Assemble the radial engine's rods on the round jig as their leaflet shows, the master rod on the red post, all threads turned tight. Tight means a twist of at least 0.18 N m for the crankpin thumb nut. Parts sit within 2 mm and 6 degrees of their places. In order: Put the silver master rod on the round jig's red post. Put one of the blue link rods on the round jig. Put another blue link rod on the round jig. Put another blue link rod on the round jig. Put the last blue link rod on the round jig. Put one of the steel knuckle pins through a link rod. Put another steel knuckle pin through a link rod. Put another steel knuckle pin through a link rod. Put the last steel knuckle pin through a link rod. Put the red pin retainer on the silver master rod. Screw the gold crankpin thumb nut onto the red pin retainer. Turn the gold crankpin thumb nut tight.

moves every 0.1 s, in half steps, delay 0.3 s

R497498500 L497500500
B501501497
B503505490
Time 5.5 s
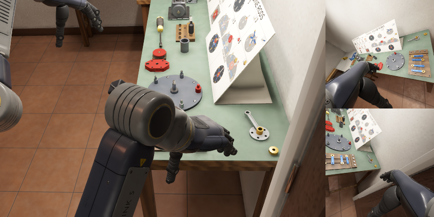C543 R509620342500600500579500561096t515488623i521606624m504606625r487607622l472604602e464622275 L443604435500600500421500439096t515512623i521394624m504394625r487393622l472396602e415596360

B507511480
B511516470
B514521461
B517525453
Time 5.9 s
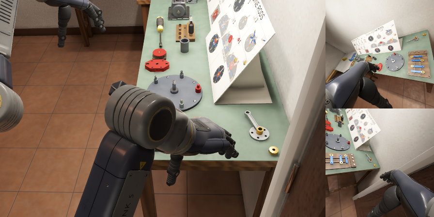C543 R509620340500600500580500560096t515488623i521606624m504606625r487607622l472604602e463622275 L445603435500600500420500440096t515512623i521394624m504394625r487393622l472396602e415596360

B520529445
B523532438
B525535432
B527537428
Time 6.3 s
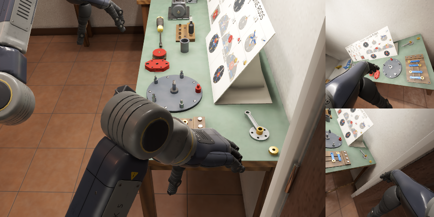C543 R511620333500600500587500549096t515488623i521606624m504606625r487607622l472604602e457622274 L459604435500600500413500451096t515512623i521394624m504394625r487393622l472396602e419596365

B528539425
B529540422
B530540421
L497498500 B530539422
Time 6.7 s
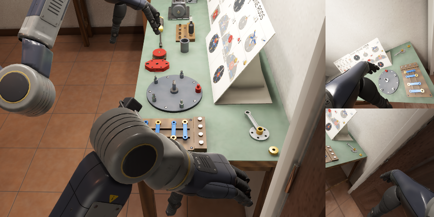C543 R511620320500600500596500529096t515488623i521606624m504606625r487607622l472604602e446622274 L482604431500600500404500471096t515512623i521394624m504394625r487393622l472396602e428596370

B528539424
B527537427
B525535432
L496498502 B523533437
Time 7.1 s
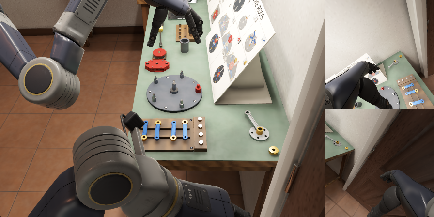C543 R508620306500600500600500505096t515488623i521606624m504606625r487607622l472604602e434622276 L507604420500600500400500495096t515512623i521394624m504394625r487393622l472396602e440596374

B521530443
B518526450
B515521459
B511516468
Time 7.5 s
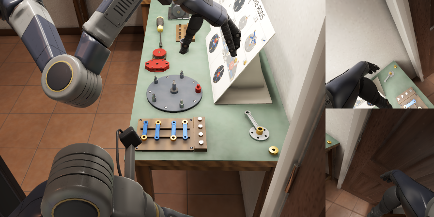C543 R502620295500600500599500484096t515488623i521606624m504606625r487607622l472604602e424622281 L525604407500600500401500516096t515512623i521394624m504394625r487393622l472396602e450596376

B508512478
B504507487
hold
hold
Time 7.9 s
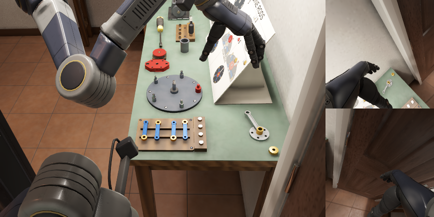C543 R498620289500600500596500473096t515488623i521606624m504606625r487607622l472604602e418622285 L535604398499600500404499527096t515512623i521394624m504394625r487393622l472396602e457596375

hold
hold
hold
hold
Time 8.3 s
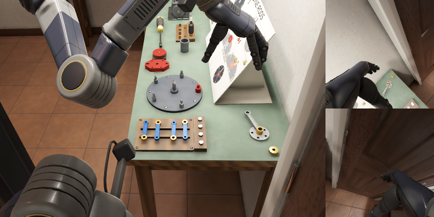C543 R497620288500600500596500471096t515488623i521606624m504606625r487607622l472604602e417622286 L535603396500600500404500528096t515512623i521394624m504394625r487393622l472396602e458596375

hold
hold
hold
hold
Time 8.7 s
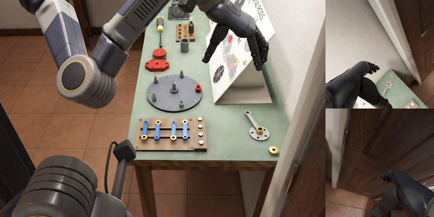C543 R498620288500600500596500471096t515488623i521606624m504606625r487607622l472604602e417622286 L535604396500600500404500528096t515512623i521394624m504394625r487393622l472396602e458596375

Li501500500r500505501
Lm501500500r500528499l501515506
Li502500500m502500500r501560478l505546502
Lr502558452l507563477
Lr504533448l506546454
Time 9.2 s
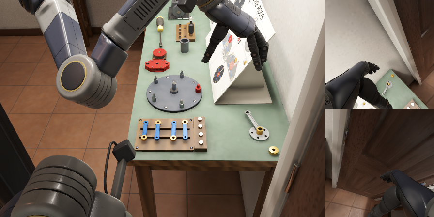C543 R497620288500600500596500471096t515488623i521606624m504606625r487607622l472604602e417622286 L535604396500600500404500528096t515512623i521394624m504394625r488394622l472396602e458596375

Ll503517460
Ll501500479
hold
R496502513500496500500 L503508508500498500500t500494501i501510501m500507500r500500499l501500497
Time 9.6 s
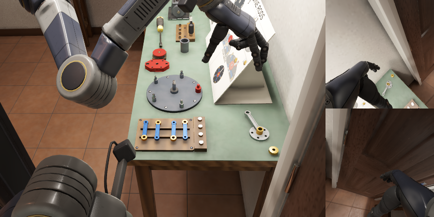C543 R498620288500600500596500471096t515488623i521606624m504606625r487607622l472604602e417622286 L535604396500600500404500528096t515512623i523394624m506394625r490460578l478461582e458596375

R487510537500486500500 L516532518500492500500t500488501i501515501m500512500
R478518565500476500500 L528556529500484500500t500487501i500513500m500512500
R471524585500468500500 L537574537499480499500t500487500i500511500m500512500l500500499
R468530596500462500500 L541586541499478499500t500488500i500512500m500512500e502540521
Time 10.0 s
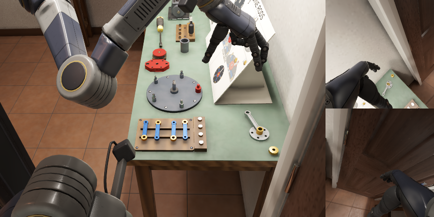C543 R497621289500600500596500472096t515488623i521606624m504606625r487607622l472604602e417623286 L535604397500600500404500528096t515511623i523397625m506395625r490460567l479461561e458597375

R467532600500460500500 L541590541500476500500t500487500i500513500m500512500e501538523
R466530599500462500500 L543590539500476500500t500488500i500512500m500512500e502538524
R466530596500462500500 L541592538500478497500t500489500i500512500m500512500e505536527
R467532598500460500500 L540592537500478497500t500490500i500505500m500512500
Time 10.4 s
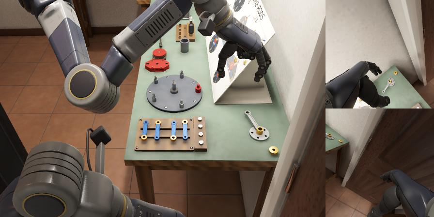C543 R492626306500600500600500496096t515488623i521606624m504606625r487607622l472604602e413629292 L544620403499600500401499514065t515494624i524415625m506412625r490460566l479461560e458605379

R466530599500460500500 L540592537501478499500t500491500i500505500m500505500
R466530599500462500500e488520527 L538594535501480499500t500497500i500503500m500505500
R467532598500462500500e490516526 L535594533499480499500t500497500
R470530589501464501500 L529588527499484499500t500493499i499504499m500505499r500499499
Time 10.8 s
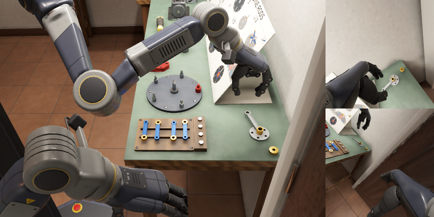C543 R485633327500600500597500526096t515488623i521606624m504606625r487607622l472604602e409636299 L553641411500600500400500497036t515480624i524430625m506427625r490460566l479461560e459613385

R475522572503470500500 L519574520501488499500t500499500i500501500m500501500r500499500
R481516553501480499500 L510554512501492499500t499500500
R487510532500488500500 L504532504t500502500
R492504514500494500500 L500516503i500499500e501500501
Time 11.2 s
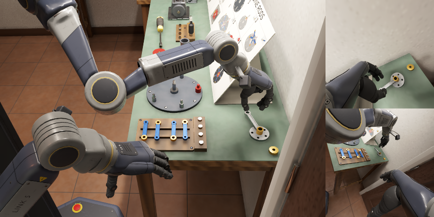C543 R478640348500600499585500553096t515488623i521606624m504606625r487607622l472604602e407640306 L561661418499600499402499482026t515474624i524433625m506433625r490460566l479461560e462618392

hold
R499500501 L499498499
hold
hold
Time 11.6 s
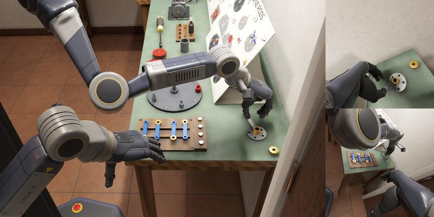C543 R476643356500600500579500562096t515488623i521606624m504606625r487607622l472604602e406641309 L563670420500600500402500479025t515474624i524433625m506433625r490459566l479461560e463620394

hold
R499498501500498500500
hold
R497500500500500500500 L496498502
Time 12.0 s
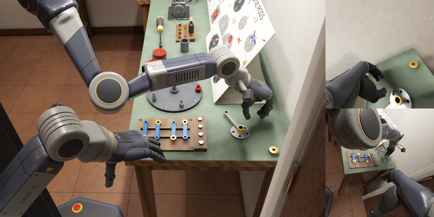C543 R476643356500600500579500562096t515488623i521606624m504606625r487607622l472604602e406641309 L563670420500600500402500479026t515474624i524433625m506433625r490459566l479461560e463620394

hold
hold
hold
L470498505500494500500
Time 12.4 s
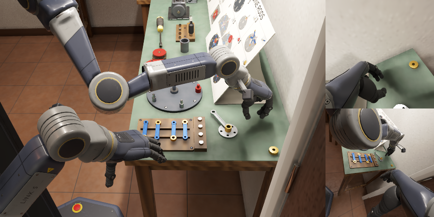C543 R476643356500600500578500562096t515488623i521606624m504606625r487607622l472604602e406641309 L563670420500600500402500479026t515474624i524433625m506433625r490459566l479461560e462620394

L442498509500486500500
L418500512500482500500
L409500514500480500500e424526485
L420500513500482500500e436518487
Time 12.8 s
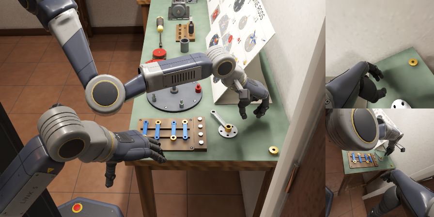C543 R476643356500600500578500562096t515488623i521606624m504606625r487607622l472604602e406641309 L559670421500600500403500476026t515474624i524433625m506433625r490459566l479461560e460621393

L442500509499486501500
L463502507499492501500
L480502504
L490500502501498501500
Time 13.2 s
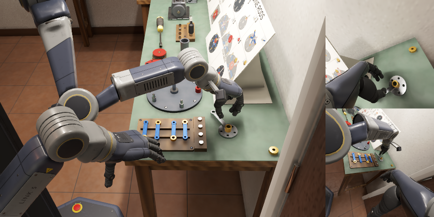C543 R475643356500600500578500562096t515488623i521606624m504606625r487607622l472604602e406641309 L541670423501600500407501463026t515474624i524433625m506433625r490459566l479461560e444627390

hold
hold
L499500501
hold
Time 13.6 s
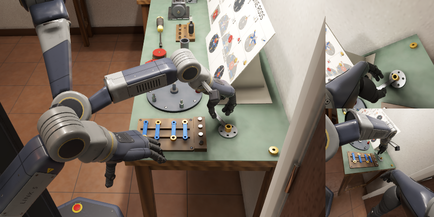C543 R476643356500600500578500562096t515488623i521606624m504606625r487607622l472604602e406641309 L538670424500600500409500460026t515474624i524433625m506433625r490459566l479461560e440629390

hold
L500512500
L499526499
L499532499
L500528500
L499516501
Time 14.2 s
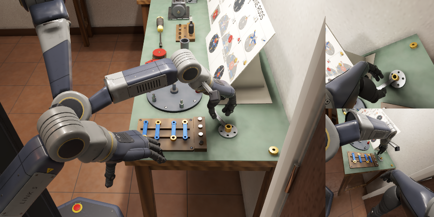C543 R476643356500600500578500562096t515488623i521606624m504606625r487607622l472604602e406641309 L538672424500600500409500460026t515474624i524433625m506433625r490459566l479461560e440629391

hold
hold
hold
Lt500496500i500505500m500505500
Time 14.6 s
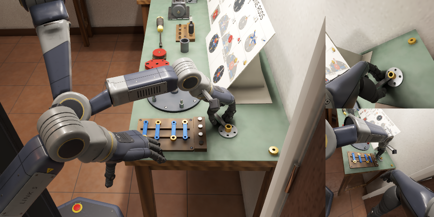C543 R476643356500600500578500562096t515488623i521606624m504606625r487607622l472604602e406641309 L538677424500600500409500460026t515474624i524433625m506433625r490459566l479461560e439631392

hold
Lt500496500i500505500m500505500
Lt500497500i500505500m500505500
Lt500497500i500505500m500505500
Lt500497500i500505500m500505500
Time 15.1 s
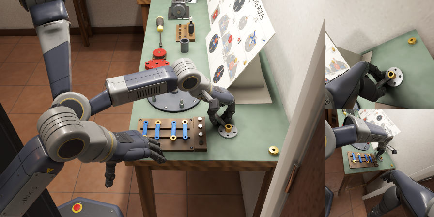C543 R476643356500600500578500562096t515488623i521606624m504606625r487607622l472604602e406641309 L538677424500600500409500460018t515471624i524437625m506437625r490459566l479461560e439631392

Lt500497500i500506500m500505500
Li500502500m500506500
Li499502499m500502499
Lt501489497i499505498m500504497r500500498l500500498
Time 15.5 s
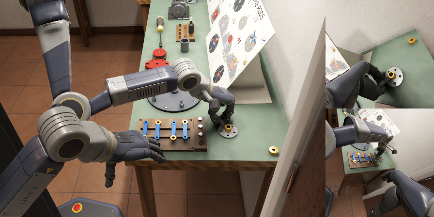C543 R476643356500600500578500562096t515488623i521606624m504606625r487607622l472604602e406641309 L538677424500600500409500460010t515468624i524442626m506443626r490459566l479461560e439631392

Lt502481494i498508497m500506496r500500497l501500497
Lt502479492i498509496m500508495
Li498511496m499510495r500500497l501499497
Lr500500497
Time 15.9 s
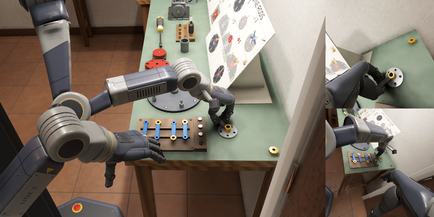C543 R476643356500600500578500562096t515488623i521606624m504606625r487607622l472604602e406641309 L538677424500600500409500460008t515467624i524444625m506444625r490459565l478461558e439631392

L499494501l500500498
L499486501r500500497l500500498
L499482501
L497484500m500509496r500499497l500499498
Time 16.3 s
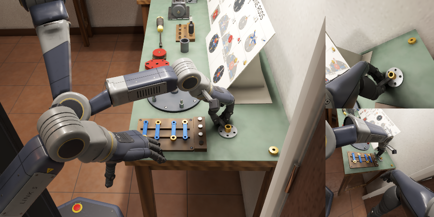C543 R476643356500600500578500562096t515488623i521606624m504606625r487607622l472604602e406641309 L538677424500600500409500460006t515466624i524444625m506445625r490459561l479460555e439631392

L497490500
L499494501
L499496501r500499498l500499499
hold
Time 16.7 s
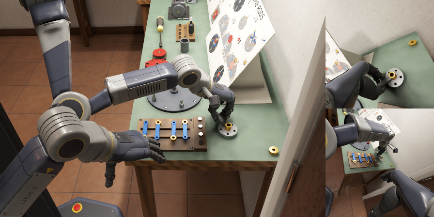C543 R476643356500600500578500562096t515488623i521606624m504606625r487607622l472604602e406641309 L538674424500600500409500460006t515466624i524444626m506444625r490459558l479460553e439630392

hold
L493470507499512499500
L487444518497528500500
L477442536497552500500
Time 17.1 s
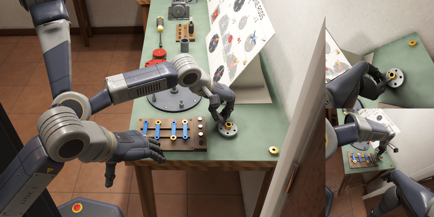C543 R476643356500600500578500562096t515488623i521606624m504606625r487607622l472604602e406641309 L538674424500600500408500460006t515466624i524444626m506444625r490458556l478459551e439630391

L471452546497574497500e530524547
L468462552497584497500e548522558
L467472554497588497500e568512562
L465480555496590499500e582502565
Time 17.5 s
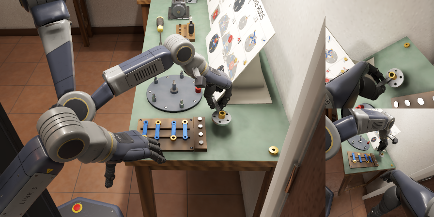C543 R476643356500600500578500562096t515488623i521606624m504606625r487607622l472604602e406641309 L535664429500600499401500488006t515466624i524444626m506444625r490458556l478459551e441632395

L465486552496586499500e585492567
L476492538497560500500
L487496520497530500500
L492498509499516501500
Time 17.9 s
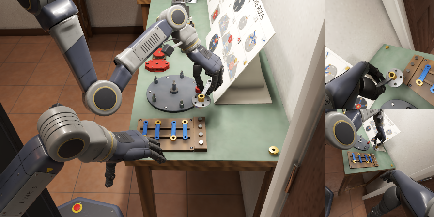C543 R476643356500600500578500562096t515488623i521606624m504606625r487607622l472604602e406641309 L528658440500600497414502552006t515466624i524444626m506444625r490458556l478459551e454635408

L492498506499512501500
L492498506499512501500
L493498507500512500500
L493498510500512500500
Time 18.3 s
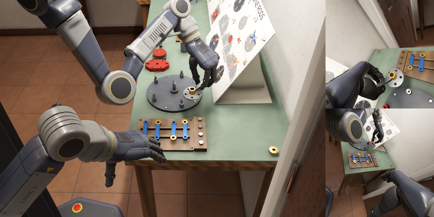C543 R476643357500600500578500562096t515488623i521606624m504606625r487607622l472604602e406641309 L525658445499600496430503571006t515466624i524444626m506444625r490458556l478459551e463634415

L495498509500514500500
L493498507499514501500
L493498507499512501500
L498494511501512499500e505502521
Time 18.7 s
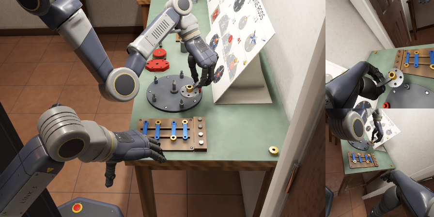C543 R476643357500600500578500562096t515488623i521606624m504606625r487607622l472604602e406641309 L524657446499600495437503577006t515466624i524444626m506444625r490458556l478459551e465633418

L504488520503512494500e484524559
L496494513501512499500e458542589
L483508501497516503500e457536585
L482508502497524503500e472518572
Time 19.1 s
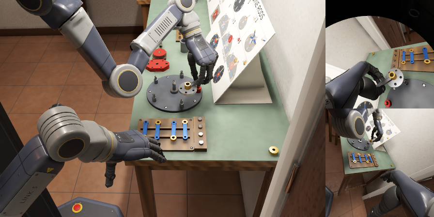C543 R476643356500600500578500562096t515488623i521606624m504606625r487607622l472604602e406641309 L524656449499600496445503583006t515466624i524444626m506444625r490458556l478459551e467633422

L486502512499528501500e482506579
L488500516497528500500e483500583
L488502516497528500500e485496576
L488500516500528500500e489490571
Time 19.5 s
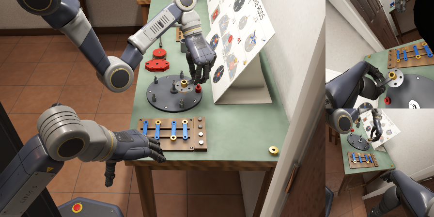C543 R476643357500600500578500562096t515488623i521606624m504606625r487607622l472604602e406641309 L522657451497600496458502591006t515466624i524444626m506444625r490458556l478459551e459640440

R497498500 L487500518500530500500e490484573
L482504522499540501500e493474581
L481510523499542501500e496468578
L484510520499532501500e498474555
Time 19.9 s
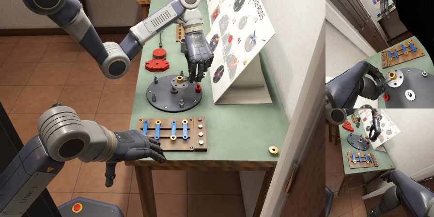C543 R476643357500600500578500562096t515488623i521606624m504606625r487607622l472604602e406641309 L519658454496600496479503598006t515466624i524444626m506444625r490458556l478459551e456639457

L489508512499522501500e503482532
L493506505500514500500e502488518
L496506502500508500500e499492513
Le499494510
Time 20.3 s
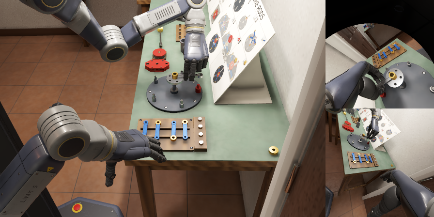C543 R476643357500600500578500562096t515488623i521606624m504606625r487607622l472604602e406641309 L516660459494600496505504600006t515466624i524444626m506444625r490458556l478459551e454634472

L497500500
L497500500e498494509
Le498494511
hold
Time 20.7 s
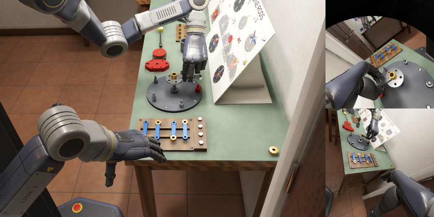C543 R476643357500600500578500562096t515488623i521606624m504606625r487607622l472604602e406641309 L516662460493600496511505599006t515466624i524444626m506444625r490458556l478459551e454632475

hold
hold
hold
hold
L497498497
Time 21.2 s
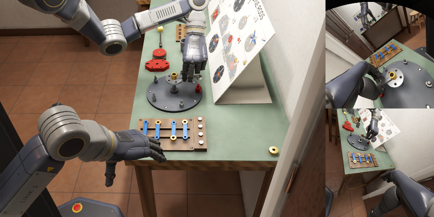C543 R476643357500600500578500562096t515488623i521606624m504606625r487607622l472604602e406641309 L516662460493600496510505599006t515466624i524444626m506444625r490458556l478459551e454631477

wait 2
L496500499501498501500
L496504502e496496507
L496510502e495496512
L497516500e493498507
L499520499e496500502
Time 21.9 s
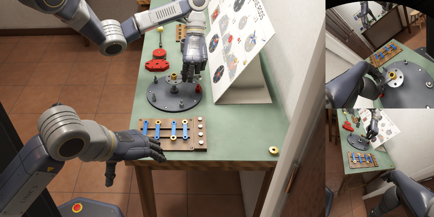C543 R476643357500600500578500562096t515488623i521606624m504606625r487607622l472604602e406641309 L515662460493600497510504599006t515466624i524444626m506444625r490458556l478459551e454631477

L497522497
L497520497
L497520500
L497520500
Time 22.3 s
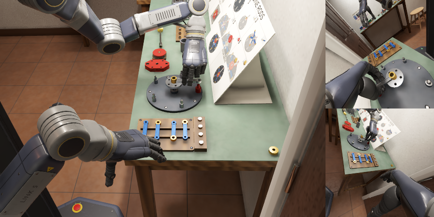C543 R476643357500600500578500562096t515488623i521606624m504606625r487607622l472604602e407641309 L515666460493600497510504599006t515466624i524444626m506444625r490458556l478459551e452631478

L497520497
L497512497
hold
hold
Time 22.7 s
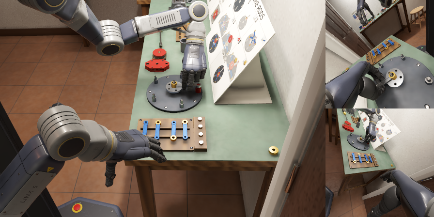C543 R476643357500600500578500562096t515488623i521606624m504606625r487607622l472604602e406641309 L515671460493600497509504599006t515466624i524444626m506444625r490458556l478459551e452632477

Lt501490497i499506498m500504498
Lt500499500i500501500m500501500
L499496499t500501500i500498500m500498500
Lt500502500i500497500m500497500
Lt500503500i500496500m500496500
Lt500507500i500490500m500490500r500501502l500501501
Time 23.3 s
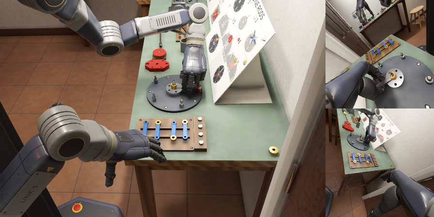C543 R476643357500600500578500562096t515488623i521606624m504606625r487607622l472604602e406641309 L515672460493600497510504599008t515468624i524444626m506444625r490458556l478459551e451632477

Lr500503503l500501504
Lt500502500r500501506l500501503
Ll501502503
L494488497t500496500i499502500m500501500r500499506l501501505
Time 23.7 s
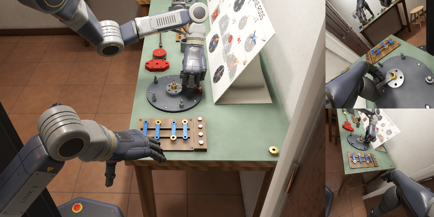C543 R476643357500600500578500562096t515488623i521606624m504606625r487607622l472604602e406641309 L515672460493600497510504599021t515473624i524436626m506437625r490459557l478459552e452632477

L493464493501506499500t501491499i499506499m500504499r500500503l501501504e501490514
L485442484501516499500t500499500i500502500m500501500r500500503l500500503e504476531
L470430464499534499500t500493498i500504499m500504499r499500500l500499500e507466539
L454434444496554499500t499501500i501500500m500501500r500500501l500500501e513460542
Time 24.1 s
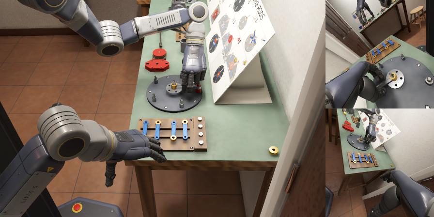C543 R476643357500600500578500562096t515488623i521606624m504606625r487607622l472604602e406641309 L515670460493600497510504599023t515472624i524434626m506434625r490460564l479461558e452632477

L443452429496568499500t500496499i500502499m500502499l501500500e521452542
L437472420496574499500t501491498i499505499m500504499r500500498l500500498e531446537
L436488416494578500500t502484495i498508498m500507497r500500497l501500497e544440527
L434500415494580500500t500505502i500498501m500499501r500500501l500500501e560434515
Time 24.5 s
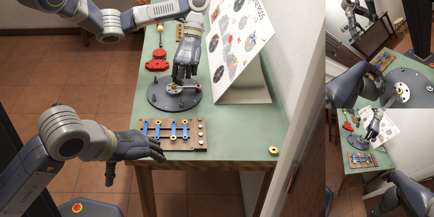C543 R476643357500600500578500562096t515488623i521606624m504606625r487607622l472604602e406641309 L508656451494600498541504591015t515467623i524437625m506437625r490460566l479461559e453625485

L434510418496580502500t499511503m500496502r500500502l500500502e575430498
L436520419494578503500l500500502e585432475
L439532422494574503500e589440454
L446538431496566502500e574472438
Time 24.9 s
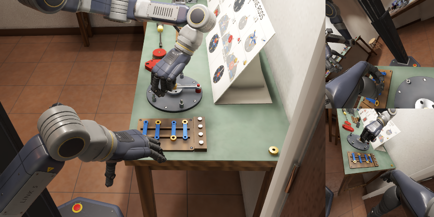C543 R476643357500600500578500562096t515488623i521606624m504606625r487607622l472604602e407641309 L494655433494600500585506552006t516462623i523441625m506440624r490460565l479461558e462612491

L460538449496548502500e544504443
L475534468496528502500e523514461
L488524486497512500500
L496514496
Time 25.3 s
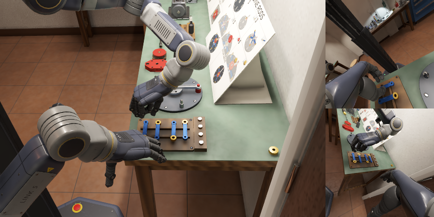C543 R476643356500600500578500562096t515488623i521606624m504606625r487607622l472604602e406641309 L481662417492600501600508501017t515470624i524437625m506437625r490460566l479461559e480601482

L497506500500500500500
hold
hold
L500512500
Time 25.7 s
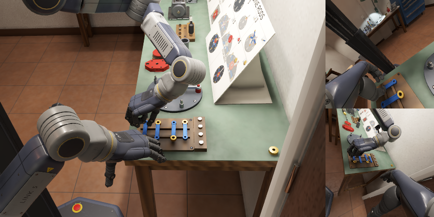C543 R476643357500600500578500562096t515488623i521606624m504606625r487607622l472604602e407641309 L479667414491600500599509493017t515470624i524437625m506437625r490460566l479461559e483603476

L501526501
L500530503
L499526501
L499518499
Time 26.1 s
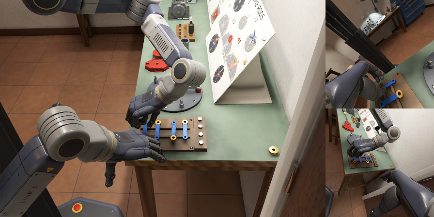C543 R476643357500600500578500562096t515488623i521606624m504606625r487607622l472604602e407641309 L479669414491600501599509493017t515470624i524437625m506437625r490460566l479461559e482604476

L499510499
L499504501
hold
hold
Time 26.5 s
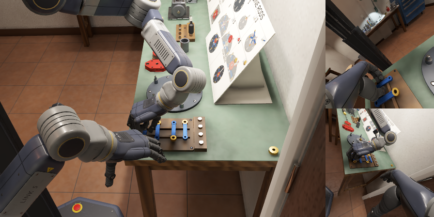C543 R476643357500600500578500562096t515488623i521606624m504606625r487607622l472604602e407641309 L480674415491600501599509493017t515470624i524437625m506437625r490460566l479461559e482607475

Lt500495500i500504500m500504500
Li500505500m500505500
Lt500495500i500505500m500505500
Lt500495500i500500499m500505500
L500502500t500499500i500503499m500501500
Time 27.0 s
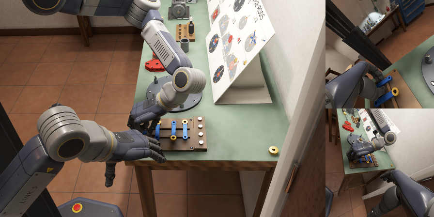C543 R476643356500600500578500562096t515488623i521606624m504606625r487607622l472604602e406641309 L480674415491600501599509493014t515468624i524438626m506439625r490460566l479461559e482607475

Lt500495498i499505498m500502498r500500499l500500499
Lt501490496i499509498m500505497r500500497l500500497
Lt501488496m500506497l501500497
L501498501i499509497r500500497
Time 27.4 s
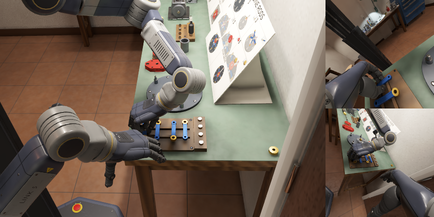C543 R476643357500600500578500562096t515488623i521606624m504606625r487607622l472604602e406641309 L480674415491600501599509493010t515465625i524438626m506441626r490460566l479461559e482607475

L501486501r500500497l501499498
L505470507t500490497l500500498
L515450519500496500500r500500497l500500498e501470523
L525438534500490500500t500493498i499505499m499504498l500500498e499458534
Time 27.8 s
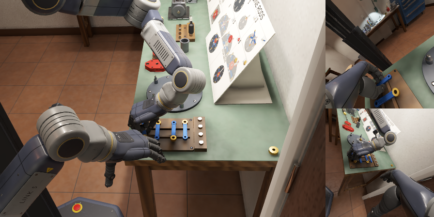C543 R476643356500600500578500562096t515488623i521606624m504606625r487607622l472604602e407641309 L479674415491600501599509493008t516463624i524439626m507441625r490460562l479461556e482607475

L539444555500486500500i499504499r500499497l500499498e496442543
L551458566500482500500t501493497l500499498e490446543
L558474573500480500500e486460536
L558490576499480501500r499499498l500499499e491456527
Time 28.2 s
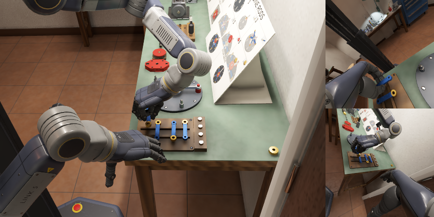C543 R476643357500600500578500562096t515488623i521606624m504606625r487607622l472604602e406641309 L484663420491600500600509498008t515464624i524441625m506442625r490460559l479460553e482601480

L560504574500480500500e496466516
L556514569500482500500e497490506
L540520554500486500500t502491498r500498499l500499499
L525524534501490499500t502490497m500504498
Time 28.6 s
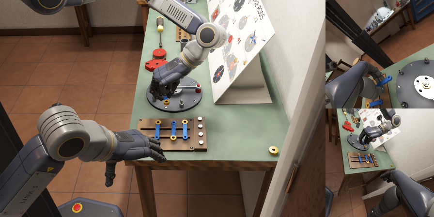C543 R476643357500600500578500562096t515488623i521606624m504606625r487607622l472604602e407641308 L498659437491600498599509513008t515465624i524441625m506442625r490458557l478459552e479590488

L515522519501494499500t502489496i499505498m500505498
L506518508t501492498i499504499m500503499
L500512503
L499508501m500504499
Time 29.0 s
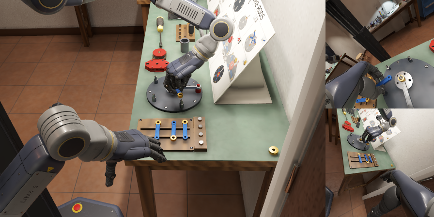C543 R476643357500600500578500562096t515488623i521606624m504606625r487607622l472604602e407641309 L507664447491600497597510523008t515464624i524441625m506442624r490457556l478458551e478590489

L499506501
hold
hold
L497498497500498500500
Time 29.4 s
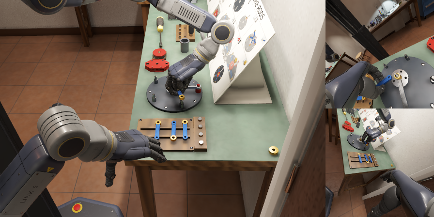C543 R476643357500600500578500562096t515488623i521606624m504606625r487607622l472604602e407641309 L507667448491600497597509523008t515464624i523441626m506442625r490457556l478458551e479592488

hold
hold
hold
L497502500504508496500
L497506500507514493500
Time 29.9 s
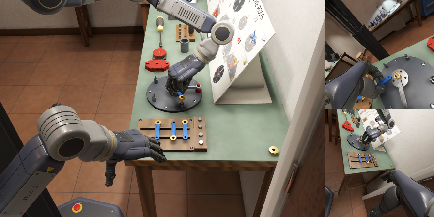C543 R476643357500600500578500562096t515488623i521606624m504606625r487607622l472604602e407641309 L507667448491600497597510524008t515465624i523441626m506442625r490457556l478458551e478592488

L499506499505510494500
L499506499
L497508500
L497512500
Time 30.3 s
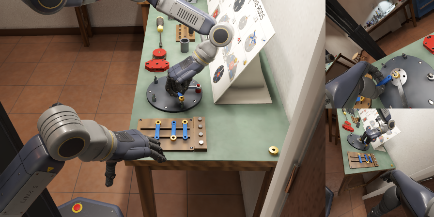C543 R476643357500600500578500562096t515488623i521606624m504606625r487607622l472604602e407641309 L508668448494600500598506518008t515465624i523441626m506442625r490457556l478458551e479592488

L496514499
L497512497
L499506499
Le507492495
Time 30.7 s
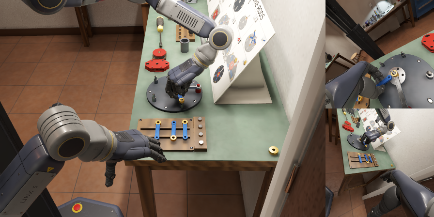C543 R476643357500600500578500562096t515488623i521606624m504606625r487607622l472604602e407641309 L508670449495600501598505518008t515465624i523441626m506442625r490457556l478458551e479593487

hold
hold
Lt500494498i500503499m500503498
L497498500t500498500i500501500m500501500
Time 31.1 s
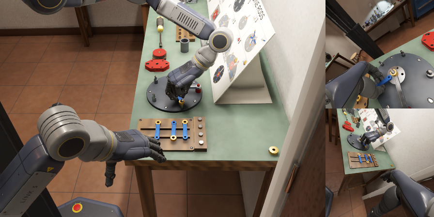C543 R476643357500600500578500562096t515488623i521606624m504606625r487607622l472604602e406641309 L508672449495600501598505517008t515465624i523441626m506442625r490457556l478458551e480593487

Lt500501500i500499500m500499500
Lt500502500i500498500m500498500
Lt500503500i500496500m500496500
Lt500504500i500495500m500495500
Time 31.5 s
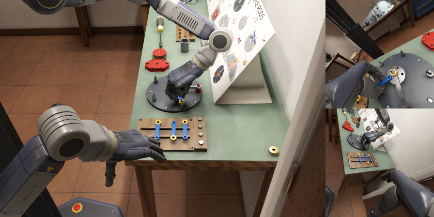C543 R476643357500600500578500562096t515488623i521606624m504606625r487607622l472604602e406641309 L508672449495600501598505518009t515465624i524441626m506442625r490457556l478458551e480592486

L497498497t500504500m500495500r500502504l500502504
Lt500503500l500501503
L497492497t500499500i500501500m500501500r500502507l501502506
L494466495500502500500t500499500m500501500r500501504l501500503
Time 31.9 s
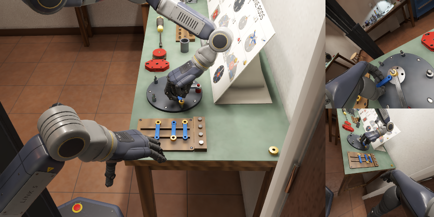C543 R476643357500600500578500562096t515488623i521606624m504606625r487607622l472604602e406641309 L508672449495600501598505518017t515469624i524436626m506437625r490457556l478458551e480592487

L489442482500504500500r500500504l500500503
L476434456499508501500r500500502l500500502
L462442432499514501500r500500502e514480491
L456464415499518501500r500500502e526486475
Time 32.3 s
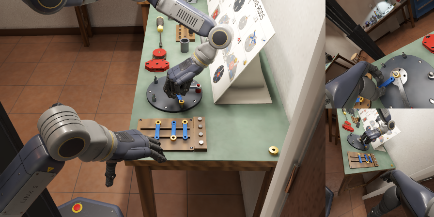C543 R476643357500600500578500562096t515488623i521606624m504606625r487607622l472604602e406641309 L507667447494600501598505517018t515470624i524436626m506436625r490459563l478460556e479591487

L450488407499520504500l501500501e531506461
L450510407499520504500r500501501e532520451
L454526414497518503500l500501501e530530444
L465538438499512501500l500501501e522528452
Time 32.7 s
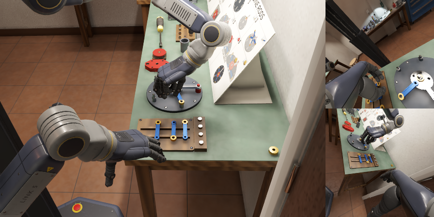C543 R476643357500600500578500562096t515488623i521606624m504606625r487607622l472604602e407641309 L499657432493600501600506505018t515470624i524436626m506436625r490459565l478460558e482587486

L476538461499508501500
L488528481
L495516493
L500508500
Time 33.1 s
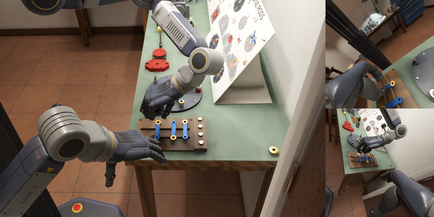C543 R476643356500600500578500562096t515488623i521606624m504606625r487607622l472604602e406641309 L490663416491600501599509493018t515470624i524436626m506436625r490460566l479461560e488592475

hold
L497500500
hold
hold
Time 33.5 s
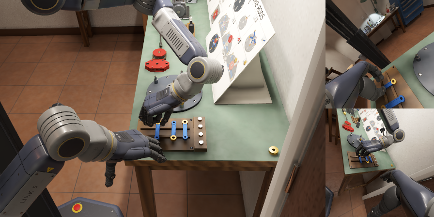C543 R476643357500600500578500562096t515488623i521606624m504606625r487607622l472604602e406641309 L489667414491600501599509492018t515470624i524436626m506436625r490460566l479461560e489595472

L497502500
L499514499
L497528497
L497532497
L499530499
L497518500
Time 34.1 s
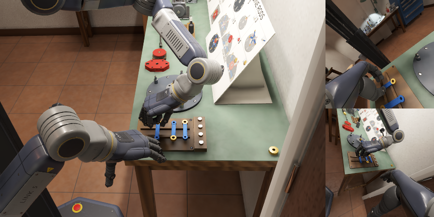C543 R476643357500600500578500562096t515488623i521606624m504606625r487607622l472604602e406641309 L489668414491600501599509492018t515470624i524436626m506436625r490460566l479461560e489596472

hold
hold
hold
Lt500495500i500506500m500505500
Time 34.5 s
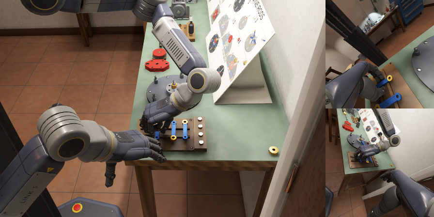C543 R476643357500600500578500562096t515488623i521606624m504606625r487607622l472604602e406641309 L489675414491600501599509492018t515470624i524436626m506436625r490460566l479461560e488599470

hold
Lt500495500i500506500m500505500
Lt500495500i500507500m500505500
Lt500500499i500502499m500505500
Lt500495498i500504498m499502499
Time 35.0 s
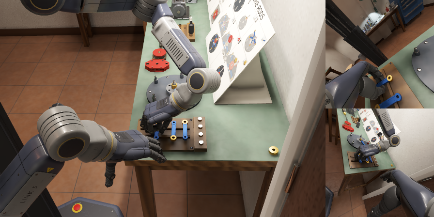C543 R476643357500600500578500562096t515488623i521606624m504606625r487607622l472604602e406641309 L489674414491600501599509492010t515466625i524441626m507440625r490460566l479461560e488599470

Lt501489496i499505497m499503497r500499498l500499498
Lt501486496i499506498m499504497r500500497l501500497
L500492503t502486496i499507498m500505497r500500497l501499497
L500476503t502489497i499506498m500505498r500500497l501499497e503484506
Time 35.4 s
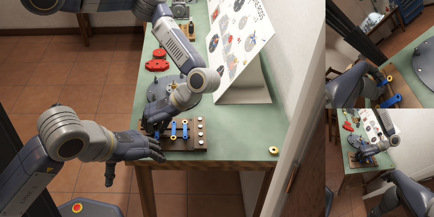C543 R476643357500600500578500562096t515488623i521606624m504606625r487607622l472604602e406641309 L489674414491600500599509492009t515466624i524443626m506442626r490460566l479461560e488599470

L499454518501492499500t501491497r500500497e497472527
L500436541500480500500i499505498m499504498r500500497l500500498e478464559
L503432565500470500500r500500497l500500498e459464579
L503442582500460500500l500500498e441472587
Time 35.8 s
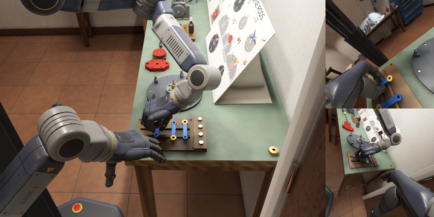C543 R476643356500600500578500562096t515488623i521606624m504606625r487607622l472604602e406641309 L489671414491600501599509493007t515465624i524443626m507442625r490460562l479460556e488598471

L504456593499454501500t502490497i499506498r500499497l500499498e427476588
L505466600499450501500t502488497m500505498l500499498e418482580
L507478602500450500500t502487496i499507498e414484570
L507490602501448501500t502488496i499506498r500499499l500499499e416492556
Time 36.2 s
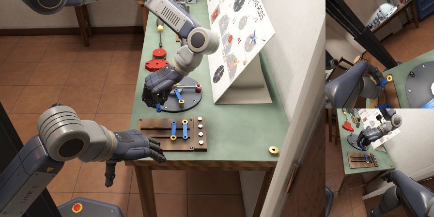C543 R476643357500600500578500562096t515488623i521606624m504606625r487607622l472604602e406641309 L491658430492600498598508519007t515465624i524443625m506442625r490460559l479460553e480590487

L507504602501448501500t502487496i498507498e422498543
L507520599500452500500m500506498r499499499e432508530
L505534580500460500500r499499499e448512518
L502542554500472500500i499508497r499498499
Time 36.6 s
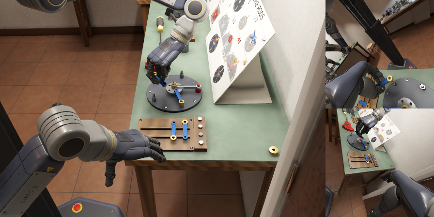C543 R476643357500600500578500562096t515488623i521606624m504606625r487607622l472604602e406641309 L493654453492600495583509556007t515464624i524443626m506442625r490459557l478458551e461587503

L500540530500486500500
L499530513503494500500t501492497i499505498m499504498
L500520503t501491497
L499512499
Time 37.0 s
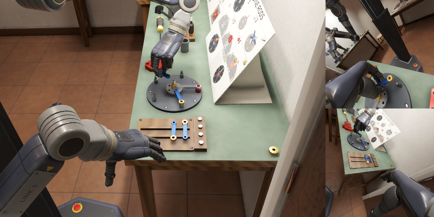C543 R476643357500600500578500562096t515488623i521606624m504606625r487607622l472604602e406641309 L494662468494599492565510576007t515465624i524443626m507442625r490457556l478458551e449590508

L497508500
L497504500
hold
hold
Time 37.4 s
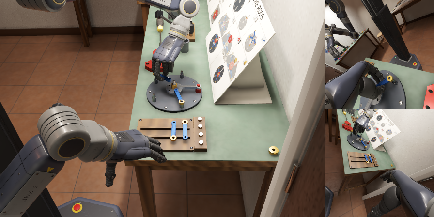C543 R476643357500600500578500562096t515488623i521606624m504606625r487607622l472604602e406641309 L494666469494600493564509577007t515465624i524443626m506442625r489457556l478458551e448593507

hold
L497498497500498500500
hold
hold
hold
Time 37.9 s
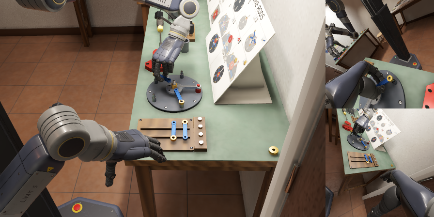C543 R476643357500600500578500562096t515488623i521606624m504606625r487607622l472604602e406641309 L494667470494600493564509577007t515465624i524443626m506442625r489457556l478458551e448593507

L499502499503500497500
L499504499505498494500
L497504500
L497506500
L497510497
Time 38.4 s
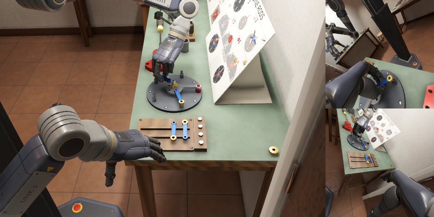C543 R476643357500600500578500562096t515488623i521606624m504606625r487607622l472604602e406641309 L494667469495600493563508577007t515465624i524443626m506442625r489457556l478458551e448593507

L497512497
L499512499e507500498
L499512499
L499506499
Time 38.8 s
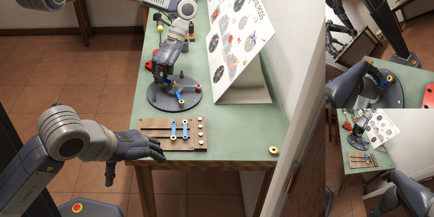C543 R476643357500600500578500562096t515488623i521606624m504606625r487607622l472604602e406641309 L494669470496600495562506578007t515465624i524443626m506442625r489457556l478458551e447594507

hold
hold
Lt500495499i500503499m500502499
Lt500499500i500501500m500501500
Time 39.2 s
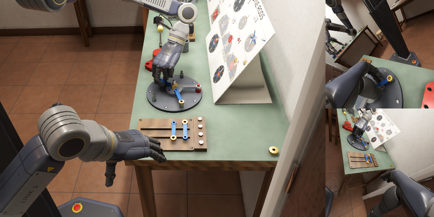C543 R476643357500600500578500562096t515488623i521606624m504606625r487607622l472604602e407641308 L495672470496600495562506578007t515465624i524443626m506442625r489457556l478458551e448595507

L497496500t500501500i500498500m500498500
Lt500502500i500497500m500497500
Lt500504500i500496500m500496500
Lt500505500i500494500m500495500r500501502l500501501
Lr501504504l501502505
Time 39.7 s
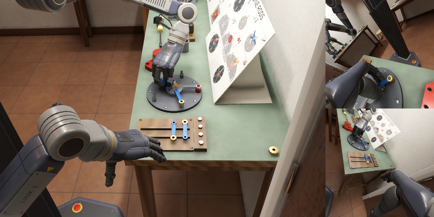C543 R476643357500600500578500562096t515488623i521606624m504606625r487607622l472604602e407641308 L495672470496600495563506578010t515467625i524442626m506441625r489457556l478458551e448594507

Lr500501505l500501503
L497494497t500498500i500501500m500501500r500501503l501502505
L498470493500496500500r500499504l501501504
L499442486500486500500
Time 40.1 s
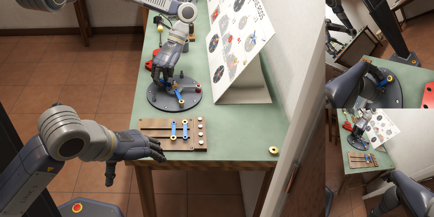C543 R476643357500600500578500562096t515488623i521606624m504606625r487607622l472604602e407641308 L494671470496600495563506578020t515471625i524436626m506436625r490458558l478459553e448594507

L501426466500464500500r500499503l500500502e465470517
L502424445500442500500r500500502
L504440430500426500500l500500501
L507460422499414499500r500501501e434500510
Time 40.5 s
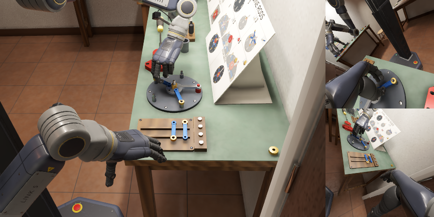C543 R476643357500600500578500562096t515488623i521606624m504606625r487607622l472604602e407641308 L495665468497600495559506581018t515470625i524437626m506437625r490459563l479461558e446592508

L507480419497410500500r500501501e439498507
L507492422497414500500e452494505
L505500436499432499500e473490502
L504504452499448499500e496476504
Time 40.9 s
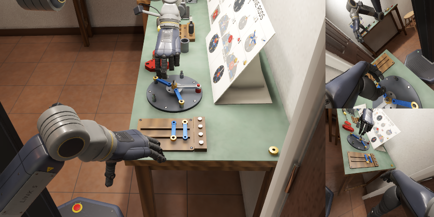C543 R476643357500600500578500562096t515488623i521606624m504606625r487607622l472604602e406641309 L496652454500600494509506599017t515469625i524437626m506437625r490459565l478461559e433589512

L503506459499456499500e519452506
L503506462499458499500e537440504
L501506463499460499500
L499506463499464499500
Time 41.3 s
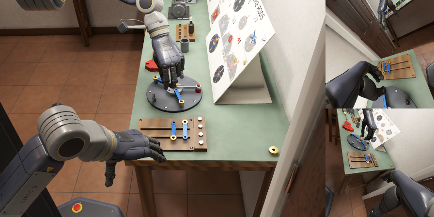C543 R476643357500600500578500562096t515488623i521606624m504606625r487607622l472604602e407641308 L498652440503600494457506590017t515469625i524437626m506437625r490460566l478461559e428585513

L499508463499466499500
L501510466499464499500e485610481
L504508469501462499500e495608473
L506516462501454499500e514610458
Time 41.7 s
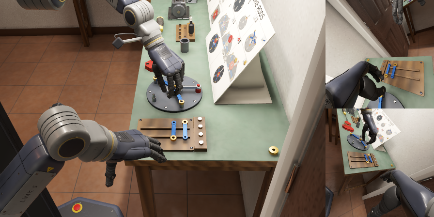C543 R476643357500600500578500562096t515488623i521606624m504606625r487607622l472604602e406641309 L498654432505600495433507574017t515469625i524437626m506437625r490460566l478461559e434580513

L506526449501444499500e536616441
L508530444500438497500e554610427
L505534450500446497500e544598420
L504536460501458499500e522584423
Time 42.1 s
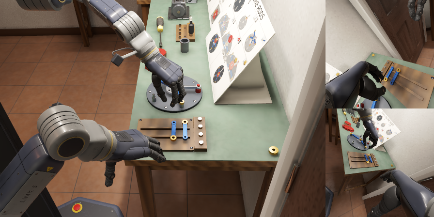C543 R476643357500600500578500562096t515488623i521606624m504606625r487607622l472604602e407641308 L499657424507600496414508550017t515469625i524437626m506437625r490460566l478461559e433603507

L502528477501474499500e506550449
L497518492501490499500
L497510500500498500500
hold
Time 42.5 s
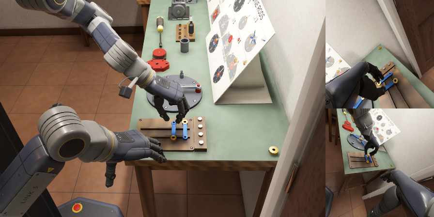C543 R476643356500600500578500562096t515488623i521606624m504606625r487607622l472604602e407641308 L501664413509600499401509513017t515469625i524437626m506437625r490460566l478461559e441625491

hold
hold
hold
L497514503
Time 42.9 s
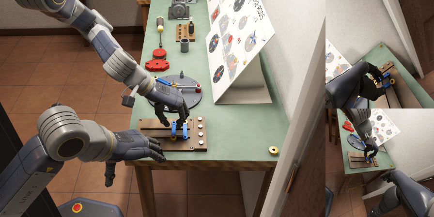C543 R476643357500600500578500562096t515488623i521606624m504606625r487607622l472604602e406641309 L501667412509600499401509508017t515469625i524437626m506437625r490460566l478461559e441628488

L499530504500498500500
L499534504
L497530500
L497518500
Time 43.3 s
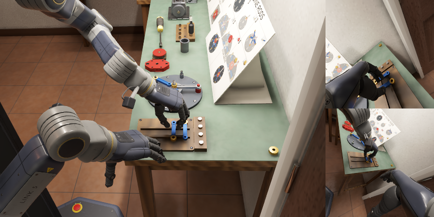C543 R476643357500600500578500562096t515488623i521606624m504606625r487607622l472604602e406641309 L501669413509600499401509508017t515469625i524437626m506437625r490460566l478461559e440627488

hold
hold
Lt500495500i500505500m500504500
Lt500494500
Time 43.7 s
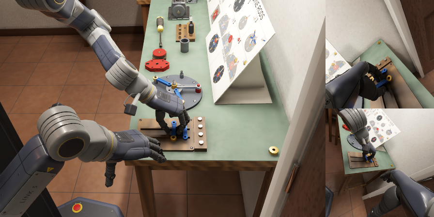C543 R476643357500600500578500562096t515488623i521606624m504606625r487607622l472604602e406641309 L501674413509600499401509507017t515469625i524437626m506437625r490460566l478461559e439628488

Li500506500m500505500
Lt500495500i500507500m500505500
Lt500499500i500502500m500506500
Lt501495498i500504498m500502498
Lt501489496i499505497m499503497r500500498l500500498
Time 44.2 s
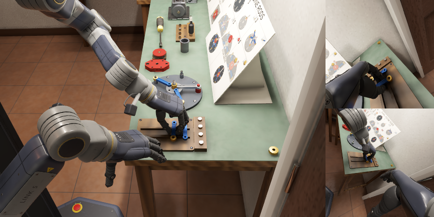C543 R476643357500600500578500562096t515488623i521606624m504606625r487607622l472604602e406641309 L501674413509600499401509507010t515465625i524440626m506439626r490460566l478461559e439628489

Lt502484495i499507497m499504497r500500497l501500497
L499500499m499506498r500500497
Lt502487496r500500497l501499497e533480511
Lr500500497e563458523
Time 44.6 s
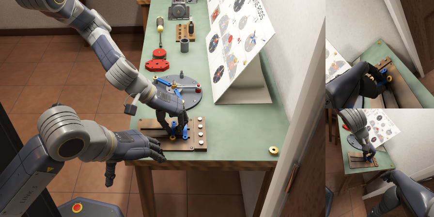C543 R476643357500600500578500562096t515488623i521606624m504606625r487607622l472604602e406641309 L501674413509600499401509507008t515465625i524442626m506441625r490460565l478461559e439628489

Lt502489496m500505498r500500497l500500498e573448521
Lt501490497i499506498m500504498r500500497l500500498e573444513
Lt502488496m500504498l500500498e572442507
Li499506498m500505498r500499497l500499498e572442499
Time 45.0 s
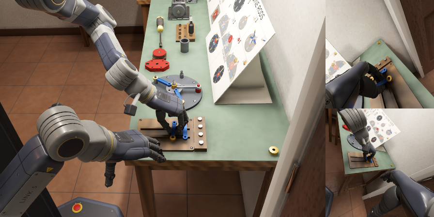C543 R476643357500600500578500562096t515488623i521606624m504606625r487607622l472604602e407641308 L501674413509600499401509507007t515464625i524442626m506441625r490460561l479460555e446623491

L497498500l500499498e568442495
L497486500500502500500t502487496i499507498e541458497
L497468503500504500500t501489496i499506498m499504498r499499499l500499499e514468508
L492448523500514500500t501491497i499505498
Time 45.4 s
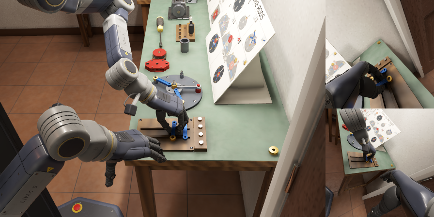C543 R476643357500600500578500562096t515488623i521606624m504606625r487607622l472604602e406641309 L501674413509600499401509507007t515464624i524442626m507441625r490460558l479460553e462610493

L490438546501528499500r500498499
L486446568500542500500
L481460583500552500500m500504499e419336567
Re503498494 L478474589500558500500t502489497i499506499e417336540
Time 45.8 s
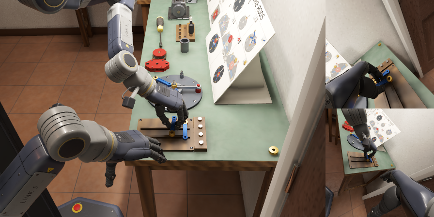C543 R476643356500600500578500562096t515488623i521606624m504606625r487607622l472604602e406641309 L501668415509600499401509512007t514464624i524442626m506441625r490458556l478458551e466600496

L477488587499558501500t502487496i499507498m500505498e423368516
L479502587499556501500t502486496
L481512586499556501500m500506497
L482520570499546501500
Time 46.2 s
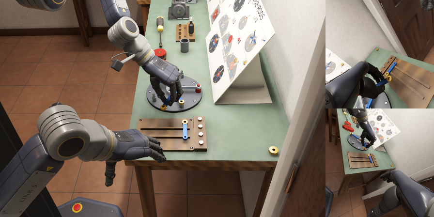C543 R476643357500600500578500562096t515488623i521606624m504606625r487607622l472604602e406641309 L498659432508600496413509548007t515464624i524442626m506441625r490457556l478458551e451567509

L485522549499532501500
L491522527499520501500t502488496m499505498r499500500
L493518513500510500500t502491497i499505498m499504499
L496514504500504500500
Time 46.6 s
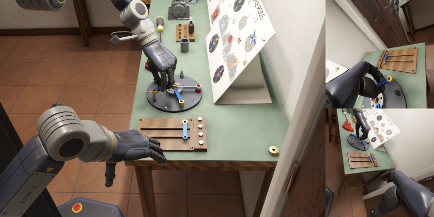C543 R476643357500600500578500562096t515488623i521606624m504606625r487607622l472604602e407641308 L494661450505600493438509578007t515464625i524442626m507441625r490457556l478458551e438555510

L497510500500502500500
L499506499t501490497
L499502499
hold
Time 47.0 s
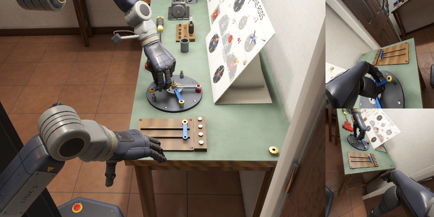C543 R476643357500600500578500562096t515488623i521606624m504606625r487607622l472604602e407641308 L493666455504600492446509584007t515464625i524442626m506441625r490457556l478458551e438559511

hold
hold
L500504497506496497500
L500508497508492494500
L497506497505494494500
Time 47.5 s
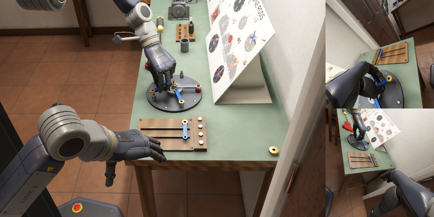C543 R476643357500600500578500562096t515488623i521606624m504606625r487607622l472604602e407641308 L493667455504600492446509584007t515464624i524442626m506441625r490457556l478458551e438560511

L499506499
L499510499
L497512500
L497512500
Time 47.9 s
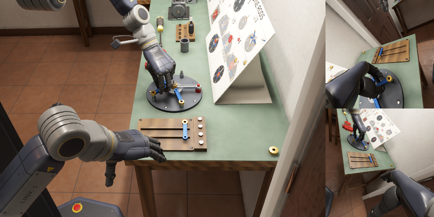C543 R476643357500600500578500562096t515488623i521606624m504606625r487607622l472604602e407641308 L493668455507600496443508582007t515464624i524442626m506441625r490457556l478458551e438561512

L499512499
hold
hold
Lt502489496i499506498
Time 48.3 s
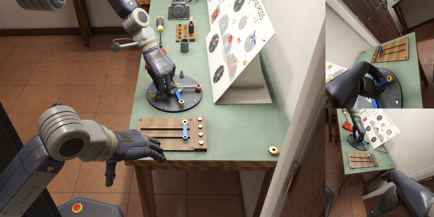C543 R476643357500600500578500562096t515488623i521606624m504606625r487607622l472604602e407641308 L493671455508600496443508582007t515464624i524442626m506441625r490457556l478458551e438564512

Lt502490497i499505499m500504498
L497500500t501493498i499504499m500503499
Lt500498500i500501500m500501500
L497498500t500501500i500499500m500499500
Lt500502500i500498500m500498500
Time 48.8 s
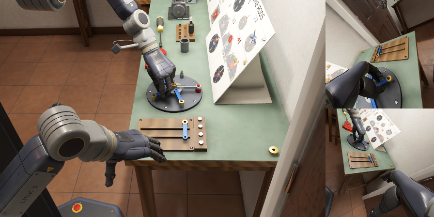C543 R476643357500600500578500562096t515488623i521606624m504606625r487607622l472604602e407641308 L493672455508600496443508582008t515464624i524442626m506441625r490457556l478458551e438565512

Lt500503500i500497500m500497500
Lt500504500i500496500m500496500
Lt500505500i500495500m500496500r500502504l501502502
Lr500501504l501503503
Lr500502507l501502505
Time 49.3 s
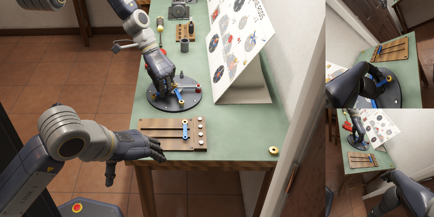C543 R476643357500600500578500562096t515488623i521606624m504606625r487607622l472604602e407641308 L493672455508600496443508582013t514467625i524439626m506438626r490457556l478458551e438564512

L497494497t501499500i500501500m500502500
L500472494500498500500r500500504
L504446487500492500500r500500502l500500502
L511430464500480500500r500500502
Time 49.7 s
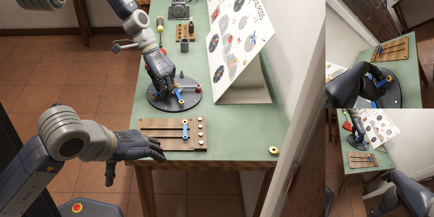C543 R476643357500600500578500562096t515488623i521606624m504606625r487607622l472604602e407641308 L493672455508600496443508582021t514471625i524435626m506435626r490459562l479461555e438564512

L520430443499468501500l500500502
L528448425497456500500
L535472412497446500500r500500501l501500501
L537494407497442500500e605558477
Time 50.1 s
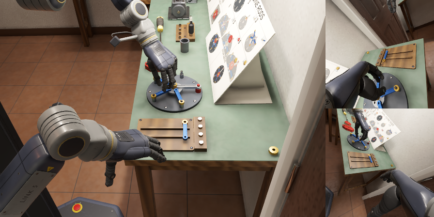C543 R476643357500600500578500562096t515488623i521606624m504606625r487607622l472604602e407641308 L495660449508600497435508575018t515470625i524436626m506437626r490460565l478461558e439555510

L537510407499442499500e622594463
L533526411499444499500e618624446
L531538420499448499500e603630429
L522542441499462499500
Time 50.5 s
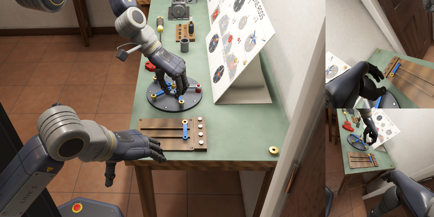C543 R476643357500600500578500562096t515488623i521606624m504606625r487607622l472604602e407641308 L503655430508600497410508543018t515470625i524436626m506437626r490460566l479461559e456558506

L513540463501476499500
L505530483501488499500
L500516494
L499508499
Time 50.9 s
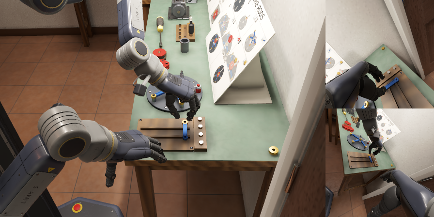C543 R476643356500600500578500562096t515488623i521606624m504606625r487607622l472604602e407641308 L509664415508600499401508511018t515470625i524436626m506437626r490460566l479461559e477583492

hold
hold
hold
L500512497
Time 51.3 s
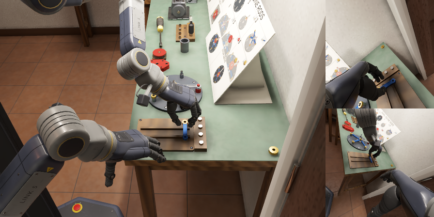C543 R476643357500600500578500562096t515488623i521606624m504606625r487607622l472604602e407641308 L510667413509600500401509507018t515470625i524436626m506437626r490460566l479461559e479589489

L500526494500498500500
L497532494
L497530497e502518489
L497518500
L497504500
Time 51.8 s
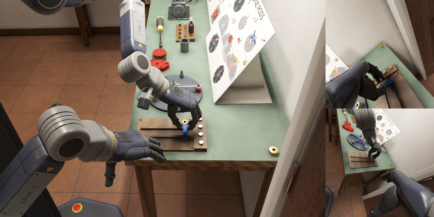C543 R476643357500600500578500562096t515488623i521606624m504606625r487607622l472604602e407641308 L510670412509600500401509507018t515470625i524436626m506437626r490460566l479461559e479592487

hold
hold
Lt500495500i500506500m500505500
Lt500494500i500507500m500506500
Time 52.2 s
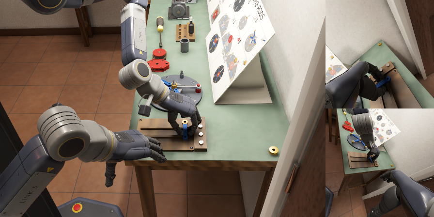C543 R476643357500600500578500562096t515488623i521606624m504606625r487607622l472604602e406641308 L510674412509600500401509507018t515470625i524436626m506437626r490460566l479461559e479594486

Lt500494499i499508499m500506499
Lt500494500i499508499m500506500
Lt500496499i499505499m500502499
Lt500491497i499507498m500504498r500500498l500500499
Lt501486494i498508496m499506496r500500497l500500497
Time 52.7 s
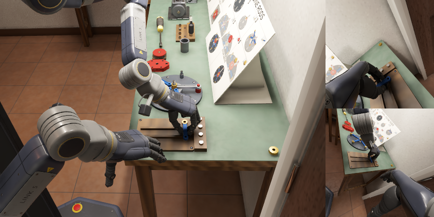C543 R476643357500600500578500562096t515488623i521606624m504606625r487607622l472604602e406641308 L510674412509600500401509507010t515466625i524441626m506442626r490460566l479461559e479594486

Lt501486495i498509496l501500497
Lt501488496r500500497
Lr500500497l501499498e483522509
Ll500500498e462546517
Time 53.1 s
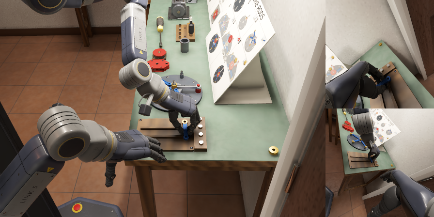C543 R476643357500600500578500562096t515488623i521606624m504606625r487607622l472604602e406641308 L510674412509600500401509507007t515464624i524441627m507442626r490460564l479461558e479594486

Lr500500497l500500498e455552516
Lt500488496l500500498e455550513
L497494500e464538510
L496478502r500499497l500499498e481512509
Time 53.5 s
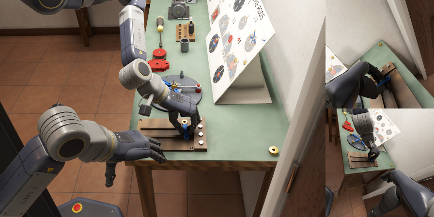C543 R476643357500600500578500562096t515488623i521606624m504606625r487607622l472604602e407641308 L510674412509600500401509507007t516464624i524441626m506442625r490460561l479460555e475599488

L496458513500502500500e491480519
L497440533500506500500t501492498i499506498m500504498l500499499e485450540
L498434555499510499500r500499499l500499499e467426557
L496438575499512499500e445408566
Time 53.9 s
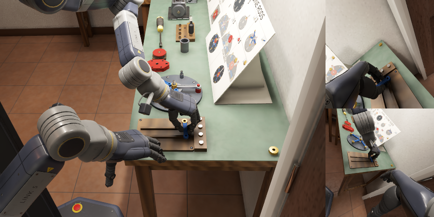C543 R476643357500600500578500562096t515488623i521606624m504606625r487607622l472604602e406641308 L510672412508600500401508507007t515464624i524442626m506442625r490460558l479460553e468606491

L495446588500512500500t501490497r500499499l500499499
L495456591500514500500
L495466594500516500500
L497476598500514500500e422390520
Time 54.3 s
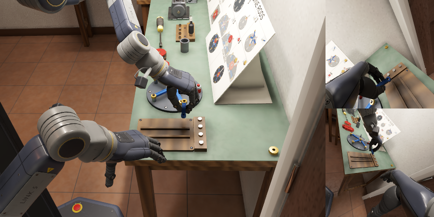C543 R476643357500600500578500562096t515488623i521606624m504606625r487607622l472604602e406641308 L510659424509600499401509513008t515465624i524442626m506442625r490458557l478459551e460591503

L497486598500514500500e439392504
L497498598500516500500
L497514595500516500500t501489496m500505498r499499500
L496534586500514500500t501488496i499506498
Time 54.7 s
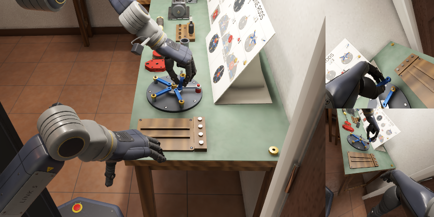C543 R476643357500600500578500562096t515488623i521606624m504606625r487607622l472604602e407641308 L509652445509600498403509524007t515465624i524442626m506442625r490458556l478458550e441567512

L497544568500510500500t502487496i499507498m500506498
L497548541499506501500
L498542520500504500500t501489497i499506498
L497530506t501491498i499505499m499504498
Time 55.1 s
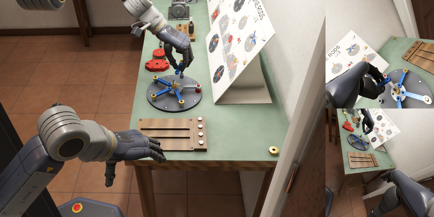C543 R476643357500600500578500562096t515488623i521606624m504606625r487607622l472604602e406641308 L509655466508600497407509535007t515465624i524442626m506442625r490457556l478458550e435553511

L497518500
L497512500t501490497
L499508499i499505498m500504498
L499504499
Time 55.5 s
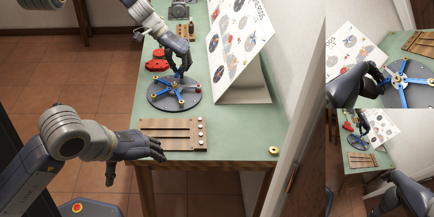C543 R476643357500600500578500562096t515488623i521606624m504606625r487607622l472604602e406641308 L509664473508600497408509538007t515465624i524443626m506443626r490457556l478458550e435560512

hold
hold
hold
hold
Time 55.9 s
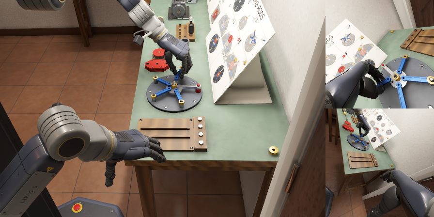C543 R476643357500600500578500562096t515488623i521606624m504606625r487607622l472604602e406641308 L509667473508600497408509538007t515465625i524443626m506442625r490457556l478458550e435562512

L497502497501500501500
L494504497
L496506499501498501500
L499508499
L499508499
L499510499
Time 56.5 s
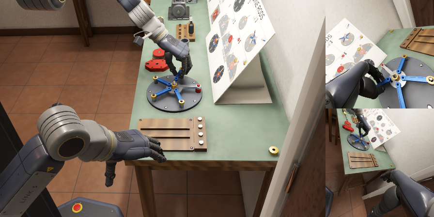C543 R476643357500600500578500562096t515488623i521606624m504606625r487607622l472604602e406641308 L509667473507600497408508538007t515465624i524443626m506442625r490457556l478458550e435562512

L499512499
L497512497
L496508499
L497502500
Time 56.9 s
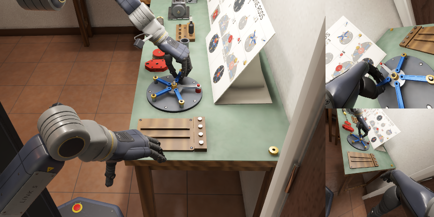C543 R476643357500600500578500562096t515488623i521606624m504606625r487607622l472604602e406641308 L509670473507600498407507537007t515465624i524442626m506442625r490457556l478458550e435565513

hold
Lt502489496i499506498m500506498
Lt501493498i499504499m500503499
L499498499t500498500i500501500m500501500
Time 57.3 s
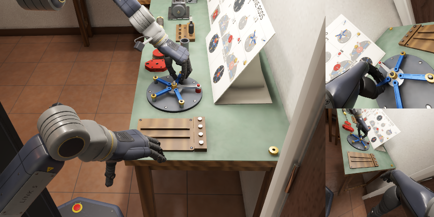C543 R476643357500600500578500562096t515488623i521606624m504606625r487607622l472604602e406641308 L509672473507600498407507537007t515465624i524442626m506442625r490457556l478458550e435567513

Lt500501500i500499500m500499500
Lt500502500i500498500m500498500
Lt500503500i500496500m500496500
Lt500504500i500495500m500495500
Lt500504500i500494500m500495500r500502503l500501503
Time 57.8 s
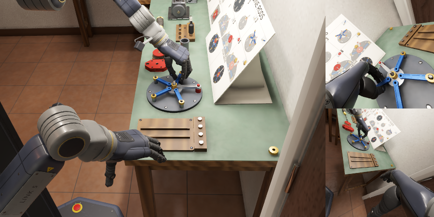C543 R476643357500600500578500562096t515488623i521606624m504606625r487607622l472604602e406641308 L509672473507600498407507537009t515466625i524442626m506442626r490457556l478458550e435567513

Lr500502506
Lr501502506l501502506
L499490499r500500502l501501503
L497470497r500500502l501502503
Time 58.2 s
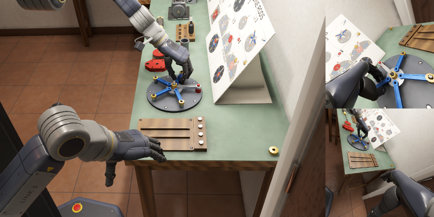C543 R476643357500600500578500562096t515488623i521606624m504606625r487607622l472604602e406641308 L509672473507600498407507537019t514470625i524436626m507436626r490458557l478459551e435567513

L500448492r500501503l501501503
L502436483l500500503
L503438473r500500502l500500502
L506456467r500499502
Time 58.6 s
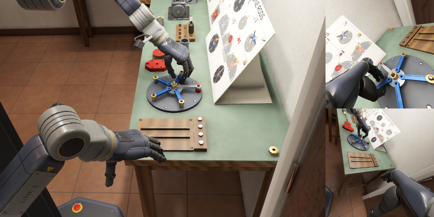C543 R476643357500600500578500562096t515488623i521606624m504606625r487607622l472604602e406641308 L509669473507600498407507537022t514471625i524434626m507435626r490459562l478461556e435564513

L507474469
L504488481
hold
hold
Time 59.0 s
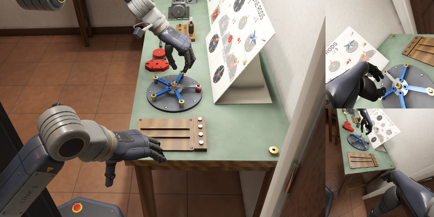C543 R476643357500600500578500562096t515488623i521606624m504606625r487607622l472604602e406641308 L510657468507600498407507537022t514471625i524434626m507435626r490460565l479461559e438553510

Li500501499
Lt501502500i500497500m500501499
Lt500512502i498485502m499511490
Lt500527502i497471502m499519473
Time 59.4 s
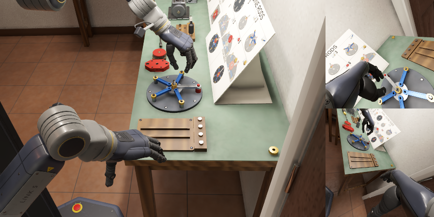C543 R476643357500600500578500562096t515488623i521606624m504606625r487607622l472604602e406641308 L511655465507600498407507537022t514471625i524434626m507435626r490459566l479461559e439552510

Lt500534499i494468498m499520462
Lt500528496i494476495m501507464
Li494488496m501502480
Lt500507498m501501491
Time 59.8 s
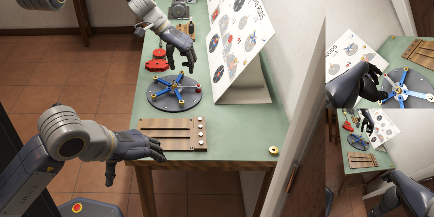C543 R476643357500600500578500562096t515488623i521606624m504606625r487607622l472604602e406641308 L511655465507600498407507537044t514491627i522412628m505452606r490459566l479461559e439552510

Lm500501495
hold
L497498497t500498501i500502501
L502498480500502500500t500490502i500510502
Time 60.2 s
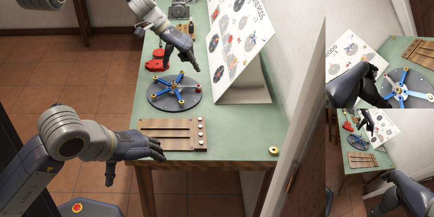C543 R476643357500600500578500562096t515488623i521606624m504606625r487607622l472604602e406641308 L511655465507600498407507537071t515512623i515395624m506457577r490459566l479461559e439552510

L511496453t500488501i500511501
L520498428500502503500t500487501i500513499
L523504413502502504500i500512492
L524510403i501514483
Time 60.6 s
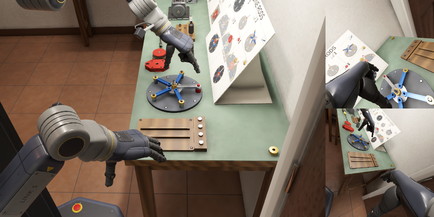C543 R476643357500600500578500562096t515488623i521606624m504606625r487607622l472604602e406641308 L512655463507600498408507538063t515507624i515401625m506457574r490459566l479461559e439552510

L526516401501504501500t500499497i501511485
L523524407t500495493i501509491
L522534414501502501500t501490486i501510498
L517538431t501490484i502512500
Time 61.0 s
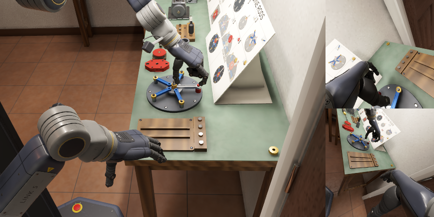C543 R476643357500600500578500562096t515488623i521606624m504606625r487607622l472604602e406641308 L517657443504600498408505539042t515496625i516420613m506457574r490459566l479461559e452560508

L511538453500502500500t501490488i501505500e540546474
L505532474t501491494i501504499e522534482
L501524487t501490498
L498516496t500496500
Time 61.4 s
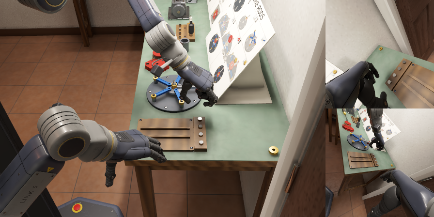C543 R476643357500600500578500562096t515488623i521606624m504606625r487607622l472604602e406641308 L522665426503600499409503541025t516485610i517433608m506457574r490459566l479461559e467574501

L499510499t500501500i500504499m500500498r500500498l500499499
L500506500t500498500i499501500m500499500r500501500l500500501
L499504499t501496500m500500501
Li500499501r500500501
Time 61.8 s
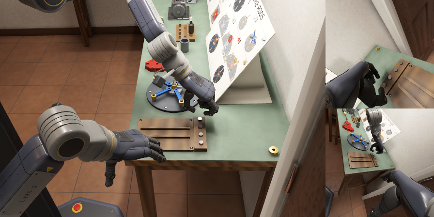C543 R476643357500600500578500562096t515488623i521606624m504606625r487607622l472604602e406641309 L523670423503600499409503541015t517476607i518435607m506457574r490459566l479461559e470581498

Lt500499499i500501500l501500500
Lt500497499i501504499m500500498r500499498l501499498
Lt500500499i500501500m500499500r500500499l500499500
Lt500499500i500499500
Lt500499501m500500501r500500501l500500501
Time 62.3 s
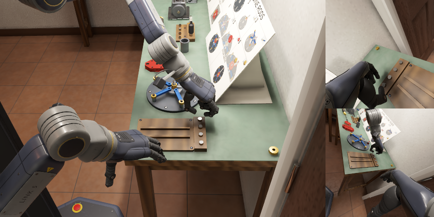C543 R476643357500600500578500562096t515488623i521606624m504606625r487607622l472604602e406641309 L523671423503600499409503542011t517473606i518435608m506457574r490460566l479461560e470582498

hold
L497510500
L497522503
L499528504
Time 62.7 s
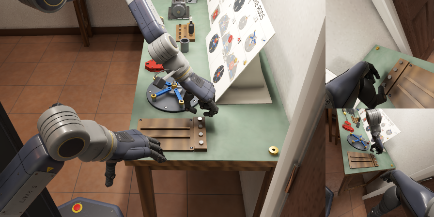C543 R476643357500600500578500562096t515488623i521606624m504606625r487607622l472604602e406641309 L523671423503600499409503541010t517471606i518436608m506456574r490460566l478460560e470582498

L499528501
L499524499
L499516499500500500500
hold
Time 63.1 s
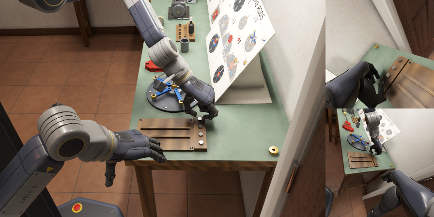C543 R476643357500600500578500562096t515488623i521606624m504606625r487607622l472604602e406641309 L523675424503600499409503541009t517471607i518436608m506457574r490460566l479461560e469586498

hold
hold
Lt501496501i500504501
hold
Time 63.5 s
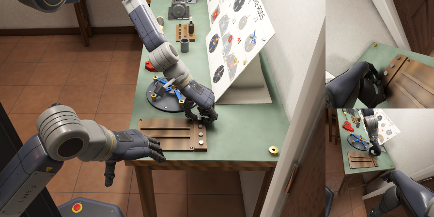C543 R476643357500600500578500562096t515488623i521606624m504606625r487607622l472604602e406641309 L523678424503600499409503541008t517470606i518436607m506457574r490460566l479461560e469588498

Li500504501
Li500505500
L497506500t500498500
Lt500503500i501505500
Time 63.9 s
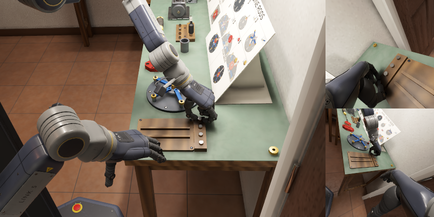C543 R476643357500600500578500562096t515488623i521606624m504606625r487607622l472604602e406641309 L523678424503600499409503541004t517467606i518439608m506457574r490460566l479461560e469588498

Lt500501500i500501500l500500499
Lt500498499i500502499m500500497r500500497l500500497
L496504502
L496496502t500497499i500502499m500500497r500500497l501500497
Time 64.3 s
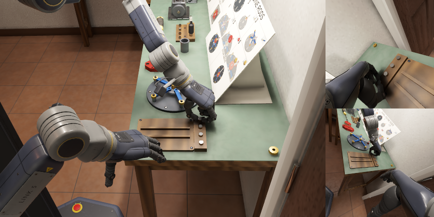C543 R476643357500600500578500562096t515488623i521606624m504606625r487607622l472604602e406641308 L523678424503600499409504541003t518467606i519442607m506457574r490460566l479461560e469589498

L497488500i500503500m500500497r500500497l501499498
L499480499
L497474500t501497500i501504499m500500497r500500497l500500498
L496466502
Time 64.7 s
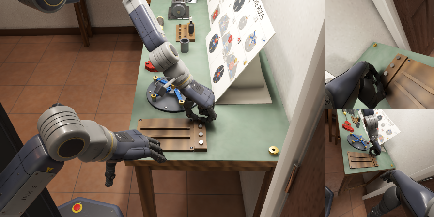C543 R476643357500600500578500562096t515488623i521606624m504606625r487607622l472604602e406641308 L523678424503600499409503541001t518466605i518442607m506457571r490460563l479460556e469588498

L493456510t500497499i501505498m500500497r500499497l500500498e502452507
L484442532e484428520
L475436556e457416531
L469444575499498499500t500496498m500499498r499499499l500499499e436424534
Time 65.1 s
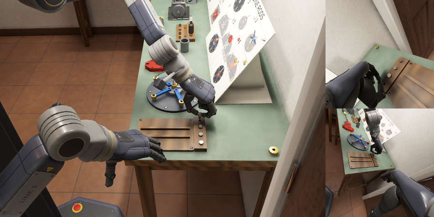C543 R476643357500600500578500562096t515488623i521606624m504606625r487607622l472604602e406641308 L523672424503600499409503541001t518466606i519442608m506457567r490460560l479460554e469584499

L464460586499496499500e423434533
L461478592e420444527
L461492592499498499500e424452520
L463510591e431472515
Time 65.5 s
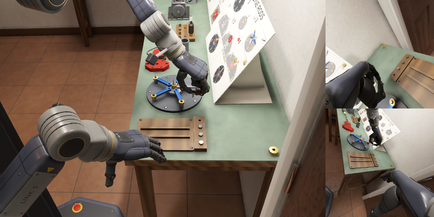C543 R476643357500600500578500562096t515488623i521606624m504606625r487607622l472604602e407641308 L518660438504600498409504540001t518466606i519443608m506456565r490458558l478459553e460568505

L466524583501498499500e441492514
L473532562
L483534539500498500500
L491528519
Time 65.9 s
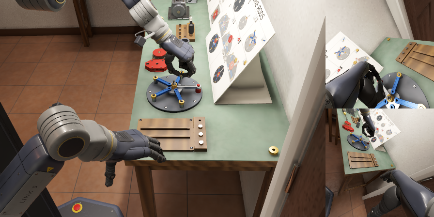C543 R476643357500600500578500562096t515488623i521606624m504606625r487607622l472604602e407641308 L510659459505600498408505539001t518466606i519443608m506456564r490458558l478459552e442558510

L495522506
L497514503
L497508500
L497504500
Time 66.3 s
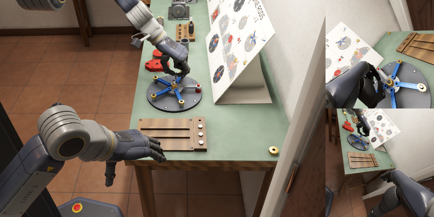C543 R476643357500600500578500562096t515488623i521606624m504606625r487607622l472604602e407641308 L507666467505600498408506538001t518466606i519443608m506456564r490458558l478459552e436562512

L497502500
hold
hold
hold
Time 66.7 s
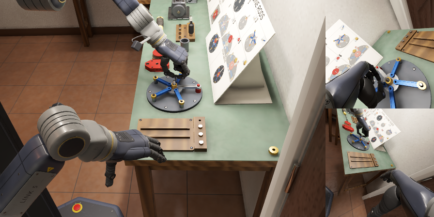C543 R476643357500600500578500562096t515488623i521606624m504606625r487607622l472604602e407641308 L507668467505600498408506538001t518466606i519443608m506456564r490458558l478459552e436565513

L500502497500500497500
L500506497500500494500
L499508499
L497506500
L499506499
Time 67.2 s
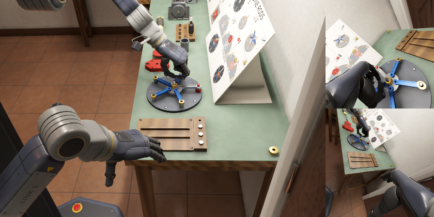C543 R476643357500600500578500562096t515488623i521606624m504606625r487607622l472604602e407641308 L507669467506600498408506538001t518466606i519443608m506456564r490458558l478459552e435566513

L497506497
L497504497
L497504500
L497504500
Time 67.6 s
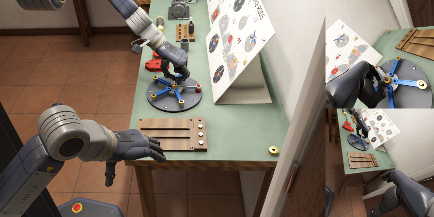C543 R476643357500600500578500562096t515488623i521606624m504606625r487607622l472604602e407641308 L507671467508600498408508538001t518466606i519443608m506456564r490458558l478459552e433570513

L497504497
L497506497
L499508499
hold
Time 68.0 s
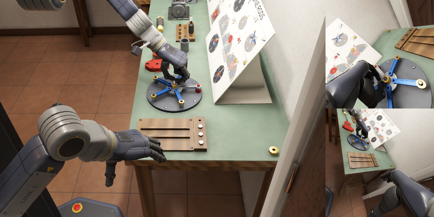C543 R476643357500600500578500562096t515488623i521606624m504606625r487607622l472604602e407641308 L507672467508600498408508538001t518466606i519443608m506456564r490458558l478459552e433571513

Lt501497499
hold
L497500500
Li500503498
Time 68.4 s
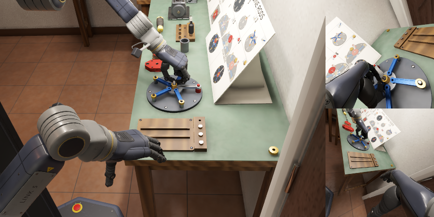C543 R476643357500600500578500562096t515488623i521606624m504606625r487607622l472604602e407641308 L507674467508600498408508538001t518466606i519443608m506456564r490458558l478459552e433573513

Lt500499500i500501500
L497498500t500501500i500499500
Lt500503500i500498500
L499498499t500504502i500497500
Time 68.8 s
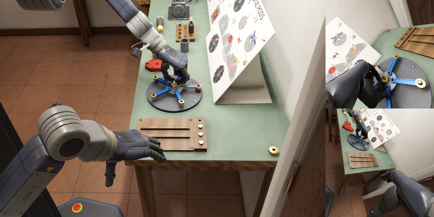C543 R476643357500600500578500562096t515488623i521606624m504606625r487607622l472604602e407641308 L507674467508600498408508538001t518466606i518443608m506456564r490458558l478459552e433573513

Lt500503500i500497500
Lt500501500i500497500m500500502r500501502l500501501
Lm500501505r500502503l500501504
Lm500501507r501503504e506496500
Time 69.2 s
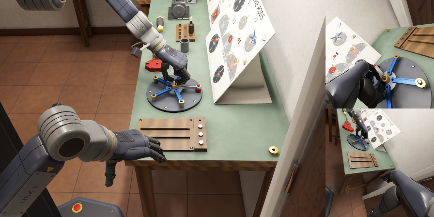C543 R476643357500600500578500562096t515488623i521606624m504606625r487607622l472604602e407641308 L507673467507600498408508538005t518469606i518440608m506456564r490458558l478459552e433573513

Lm500500506r500500505l500500503e513492498
Lm500500505e515488498
Li499500500r500499503l500500502e515486498
Lr500500502
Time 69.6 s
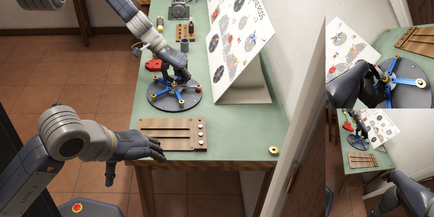C543 R476643357500600500578500562096t515488623i521606624m504606625r487607622l472604602e407641308 L507673467508600498408508538007t518470606i518437608m506457569r490460561l478460556e433572513

Lm500500501r500500502e513490498
hold
Ll501501501e513488498
Le517486497
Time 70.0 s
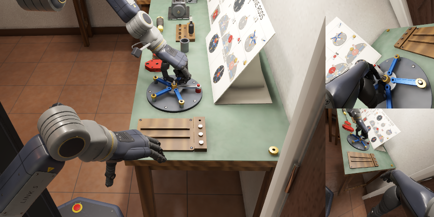C543 R476643357500600500578500562096t515488623i521606624m504606625r487607622l472604602e407641308 L507673467508600498408508538007t518470606i518437608m506457574r490460565l478460558e436570513

Le517484497
L500486494500504500500t500501500i500498499
L500460489500512500500
L505440474500530500500i500499500
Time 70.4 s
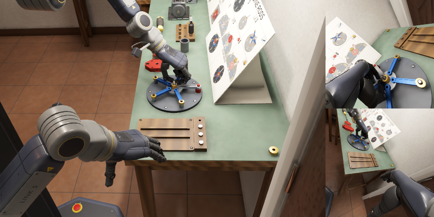C543 R476643357500600500578500562096t515488623i521606624m504606625r487607622l472604602e407641308 L507673467508600498408508538007t518470606i518437608m506457574r490460566l478461559e439567512

L511436453500558500500e497482497
L516446436501580501500e507514501
L517464434503586503500
L519478433501586501500
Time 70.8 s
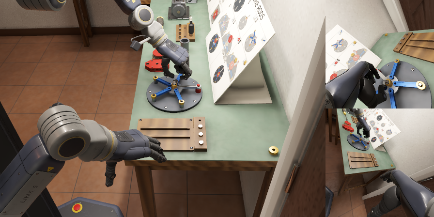C543 R476643357500600500578500562096t515488623i521606624m504606625r487607622l472604602e407641308 L508666464507600497413508549009t518471606i518435607m506457574r490460566l479461559e440560511

L518486430499586501500
L518494430500588503500
L517500429501588501500
L517504429503586500500
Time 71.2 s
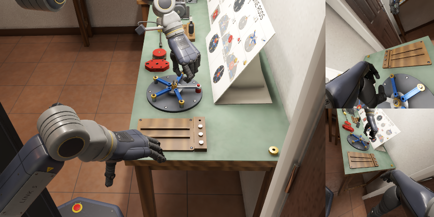C543 R476643357500600500578500562096t515488623i521606624m504606625r487607622l472604602e407641308 L512657450504600495459506591009t518471606i518435608m506457574r490460566l479461559e447565510

L516510430503586500500
L516518430503586500500
L516524430501586499500
L513530436501578499500
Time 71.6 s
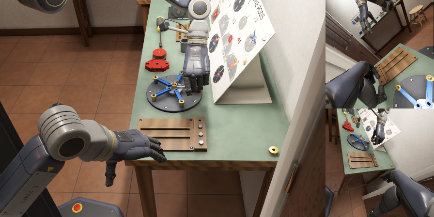C543 R476643357500600500578500562096t515488623i521606624m504606625r487607622l472604602e407641308 L516657435500600495524504597009t518471606i518435608m506457574r490460566l479461559e470573499

L511536450503562500500
L507534466503544500500
L502528480500524500500
L498520493499512499500
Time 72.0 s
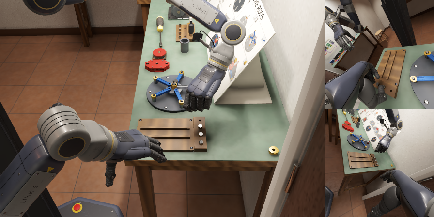C543 R476643357500600500578500562096t515488623i521606624m504606625r487607622l472604602e407641308 L520663420498600497578503563009t518471606i518435608m506457574r490460566l479461559e490580476

L499512499
L499508499501502499500
L499506499
hold
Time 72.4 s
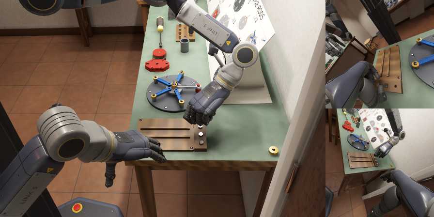C543 R476643356500600500578500562096t515488623i521606624m504606625r487607622l472604602e406641308 L522670415497600498590503544009t518471606i518435608m506457574r490460566l479461559e495585464

hold
hold
L497498500
hold
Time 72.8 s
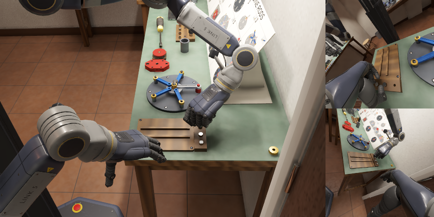C543 R476643357500600500578500562096t515488623i521606624m504606625r487607622l472604602e406641308 L522671414497600499590503543009t518471606i518435608m506457574r490460566l479461559e495586463

hold
L497512500
L499526501
L499530501
L497528500
L497520500
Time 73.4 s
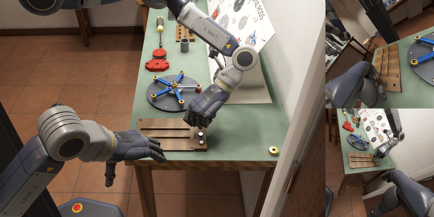C543 R476643357500600500578500562096t515488623i521606624m504606625r487607622l472604602e406641308 L522672414498600499590503543009t518471606i518435608m506457574r490460566l479461559e495586462

L497512500
L497506500t499500500
hold
hold
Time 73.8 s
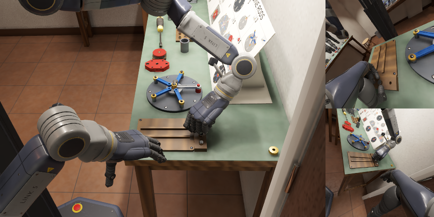C543 R476643357500600500578500562096t515488623i521606624m504606625r487607622l472604602e406641308 L522678415497600499590503543009t518471606i518436608m506457574r490460566l479461559e495590460

Lt499497501i500503501
Lt499496501i500504501
Lt500496501i500504501
Li500504501
Lt500498501i500504501
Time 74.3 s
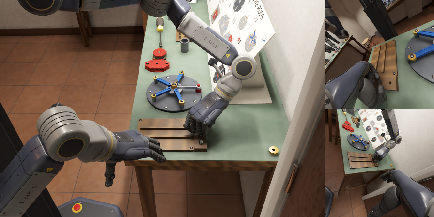C543 R476643357500600500578500562096t515488623i521606624m504606625r487607622l472604602e406641308 L522678415498600499590503543008t518470606i518436607m506457574r490460566l479461559e495590460

Lt500501501i500504501
Lt500502500i500500501
Lt500499499i500501499m500500499r500500499
Lt500497499i500502499m500500497r500500497l500500497
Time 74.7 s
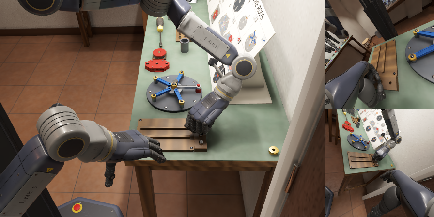C543 R476643357500600500578500562096t515488623i521606624m504606625r487607622l472604602e406641308 L522678415498600499590503543002t517466606i518441608m506457574r490460566l479461559e495590460

L499498501l501500497
L499488501i500503499m500500497r500500497
L497480500t501497499i501504499m500500497r500500497l501499498
L494476500m500500497l500500498
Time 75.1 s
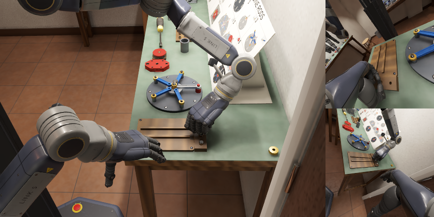C543 R476643356500600500578500562096t515488623i521606624m504606625r487607622l472604602e407641308 L522679414497600499590503543002t517466605i518441607m506457573r490460565l479461558e495591460

L496468502t501496499m500500497r500500497l500500498
L495458506500498500500m500500497r500500497l500500498
L488440522499494501500m500500497
L480426542499490501500m500499498r500499498l500499499
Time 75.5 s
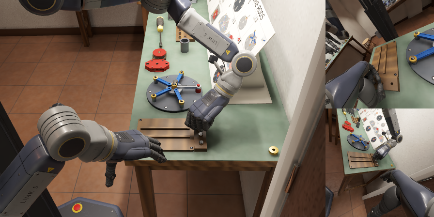C543 R476643357500600500578500562096t515488623i521606624m504606625r487607622l472604602e407641308 L522675415498600499590503543001t518466606i519442608m506457569r490460561l479460555e495588462

L470432565500484500500
L462448579499480501500
L460464588499478501500t500496498m500500499r500499499l500499499
L458478592500478503500
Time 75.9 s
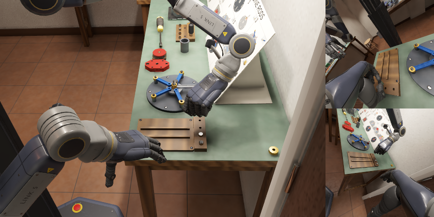C543 R476643356500600500578500562096t515488623i521606624m504606625r487607622l472604602e406641308 L520663420497600499588503547001t518466606i519442608m506456565r490460559l479460553e492580471

L457494594500478503500
L458508592499478501500
L460522588499478501500
L462534579499480501500
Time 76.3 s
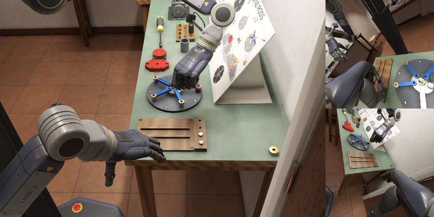C543 R476643357500600500578500562096t515488623i521606624m504606625r487607622l472604602e406641308 L511654439497600498580504560001t518466606i519442608m506456564r490458557l478459552e479572491

L471542561501486501500
L482542538501492501500
L489532517500496500500
L495524506
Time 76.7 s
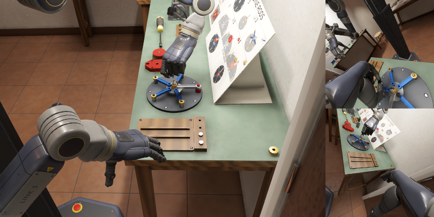C543 R476643357500600500578500562096t515488623i521606624m504606625r487607622l472604602e407641308 L503659459497600496568505573001t518466606i519442608m506456564r490458557l478458552e464573503

L497516503503498500500
L497510500
L499504499
L499502499
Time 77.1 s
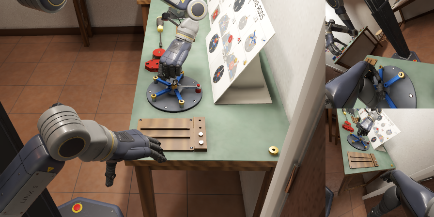C543 R476643357500600500578500562096t515488623i521606624m504606625r487607622l472604602e407641308 L501667464497600496565506576001t518466606i519442608m506456564r490458557l478458552e462577504

hold
hold
L499498499499500499500
hold
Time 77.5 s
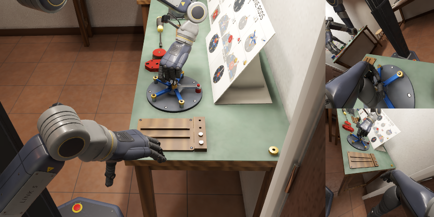C543 R476643357500600500578500562096t515488623i521606624m504606625r487607622l472604602e407641308 L501669465496600497565505576001t518466606i519442608m506456564r490458557l478458552e462578504

hold
L497500497497500500500
L496502496493500502500
L497504497
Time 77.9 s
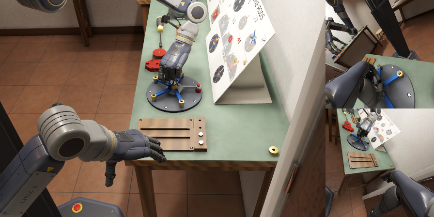C543 R476643357500600500578500562096t515488623i521606624m504606625r487607622l472604602e407641308 L501669465497600496565505576001t518466606i519442608m506456564r490458557l478458552e462579504

L497506497
L497506497
L499506499
L499504499
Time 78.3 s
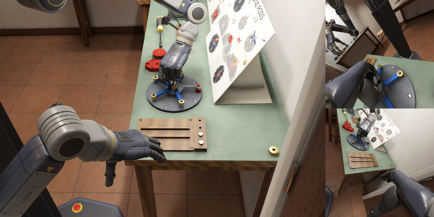C543 R476643357500600500578500562096t515488623i521606624m504606625r487607622l472604602e407641308 L501670464496600493564508576001t518466606i519442608m506456564r490458557l478458552e462580504

L499504499
L497504500
L497504500
L499506499
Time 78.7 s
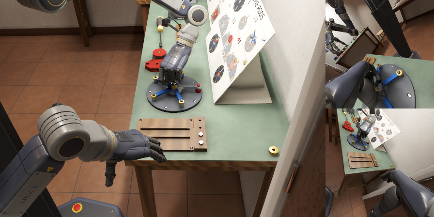C543 R476643357500600500578500562096t515488623i521606624m504606625r487607622l472604602e407641308 L501671464496600493565508576001t518466606i519442608m506456564r490458557l478458552e462581504

L497508497
hold
hold
hold
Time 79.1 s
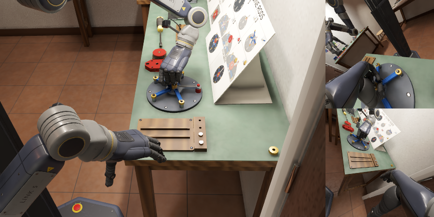C543 R476643357500600500578500562096t515488623i521606624m504606625r487607622l472604602e407641308 L501673464496600493565508576001t518466606i519442608m506456564r490458557l478458552e463582503

Lt500498500i500502499
Lt499500500i500501500
L499496499t500502500i500499500
Lt500503500i500497500
Lt501504501i500496500
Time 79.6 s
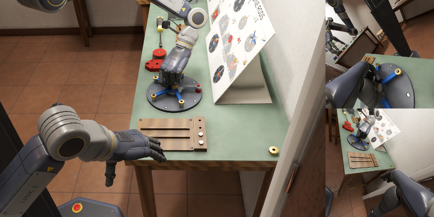C543 R476643357500600500578500562096t515488623i521606624m504606625r487607622l472604602e407641308 L501673464496600493565508576001t518466606i519442608m506456564r490458557l478458552e463583503

Lt500502500i500497500
Li500498500m500500501r500500501l500500501
Lt500499499m500501505r500500503l500500503e486522503
Li499499500m500500506r500501503l501502505e473546505
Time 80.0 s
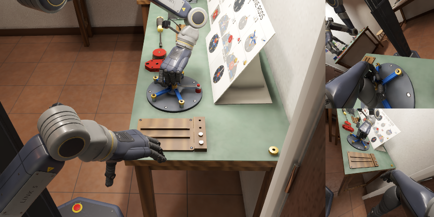C543 R476643357500600500578500562096t515488623i521606624m504606625r487607622l472604602e407641308 L501673464496600493565508576006t517469607i519439608m506456564r490458557l478458552e463582503

Lm500500506e475558501
Lm500500505r500500502l500500502e473560497
Lr500500502l500500502e474562493
Le477562487
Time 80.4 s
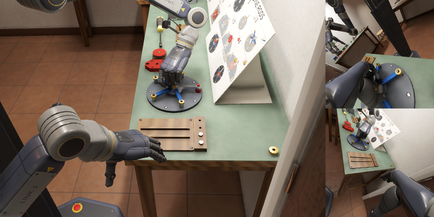C543 R476643357500600500578500562096t515488623i521606624m504606625r487607622l472604602e407641308 L501673464496600493564508576007t518469606i518437608m506457569r490459560l478459555e460587504

Lm499500502r500500502l501501502e479562481
Lm499500502r500500502l500501501e484560477
Lt500501501e486558474
L500484494500498500500t500502501i500499500m500499502r500500502e489546476
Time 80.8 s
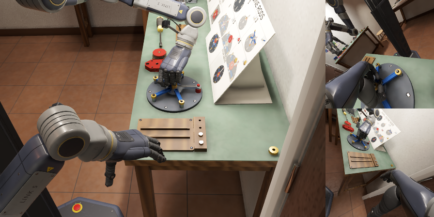C543 R476643357500600500578500562096t515488623i521606624m504606625r487607622l472604602e407641308 L501673464496600493564508576007t518469606i518437608m507457572r490459562l478460558e453601503

L502456489500494500500e493520490
L507436471503478500500t500501500
L516428447503456500500
L523438426501438499500l501500501
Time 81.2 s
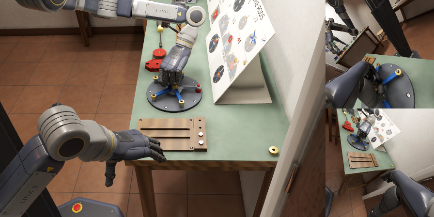C543 R476643357500600500578500562096t515488623i521606624m504606625r487607622l472604602e407641308 L501671464496600492564509577008t518470607i518436608m506457574r490459565l478461559e449613498

L529458410501426499500
L532478404503418500500
L533492400501416501500e478544471
L534506398501414501500e483548462
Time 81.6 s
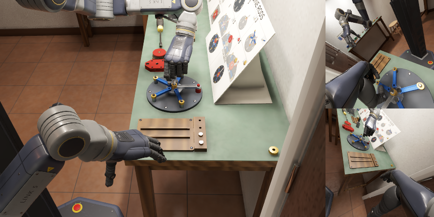C543 R476643357500600500578500562096t515488623i521606624m504606625r487607622l472604602e407641308 L505658453499600493538507592010t518471607i518435608m506456574r490459565l479461559e446615498

L536518400501414501500e493546458
L534528404501418499500e501548449
L532538407501424499500e507554436
L527542421500436500500e499562415
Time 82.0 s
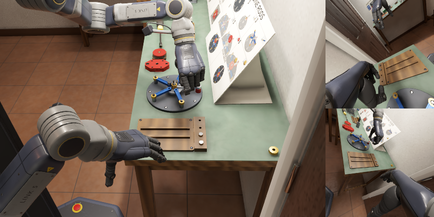C543 R476643357500600500578500562096t515488623i521606624m504606625r487607622l472604602e407641308 L512655432501600496475504597010t518471607i518435608m506456574r490459566l479461560e441623492

L519542441500454497500e477574386
L509538467501472499500e466562395
L499532483501484501500e473534432
L498524493e483516462
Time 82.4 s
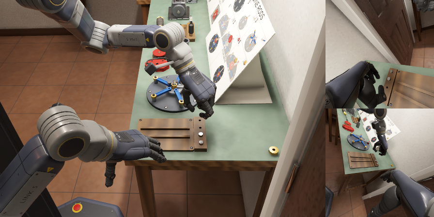C543 R476643357500600500578500562096t515488623i521606624m504606625r487607622l472604602e407641308 L520663413502600497427503568010t518471607i518435608m506456574r490459566l479461560e442635478

L499518499501498499500e488510478
L499510499e491506483
L499504499e495504485
Le497504489
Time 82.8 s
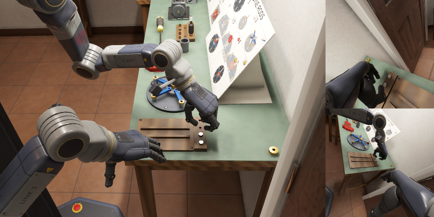C543 R476643356500600500578500562096t515488623i521606624m504606625r487607622l472604602e407641308 L521670408502600498418503557010t518471607i518435608m506456574r490459566l479461560e436644462

hold
L497500500
hold
hold
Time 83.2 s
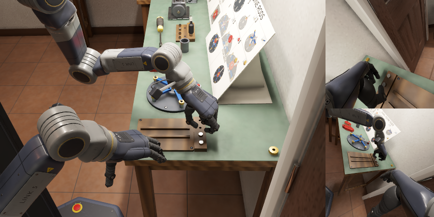C543 R476643357500600500578500562096t515488623i521606624m504606625r487607622l472604602e407641308 L521671408503600498418503557010t518471607i518435608m506456574r490459566l479461560e434645459

L497500500
L497512500
L499526501
L499530501
L499526501
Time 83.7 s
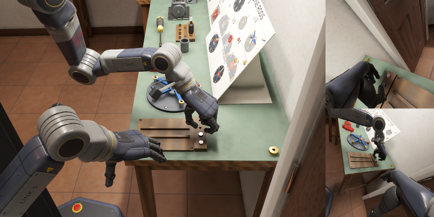C543 R476643357500600500578500562096t515488623i521606624m504606625r487607622l472604602e407641308 L521671408503600498418503557010t518471607i518435608m506456574r490459566l479461560e434645458

L499520501
L497512500
L497506500
hold
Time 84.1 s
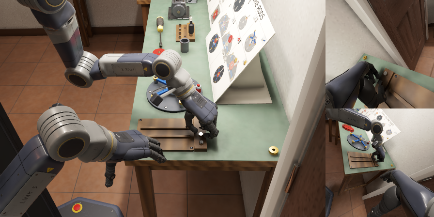C543 R476643357500600500578500562096t515488623i521606624m504606625r487607622l472604602e407641308 L521677408503600498418503557010t518471607i518435608m506456574r490459566l479461560e431646456

hold
Lt500495500i500505500
hold
Li500505500
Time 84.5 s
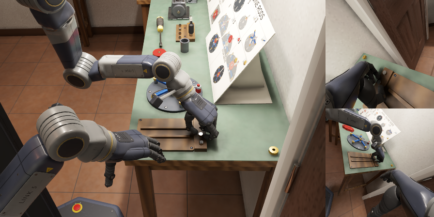C543 R476643357500600500578500562096t515488623i521606624m504606625r487607622l472604602e407641308 L522678408503600498418504557009t517470606i518436608m506456574r490459566l479461560e431646455

Lt500498501i500505501
hold
Lt500502500i500501500
Lt501500498i501502498m500500498r500500499l500500498
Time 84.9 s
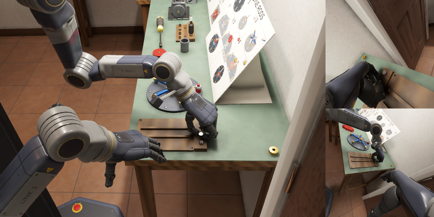C543 R476643356500600500578500562096t515488623i521606624m504606625r487607622l472604602e407641308 L522678408503600498418504557003t517466606i518440607m506456574r490459566l479461560e431646455

Lt501499498m500500497r499500497l500500497
L496500502t500497499i500503499m500500497
L496490502m500500497r500500497l501500497
L497482500t500498500m500500497r500500497
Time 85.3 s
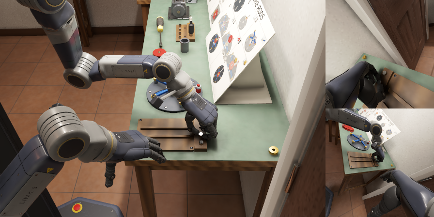C543 R476643356500600500578500562096t515488623i521606624m504606625r487607622l472604602e407641308 L522679408503600498418504557002t517467605i519442607m506456573r490459565l479461559e431646455

L497478500
L497470503t501497499i501504499m500500497r500500497l500499498e513494518
L495458509500502500500e516492523
L486446527500506500500t500497499m500500497r500499498l500499498e508494521
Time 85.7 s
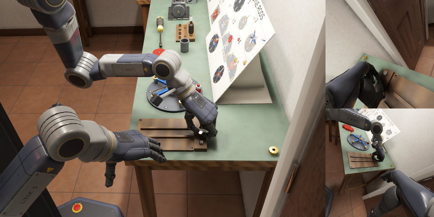C543 R476643357500600500578500562096t515488623i521606624m504606625r487607622l472604602e407641308 L521676408503600498418503557002t517466605i518442607m506456569r490459561l479461555e431646456

L475440556500512500500e492496520
L465446579499518499500e480496519
L458460592499522499500i500504498m500499498r500499499l500499499e471496517
L456476598500524500500
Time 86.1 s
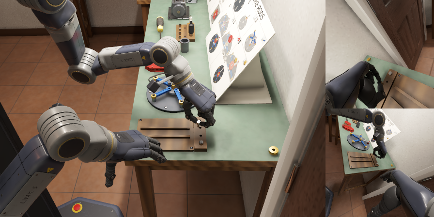C543 R476643357500600500578500562096t515488623i521606624m504606625r487607622l472604602e407641308 L520667412503600498420503559001t518466606i519442608m506456566r490459559l479460553e433645459

L456488601500524500500e475498504
L457498602499524499500e484504488
L456510601497526500500e495506482
L460522588499522501500e502504483
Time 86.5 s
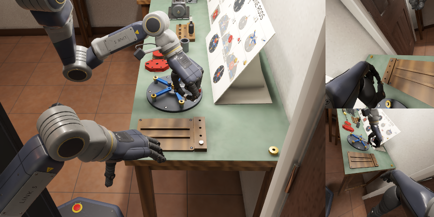C543 R476643357500600500578500562096t515488623i521606624m504606625r487607622l472604602e407641308 L511659433504600497430505572002t517466606i518442608m506455564r490458558l478459552e427645462

L469530569500518500500e505504486
L478530548500512500500e507504487
L486526527501506501500e504502490
L492520512501504501500e501502493
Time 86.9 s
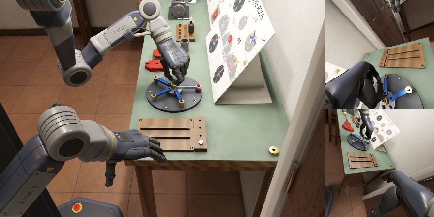C543 R476643357500600500578500562096t515488623i521606624m504606625r487607622l472604602e407641308 L503662453504600495443507582002t517466606i518442608m506455564r490458558l478459552e424646458

L496514504
L497508503
L499506501
hold
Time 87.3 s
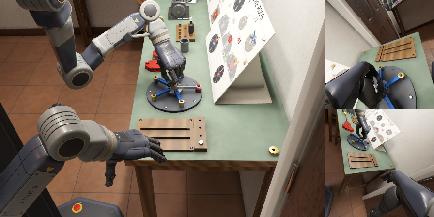C543 R476643357500600500578500562096t515488623i521606624m504606625r487607622l472604602e407641308 L501667459504600495448506585002t517466606i518442608m506455564r490458558l478459552e425646455

hold
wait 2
L496502499
L496504499501500499500
L497504497
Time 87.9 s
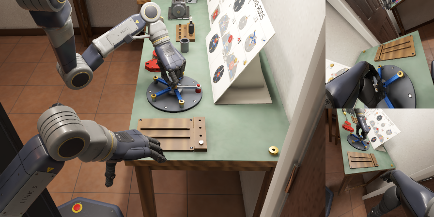C543 R476643357500600500578500562096t515488623i521606624m504606625r487607622l472604602e407641308 L501668459504600495448506585002t517466606i518442608m506455564r490458558l478459552e425647455

L497504497500500497500
L497506500e502502486
L497506500e505502486
L499506499
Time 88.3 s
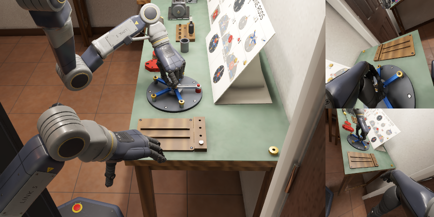C543 R476643357500600500578500562096t515488623i521606624m504606625r487607622l472604602e407641308 L500669459504600495448506585002t517466606i518442608m506455564r490458558l478459552e425647454

L497506500
L497504500
L497504500
L497504500
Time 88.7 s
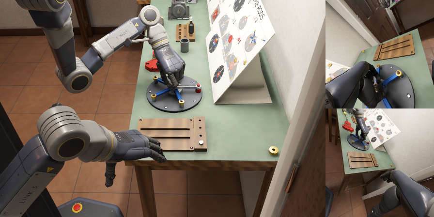C543 R476643357500600500578500562096t515488623i521606624m504606625r487607622l472604602e407641308 L500671459505600495448507585002t517466606i518442608m506455564r490458558l478459552e425647451

L499506499
L500508500
L497508500
L497504500
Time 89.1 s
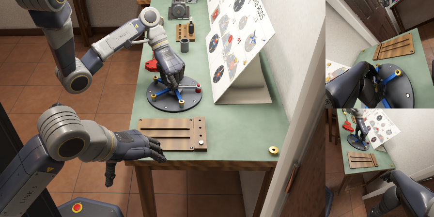C543 R476643357500600500578500562096t515488623i521606624m504606625r487607622l472604602e407641308 L500672459505600495448507585002t517466606i518442608m506455564r490458558l478459552e425647451

hold
hold
Lt500498499i500502499
L497498500t501500500i500501500
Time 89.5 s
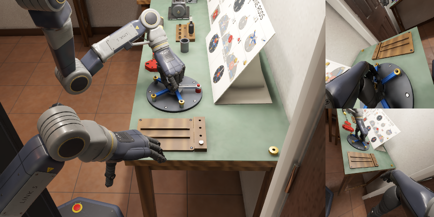C543 R476643357500600500578500562096t515488623i521606624m504606625r487607622l472604602e407641308 L500674459505600495448507585002t517466606i518442608m506455564r490458558l478459552e425647450

Lt500502500i500499500
Lt500503500i500497500
Lt500504501i500497500
Lt500502500
Li500498500m500501504r500502503l500501502
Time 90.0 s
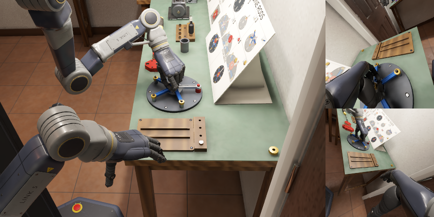C543 R476643357500600500578500562096t515488623i521606624m504606625r487607622l472604602e407641308 L500673459505600495448507585003t518466606i518442608m506455564r490458558l478459552e425647450

L500494497t500501500i499497500m500501507r500501504l501503503
L501472490500508500500m500501507l500502505
L505448477501520499500m500500506r500500502
L515442451503544500500m500500503r500500502l500500503
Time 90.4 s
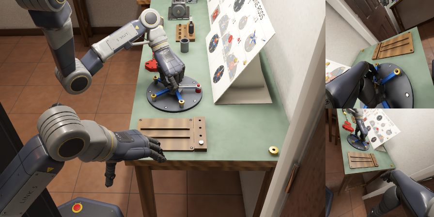C543 R476643357500600500578500562096t515488623i521606624m504606625r487607622l472604602e407641308 L500674459505600495448507585007t517470606i518438608m506455565r490459558l478459552e425647450

L524446427501566501500m500500502r500500502
L530460411500578503500r500500502l501500502e580456593
L533474405500584500500m500500501r500500502e596436597
L532486404500586500500r500500502e614418583
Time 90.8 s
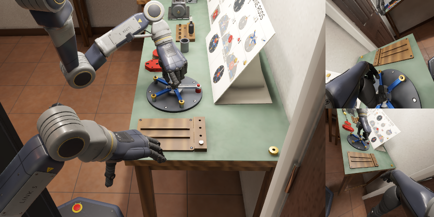C543 R476643357500600500578500562096t515488623i521606624m504606625r487607622l472604602e407641308 L502664453504600496464506593009t517471606i517436608m506456573r490459562l478461557e429646458

L530496403501584501500e631412544
L530504403500584500500e637416496
L531510401499586499500e635420454
L530520403501584499500e623432417
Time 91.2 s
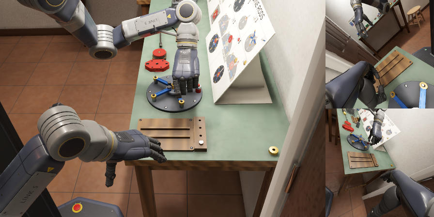C543 R476643357500600500578500562096t515488623i521606624m504606625r487607622l472604602e407641308 L509658432500600496526504596009t518471606i517436608m506457574r490459565l479461559e451632478

L528528408501578499500
L520532428499562499500
L512532451499542499500
L506528473500524497500
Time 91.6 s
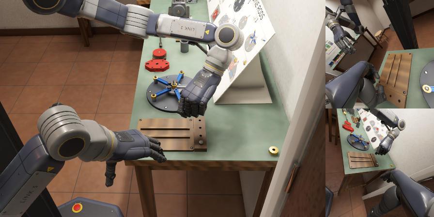C543 R476643357500600500578500562096t515488623i521606624m504606625r487607622l472604602e406641308 L516661411497600498579503561009t518471606i517436608m506457574r490459565l479461559e480615469

L502522489500512497500
L500516497499506499500
L499512499
L499508499
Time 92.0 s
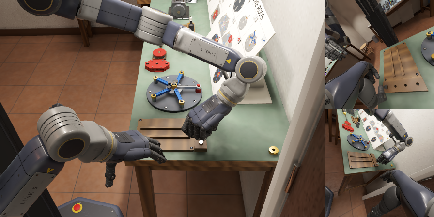C543 R476643356500600500578500562096t515488623i521606624m504606625r487607622l472604602e407641308 L520668399497600499595503530009t518471606i517436608m506457574r490459565l479461559e490609451

hold
hold
hold
hold
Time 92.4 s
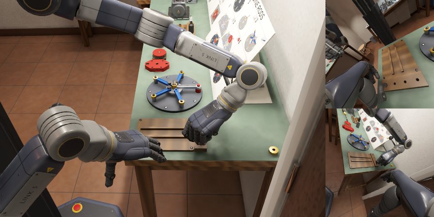C543 R476643357500600500578500562096t515488623i521606624m504606625r487607622l472604602e407641308 L520671399497600499596503527009t518471606i517436608m506457574r490459565l479461559e490609449

hold
hold
L499500501
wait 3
L499512501
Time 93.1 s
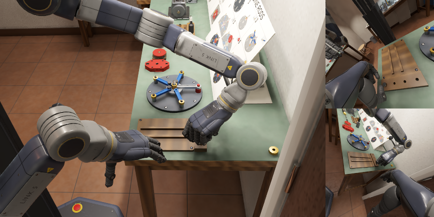C543 R476643357500600500578500562096t515488623i521606624m504606625r487607622l472604602e407641308 L520671399497600499596503527009t518471606i517436608m506457574r490459565l479461559e490609449

L499526501
L499530501
L497526500
L497520500
L497512500
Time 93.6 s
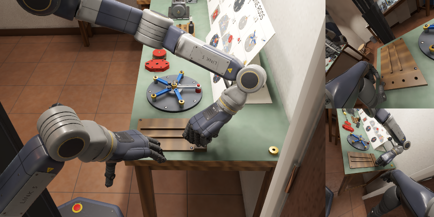C543 R476643357500600500578500562096t515488623i521606624m504606625r487607622l472604602e407641308 L520674399497600499596503527009t518471606i517436608m506457574r490459565l479461559e490610448

hold
hold
L499506501
hold
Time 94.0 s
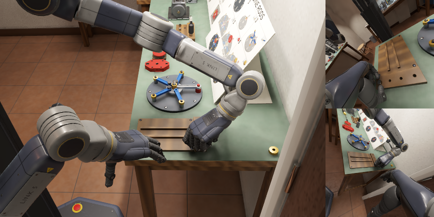C543 R476643357500600500578500562096t515488623i521606624m504606625r487607622l472604602e407641308 L520678399497600499596503527009t518471606i518436608m506457574r490459565l479461559e490611446

Lt500496501i501504501
hold
Li500505500
Lt500497500i500505500
hold
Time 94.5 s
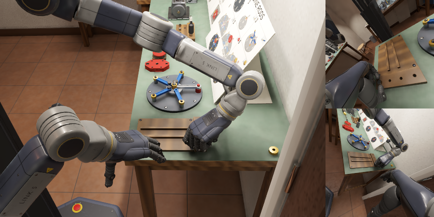C543 R476643356500600500578500562096t515488623i521606624m504606625r487607622l472604602e407641308 L521678399497600499596503527007t518469606i518437607m506457574r490459565l479461559e490611446

Lt500500501i500500501
Lt500501500i500501500m500500499
Lt500499499i500503499m500500497r500500497l500500498
L496504502
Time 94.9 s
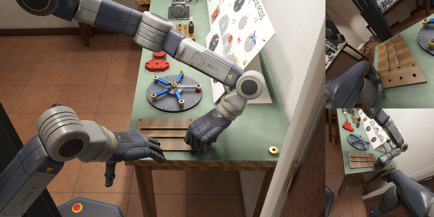C543 R476643356500600500578500562096t515488623i521606624m504606625r487607622l472604602e407641308 L521678399497600499596503527002t517466606i518441607m506457574r490459565l479461559e490611446

L496496502t501497499i501503499m500500497l501500497
L499488501i500503499m500500497r499500497
L499480501i500504499m500500497l501499497
L497476500
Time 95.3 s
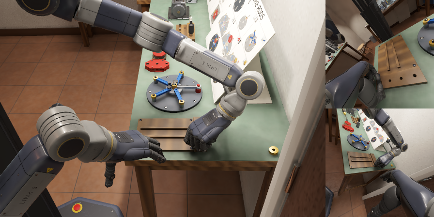C543 R476643356500600500578500562096t515488623i521606624m504606625r487607622l472604602e407641308 L520678399497600499596503527002t517466605i518442607m506457571r491459563l479461558e490611446

L494470503t500497499i501504499m500500497r500499497l500500498
L495462509m500500497l500499498
L490450532500502500500
L484442559m500499498r500499499l500499499e494480565
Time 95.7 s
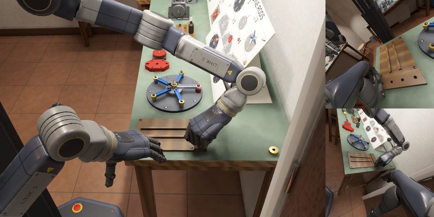C543 R476643357500600500578500562096t515488623i521606624m504606625r487607622l472604602e407641308 L520674399497600499596503527001t518466606i518442608m506457568r490459560l479460555e490610448

L478450580e492464585
L471462590500502503500e488454590
L470476595e481450586
L471486596e478446580
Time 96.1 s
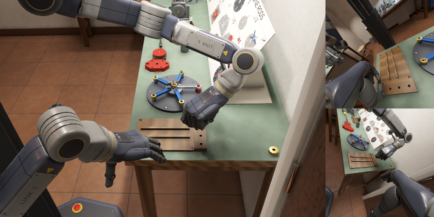C543 R476643356500600500578500562096t515488623i521606624m504606625r487607622l472604602e406641308 L518663408498600499596502526002t518466606i519442608m506456565r490458558l478459553e489607457

L471494599500502503500e475444572
L471502599e470454562
L473512594499502501500e464468554
L474520587499502501500e463488542
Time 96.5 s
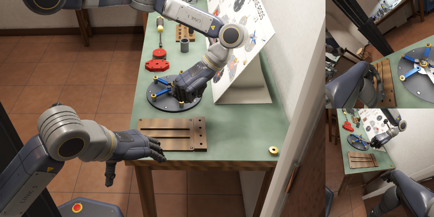C543 R476643357500600500578500562096t515488623i521606624m504606625r487607622l472604602e406641308 L512659430497600499597504525002t518466606i519442608m506455564r490458558l478459553e485596478

L477524569e471502528
L483526547
L491522527501500501500
L495518514
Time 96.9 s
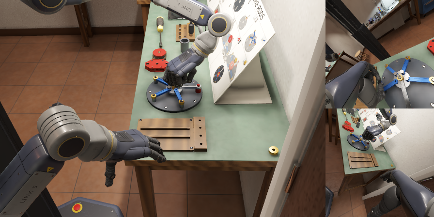C543 R476643357500600500578500562096t515488623i521606624m504606625r487607622l472604602e406641308 L507662450495600498597505524002t518466606i519442608m506455564r490458558l478459553e477589491

L496514504
L497508500
L497504500
L497502500
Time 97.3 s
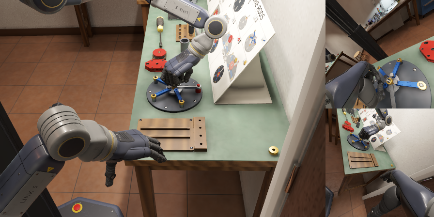C543 R476643357500600500578500562096t515488623i521606624m504606625r487607622l472604602e407641308 L505667456495600498597506524002t518466606i519442608m506455564r490458558l479459553e474591493

hold
L499500499
hold
hold
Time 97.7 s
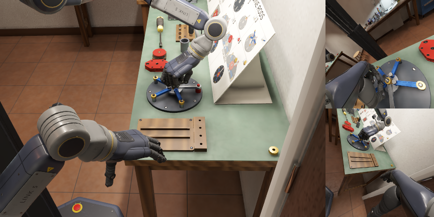C543 R476643357500600500578500562096t515488623i521606624m504606625r487607622l472604602e407641308 L505669456495600498597506524002t518466606i519442608m506455564r490458558l479459553e474592493

hold
hold
hold
L497498497
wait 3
L499500499499500501500
L499502499497500503500
L497504497496500502500
L497504497
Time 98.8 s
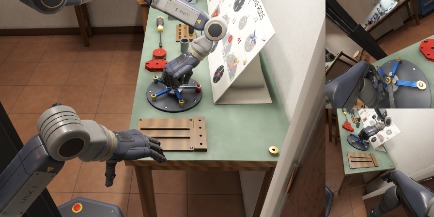C543 R476643357500600500578500562096t515488623i521606624m504606625r487607622l472604602e406641308 L505669456495600498597506524002t518466606i519442608m506455564r490458558l479459553e474592493

L499506499500500500500
L499506499
L497504500
L496504499
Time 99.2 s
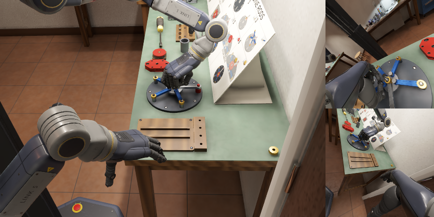C543 R476643357500600500578500562096t515488623i521606624m504606625r487607622l472604602e406641308 L505670455493600496597507524002t518466606i519442608m506455564r490458558l479459553e474593492

L496504499
L499504499
L499506499
L497508500
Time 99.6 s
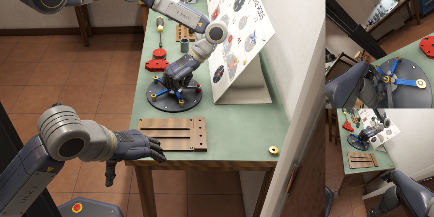C543 R476643357500600500578500562096t515488623i521606624m504606625r487607622l472604602e406641308 L505671455493600496597508524002t518466606i519442608m506455564r490458558l478459553e474594492

Lt501498500i501504498
hold
L497498497
hold
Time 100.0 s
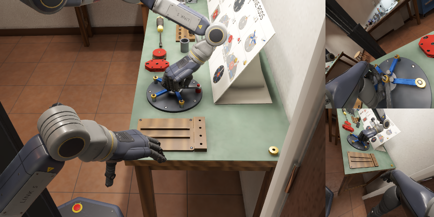C543 R476643357500600500578500562096t515488623i521606624m504606625r487607622l472604602e406641308 L505673456493600496597507524002t518466606i519442608m506455564r490458558l479459553e474594491

Li500503498
Lt500499500i500501500
L497496500t500501500i500499500
Lt500502500i500498500
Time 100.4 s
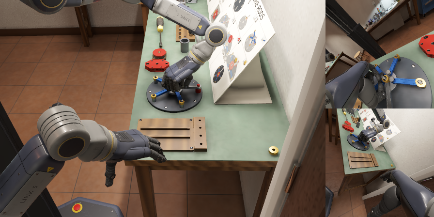C543 R476643357500600500578500562096t515488623i521606624m504606625r487607622l472604602e406641308 L505673455493600496597507524002t518467607i519443608m506455564r490458558l479459553e474594491

Lt500504500i500497499
Li500497500
Lt500501500i500496500m500501503r500500502l500500502
L499494499i499498500m500501506r500502503l500501504
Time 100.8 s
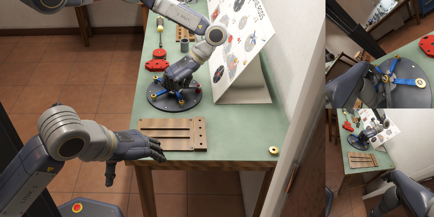C543 R476643357500600500578500562096t515488623i521606624m504606625r487607622l472604602e406641308 L505673456493600496597507524005t518468607i519441608m506455564r490458558l478459553e474594491

L497472500m500500506r500503504
L495448506m500500506r500502504l501501504
L494432519t499499500m500500504r500500502
L490430532m500500503r500500502l500500502e494440521
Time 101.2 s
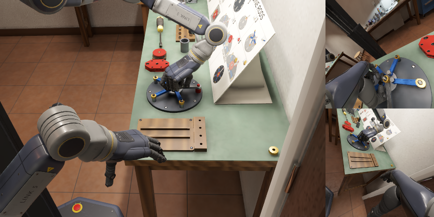C543 R476643357500600500578500562096t515488623i521606624m504606625r487607622l472604602e406641308 L505672456493600496597508524008t518470607i519437608m506457569r490459560l478460555e474594491

L489448539r500500502e494436519
L490472540l500500501e493450513
L494488524
Lr500499501
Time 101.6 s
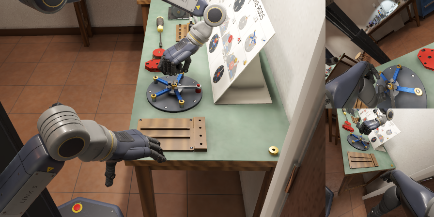C543 R476643357500600500578500562096t515488623i521606624m504606625r487607622l472604602e406641308 L504658461493600497597507524007t517469607i518437608m506456574r490460564l478461559e472585496

hold
hold
hold
Lt501503504i499495506m500500504
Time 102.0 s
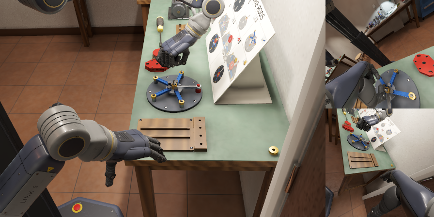C543 R476643357500600500578500562096t515488623i521606624m504606625r487607622l472604602e407641308 L503656465493600496597507524007t517469607i518437608m506456574r490460565l478461559e471578498

L497498500t501514513i499483515m499496521
Lt500528517i501467516m498474543
Lt499533512i505466509m499448544
Lt499528504i506477501m500445527
Lt498515499i505491499m502465507
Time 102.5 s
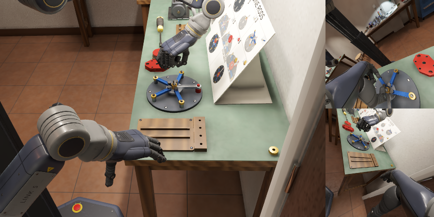C543 R476643357500600500578500562096t515488623i521606624m504606625r487607622l472604602e407641308 L503656465493600496597507524022t518478616i517425620m506455588r490460566l478461559e471578498

Lt498507498i502497499m502483500
hold
hold
hold
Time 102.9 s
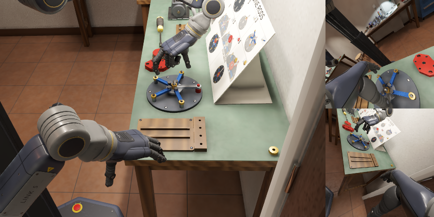C543 R476643357500600500578500562096t515488623i521606624m504606625r487607622l472604602e407641308 L503656465493600496597507524096t516510624i523395624m506399625r490460566l478461559e471578498

Lt500501500
hold
Le493528502
Le490546502
Le489548500
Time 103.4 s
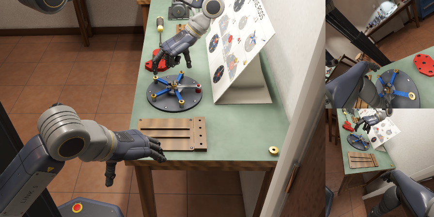C543 R476643357500600500578500562096t515488623i521606624m504606625r487607622l472604602e407641308 L503656465493600496597507524096t515512623i523395624m507393625r490460566l478461559e471578498

L497498500500498500500t500492501i500506501m500504500e487548499
L495496514501478499500t500484501i500516501m500512500e471544508
L490496532501452499500t500485501i500515501m500512500e453528522
L486496547501430499500t500494500i500506500m500512500e436520531
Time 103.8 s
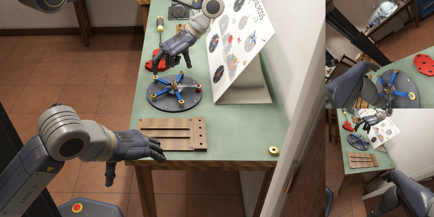C543 R476643357500600500578500562096t515488623i521606624m504606625r487607622l472604602e406641308 L503656465493600496597508524096t515512623i523395624m507393625r490460566l478461559e468586499

L485498557501416499500t500496500i500503500m500505500e419516534
L484500559501412499500m500505500
L485500557501412499500t500494500i500503500m500501500
L485500557504410498500t500499500i500501500m500502500
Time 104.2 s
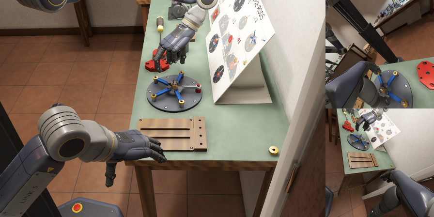C543 R476643357500600500578500562096t515488623i521606624m504606625r487607622l472604602e406641308 L502655472495600495584507554074t515497624i523410625m507407625r490460566l478461559e458593503

L485502554503414500500
L487502540501436499500
L493500526501460499500
L495500517501472501500
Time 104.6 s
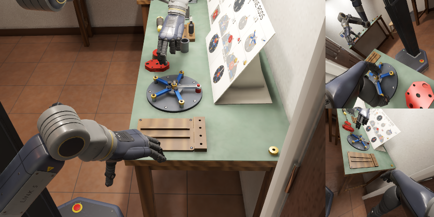C543 R476643357500600500578500562096t515488623i521606624m504606625r487607622l472604602e407641308 L500656485500600495530505595066t515493624i523412625m507410625r490460566l478461559e437596509

L495502514501474501500
L494502516501474499500
L496498513501476499500e478546480
L496498516501474499500e489610447
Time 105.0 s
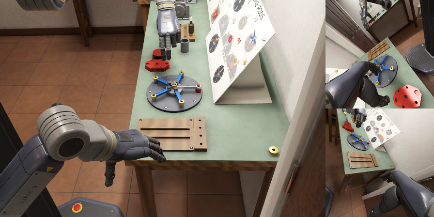C543 R476643357500600500578500562096t515488623i521606624m504606625r487607622l472604602e407641308 L498656492501600496493504600067t515494624i523412625m507411625r490460566l478461559e425598510

L493502526501462501500e500634421
L489506533501448501500e504612419
L489506536501444501500e504582428
L486508544501434501500e509570429
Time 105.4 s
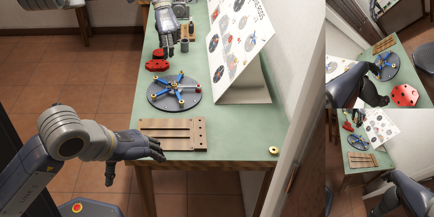C543 R476643357500600500578500562096t515488623i521606624m504606625r487607622l472604602e406641308 L498656496503600497473504596067t515494624i523412625m507411625r490460566l478461559e420610504

L487512553503420503500e510564425
L487518559502412504500e510552427
L488520557500412503500e513542430
L489526550501424501500e517536437
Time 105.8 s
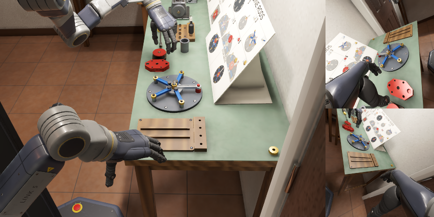C543 R476643357500600500578500562096t515488623i521606624m504606625r487607622l472604602e407641308 L496658505503600498434503575067t515494624i523412625m507411625r490460566l478461559e421631487

L492530539503440503500e520528445
L495526523501464501500e517516464
L499518510503486500500e511508480
L500508503e508504488
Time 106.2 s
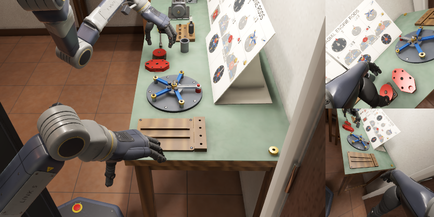C543 R476643357500600500578500562096t515488623i521606624m504606625r487607622l472604602e407641308 L493663517501600499402501520067t515494624i523412625m507411625r490460566l478461559e424641472

Le508502494
L500498497500500500500
hold
L499498499
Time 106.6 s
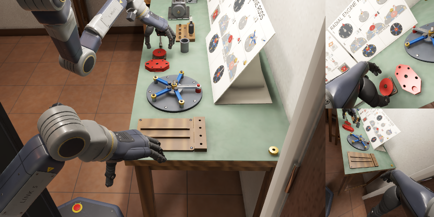C543 R476643357500600500578500562096t515488623i521606624m504606625r487607622l472604602e407641308 L493668521500600500400500503067t515494624i523412625m507411625r490460566l478461559e427643466

hold
hold
L497510500
L494524500e509506484
L494532500e515508478
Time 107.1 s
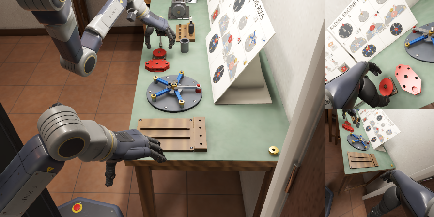C543 R476643357500600500578500562096t515488623i521606624m504606625r487607622l472604602e407641308 L493668521500600500400500503067t515494624i523412625m507411625r490460566l478461559e427643466

L499532499e512506481
L499520499e508504488
hold
hold
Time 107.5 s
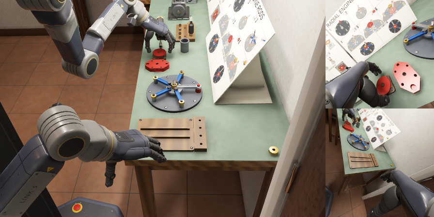C543 R476643357500600500578500562096t515488623i521606624m504606625r487607622l472604602e407641308 L492674521500600500400500503067t515494624i523412625m507411625r490460566l478461559e429644463

Lt500497500i500503500m500503500
Lt500495500i500505500m500505500
Lt500495500i500505500m500505500
Lt500495500i500505500m500505500
Lt500496500i500505500m500505500
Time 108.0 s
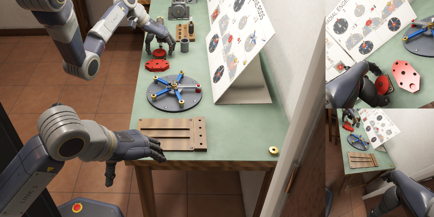C543 R476643357500600500578500562096t515488623i521606624m504606625r487607622l472604602e407641308 L493676521500600500400500503066t515494624i523413625m507412625r490460566l478461559e430645462

Lt500496500i500505500m500505500
Lt500496500i500505500m500505500
Lt500501500i500505500m500505500
Lt500499500i501500500m500501500
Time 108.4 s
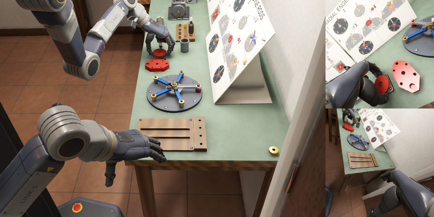C543 R476643357500600500578500562096t515488623i521606624m504606625r487607622l472604602e407641308 L493676521500600500400500503054t515488624i523419625m506418625r490460566l478461559e430645462

Lt500493500i500501500m500501500r500500499l500500499
Lt500488499i500502500m500502499r500500497l501500497
L497486497t500490499
L498470496t500491499i500506499m500505499r500500497l501499497
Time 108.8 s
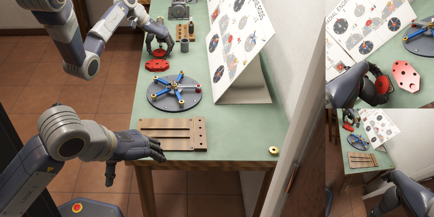C543 R476643357500600500578500562096t515488623i521606624m504606625r487607622l472604602e407641308 L493676521500600500400500503050t515489624i524423625m506423625r490460566l478461559e430645462

L503450476501504499500r500500497l501500498
L508438450500506500500t501492499i499506499l500500498
L514442426500508500500t501491499r500500497l500500498
L518456410500512500500
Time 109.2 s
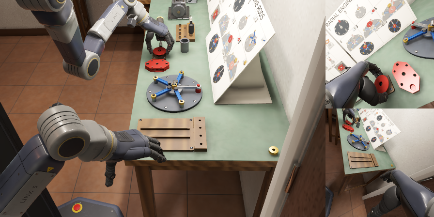C543 R476643357500600500578500562096t515488623i521606624m504606625r487607622l472604602e407641308 L493673521500600500400500503048t515485624i524422626m507421625r490460563l479460556e430644462

L516468403500512500500i500504500r500499497l500499498
L519478400499512501500
L520486399497514500500
L520492399499514499500i499505499r499499499l500499498
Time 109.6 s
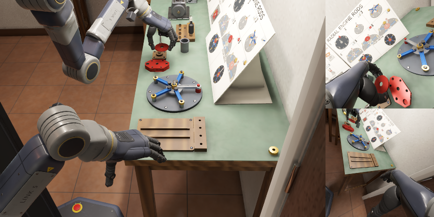C543 R476643357500600500578500562096t515488623i521606624m504606625r487607622l472604602e407641308 L496661506500600501400500510048t515486624i524423625m507422625r490460559l479460554e430646458

L519500400500512500500
L519506403500512500500
L515510419499510499500r500499499
L510514439499508499500
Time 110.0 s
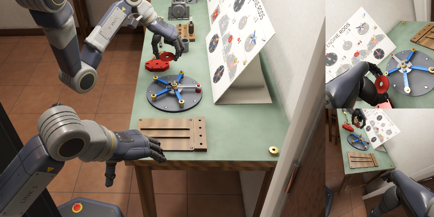C543 R476643357500600500578500562096t515488623i521606624m504606625r487607622l472604602e407641308 L500658483500600500402500519048t515486624i524423626m507422625r490459557l479459552e428648449

L505514459500506500500
L503514476500504500500
L502512486
L500510494
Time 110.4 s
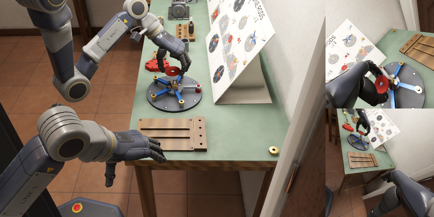C543 R476643356500600500578500562096t515488623i521606624m504606625r487607622l472604602e407641308 L504660465500600500404500527048t515486624i524423625m507422625r490458556l478458551e424648441

L499506499
hold
L497500500
hold
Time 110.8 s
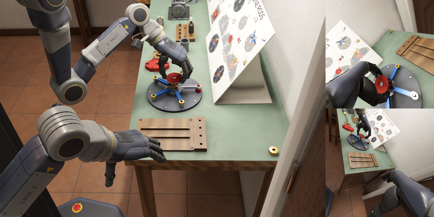C543 R476643357500600500578500562096t515488623i521606624m504606625r487607622l472604602e407641308 L505663461500600500404500529048t515486624i524423625m507422625r490458556l478458551e423648439

hold
L497502500
L496504499
L496504499501500499500
L496506499
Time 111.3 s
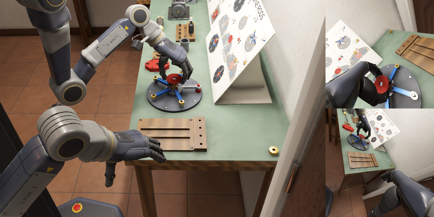C543 R476643357500600500578500562096t515488623i521606624m504606625r487607622l472604602e407641308 L505663461500600500404500529048t515486624i524423625m507422625r490458556l478458551e422648438

L497510500
L497516500
L497518500
L497516500
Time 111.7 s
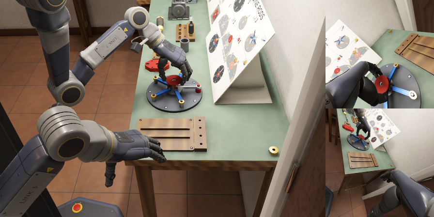C543 R476643357500600500578500562096t515488623i521606624m504606625r487607622l472604602e407641308 L504665461500600501404500529048t515486624i524423625m507422625r490458556l478458551e421648437

L500508500
hold
L497500500
hold
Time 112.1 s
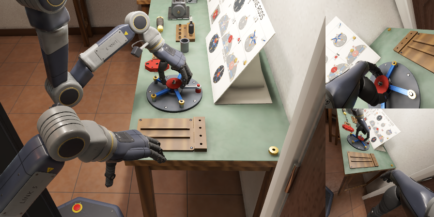C543 R476643357500600500578500562096t515488623i521606624m504606625r487607622l472604602e407641308 L504669461501600501404500529048t515486624i524423625m507422625r490458556l478458551e420648435

Lt501493500i500503500m500504500
Lt500498500i500501500m500501500
L499498499t500501500i500499500m500499500
Lt500502500i500498500m500498500
Lt500503500i500497500m500497500
Lt500504500i500496500m500496500
Lt500505500i500493500m500494500r500500503l500501504
Lr500501504l500501503
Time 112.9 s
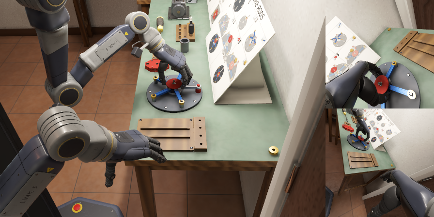C543 R476643357500600500578500562096t515488623i521606624m504606625r487607622l472604602e407641308 L504669461500600501404500529051t515488624i524422625m507421626r490458556l478458551e420648435

Lt500502500r500500505l501502505
L500494500t500495500i500505500m500505500r500502507l501502506
L510474490500502500500t500487500i500512500m500512500
L523452475l500500503
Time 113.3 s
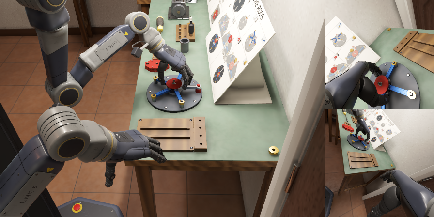C543 R476643357500600500578500562096t515488623i521606624m504606625r487607622l472604602e407641308 L504669461500600501404500529062t515492624i524415625m507415626r490458559l478459553e420648435

L543450453500504500500t500496500i500501500m500502499
L561460434500508500500t500492499i499503500m500504499r500499498l500499498
L571472424500510500500t500499500i500502500m500502500r500500501l501500500e551492563
L573480421499508499500t500499500m500502500r500500501
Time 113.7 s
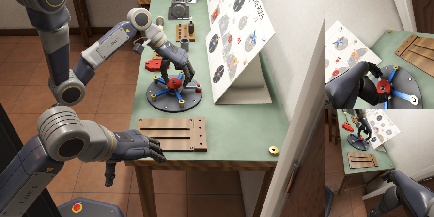C543 R476643357500600500578500562096t515488623i521606624m504606625r487607622l472604602e407641308 L507663458500600501404500530043t515483625i524424625m507424626r490460565l479461559e423648439

L575488422499508499500t500495499i500505499m500504499r500500499l500500499
L573492421499508499500t500501500i500501500m499500500r500500501l500500501
L573498421499508499500t500501500m500499500r500500501l500500501
L576502421499508499500r500500501
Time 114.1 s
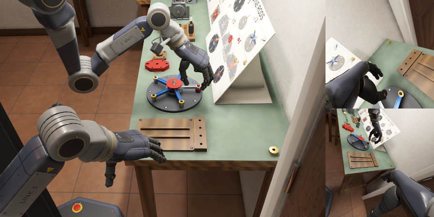C543 R476643357500600500578500562096t515488623i521606624m504606625r487607622l472604602e407641308 L522657442500600501406500535038t515479624i524426625m507427625r490460566l479461559e434647452

L576504421499508499500i500499500
L575508422500508497500e573472475
L575512422500508497500e568474456
L573516421499510499500e566468455
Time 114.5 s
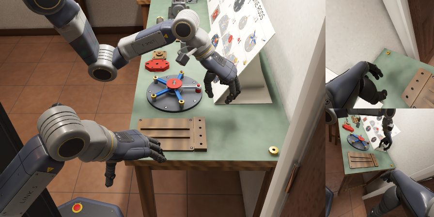C543 R476643357500600500578500562096t515488623i521606624m504606625r487607622l472604602e407641308 L539656424500600501409499541037t515479624i524428625m506427625r490460566l479461560e451641457

L572522422499508499500
L569528428499508499500
L557532441499506499500
L544532456499504499500
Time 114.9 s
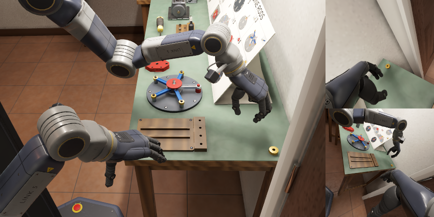C543 R476643357500600500578500562096t515488623i521606624m504606625r487607622l472604602e406641308 L556659407499600501412499548037t515479624i524427625m507426625r490460566l479461560e468634450

L526530472
L514524488498502496500
L505516494
L501512499
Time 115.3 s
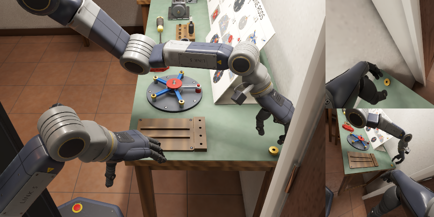C543 R476643356500600500578500562096t515488623i521606624m504606625r487607622l472604602e406641308 L569666393499600501414499552038t515479624i524427625m507426625r490460566l479461560e479625442

L499508501500500500500
hold
L497500500
hold
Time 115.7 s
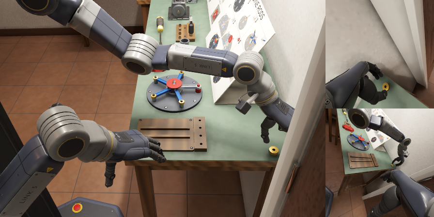C543 R476643357500600500578500562096t515488623i521606624m504606625r487607622l472604602e406641308 L571670390500600500415500553038t515479624i524427625m507426625r490460566l479461560e480624440

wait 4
L499498501
hold
L499498501
hold
hold
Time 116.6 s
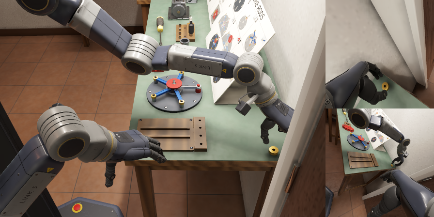C543 R476643357500600500578500562096t515488623i521606624m504606625r487607622l472604602e406641308 L571670391500600500415500553038t515479624i524427625m507426625r490460566l479461560e480624440

L497512503
L500528506
L499534504
L499528501
L497516500
L497504500
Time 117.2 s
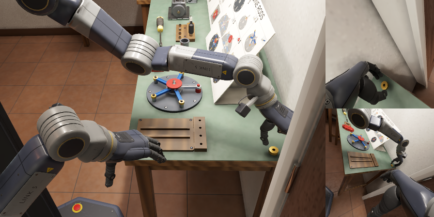C543 R476643357500600500578500562096t515488623i521606624m504606625r487607622l472604602e406641308 L571674391500600500415500553038t515479624i524427625m507426625r490460566l479461560e480625440

hold
hold
hold
L499498501
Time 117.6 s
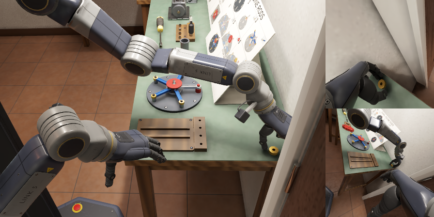C543 R476643357500600500578500562096t515488623i521606624m504606625r487607622l472604602e406641308 L571678391500600500415500553038t515480624i524427625m507426625r490460566l479461560e479625439

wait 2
Lt500495500i500505500m500504500
L497498500
Li500505500m500504500
Lt500496500i500505500m500504500
Lt500496500i500505500m500504500
Li500505500m500504500
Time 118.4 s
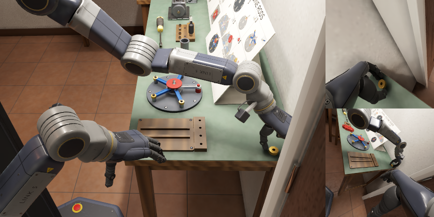C543 R476643357500600500578500562096t515488623i521606624m504606625r487607622l472604602e406641308 L571678391500600500415500553031t515477624i524431625m507429625r490460566l479461560e479625439

Lt500496500i500505500m500504500
Lt500501500i500501500m500504500
Lm500504500
Li500499500m500504501
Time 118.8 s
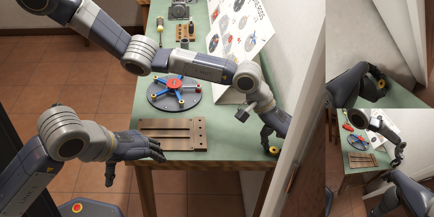C543 R476643357500600500578500562096t515488623i521606624m504606625r487607622l472604602e406641308 L571678391500600500415500553023t515473624i524436625m506434625r490460566l479461560e479625439

Lm500505500
Lt500495499i500503499m500500499
Lt501490498i499505499m500501498r500500497l500500498
Ll501500497
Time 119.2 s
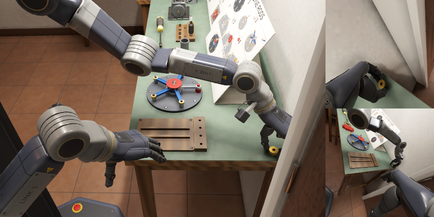C543 R476643357500600500578500562096t515488623i521606624m504606625r487607622l472604602e406641308 L571678391500600500415500553022t515475624i524437626m507438625r490460566l479461560e479625439

L496490502t500493499i499503499r500500497
L494474503t500495499r500500497l501500497
L484458515500502500500t500496499r500500497
L466444534500506500500r500499498
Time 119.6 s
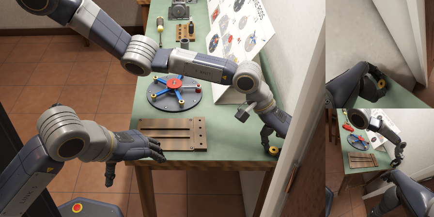C543 R476643357500600500578500562096t515488623i521606624m504606625r487607622l472604602e406641308 L571678391500600500415500553019t515473624i524438626m507438625r490460564l479461558e479625439

L448444553500508500500t501495499l500499499
L436454563500510500500t501494499r500499499l500499499
L431466569501512501500t501493498m499503499r499499498l500499499
L428474572501514501500i500504499l500499498
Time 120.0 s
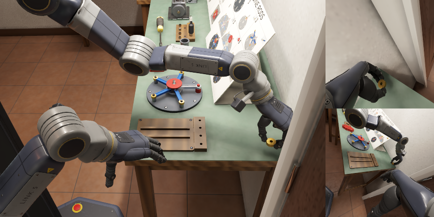C543 R476643356500600500578500562096t515488623i521606624m504606625r487607622l472604602e406641308 L568669395500600500416500554020t515473624i524438625m507438625r490460561l479461555e477627443

L426478571499514501500r500499498
L425482572499512501500t500493499m500503499
L425486575501512501500r500499499
L425490575501514501500
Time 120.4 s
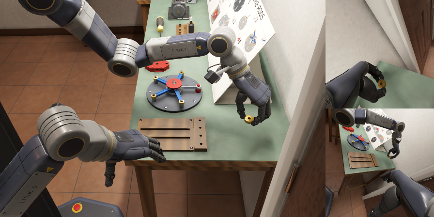C543 R476643357500600500578500562096t515488623i521606624m504606625r487607622l472604602e406641308 L554661410501600500421500561019t515473624i524438625m506438625r490459559l479459554e465635452

L425492575500514503500
L425494575500512503500
L426498574501512501500
L425500575501514501500
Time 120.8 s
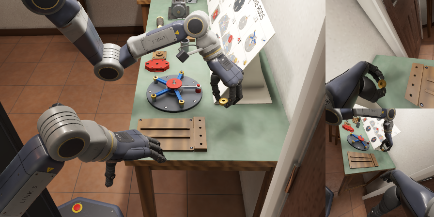C543 R476643357500600500578500562096t515488623i521606624m504606625r487607622l472604602e406641308 L538658427501600500427501568019t514473624i524438625m506439625r490458558l479459553e452641456

L425502575499514501500
L426506574499512501500
L435508565501512501500
L448508550501510501500
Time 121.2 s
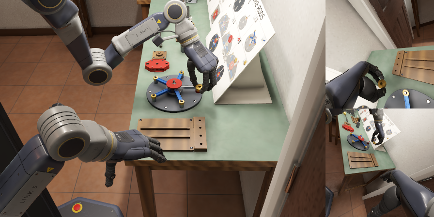C543 R476643357500600500578500562096t515488623i521606624m504606625r487607622l472604602e406641308 L522657443501600501434500575019t514473624i524438625m506439625r490458558l479459553e441644456

L465510535
L475508524499504501500t501494499m500502499
L484508515t501495499i499503499
L489506509501502501500r500500501l500500501
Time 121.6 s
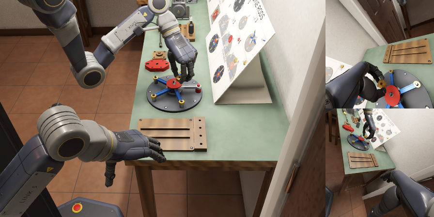C543 R476643357500600500578500562096t515488623i521606624m504606625r487607622l472604602e406641308 L508659457501600500440500580019t514473624i524438625m506439625r490458558l479459553e435646454

L493504505m500502500
L496504502r500501501
hold
hold
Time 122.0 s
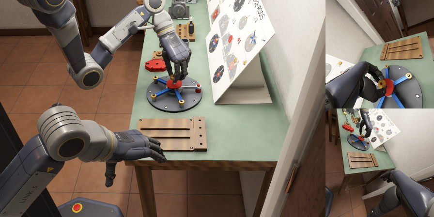C543 R476643357500600500578500562096t515488623i521606624m504606625r487607622l472604602e406641308 L504661461500600500442500582019t515473624i524438625m506438625r490458558l479459553e434646454

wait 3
L500500500
L501502499499500501500
L501504499
L500506500
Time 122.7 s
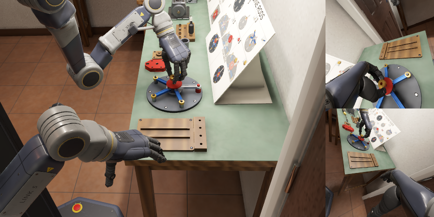C543 R476643357500600500578500562096t515488623i521606624m504606625r487607622l472604602e406641308 L504662461500600500442500582020t515473624i524438625m506438625r490459559l478459554e434646454

L497510500
L497510500
hold
L497500500
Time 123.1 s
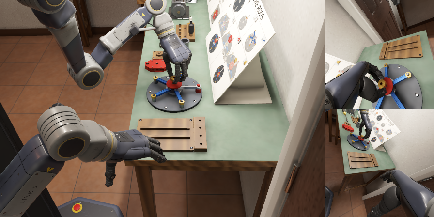C543 R476643357500600500578500562096t515488623i521606624m504606625r487607622l472604602e406641308 L505663461499600500442500582020t515473624i524438625m506438625r490459559l478459554e434646454

hold
hold
L497500500501520499500t500491498i499505499m500504498
L496500499500542497500t500490498r500499499l500500499
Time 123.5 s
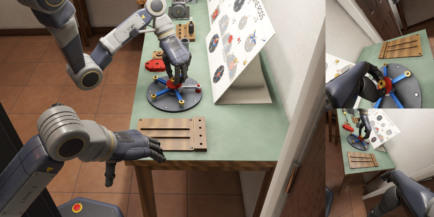C543 R476643357500600500578500562096t515488623i521606624m504606625r487607622l472604602e406641308 L505664461499600500442500582019t515473624i524438625m506439625r490459559l478459554e433646453

L497498497501570499500t500490498i499506499m500505498r500499498l500500498e533482555
L497498497500590500500l500499498e537466586
L499498499500592500500t501488497r500499498e532452603
L497500500500586500500t500486496i499506498e530440604
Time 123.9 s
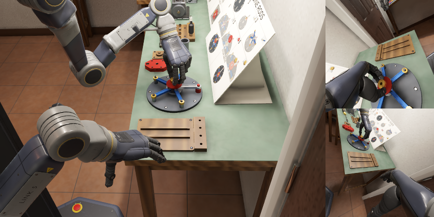C543 R476643357500600500578500562096t515488623i521606624m504606625r487607622l472604602e406641308 L504664461500600500462500592019t515473624i524438625m506439625r490458558l478459553e435645456

L496500499500586500500t500485496i499507498m500505498e538428598
L496500499500594500500i499508497e550414587
L496500499500600500500e564408570
L496500499500600500500e570408548
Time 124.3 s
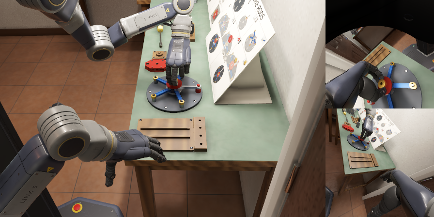C543 R476643357500600500578500562096t515488623i521606624m504606625r487607622l472604602e407641308 L504664461500600501530499595018t515472624i524438626m506439625r490457556l478458551e443636477

L496500499500602500500e571410530
L497500500500602500500e572402520
L497500500500602500500t500487497i499507498e574390511
L497500500500602500500t500486496e573382497
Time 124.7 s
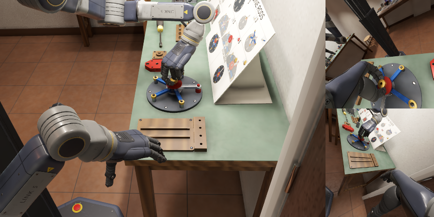C543 R476643357500600500578500562096t515488623i521606624m504606625r487607622l472604602e406641308 L504665461501600501587499548018t515472624i524438625m506439625r490457556l478458551e456616492

L497500500499602501500e569382482
L497500500499602501500e554404474
L496500502500602500500m500506497
L496500502500602500500
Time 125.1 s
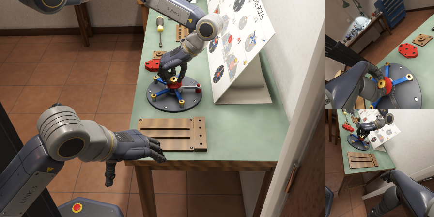C543 R476643357500600500578500562096t515488623i521606624m504606625r487607622l472604602e407641308 L504665461501600500596500472018t514472624i524438625m506439625r490457556l478458551e472592495

L499500501500602500500e504468498
L499500501500602500500e497474503
L497498500500588500500
L497500500500564500500
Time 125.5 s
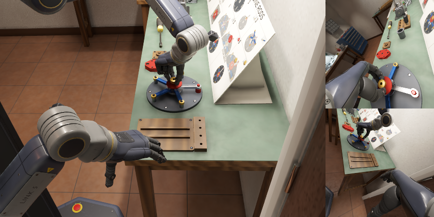C543 R476643357500600500578500562096t515488623i521606624m504606625r487607622l472604602e406641308 L504665462500600500548500412018t514472624i524439625m507439625r490457556l478458551e479576491

L499500499500540500500
hold
Lt501488497m499505499
Lt501490498i498506499m500504499l500500499
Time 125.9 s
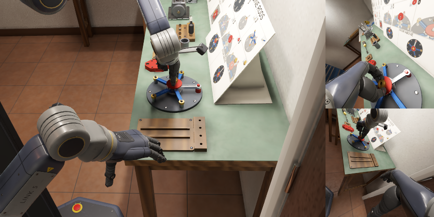C543 R476643357500600500578500562096t515488623i521606624m504606625r487607622l472604602e407641308 L504665462500600500491500400018t515472624i524439625m507439624r490457556l478458551e478569492

Lm500504499
Lt500495499i499503499m500502499
L499500499500496500500t500499500i501500500m500500499l500500501
L499498499500482500500t500501500i501499500m500499500
L499498499500462500500t500503500i500497500m500497500
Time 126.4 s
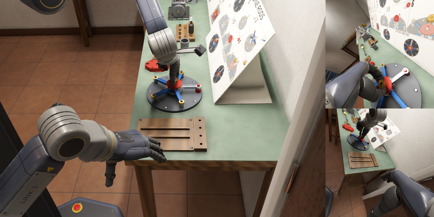C543 R476643357500600500578500562096t515488623i521606624m504606625r487607622l472604602e407641308 L504665462500600500487500401019t515472624i524438626m507439625r490457556l478458551e478568492

L499498499500436500500t500504500i500496500m500496500e507534495
L499498499500408500500
L497498500500392500500t501500500i500497500m500497500r500501502l500500501
L497498500500388500500m500498500r500500504l501502505
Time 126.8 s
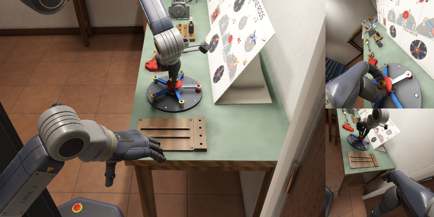C543 R476643357500600500578500562096t515488623i521606624m504606625r487607622l472604602e407641308 L504664462500600500509500400023t514475625i524436626m507436625r490457556l478458551e478570492

L497498500500388500500m500498500r500501504l501501503e493524505
L496500499500388500500t500499500i499499500r500503504l501502505
L496498499500388500500t500499500r500502504l501501504
L496498499500388500500r500501505l501501503
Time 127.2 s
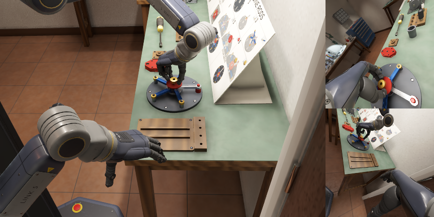C543 R476643357500600500578500562096t515488623i521606624m504606625r487607622l472604602e407641308 L504664462500600500579500439028t515476625i524432626m507433625r490457559l478459554e478579492

L499498499501388499500l500500502
L499500499500388497500
L497500497499388499500
L497498497500388500500
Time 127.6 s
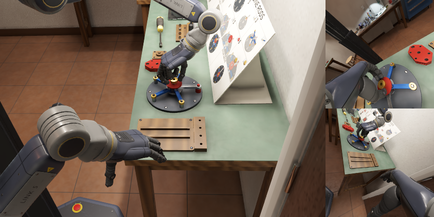C543 R476643357500600500578500562096t515488623i521606624m504606625r487607622l472604602e407641308 L504664462500600500598500520028t515475625i524432626m507432625r490460565l479461559e472584496

L499498499500388500500
L499498499499388499500
L496498499501388499500
L496500499500388500500
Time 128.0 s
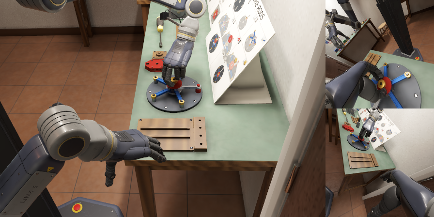C543 R476643357500600500578500562096t515488623i521606624m504606625r487607622l472604602e407641308 L504664461500600500548500588028t515475625i523432626m507432625r490460566l478461559e455589506

L497500497499404499500
L498500496499430499500
L500500497500460500500
L499500499501484499500
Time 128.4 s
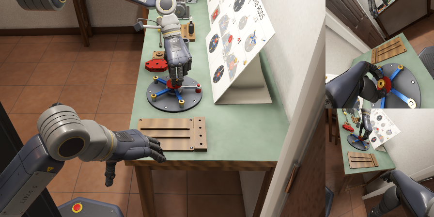C543 R476643357500600500578500562096t515488623i521606624m504606625r487607622l472604602e407641308 L504665462500600500465500594028t515475625i523432626m507432625r490460566l478461559e432589512

hold
hold
hold
hold
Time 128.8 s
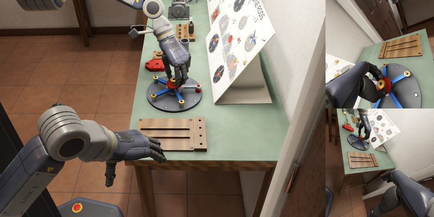C543 R476643357500600500578500562096t515488623i521606624m504606625r487607622l472604602e407641308 L504665461500600500442500581028t515475625i523432626m507432625r490460566l478461559e425586513

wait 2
L497500497
hold
L497498497
hold
Lt500495500i500506500m500504501
Lt500494500
Lt500497500i500507500m500505500
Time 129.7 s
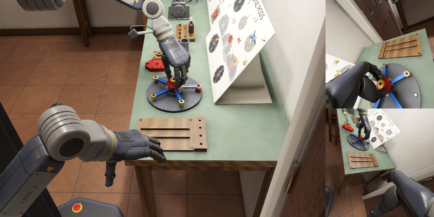C543 R476643357500600500578500562096t515488623i521606624m504606625r487607622l472604602e407641308 L504665461500600500442500582028t515475625i523432626m507432625r490460566l478461559e425586513

Lt500500499i500507499m500506499
Lt500498499i500502499m500502499
Lt501491498i500503499m500503499
Lt501485497i499505498m499504498r500500497l501500498
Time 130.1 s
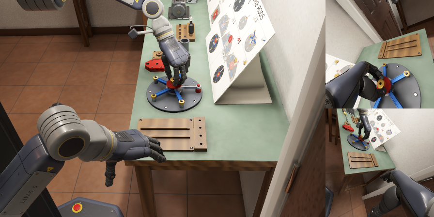C543 R476643357500600500578500562096t515488623i521606624m504606625r487607622l472604602e407641308 L504665461500600500442500582021t515473625i524438626m507436626r490460566l478461559e425586513

Lt501482496i499507498m499506498
L499498499500502500500m499507497r500500497l501500497
L499498499500520500500i498508497m500507497r500500497
L500498497500542500500l500500498
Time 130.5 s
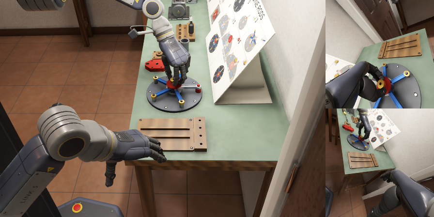C543 R476643357500600500578500562096t515488623i521606624m504606625r487607622l472604602e407641308 L504665461500600500442500582018t515472624i524439626m506437625r490460564l479461558e425586513

L499498499500568500500r500500497l500500498
L499498499500590500500
L497498497500602500500i499508498r500500497l500499498
L497498497500604500500
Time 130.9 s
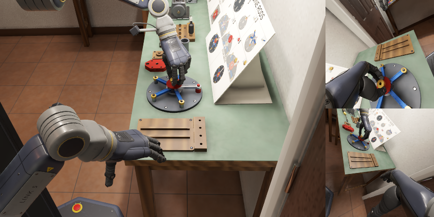C543 R476643357500600500578500562096t515488623i521606624m504606625r487607622l472604602e407641308 L504665461500600500462500593018t516471625i523439625m506437625r490460561l479461556e428588512

L497498497500604500500r500499498l500499498
L497498497501604501500
L497498497501604501500
L497498497500602500500t499484495r499499499l500499499e576488459
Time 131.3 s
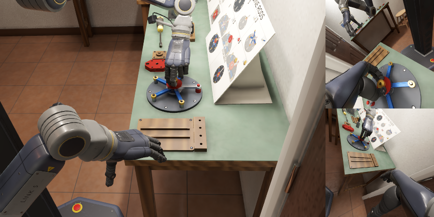C543 R476643357500600500578500562096t515488623i521606624m504606625r487607622l472604602e407641308 L504665462500600500536500593018t516471625i524439626m506437625r491460558l479460553e447589509

L497498497500602500500
L497498497503604500500
L497498497503604500500m500506498r500499499l500500499
L497498497500604500500
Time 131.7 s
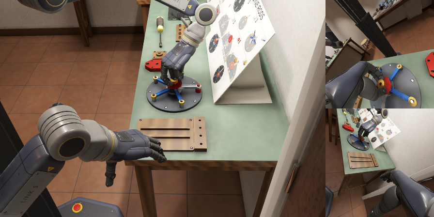C543 R476643357500600500578500562096t515488623i521606624m504606625r487607622l472604602e406641308 L504665462500600499591500541018t516471625i524439626m506438625r490459557l478459552e465586501

L496498499500604500500
L496498499500604500500
L496498499503604500500
L497500497501604499500t497485495r500499500e512470487
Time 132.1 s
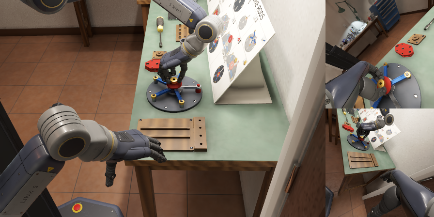C543 R476643357500600500578500562096t515488623i521606624m504606625r487607622l472604602e406641308 L504665462500600500593500464018t516471625i524439626m506437625r490458556l478458551e476581493

L497498497500604500500
L496498499500600500500
L496498499500580500500
L494498497500554500500
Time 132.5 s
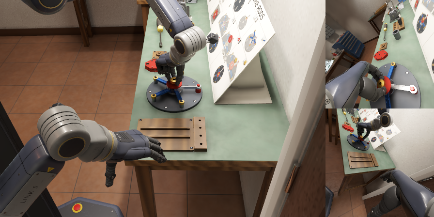C543 R476643357500600500578500562096t515488623i521606624m504606625r487607622l472604602e406641308 L504665462500600500540500408018t516471624i524439626m506437626r490457556l478458551e480574490

L494498497500528500500
L494498500500510500500
hold
hold
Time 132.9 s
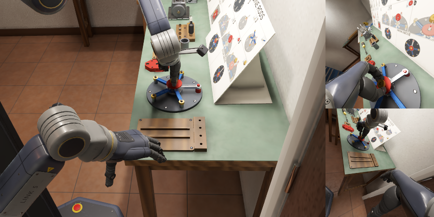C543 R476643357500600500578500562096t515488623i521606624m504606625r487607622l472604602e407641308 L505665462500600500489500401018t515471624i524439626m506437626r490457556l478458551e480566490

L494498500500496500500t499492499i499504499m500503499
L494498500500490500500t500501500i500501500m500501500
L494496500499474499500t500501500i500498500m500498500e500520500
L496496499500450497500t500502500i500497500m500497500
L496498499501422499500t500503500i500496500m500496500
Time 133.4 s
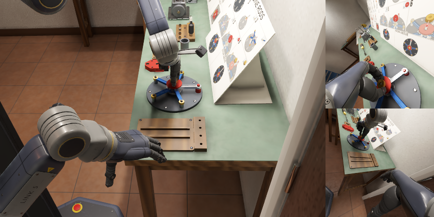C543 R476643357500600500578500562096t515488623i521606624m504606625r487607622l472604602e407641308 L505665462500600500488500401018t515471624i524439626m506437626r490457556l478458551e480566490

L496498499500398500500i500497500m500496500
L499498499499388499500
L499500499500388500500t500499500i500497500r500502504l501501504
L496500499500388500500r500501503l500501503
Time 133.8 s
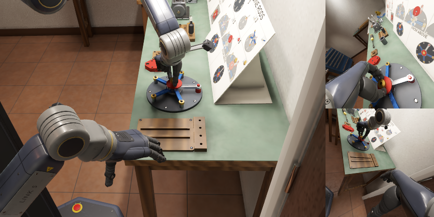C543 R476643357500600500578500562096t515488623i521606624m504606625r487607622l472604602e406641308 L504665462500600500525500403025t515474625i524435626m506434626r490457556l478458551e480571490

L496498499499388499500r500502507l501502506
L497498500499388499500i499500499r500500504l500501503e460536531
L497500500500388500500r500500504l500500503
L497498497500388500500r500500502l500500502
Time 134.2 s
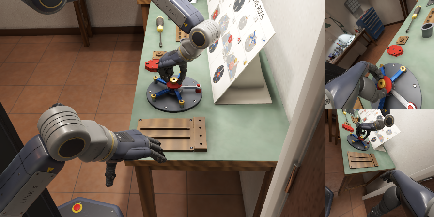C543 R476643357500600500578500562096t515488623i521606624m504606625r487607622l472604602e406641308 L504665461500600501590500457028t515475625i524432626m506431626r490458559l478459553e478579492

L497498497500388500500
L497498497499388499500r500501501
L497498500500388497500r500501501l501500501
L499498499501388499500
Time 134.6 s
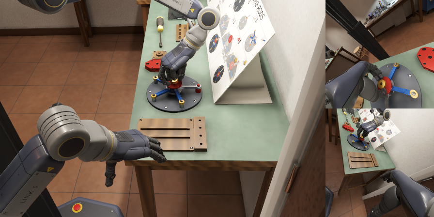C543 R476643357500600500578500562096t515488623i521606624m504606625r487607622l472604602e407641308 L504665461500600500591500541028t515475625i523432625m506431626r490459564l478460558e467586500

L497498497500388500500r500500501e393514527
L497500497500388500500
L497500497500392497500
L497500497500416497500
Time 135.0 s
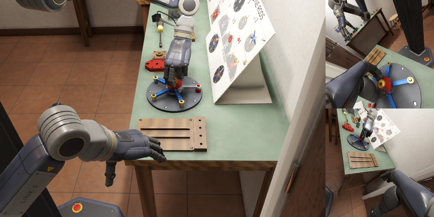C543 R476643357500600500578500562096t515488623i521606624m504606625r487607622l472604602e407641308 L504665461500600501528499596028t515475625i523432625m506431626r490460565l479461559e447589509

L497500497499446499500
L499500499500474500500
L499500499500492500500
hold
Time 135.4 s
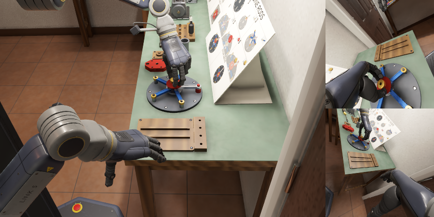C543 R476643357500600500578500562096t515488623i521606624m504606625r487607622l472604602e406641308 L504665461500600500452500588028t515475625i523432625m506431626r490460566l479461559e427588512

hold
Lt500494499i500503500m500505499
Li500504500m500506499
Lt500499500m500506500
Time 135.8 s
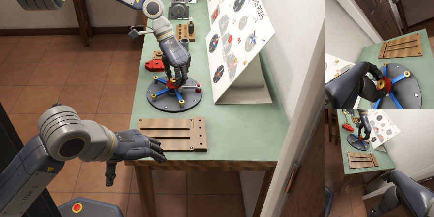C543 R476643357500600500578500562096t515488623i521606624m504606625r487607622l472604602e406641308 L504665461500600500442500581028t515475625i523432625m506431626r490460566l479461559e425586513

Li500504500m500505500
Li500504500m500499500
Li500504500
Li500504500
Lt500495499i500501500m500502500
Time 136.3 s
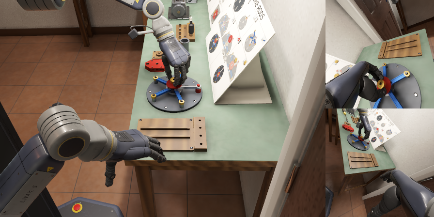C543 R476643357500600500578500562096t515488623i521606624m504606625r487607622l472604602e406641308 L504665461500600500442500582021t515474625i523437625m506437626r490460566l479461559e425586513

Lt501490498i500502499m500505499r500500498l500500499
Lt501491498r500500497l500500497
L499498499500502500500t501491498i499503499
L497498497500520500500t501491498i499504499m500504499r500500497l501500498
L497498497500542500500t501489497i499505498m499505498r500500497l501499498
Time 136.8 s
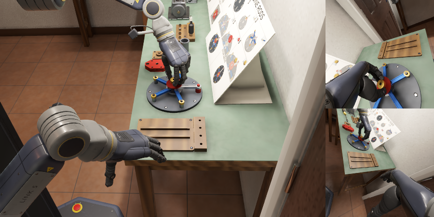C543 R476643357500600500578500562096t515488623i521606624m504606625r487607622l472604602e406641308 L504665461500600500442500582020t515473625i524438625m507437625r490460565l479461559e425586513

L497500497500568500500l501499498e548526492
L497500497501590499500r500500497l500500498
L499498499501600499500t500489497l500500498
L499498499501604501500t500487497i499505499m500505498r500499497l500500498
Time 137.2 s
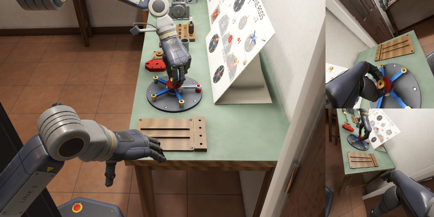C543 R476643357500600500578500562096t515488623i521606624m504606625r487607622l472604602e406641308 L504665461500600500462500593018t516472624i523439625m506438625r490460561l479460555e428588512

L497498497501604501500t499486497i499506499m500506498l500499498
L497498497500602500500t499485496i499507498
L497498497500602500500r499499499l500499499
L497498497503604500500
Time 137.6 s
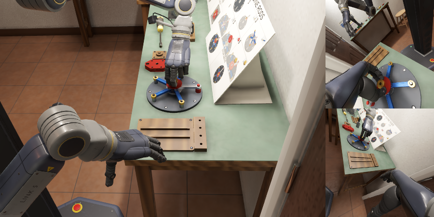C543 R476643357500600500578500562096t515488623i521606624m504606625r487607622l472604602e407641308 L504665461500600500537500593018t516472624i523439625m506438625r491459558l479460553e447590509

L497498497503604500500i499506498r499499499l500499499
L499498499500604500500
L497500497500604500500
L497500497501602499500
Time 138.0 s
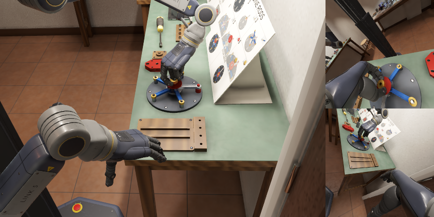C543 R476643357500600500578500562096t515488623i521606624m504606625r487607622l472604602e407641308 L504665462500600500592500540018t516472625i523439625m506438625r490458557l478459551e466586501

L497498497501602499500t498485496r500499500e532476475
L497498497501604499500
L497498497501604499500
L497500497500604500500
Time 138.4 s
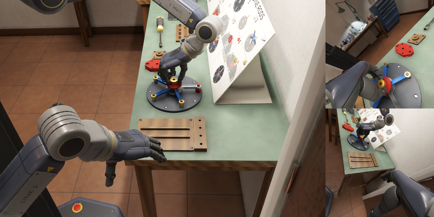C543 R476643357500600500578500562096t515488623i521606624m504606625r487607622l472604602e406641308 L504665462500600500593500464018t516472625i524439625m506438625r490458556l478458551e477581493

L497500497500604500500t497486496
L497498497501600499500e499462501
L496498499501580499500
L494500497500554500500
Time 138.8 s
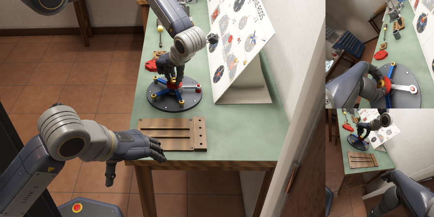C543 R476643357500600500578500562096t515488623i521606624m504606625r487607622l472604602e407641308 L504665462500600500540500408018t516471625i524438625m506438625r490457556l478458551e480574490

L494498497500528500500
hold
L496500499499502499500
hold
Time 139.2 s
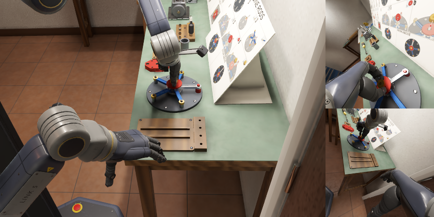C543 R476643357500600500578500562096t515488623i521606624m504606625r487607622l472604602e406641308 L505665462500600501489501401018t515471624i524438625m506438625r490457556l478458551e480567490

hold
L494498500500496500500t498490497i499505498m500505498
L496498499500490500500t499497499i500502499m500502499
L496498499499472499500t500501500i500499500m500499500
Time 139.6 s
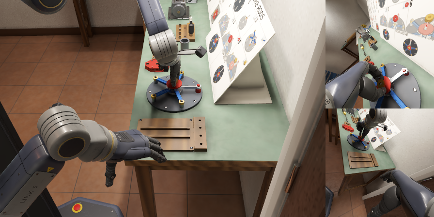C543 R476643357500600500578500562096t515488623i521606624m504606625r487607622l472604602e406641308 L505665462500600501487501401018t515471624i524438625m506438625r490457556l478458551e480566490

L493496499499450499500t500502500i500498500m500498500
L494496500500422500500t500503500i500496500m500497500
L497498500500398500500t500503500i500497500m500496500e501544501
Re501500499 L499498499499388499500
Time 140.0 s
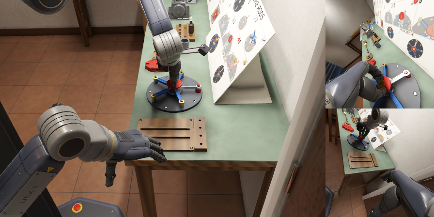C543 R476643357500600500578500562096t515488623i521606624m504606625r487607622l472604602e406641308 L504665462500600500503500400021t515473625i524437625m506436626r490457556l478458551e480568490

L499498499500388500500t501500500i500498500m500498500r500501502l500502503
L496500499500388500500i500498500r500502506l500501503
L496500499499388499500r500501505l501502506e468540525
L497498500500388500500l500501503
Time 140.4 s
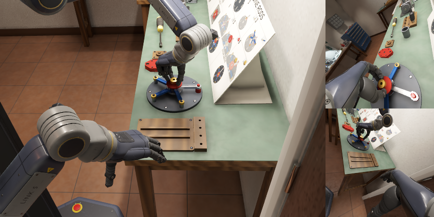C543 R476643357500600500578500562096t515488623i521606624m504606625r487607622l472604602e407641308 L504665462500600500572500430027t514476624i524434625m506432626r490457556l478458551e480576490

L497500497500388500500r500500502l500500503
L497500497501388499500r500500502l500500502
L499498499501388499500r500500502
L499498499499388499500r500500502
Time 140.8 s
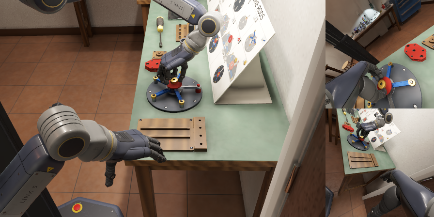C543 R476643357500600500578500562096t515488623i521606624m504606625r487607622l472604602e406641308 L504665461500600500600500510028t515475624i524432625m506432626r490459562l478460556e474583495

L496498499499388499500l501500501
L497498497500388500500r500500502
L499498499500388500500r500501501
L499500499501388499500r500501501l500501501e389510520
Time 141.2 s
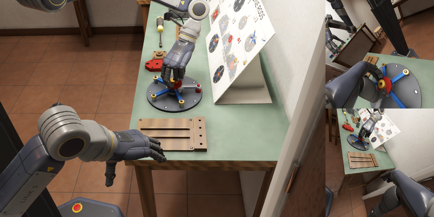C543 R476643357500600500578500562096t515488623i521606624m504606625r487607622l472604602e406641308 L504665461500600500557500582028t515475624i524432625m506432626r490459564l478460558e458588504

L497500497501392499500
L496500496499416499500
L497498497499446499500
L499500499500474500500
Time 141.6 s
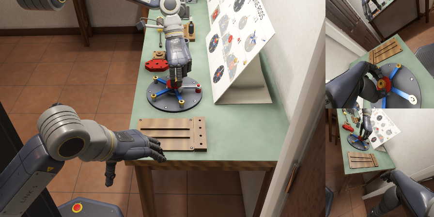C543 R476643357500600500578500562096t515488623i521606624m504606625r487607622l472604602e406641308 L504665461500600501474499597028t515475624i524432625m506432626r490460566l479461559e435590511

L499500499500492500500
hold
hold
Lt500495500i500503500m500505500
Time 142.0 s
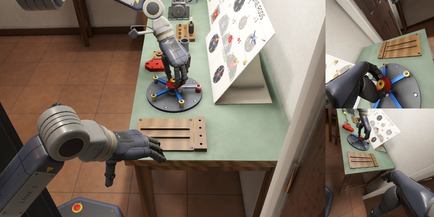C543 R476643357500600500578500562096t515488623i521606624m504606625r487607622l472604602e407641308 L504665461500600500442500582028t515475624i524432625m506432626r490460566l478461560e425587513

Li500504500
Lt500495500i500504500m501506500
Lt500500499i500504500m501506499
Li500504500m500501499
Li500504500
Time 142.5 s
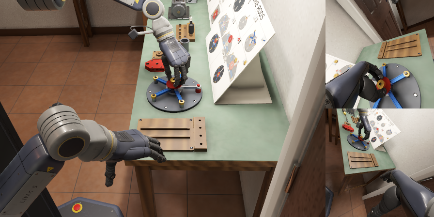C543 R476643357500600500578500562096t515488623i521606624m504606625r487607622l472604602e407641308 L504665461500600500442500582023t515473625i524434625m506435626r490460566l478461560e425588512

Lt500499500i500505500
Lt500500501i500503500
Lt500495499i499501499m500503499
Lt501490498i499503499m500505499r500500497l501499498
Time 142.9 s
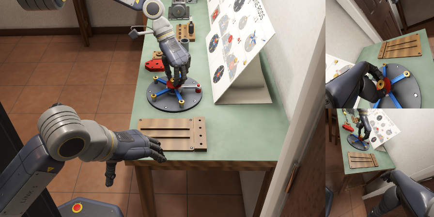C543 R476643357500600500578500562096t515488623i521606624m504606625r487607622l472604602e406641308 L504665461500600500442500582021t515475624i524439625m506437625r490460566l478461560e425588512

L497498500501504499500t501486496i499505498m500506498
L497498500501520499500t501490497i499505498m500504498r500500497l501500497
L499498499500540500500t500490498i499506498m500506498r500500497l501500497
L499498499500568500500
L497498500500592500500r500500497l500500498
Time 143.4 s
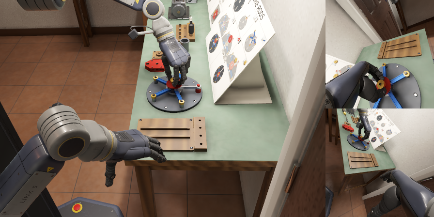C543 R476643357500600500578500562096t515488623i521606624m504606625r487607622l472604602e406641308 L504665461500600500443500582019t515473624i524440625m506438625r490460564l479460558e425588512

L497500500501600501500t499489497r500500497l500500498
L499500499501602501500t499488497i499507498l500500498
L499498499500604500500t499486497m500507498r500499497l500499498
L499498499500602500500t499486496i498508497l500499498
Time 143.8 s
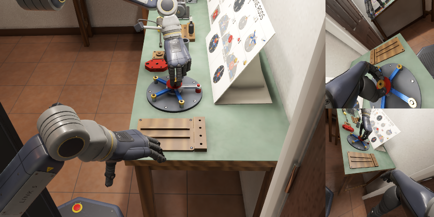C543 R476643357500600500578500562096t515488623i521606624m504606625r487607622l472604602e406641308 L504665461500600500489500599018t516473624i524440625m506438625r490460561l479460555e436590511

L499500499501602499500i498508498
L499500499501604499500m499507497r500499499l500499499e580490457
L499500499501604499500
L499500499503602500500
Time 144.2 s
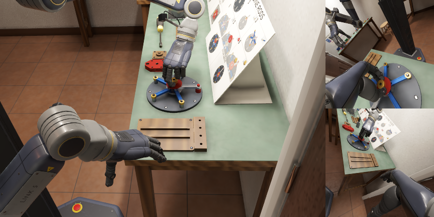C543 R476643357500600500578500562096t515488623i521606624m504606625r487607622l472604602e406641308 L504665461500600500562500579018t516473625i524440625m507439625r490459557l479460552e457588505

L499500499503602500500r499498499
L497500497500604500500
L497500497500604500500
L498500496501604499500
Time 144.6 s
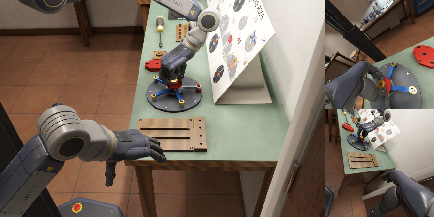C543 R476643357500600500578500562096t515488623i521606624m504606625r487607622l472604602e407641308 L504665462500600500599500512018t516472624i524440626m506439625r490459556l478459551e472585496

L498500496500604497500
L497500497499604499500
L497500497500604500500
L497500497500600500500e497464503
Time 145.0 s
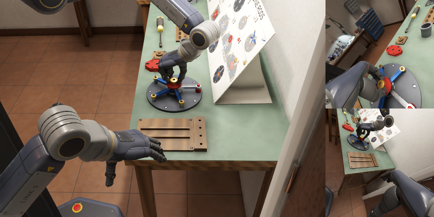C543 R476643357500600500578500562096t515488623i521606624m504606625r487607622l472604602e407641308 L504665462500600500579500438018t516472624i524440626m506439625r490457556l478459551e479578491

L496500496500580500500
L496500496499554499500
L496500496499528499500t497486496
L494500497499510499500
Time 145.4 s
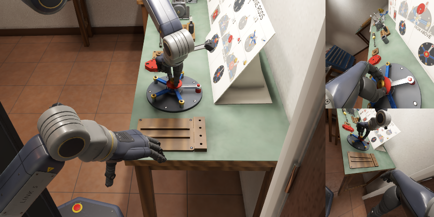C543 R476643357500600500578500562096t515488623i521606624m504606625r487607622l472604602e406641308 L505665462500600500513500401018t516472624i524440626m506439625r490457556l478459551e480570490

hold
hold
hold
L494498497500496500500t499491498i499505498m500504498
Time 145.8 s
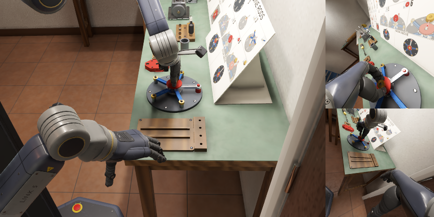C543 R476643357500600500578500562096t515488623i521606624m504606625r487607622l472604602e406641308 L505665462500600500487500401018t515472624i524440626m506439625r490457556l478459551e480567490

L494498497500490500500t500498500i500501500m500501500
L494498497499474499500t500501500i500499500m500499500
L494496497499452499500t500502500i500498500m500498500
L494498497500422500500t500503500i500497500m500497500
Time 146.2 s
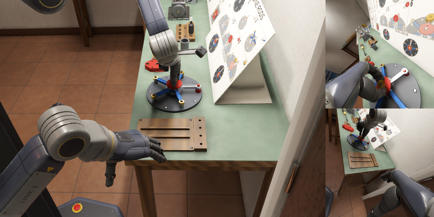C543 R476643357500600500578500562096t515488623i521606624m504606625r487607622l472604602e406641308 L505665462500600501488501401018t515472624i524440626m506438625r490457556l478459551e480567490

L496498499500398500500t500504500i499497500m500496500e501544501
Re504500498 L496498499499388499500t500502500i499497500
L497498500499386499500t500499500
L497500500500388500500i500496500m500499500r500502502l500501502
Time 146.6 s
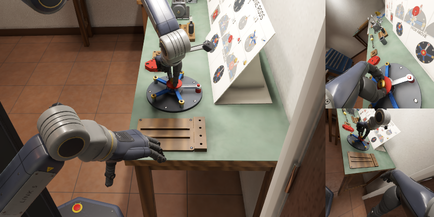C543 R476643357500600500578500562096t515488623i521606624m504606625r487607622l472604602e406641308 L504665462500600501525500403023t515475624i524437626m506436626r490457556l478459551e481571489

L496500499500388500500r500501504l501503503
L497498497499388499500r501503505l501502505e463538528
L497500497499388499500r500501506
L497500500500388500500i500500499r500500504
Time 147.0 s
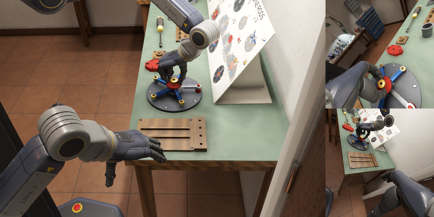C543 R476643357500600500578500562096t515488623i521606624m504606625r487607622l472604602e406641308 L504665462500600500590500457027t515476624i524433626m506432626r490458556l478459552e478580492

L497498500500388500500r500499503l500500502
L499498499499388499500r500500502
L497498497501388499500r500500502l500500502
L497498497501388499500
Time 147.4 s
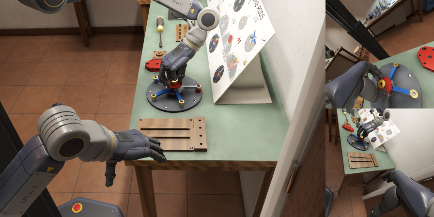C543 R476643357500600500578500562096t515488623i521606624m504606625r487607622l472604602e406641308 L504665461500600500591500541028t515475624i524431626m506432626r490460563l479461557e467586499

L497498497500388500500r500500501
L499500499500388500500l501500501e392510520
L499500499499392499500
L497500497499416499500
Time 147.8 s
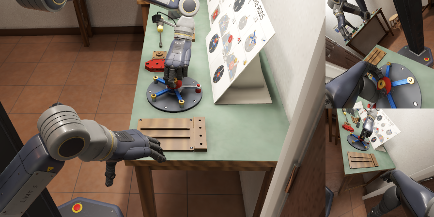C543 R476643357500600500578500562096t515488623i521606624m504606625r487607622l472604602e406641308 L504665461500600501528499596028t515475624i524431625m506432626r490459565l478461559e447590509

L497498497499446499500
L500500497501472499500
L499500499
L499500499500500500500
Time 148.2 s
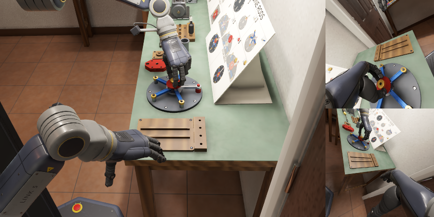C543 R476643357500600500578500562096t515488623i521606624m504606625r487607622l472604602e407641308 L504665461500600500452500588028t515475624i524431625m506432626r490459566l479461560e427589512

L497498500
hold
Lt500495500i500503500m500505500
Li500504500m500506500
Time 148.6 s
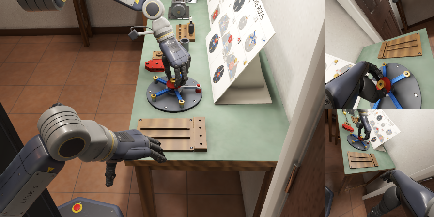C543 R476643357500600500578500562096t515488623i521606624m504606625r487607622l472604602e407641308 L504666461500600500442500581028t515475624i524431625m506432626r490459566l479461560e425588513

Lt500495500i500504500m500506500
Lt500500499i500504500m500506499
Li500504500m500501499
Li500504500
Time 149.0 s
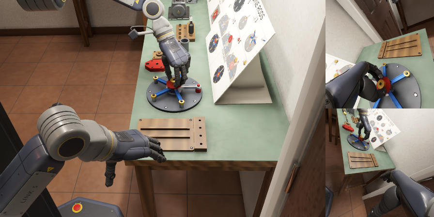C543 R476643357500600500578500562096t515488623i521606624m504606625r487607622l472604602e407641308 L504665461500600500442500582023t515473625i524434625m506436626r490459566l479461560e425588513

Lt500499500i500505500
Lt500499500i500501500
Lt500494499i499502499m500503499l500500499
Lt501488497i499504498m500506498r500500497l500500498
L499498499500504500500t501485496i499506498m500507497l501500497
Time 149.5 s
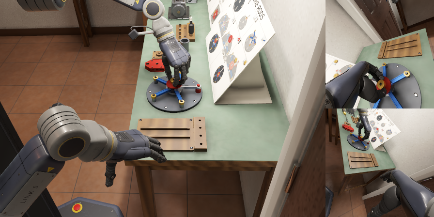C543 R476643357500600500578500562096t515488623i521606624m504606625r487607622l472604602e407641308 L504665461500600500442500582021t515474624i524439626m506437625r490459566l479461560e425588513

L497498497500520500500r500500497
L497498497500540500500i499507498m500507498r500500497l501499497
L497500500500568500500r500500497
L496500499501592499500r500500497l500500498
L497498497501600499500m500507497r500500497l500500498
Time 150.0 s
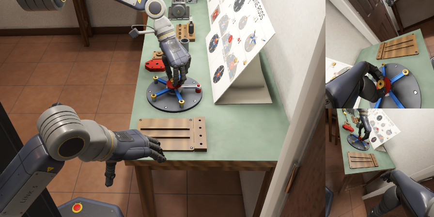C543 R476643357500600500578500562096t515488623i521606624m504606625r487607622l472604602e407641308 L504666461500600500451500587018t516472624i524439625m506438625r490460563l479461557e426589512

L499498499501602501500e601500476
L497500500501604501500
L496500499500604500500r500499498l500499498
L497498500500602500500
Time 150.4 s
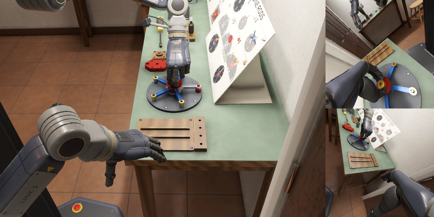C543 R476643357500600500578500562096t515488623i521606624m504606625r487607622l472604602e407641308 L504666461501600500517500598018t516472624i524440625m506439625r490460559l479460553e441591510

L497498500503602500500
L499500499503604500500t498486497r499499499l500499499
L499500499501604499500
L499498499501602499500
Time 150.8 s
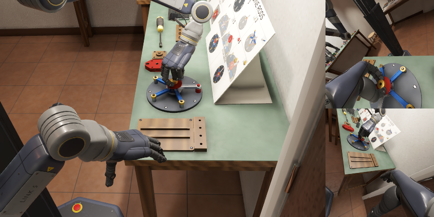C543 R476643357500600500578500562096t515488623i521606624m504606625r487607622l472604602e406641308 L504666461500600499582500557018t517472624i524440625m506439625r491459557l479459551e461588503

L499500499501602499500r500499499
L499500499500604500500
L499500499500604500500
L497500497501604499500
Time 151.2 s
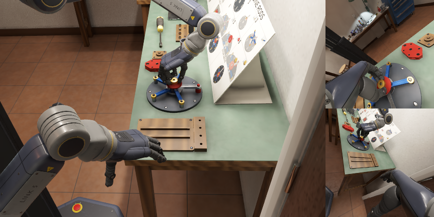C543 R476643357500600500578500562096t515488623i521606624m504606625r487607622l472604602e406641308 L504666462500600500598500483018t516472624i524439625m506439625r490458556l478458551e474583494

L497500497501604499500e510468493
L497500497500604500500
L497500497500600500500
L497500497500580500500
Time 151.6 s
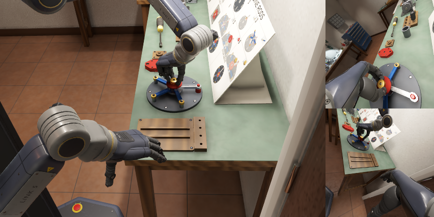C543 R476643357500600500578500562096t515488623i521606624m504606625r487607622l472604602e406641308 L504666462500600500557500418018t516472624i524439625m507438625r490457556l478458551e480576490

L497500497499554499500
L496500496499528499500
hold
hold
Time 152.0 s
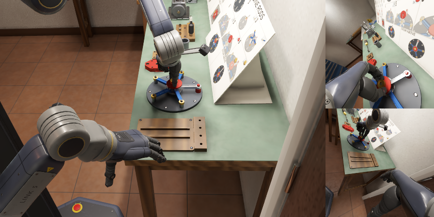C543 R476643357500600500578500562096t515488623i521606624m504606625r487607622l472604602e407641308 L504666462500600501495501400018t516472624i524439625m507438625r490457556l478458551e480568490

L496500499500496500500t498491497i499505498m500506498
L496500499500490500500t499497499i500502499m500502499
L496498499500472500500t500501500i500499500m500499500
L496496499500450500500t500502500i500498500m500498500e503526500
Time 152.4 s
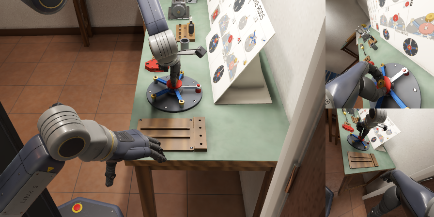C543 R476643357500600500578500562096t515488623i521606624m504606625r487607622l472604602e407641308 L504666462500600500487500401018t516472624i524439625m507438625r490457556l478458551e480567490

L496496499499422499500t501503500i500497500m500497500
L496498499499400499500t501503500i500496500m500497500
L497500497500390500500t500502500m500497500
L499500499500388500500t499500500i499497500m500497500r500502502l500501501
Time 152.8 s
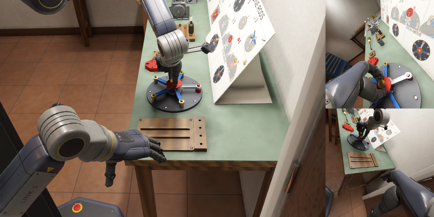C543 R476643357500600500578500562096t515488623i521606624m504606625r487607622l472604602e407641308 L504665462500600500516500401022t515474624i524437625m507436626r490457556l478458551e480570490

L497498500500386500500r500502506l500502505
L496498499500386500500r500501505l500501504e471540522
L496498499500388500500t500499500r500500503l501502504
L497500500499388499500r500500502l501501504
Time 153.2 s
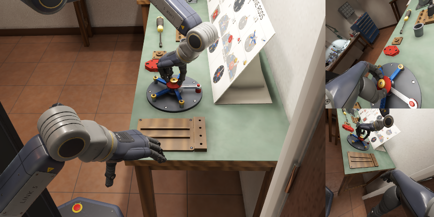C543 R476643357500600500578500562096t515488623i521606624m504606625r487607622l472604602e406641308 L504665461500600500585500447028t516476624i524433625m507432626r490459557l478459551e479578491

L499500499500388497500r500500502l501501504
L497498497500388500500r500500502
L499498499500388500500r500500502
L499498499500388500500r500500502
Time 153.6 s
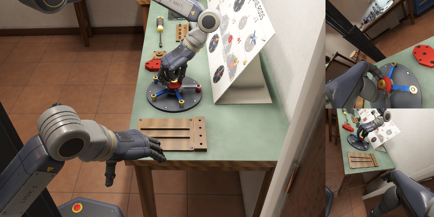C543 R476643357500600500578500562096t515488623i521606624m504606625r487607622l472604602e406641308 L504665461500600500595500531028t515475624i524432625m507431626r490459562l479461557e470585497

L497498497500388500500r500500502
L497498497501388499500e389514528
L496500499501388499500
L497500497499392499500
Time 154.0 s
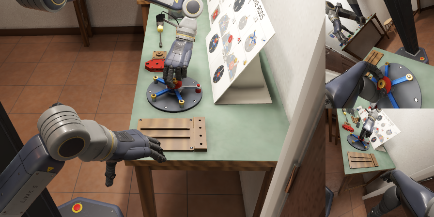C543 R476643357500600500578500562096t515488623i521606624m504606625r487607622l472604602e406641308 L504665461500600500538500593028t515475624i524432625m507431626r490459565l479461559e453590507

L499500499499416499500
L499500499499446499500
L499500499500474500500
L499500499
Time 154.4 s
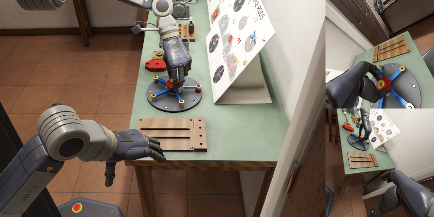C543 R476643357500600500578500562096t515488623i521606624m504606625r487607622l472604602e407641308 L504666461500600500457500591028t515475624i524432625m507431626r490459565l479461559e430591512

L497500497501500499500
Lt499500500m499500500
hold
Lt500496500i500504500m500505500
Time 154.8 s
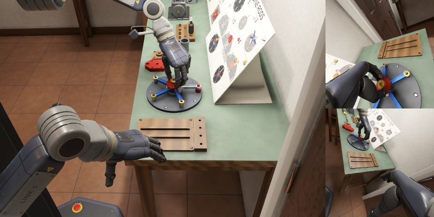C543 R476643357500600500578500562096t515488623i521606624m504606625r487607622l472604602e407641308 L504666461500600500442500582028t515475624i524432625m507432625r490459565l479461559e425588512

Lt500495500i500505500
Li500505500m500505500
Lt500501500i500505500m500505500
Lt500501500i500505500m500505500
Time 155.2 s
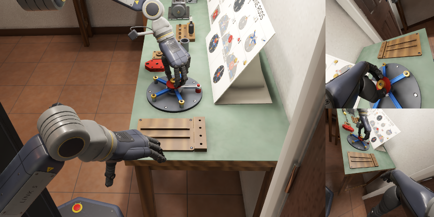C543 R476643357500600500578500562096t515488623i521606624m504606625r487607622l472604602e407641308 L504666461500600500442500582025t515474625i524434625m506434625r490459565l479461559e425588512

Li500505500m500500499
Lt500495499i500501499m500502499
Lt501489498i499502499m500504499r500500499l500499499
Lt501484496i499504498m500507498r500500497l500500498
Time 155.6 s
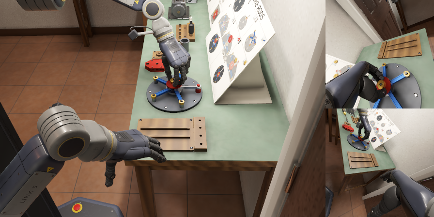C543 R476643357500600500578500562096t515488623i521606624m504606625r487607622l472604602e407641308 L504665461500600500442500582021t515475625i524440626m506438626r490459565l479461559e425588512

Li499506498l501500497
L499500499500502500500t501485496i499507498m499508497r500500497l501499497
L499500499500518500500r500500497l501499497
L499500499500542500500e524522495
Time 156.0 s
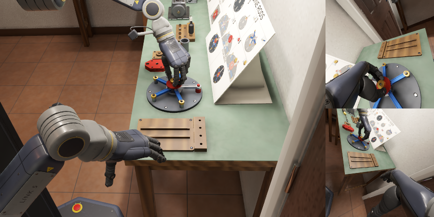C543 R476643357500600500578500562096t515488623i521606624m504606625r487607622l472604602e407641308 L504666461500600500442500582018t515472624i524440625m507438626r490459564l479461558e425588512

L497500500500570500500r500500497l500500498
L497500500500592500500
L499500499501600501500r500499497l500500498
L499500499501602501500
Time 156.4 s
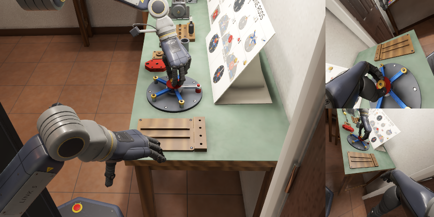C543 R476643357500600500578500562096t515488623i521606624m504606625r487607622l472604602e407641308 L504666461500600500462500593018t516472624i524440625m506439625r490459560l479460554e427590512

L499500499500604500500
L497500500500604500500t498485496m500507497r499499499l500499499
L497500500501602499500
L499500499501602499500
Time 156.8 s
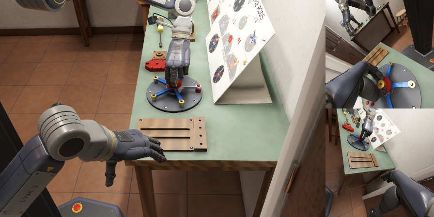C543 R476643357500600500578500562096t515488623i521606624m504606625r487607622l472604602e406641308 L504666461500600500536500593018t517472624i524440625m506439625r490459557l479460552e446590509

L499500499501604501500t497485496r500499499l500499499e569488458
L499500499503604500500
L499502499501604499500
L499502499500604500500
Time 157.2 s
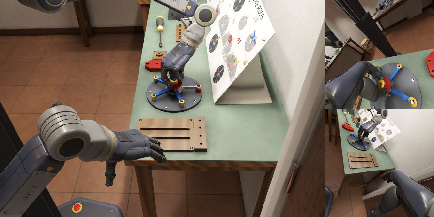C543 R476643357500600500578500562096t515488623i521606624m504606625r487607622l472604602e406641308 L504666462500600500591500540018t517473625i524440625m506439625r490458557l478459551e465587501

L500502497500604500500
L498502496501604499500
L498502496501604499500t496486496
L497502497500604500500
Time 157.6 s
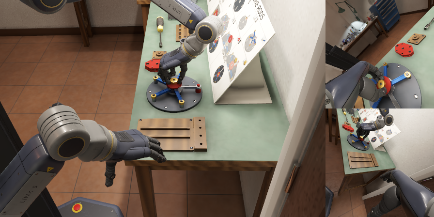C543 R476643357500600500578500562096t515488623i521606624m504606625r487607622l472604602e406641308 L504666462500600500593500464018t517472624i524440625m506439625r490457556l478458551e476582493

L497502497500604500500
L498502496500600500500e500464500
L496502496500580500500
L496502496500556500500
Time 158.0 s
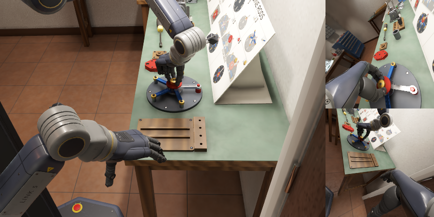C543 R476643357500600500578500562096t515488623i521606624m504606625r487607622l472604602e406641308 L504666462500600500540500408018t516472624i524440625m506439625r490457556l478458551e480575490

L496502496500528500500
hold
L494502497497502500500
hold
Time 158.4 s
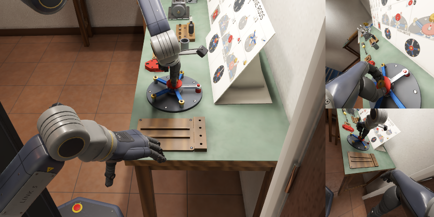C543 R476643357500600500578500562096t515488623i521606624m504606625r487607622l472604602e407641308 L505666462500600501489501401018t515472624i524440625m506438626r490457556l478458551e480568490

hold
L494502497500498500500t497490497i499505498m500506497
L494500497500490500500t499497499i500502499m500502499
L494500497499472499500t500501500i500499500m500499500
L494498497499450499500t500502500i500498500m500498500
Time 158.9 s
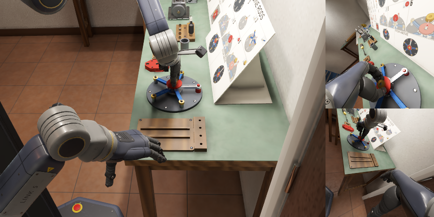C543 R476643357500600500578500562096t515488623i521606624m504606625r487607622l472604602e407641308 L505666462500600500487500401018t515472624i524440625m506438626r490457556l478458551e479567490

L494498497500422500500t501503500i500497500m500497500e506538497
L496498499500398500500t500504500i500496500m500496500
L497500497500388500500t500502500
L499500499500388500500i499496500m500497500r500500501l500500501
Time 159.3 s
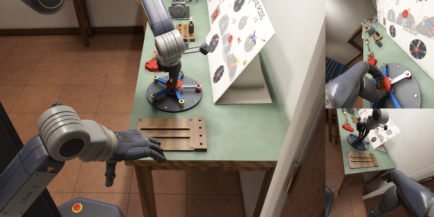C543 R476643357500600500578500562096t515488623i521606624m504606625r487607622l472604602e407641308 L504666462500600500508500400022t515474624i524437626m506436626r490457556l478458551e480569490

L497498500500388500500t500499500r500500503l500501504
L496498499499388499500i500498500r500500503
L496500499500388497500t500499500r500500503l501501503e462536530
L497500500501388499500t500499500r500502505l501501503
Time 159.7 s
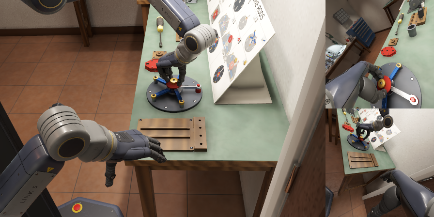C543 R476643357500600500578500562096t515488623i521606624m504606625r487607622l472604602e406641308 L504666461500600500579500438029t515477624i524433626m506432626r490457556l478458551e479579490

L499498499500388500500l501502503
L499498499500388500500r500502503
L499498499499388499500r500500502l500500502
L497500497499388499500r500500502
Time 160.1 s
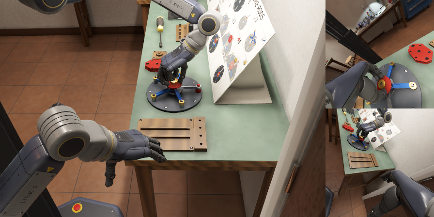C543 R476643357500600500578500562096t515488623i521606624m504606625r487607622l472604602e407641308 L504666461500600500598500520029t515476624i524431625m506432625r490458561l478460555e471586497

L497500497500388500500r500500502e395522534
L496500499501388499500l500500501
L499500499501388499500
L499500499500392500500
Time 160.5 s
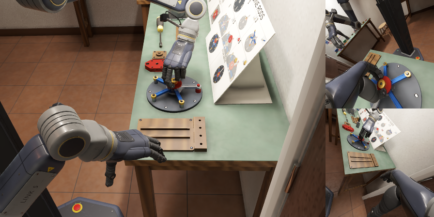C543 R476643357500600500578500562096t515488623i521606624m504606625r487607622l472604602e407641308 L504666461500600500548500588028t515475624i524431625m506432626r490459564l479461558e453590507

L497500497499416499500e432492505
L497502497499446499500
L499502499500472500500
hold
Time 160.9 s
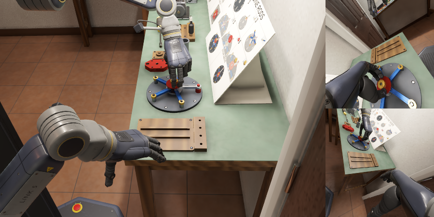C543 R476643357500600500578500562096t515488623i521606624m504606625r487607622l472604602e407641308 L504666461500600500465499594028t515475624i524431625m506431625r490460566l478461559e430591512

hold
Lt501499500
Lt500496500i500505500m500504500
Lt500495500m500505500
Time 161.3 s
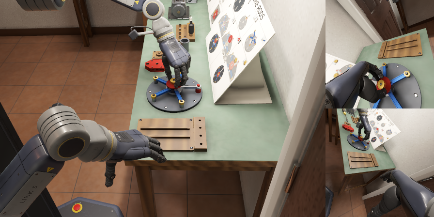C543 R476643357500600500578500562096t515488623i521606624m504606625r487607622l472604602e407641308 L504666461500600500442500581028t515475624i524432625m506432625r490460566l478461559e424589512

Lt500498500i500506500m500505500
Lt500501500i500506500m500505500
Li500506500m500505500
L497502497i500506500m500501500
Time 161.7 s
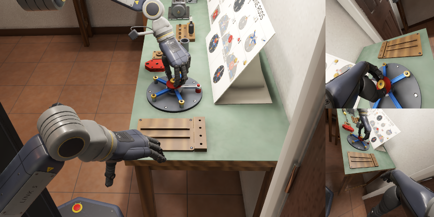C543 R476643357500600500578500562096t515488623i521606624m504606625r487607622l472604602e407641308 L504666461500600500442500581023t515474625i524435626m506436625r490460566l478461559e424589512

Lt501491498i499503498m500503498
Lt502477494i498507497m500508496r500500498l501500498
Lt504466487i497513494m499513493r500500497
Lt504465486i497515494m499515493l501499497
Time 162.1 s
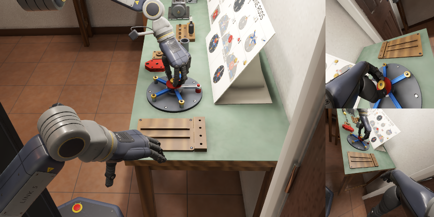C543 R476643357500600500578500562096t515488623i521606624m504606625r487607622l472604602e407641308 L505665461500600500442500581021t515476625i524441626m506439626r490460566l478461559e424589512

L499500499500504500500i497516493m499516492r500500497
L499500499500520500500m500516493r500500497l501500498
L499500499500542500500r500500497l500500498
L499502499500568500500i497517494r500500497l500500498
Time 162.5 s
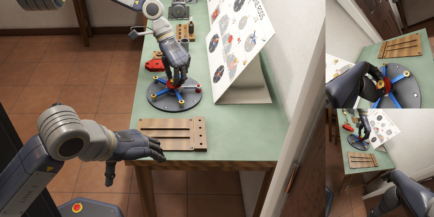C543 R476643357500600500578500562096t515488623i521606624m504606625r487607622l472604602e407641308 L504666461500600500442500581016t515471624i523440625m505439625r490460563l479460557e424589512

L497502500501590499500
L496502499501600499500t502467487r500499497l500499498
L496502499501602501500
L497502500501602501500e599494472
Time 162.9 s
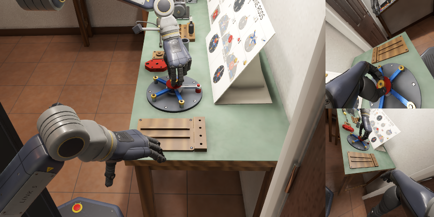C543 R476643357500600500578500562096t515488623i521606624m504606625r487607622l472604602e407641308 L504666461500600500478500597016t517472624i523440625m506440625r490460559l479460554e431591511

L497502500500600500500t499467486i498517493m500514493r499499499l500499499
L497502500500600500500
L499502499503602500500
L499502499503602500500i497516493r500499499l500500499
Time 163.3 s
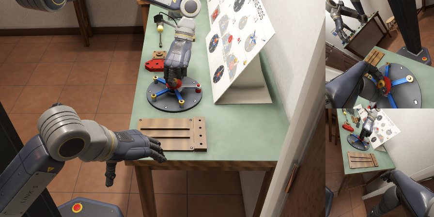C543 R476643357500600500578500562096t515488623i521606624m504606625r487607622l472604602e407641308 L504666461500600500552500586016t518472624i523440626m506440625r490459557l479459552e451591507

L499502499501602499500
L499502499501602499500
L499502499500602500500
L499500499500602500500
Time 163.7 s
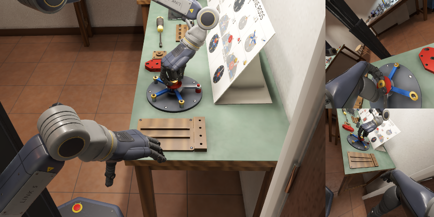C543 R476643357500600500578500562096t515488623i521606624m504606625r487607622l472604602e407641308 L504666461500600500596500526016t517472624i524441625m507440625r490458556l478458551e468587499

L499500499501600499500
L500500497501590499500t498467486i497516494r500499500
L500500497500578500500e511480491
L500500497500568500500
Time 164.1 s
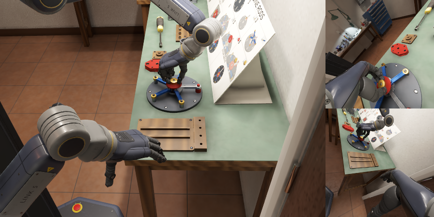C543 R476643357500600500578500562096t515488623i521606624m504606625r487607622l472604602e407641308 L504666462500600500588500452016t517472624i524441625m507440625r490458556l478458551e477581492

L500500497500560500500
L500502497500554500500
L500500497500548497500t496468487
L500500497499544499500
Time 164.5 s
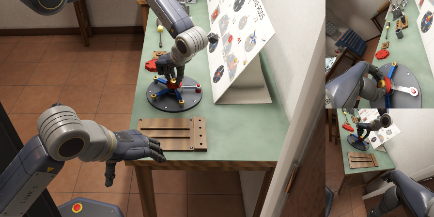C543 R476643357500600500578500562096t515488623i521606624m504606625r487607622l472604602e407641308 L504666462500600500549500413016t518471624i525441625m507440625r490457556l478458551e480576490

L500502497500540500500
L500502497499534499500t494468487
L501500496499528499500
L501502496499518499500
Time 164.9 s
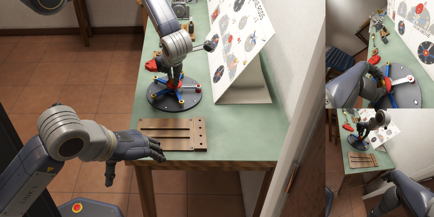C543 R476643357500600500578500562096t515488623i521606624m504606625r487607622l472604602e407641308 L504666462500600501516501401016t519471624i525440625m507440625r490457556l478458551e480571490

Lt492468486
hold
hold
hold
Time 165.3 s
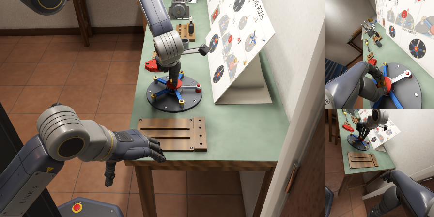C543 R476643357500600500578500562096t515488623i521606624m504606625r487607622l472604602e407641308 L504666462500600501500501400016t520471624i525440626m507440625r490457556l478458551e480569490

hold
Lt492468486
L501502499499508499500
L501502499497516500500
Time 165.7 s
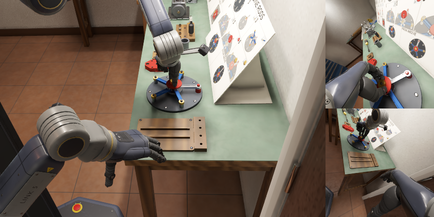C543 R476643357500600500578500562096t515488623i521606624m504606625r487607622l472604602e407641308 L504666462500600501500501400016t518471624i526440626m507440625r490457556l478458551e480569490

L501502496499518501500
L501502496500516500500
L503502497499512499500
Le496506504
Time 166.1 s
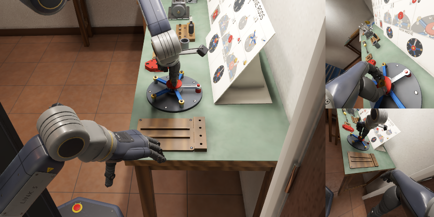C543 R476643357500600500578500562096t515488623i521606624m504606625r487607622l472604602e407641308 L504666462500600500493500400016t518471624i526440626m506440625r490457556l478458551e480568490

L503502497t501471488i495516494m499513494
Lt515477491i495517493m499512493
Lt515487496i495518493m499514493
Lt514490497i496518493
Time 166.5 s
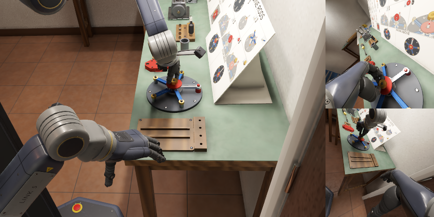C543 R476643357500600500578500562096t515488623i521606624m504606625r487607622l472604602e407641308 L504666462500600501487501401000t501457618i526441625m507443624r490457556l478458551e479567490

Lt512491498i496517494
Lt510500501i498509496m497508496r500501502l500501501
Lt509517507i499496499m498496499r500503506l501501503
Lt508527509i500488500m499488501r500504507l501502507
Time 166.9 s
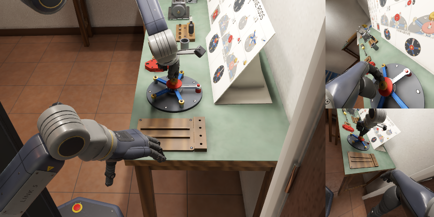C543 R476643357500600500578500562096t515488623i521606624m504606625r487607622l472604602e407641308 L504666463500600501487501401000t505448615i524444625m509444624r490457556l478458551e479567491

Lt509531509i500486500m500488501r500501507l501501505
Lt511536510r500500504
Lt513539509i500496500m498497500r500500502l500500502
Lt516542508r500500501
Lt517545507i500501500r500500501l500500502
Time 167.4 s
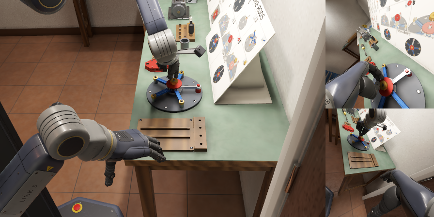C543 R476643357500600500578500562096t515488623i521606624m504606625r487607622l472604602e407641308 L504665463499600502487502401002t505451616i524433625m508434625r490460563l479461557e479567491

Lt518547506
L508510477496494499500t522545504
L505510491500472500500t516522500
L499498501501454499500t498486500
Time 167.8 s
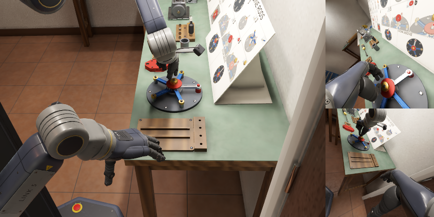C543 R475643357500600500578500562096t515488623i521606624m504606625r487607622l472604602e407641308 L503664464499600502487502401014t507459618i524429625m506431625r490460566l478461559e479567491

L494498503500450497500t491477501
L494498503499454499500t492480500
L494500500500462500500t494490500
L499500499500472500500
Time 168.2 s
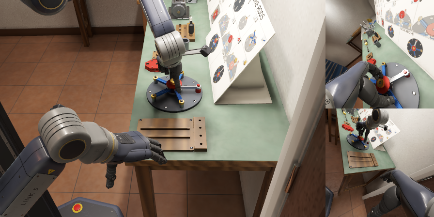C543 R476643356500600500579500562096t515488623i521606624m504606625r487607622l472604602e407641308 L505666461500600501505501400051t526497624i524430625m506431625r490460566l478460559e480570489

L499500499500486500500t497498500
Lt499493498i499503499m500503499r500500499
Lt500492498i499504500m500505499r500499498l501500498
L497500500t500491498i499504500r500500497
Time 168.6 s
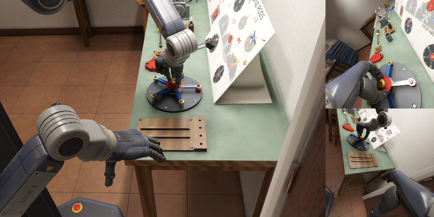C543 R476643357500600500578500562096t515488623i521606624m504606625r487607622l472604602e407641308 L504666462500600500533500406032t516478625i524430625m506431625r490460566l478460559e481573489

Lt500490498i500503500m500503499r500500497l500500497
Lr500500497
Lt501494499i500503500m500503500r500500497l500500498
Lt500503501i500499501m500498502r500500497l501499498
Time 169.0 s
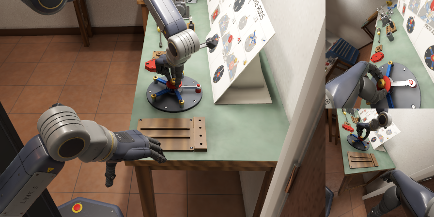C543 R476643357500600500578500562096t515488623i521606624m504606625r487607622l472604602e407641308 L504666461500600500535500406027t515476624i523433625m506435624r490460564l479460558e481573489

Lt500504501i500498500r500499499l500499499
Lr500499501l500500501
Li500496500m500496500r500500503l500501502
Lt500498500i500502500m500502499r500500503l500501503
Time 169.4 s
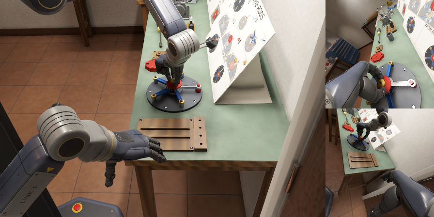C543 R476643357500600500578500562096t515488623i521606624m504606625r487607622l472604602e407641308 L504666461500600500535500406021t515472623i523435625m506436624r490460560l479460555e481573489

L500500500t501487497i500508499m500507498r500500501l500500501
Lt501482495i499511498m500511497r500499499l500500499
L499500501t502483495r500500497l501499498
Lt502482495i499508498m500508497l501499498
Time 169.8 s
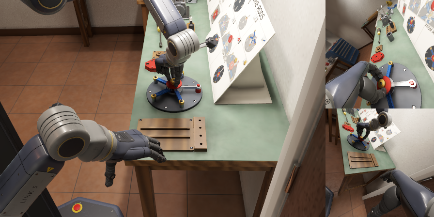C543 R476643357500600500578500562096t515488623i521606624m504606625r487607622l472604602e407641308 L504666462500600500535500406026t515473624i523432625m506433625r490460563l479461557e480573489

L499500501500506500500t502481494i499509498m500509497r499499498l500499498
L499500501500512500500t503479493i499509497r499499498
L499500501500518500500t502478492i498510497m499510496l500500498
L500500503500524500500t502476492m499510496
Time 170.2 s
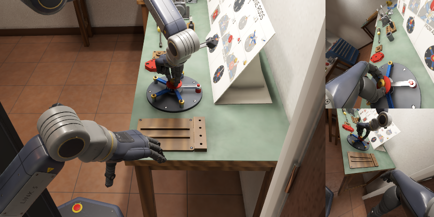C543 R476643357500600500578500562096t515488623i521606624m504606625r487607622l472604602e407641308 L504666462500600500535500406018t515471624i523437625m506438624r490459561l479460555e480573489

L501500501501528499500t501476491i498511496r500499499
L501500501501528499500t501474491i499512496m500510496r500499499
L501500501500528500500t500473490i499513496r500499499l500499499e497492503
L501500501500526500500
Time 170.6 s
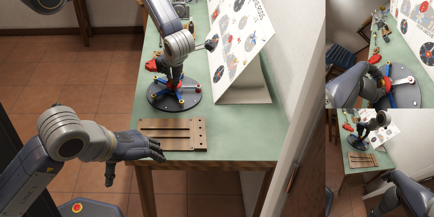C543 R476643357500600500578500562096t515488623i521606624m504606625r487607622l472604602e407641308 L504666462500600500522500402017t517471624i523437625m505439624r490458559l478459553e480571490

L501500501500516500500t498472489i498514495m501511495r500500499
Lt497471488i498515495r500500499
hold
L503500503500502497500t497469486i498515494m500512494r500499499l500500499
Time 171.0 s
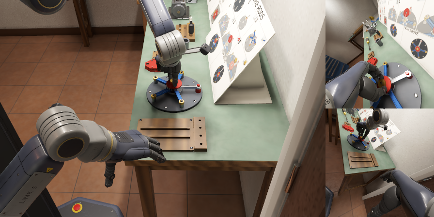C543 R476643357500600500578500562096t515488623i521606624m504606625r487607622l472604602e407641308 L504666461500600500502500400016t519470624i523437625m505440624r490457558l478459552e480569490

hold
hold
L504500501t496469487i498515495r500500499
hold
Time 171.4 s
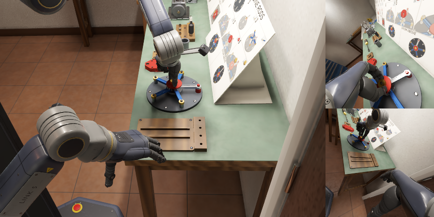C543 R476643357500600500578500562096t515488623i521606624m504606625r487607622l472604602e407641308 L504666462500600500500500400016t519470624i523437625m506440624r490457557l478458552e480569490

hold
L504500501500508500500
L504500501500514500500
L504500501500516500500t495469487
L504500501500516497500
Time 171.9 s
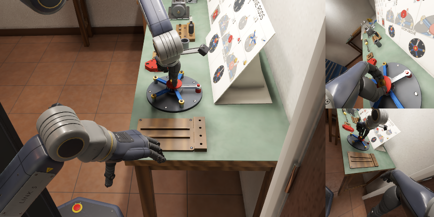C543 R476643357500600500578500562096t515488623i521606624m504606625r487607622l472604602e407641308 L504666462500600500500500400016t519470624i524437625m506440624r490457556l478458551e480569490

L503500500500512497500
Lt493469487m499511495
hold
L504500501500502500500
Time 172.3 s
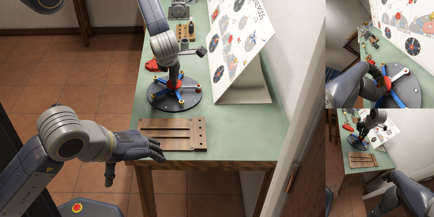C543 R476643357500600500578500562096t515488623i521606624m504606625r487607622l472604602e407641308 L504666462500600500490500401016t519470624i524437625m506440624r490457556l478458551e479568490

hold
hold
L503500500500508500500
L503500500500514500500t493470487
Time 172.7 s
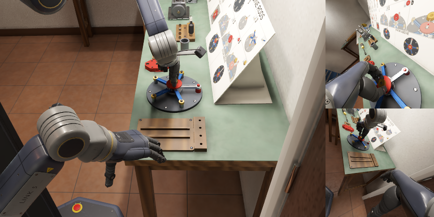C543 R476643357500600500578500562096t515488623i521606624m504606625r487607622l472604602e407641308 L504666462500600500488500401016t518470624i524437625m505440624r490457556l478458551e479567490

L503500500499516499500
L501500501499514499500
Lt491470487m501512495
L503500500501504499500
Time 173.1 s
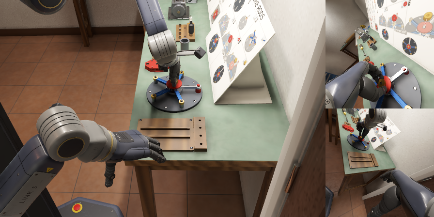C543 R476643357500600500578500562096t515488623i521606624m504606625r487607622l472604602e407641308 L504666461499600500483500401016t518470624i524437625m505440624r490457556l478458551e479567490

hold
Lt506475490i497516494
Lt517480492i497517494m500512494
L504498490497502500500t515489497
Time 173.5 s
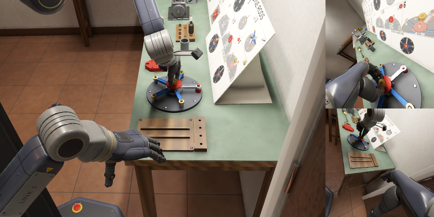C543 R476643357500600500578500562096t515488623i521606624m504606625r487607622l472604602e407641308 L504666462500600501478501402012t506466622i524437625m505442624r490457556l478458551e479566490

Lt512490497i498513495m499511495
Lt509502502i499504498m499504497r500501502l501500501
Lt509519507i500493500m500493500r500501504l501503504
Lt508529509i500486501m500487501r500502509l501501506
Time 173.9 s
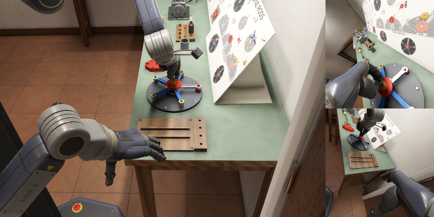C543 R476643357500600500578500562096t515488623i521606624m504606625r487607622l472604602e407641308 L504666463500600501478501403000t504448615i524444624m507444623r490457556l478458551e479566491

Lt509533509i501486501m500488501l500501504
Lt511537509i500492501l500500502
Lt514539508r500500502l500500502
Lt517540507
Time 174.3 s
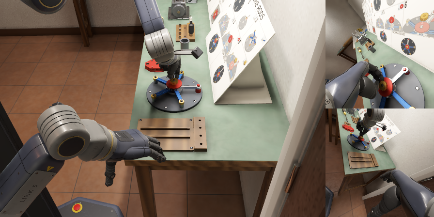C543 R476643357500600500578500562096t515488623i521606624m504606625r487607622l472604602e407641308 L504665464499600501477501403000t505450616i524437624m507437624r490459561l478461555e479565491

Lt519540506
Lt520528502l501500501
Lt500493501
Lt492482500
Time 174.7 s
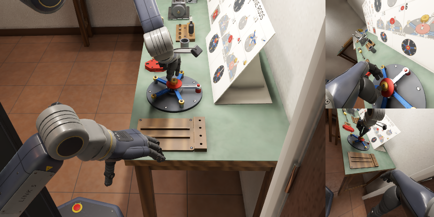C543 R475643357500600500578500562096t515488623i521606624m504606625r487607622l472604602e406641308 L504664463500600501477500403029t508473622i524429625m507429625r490459566l478460558e478564491

Lt491481500l500501501
Lm499500501
Lt498495500
Lt499498500i500500501
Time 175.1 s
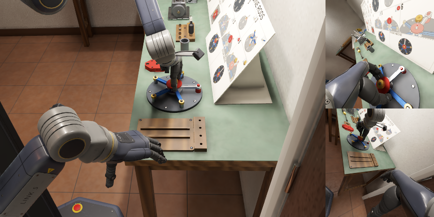C543 R476643356500600500578500562096t515488623i521606624m504606625r487607622l472604602e407641308 L505666461500600500477500403043t520488625i524430625m507429625r490459566l479460559e479566490

L497494500t500497499m500501500
L496470502500498500500t500492498i500503499m500504499r500500498l500499498
L493444507500494500500t499500500i500500499m500499500r500501500l501500500e481466512
L488430516500484500500t499502501i500499500e470458518
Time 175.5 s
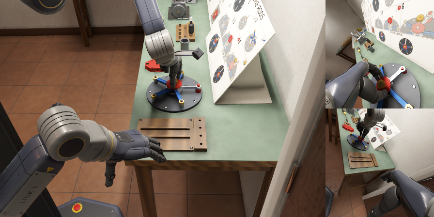C543 R476643357500600500578500562096t515488623i521606624m504606625r487607622l472604602e407641308 L505666462500600500477500403034t515478625i524429625m506430625r490459566l478461560e479566490

L481428526500472500500t500504501r500500501l500500501e456474533
L475436539500460500500e448488539
L471450549500454500500e452486532
L472468548500454500500e463488520
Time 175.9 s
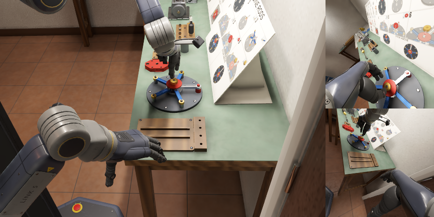C543 R476643357500600500578500562096t515488623i521606624m504606625r487607622l472604602e407641308 L504655464500600500483500401030t515476624i524430625m506430625r490460566l479461559e475559493

L477482539500462500500e472494515
L485492525500474500500
L492496512500486500500
L494498503
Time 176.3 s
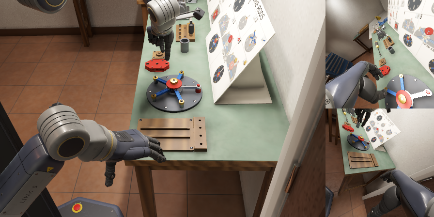C543 R476643357500600500578500562096t515488623i521606624m504606625r487607622l472604602e407641308 L498644473500600500515500401033t515477624i524429626m506429626r490460566l478461559e464555500

L496498502501498499500
hold
hold
hold
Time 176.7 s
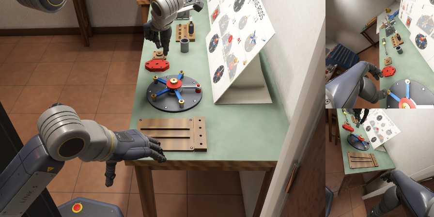C543 R476643357500600500578500562096t515488623i521606624m504606625r487607622l472604602e406641308 L496643477500600500528500404033t515477624i524429626m506429626r490460566l478461559e461555502

hold
hold
hold
hold
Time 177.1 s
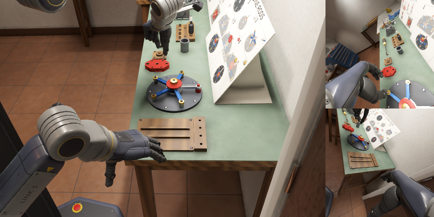C543 R476643357500600500578500562096t515488623i521606624m504606625r487607622l472604602e406641308 L496643477500600500529500404033t515477624i524429626m506429626r490460566l478461559e461555502

hold
hold
hold
hold
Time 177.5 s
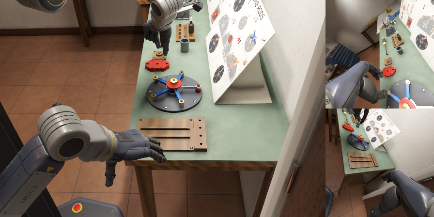C543 R476643357500600500578500562096t515488623i521606624m504606625r487607622l472604602e406641308 L496643477500600500528500404033t515477624i524429626m506429626r490460566l478461559e461555502

done
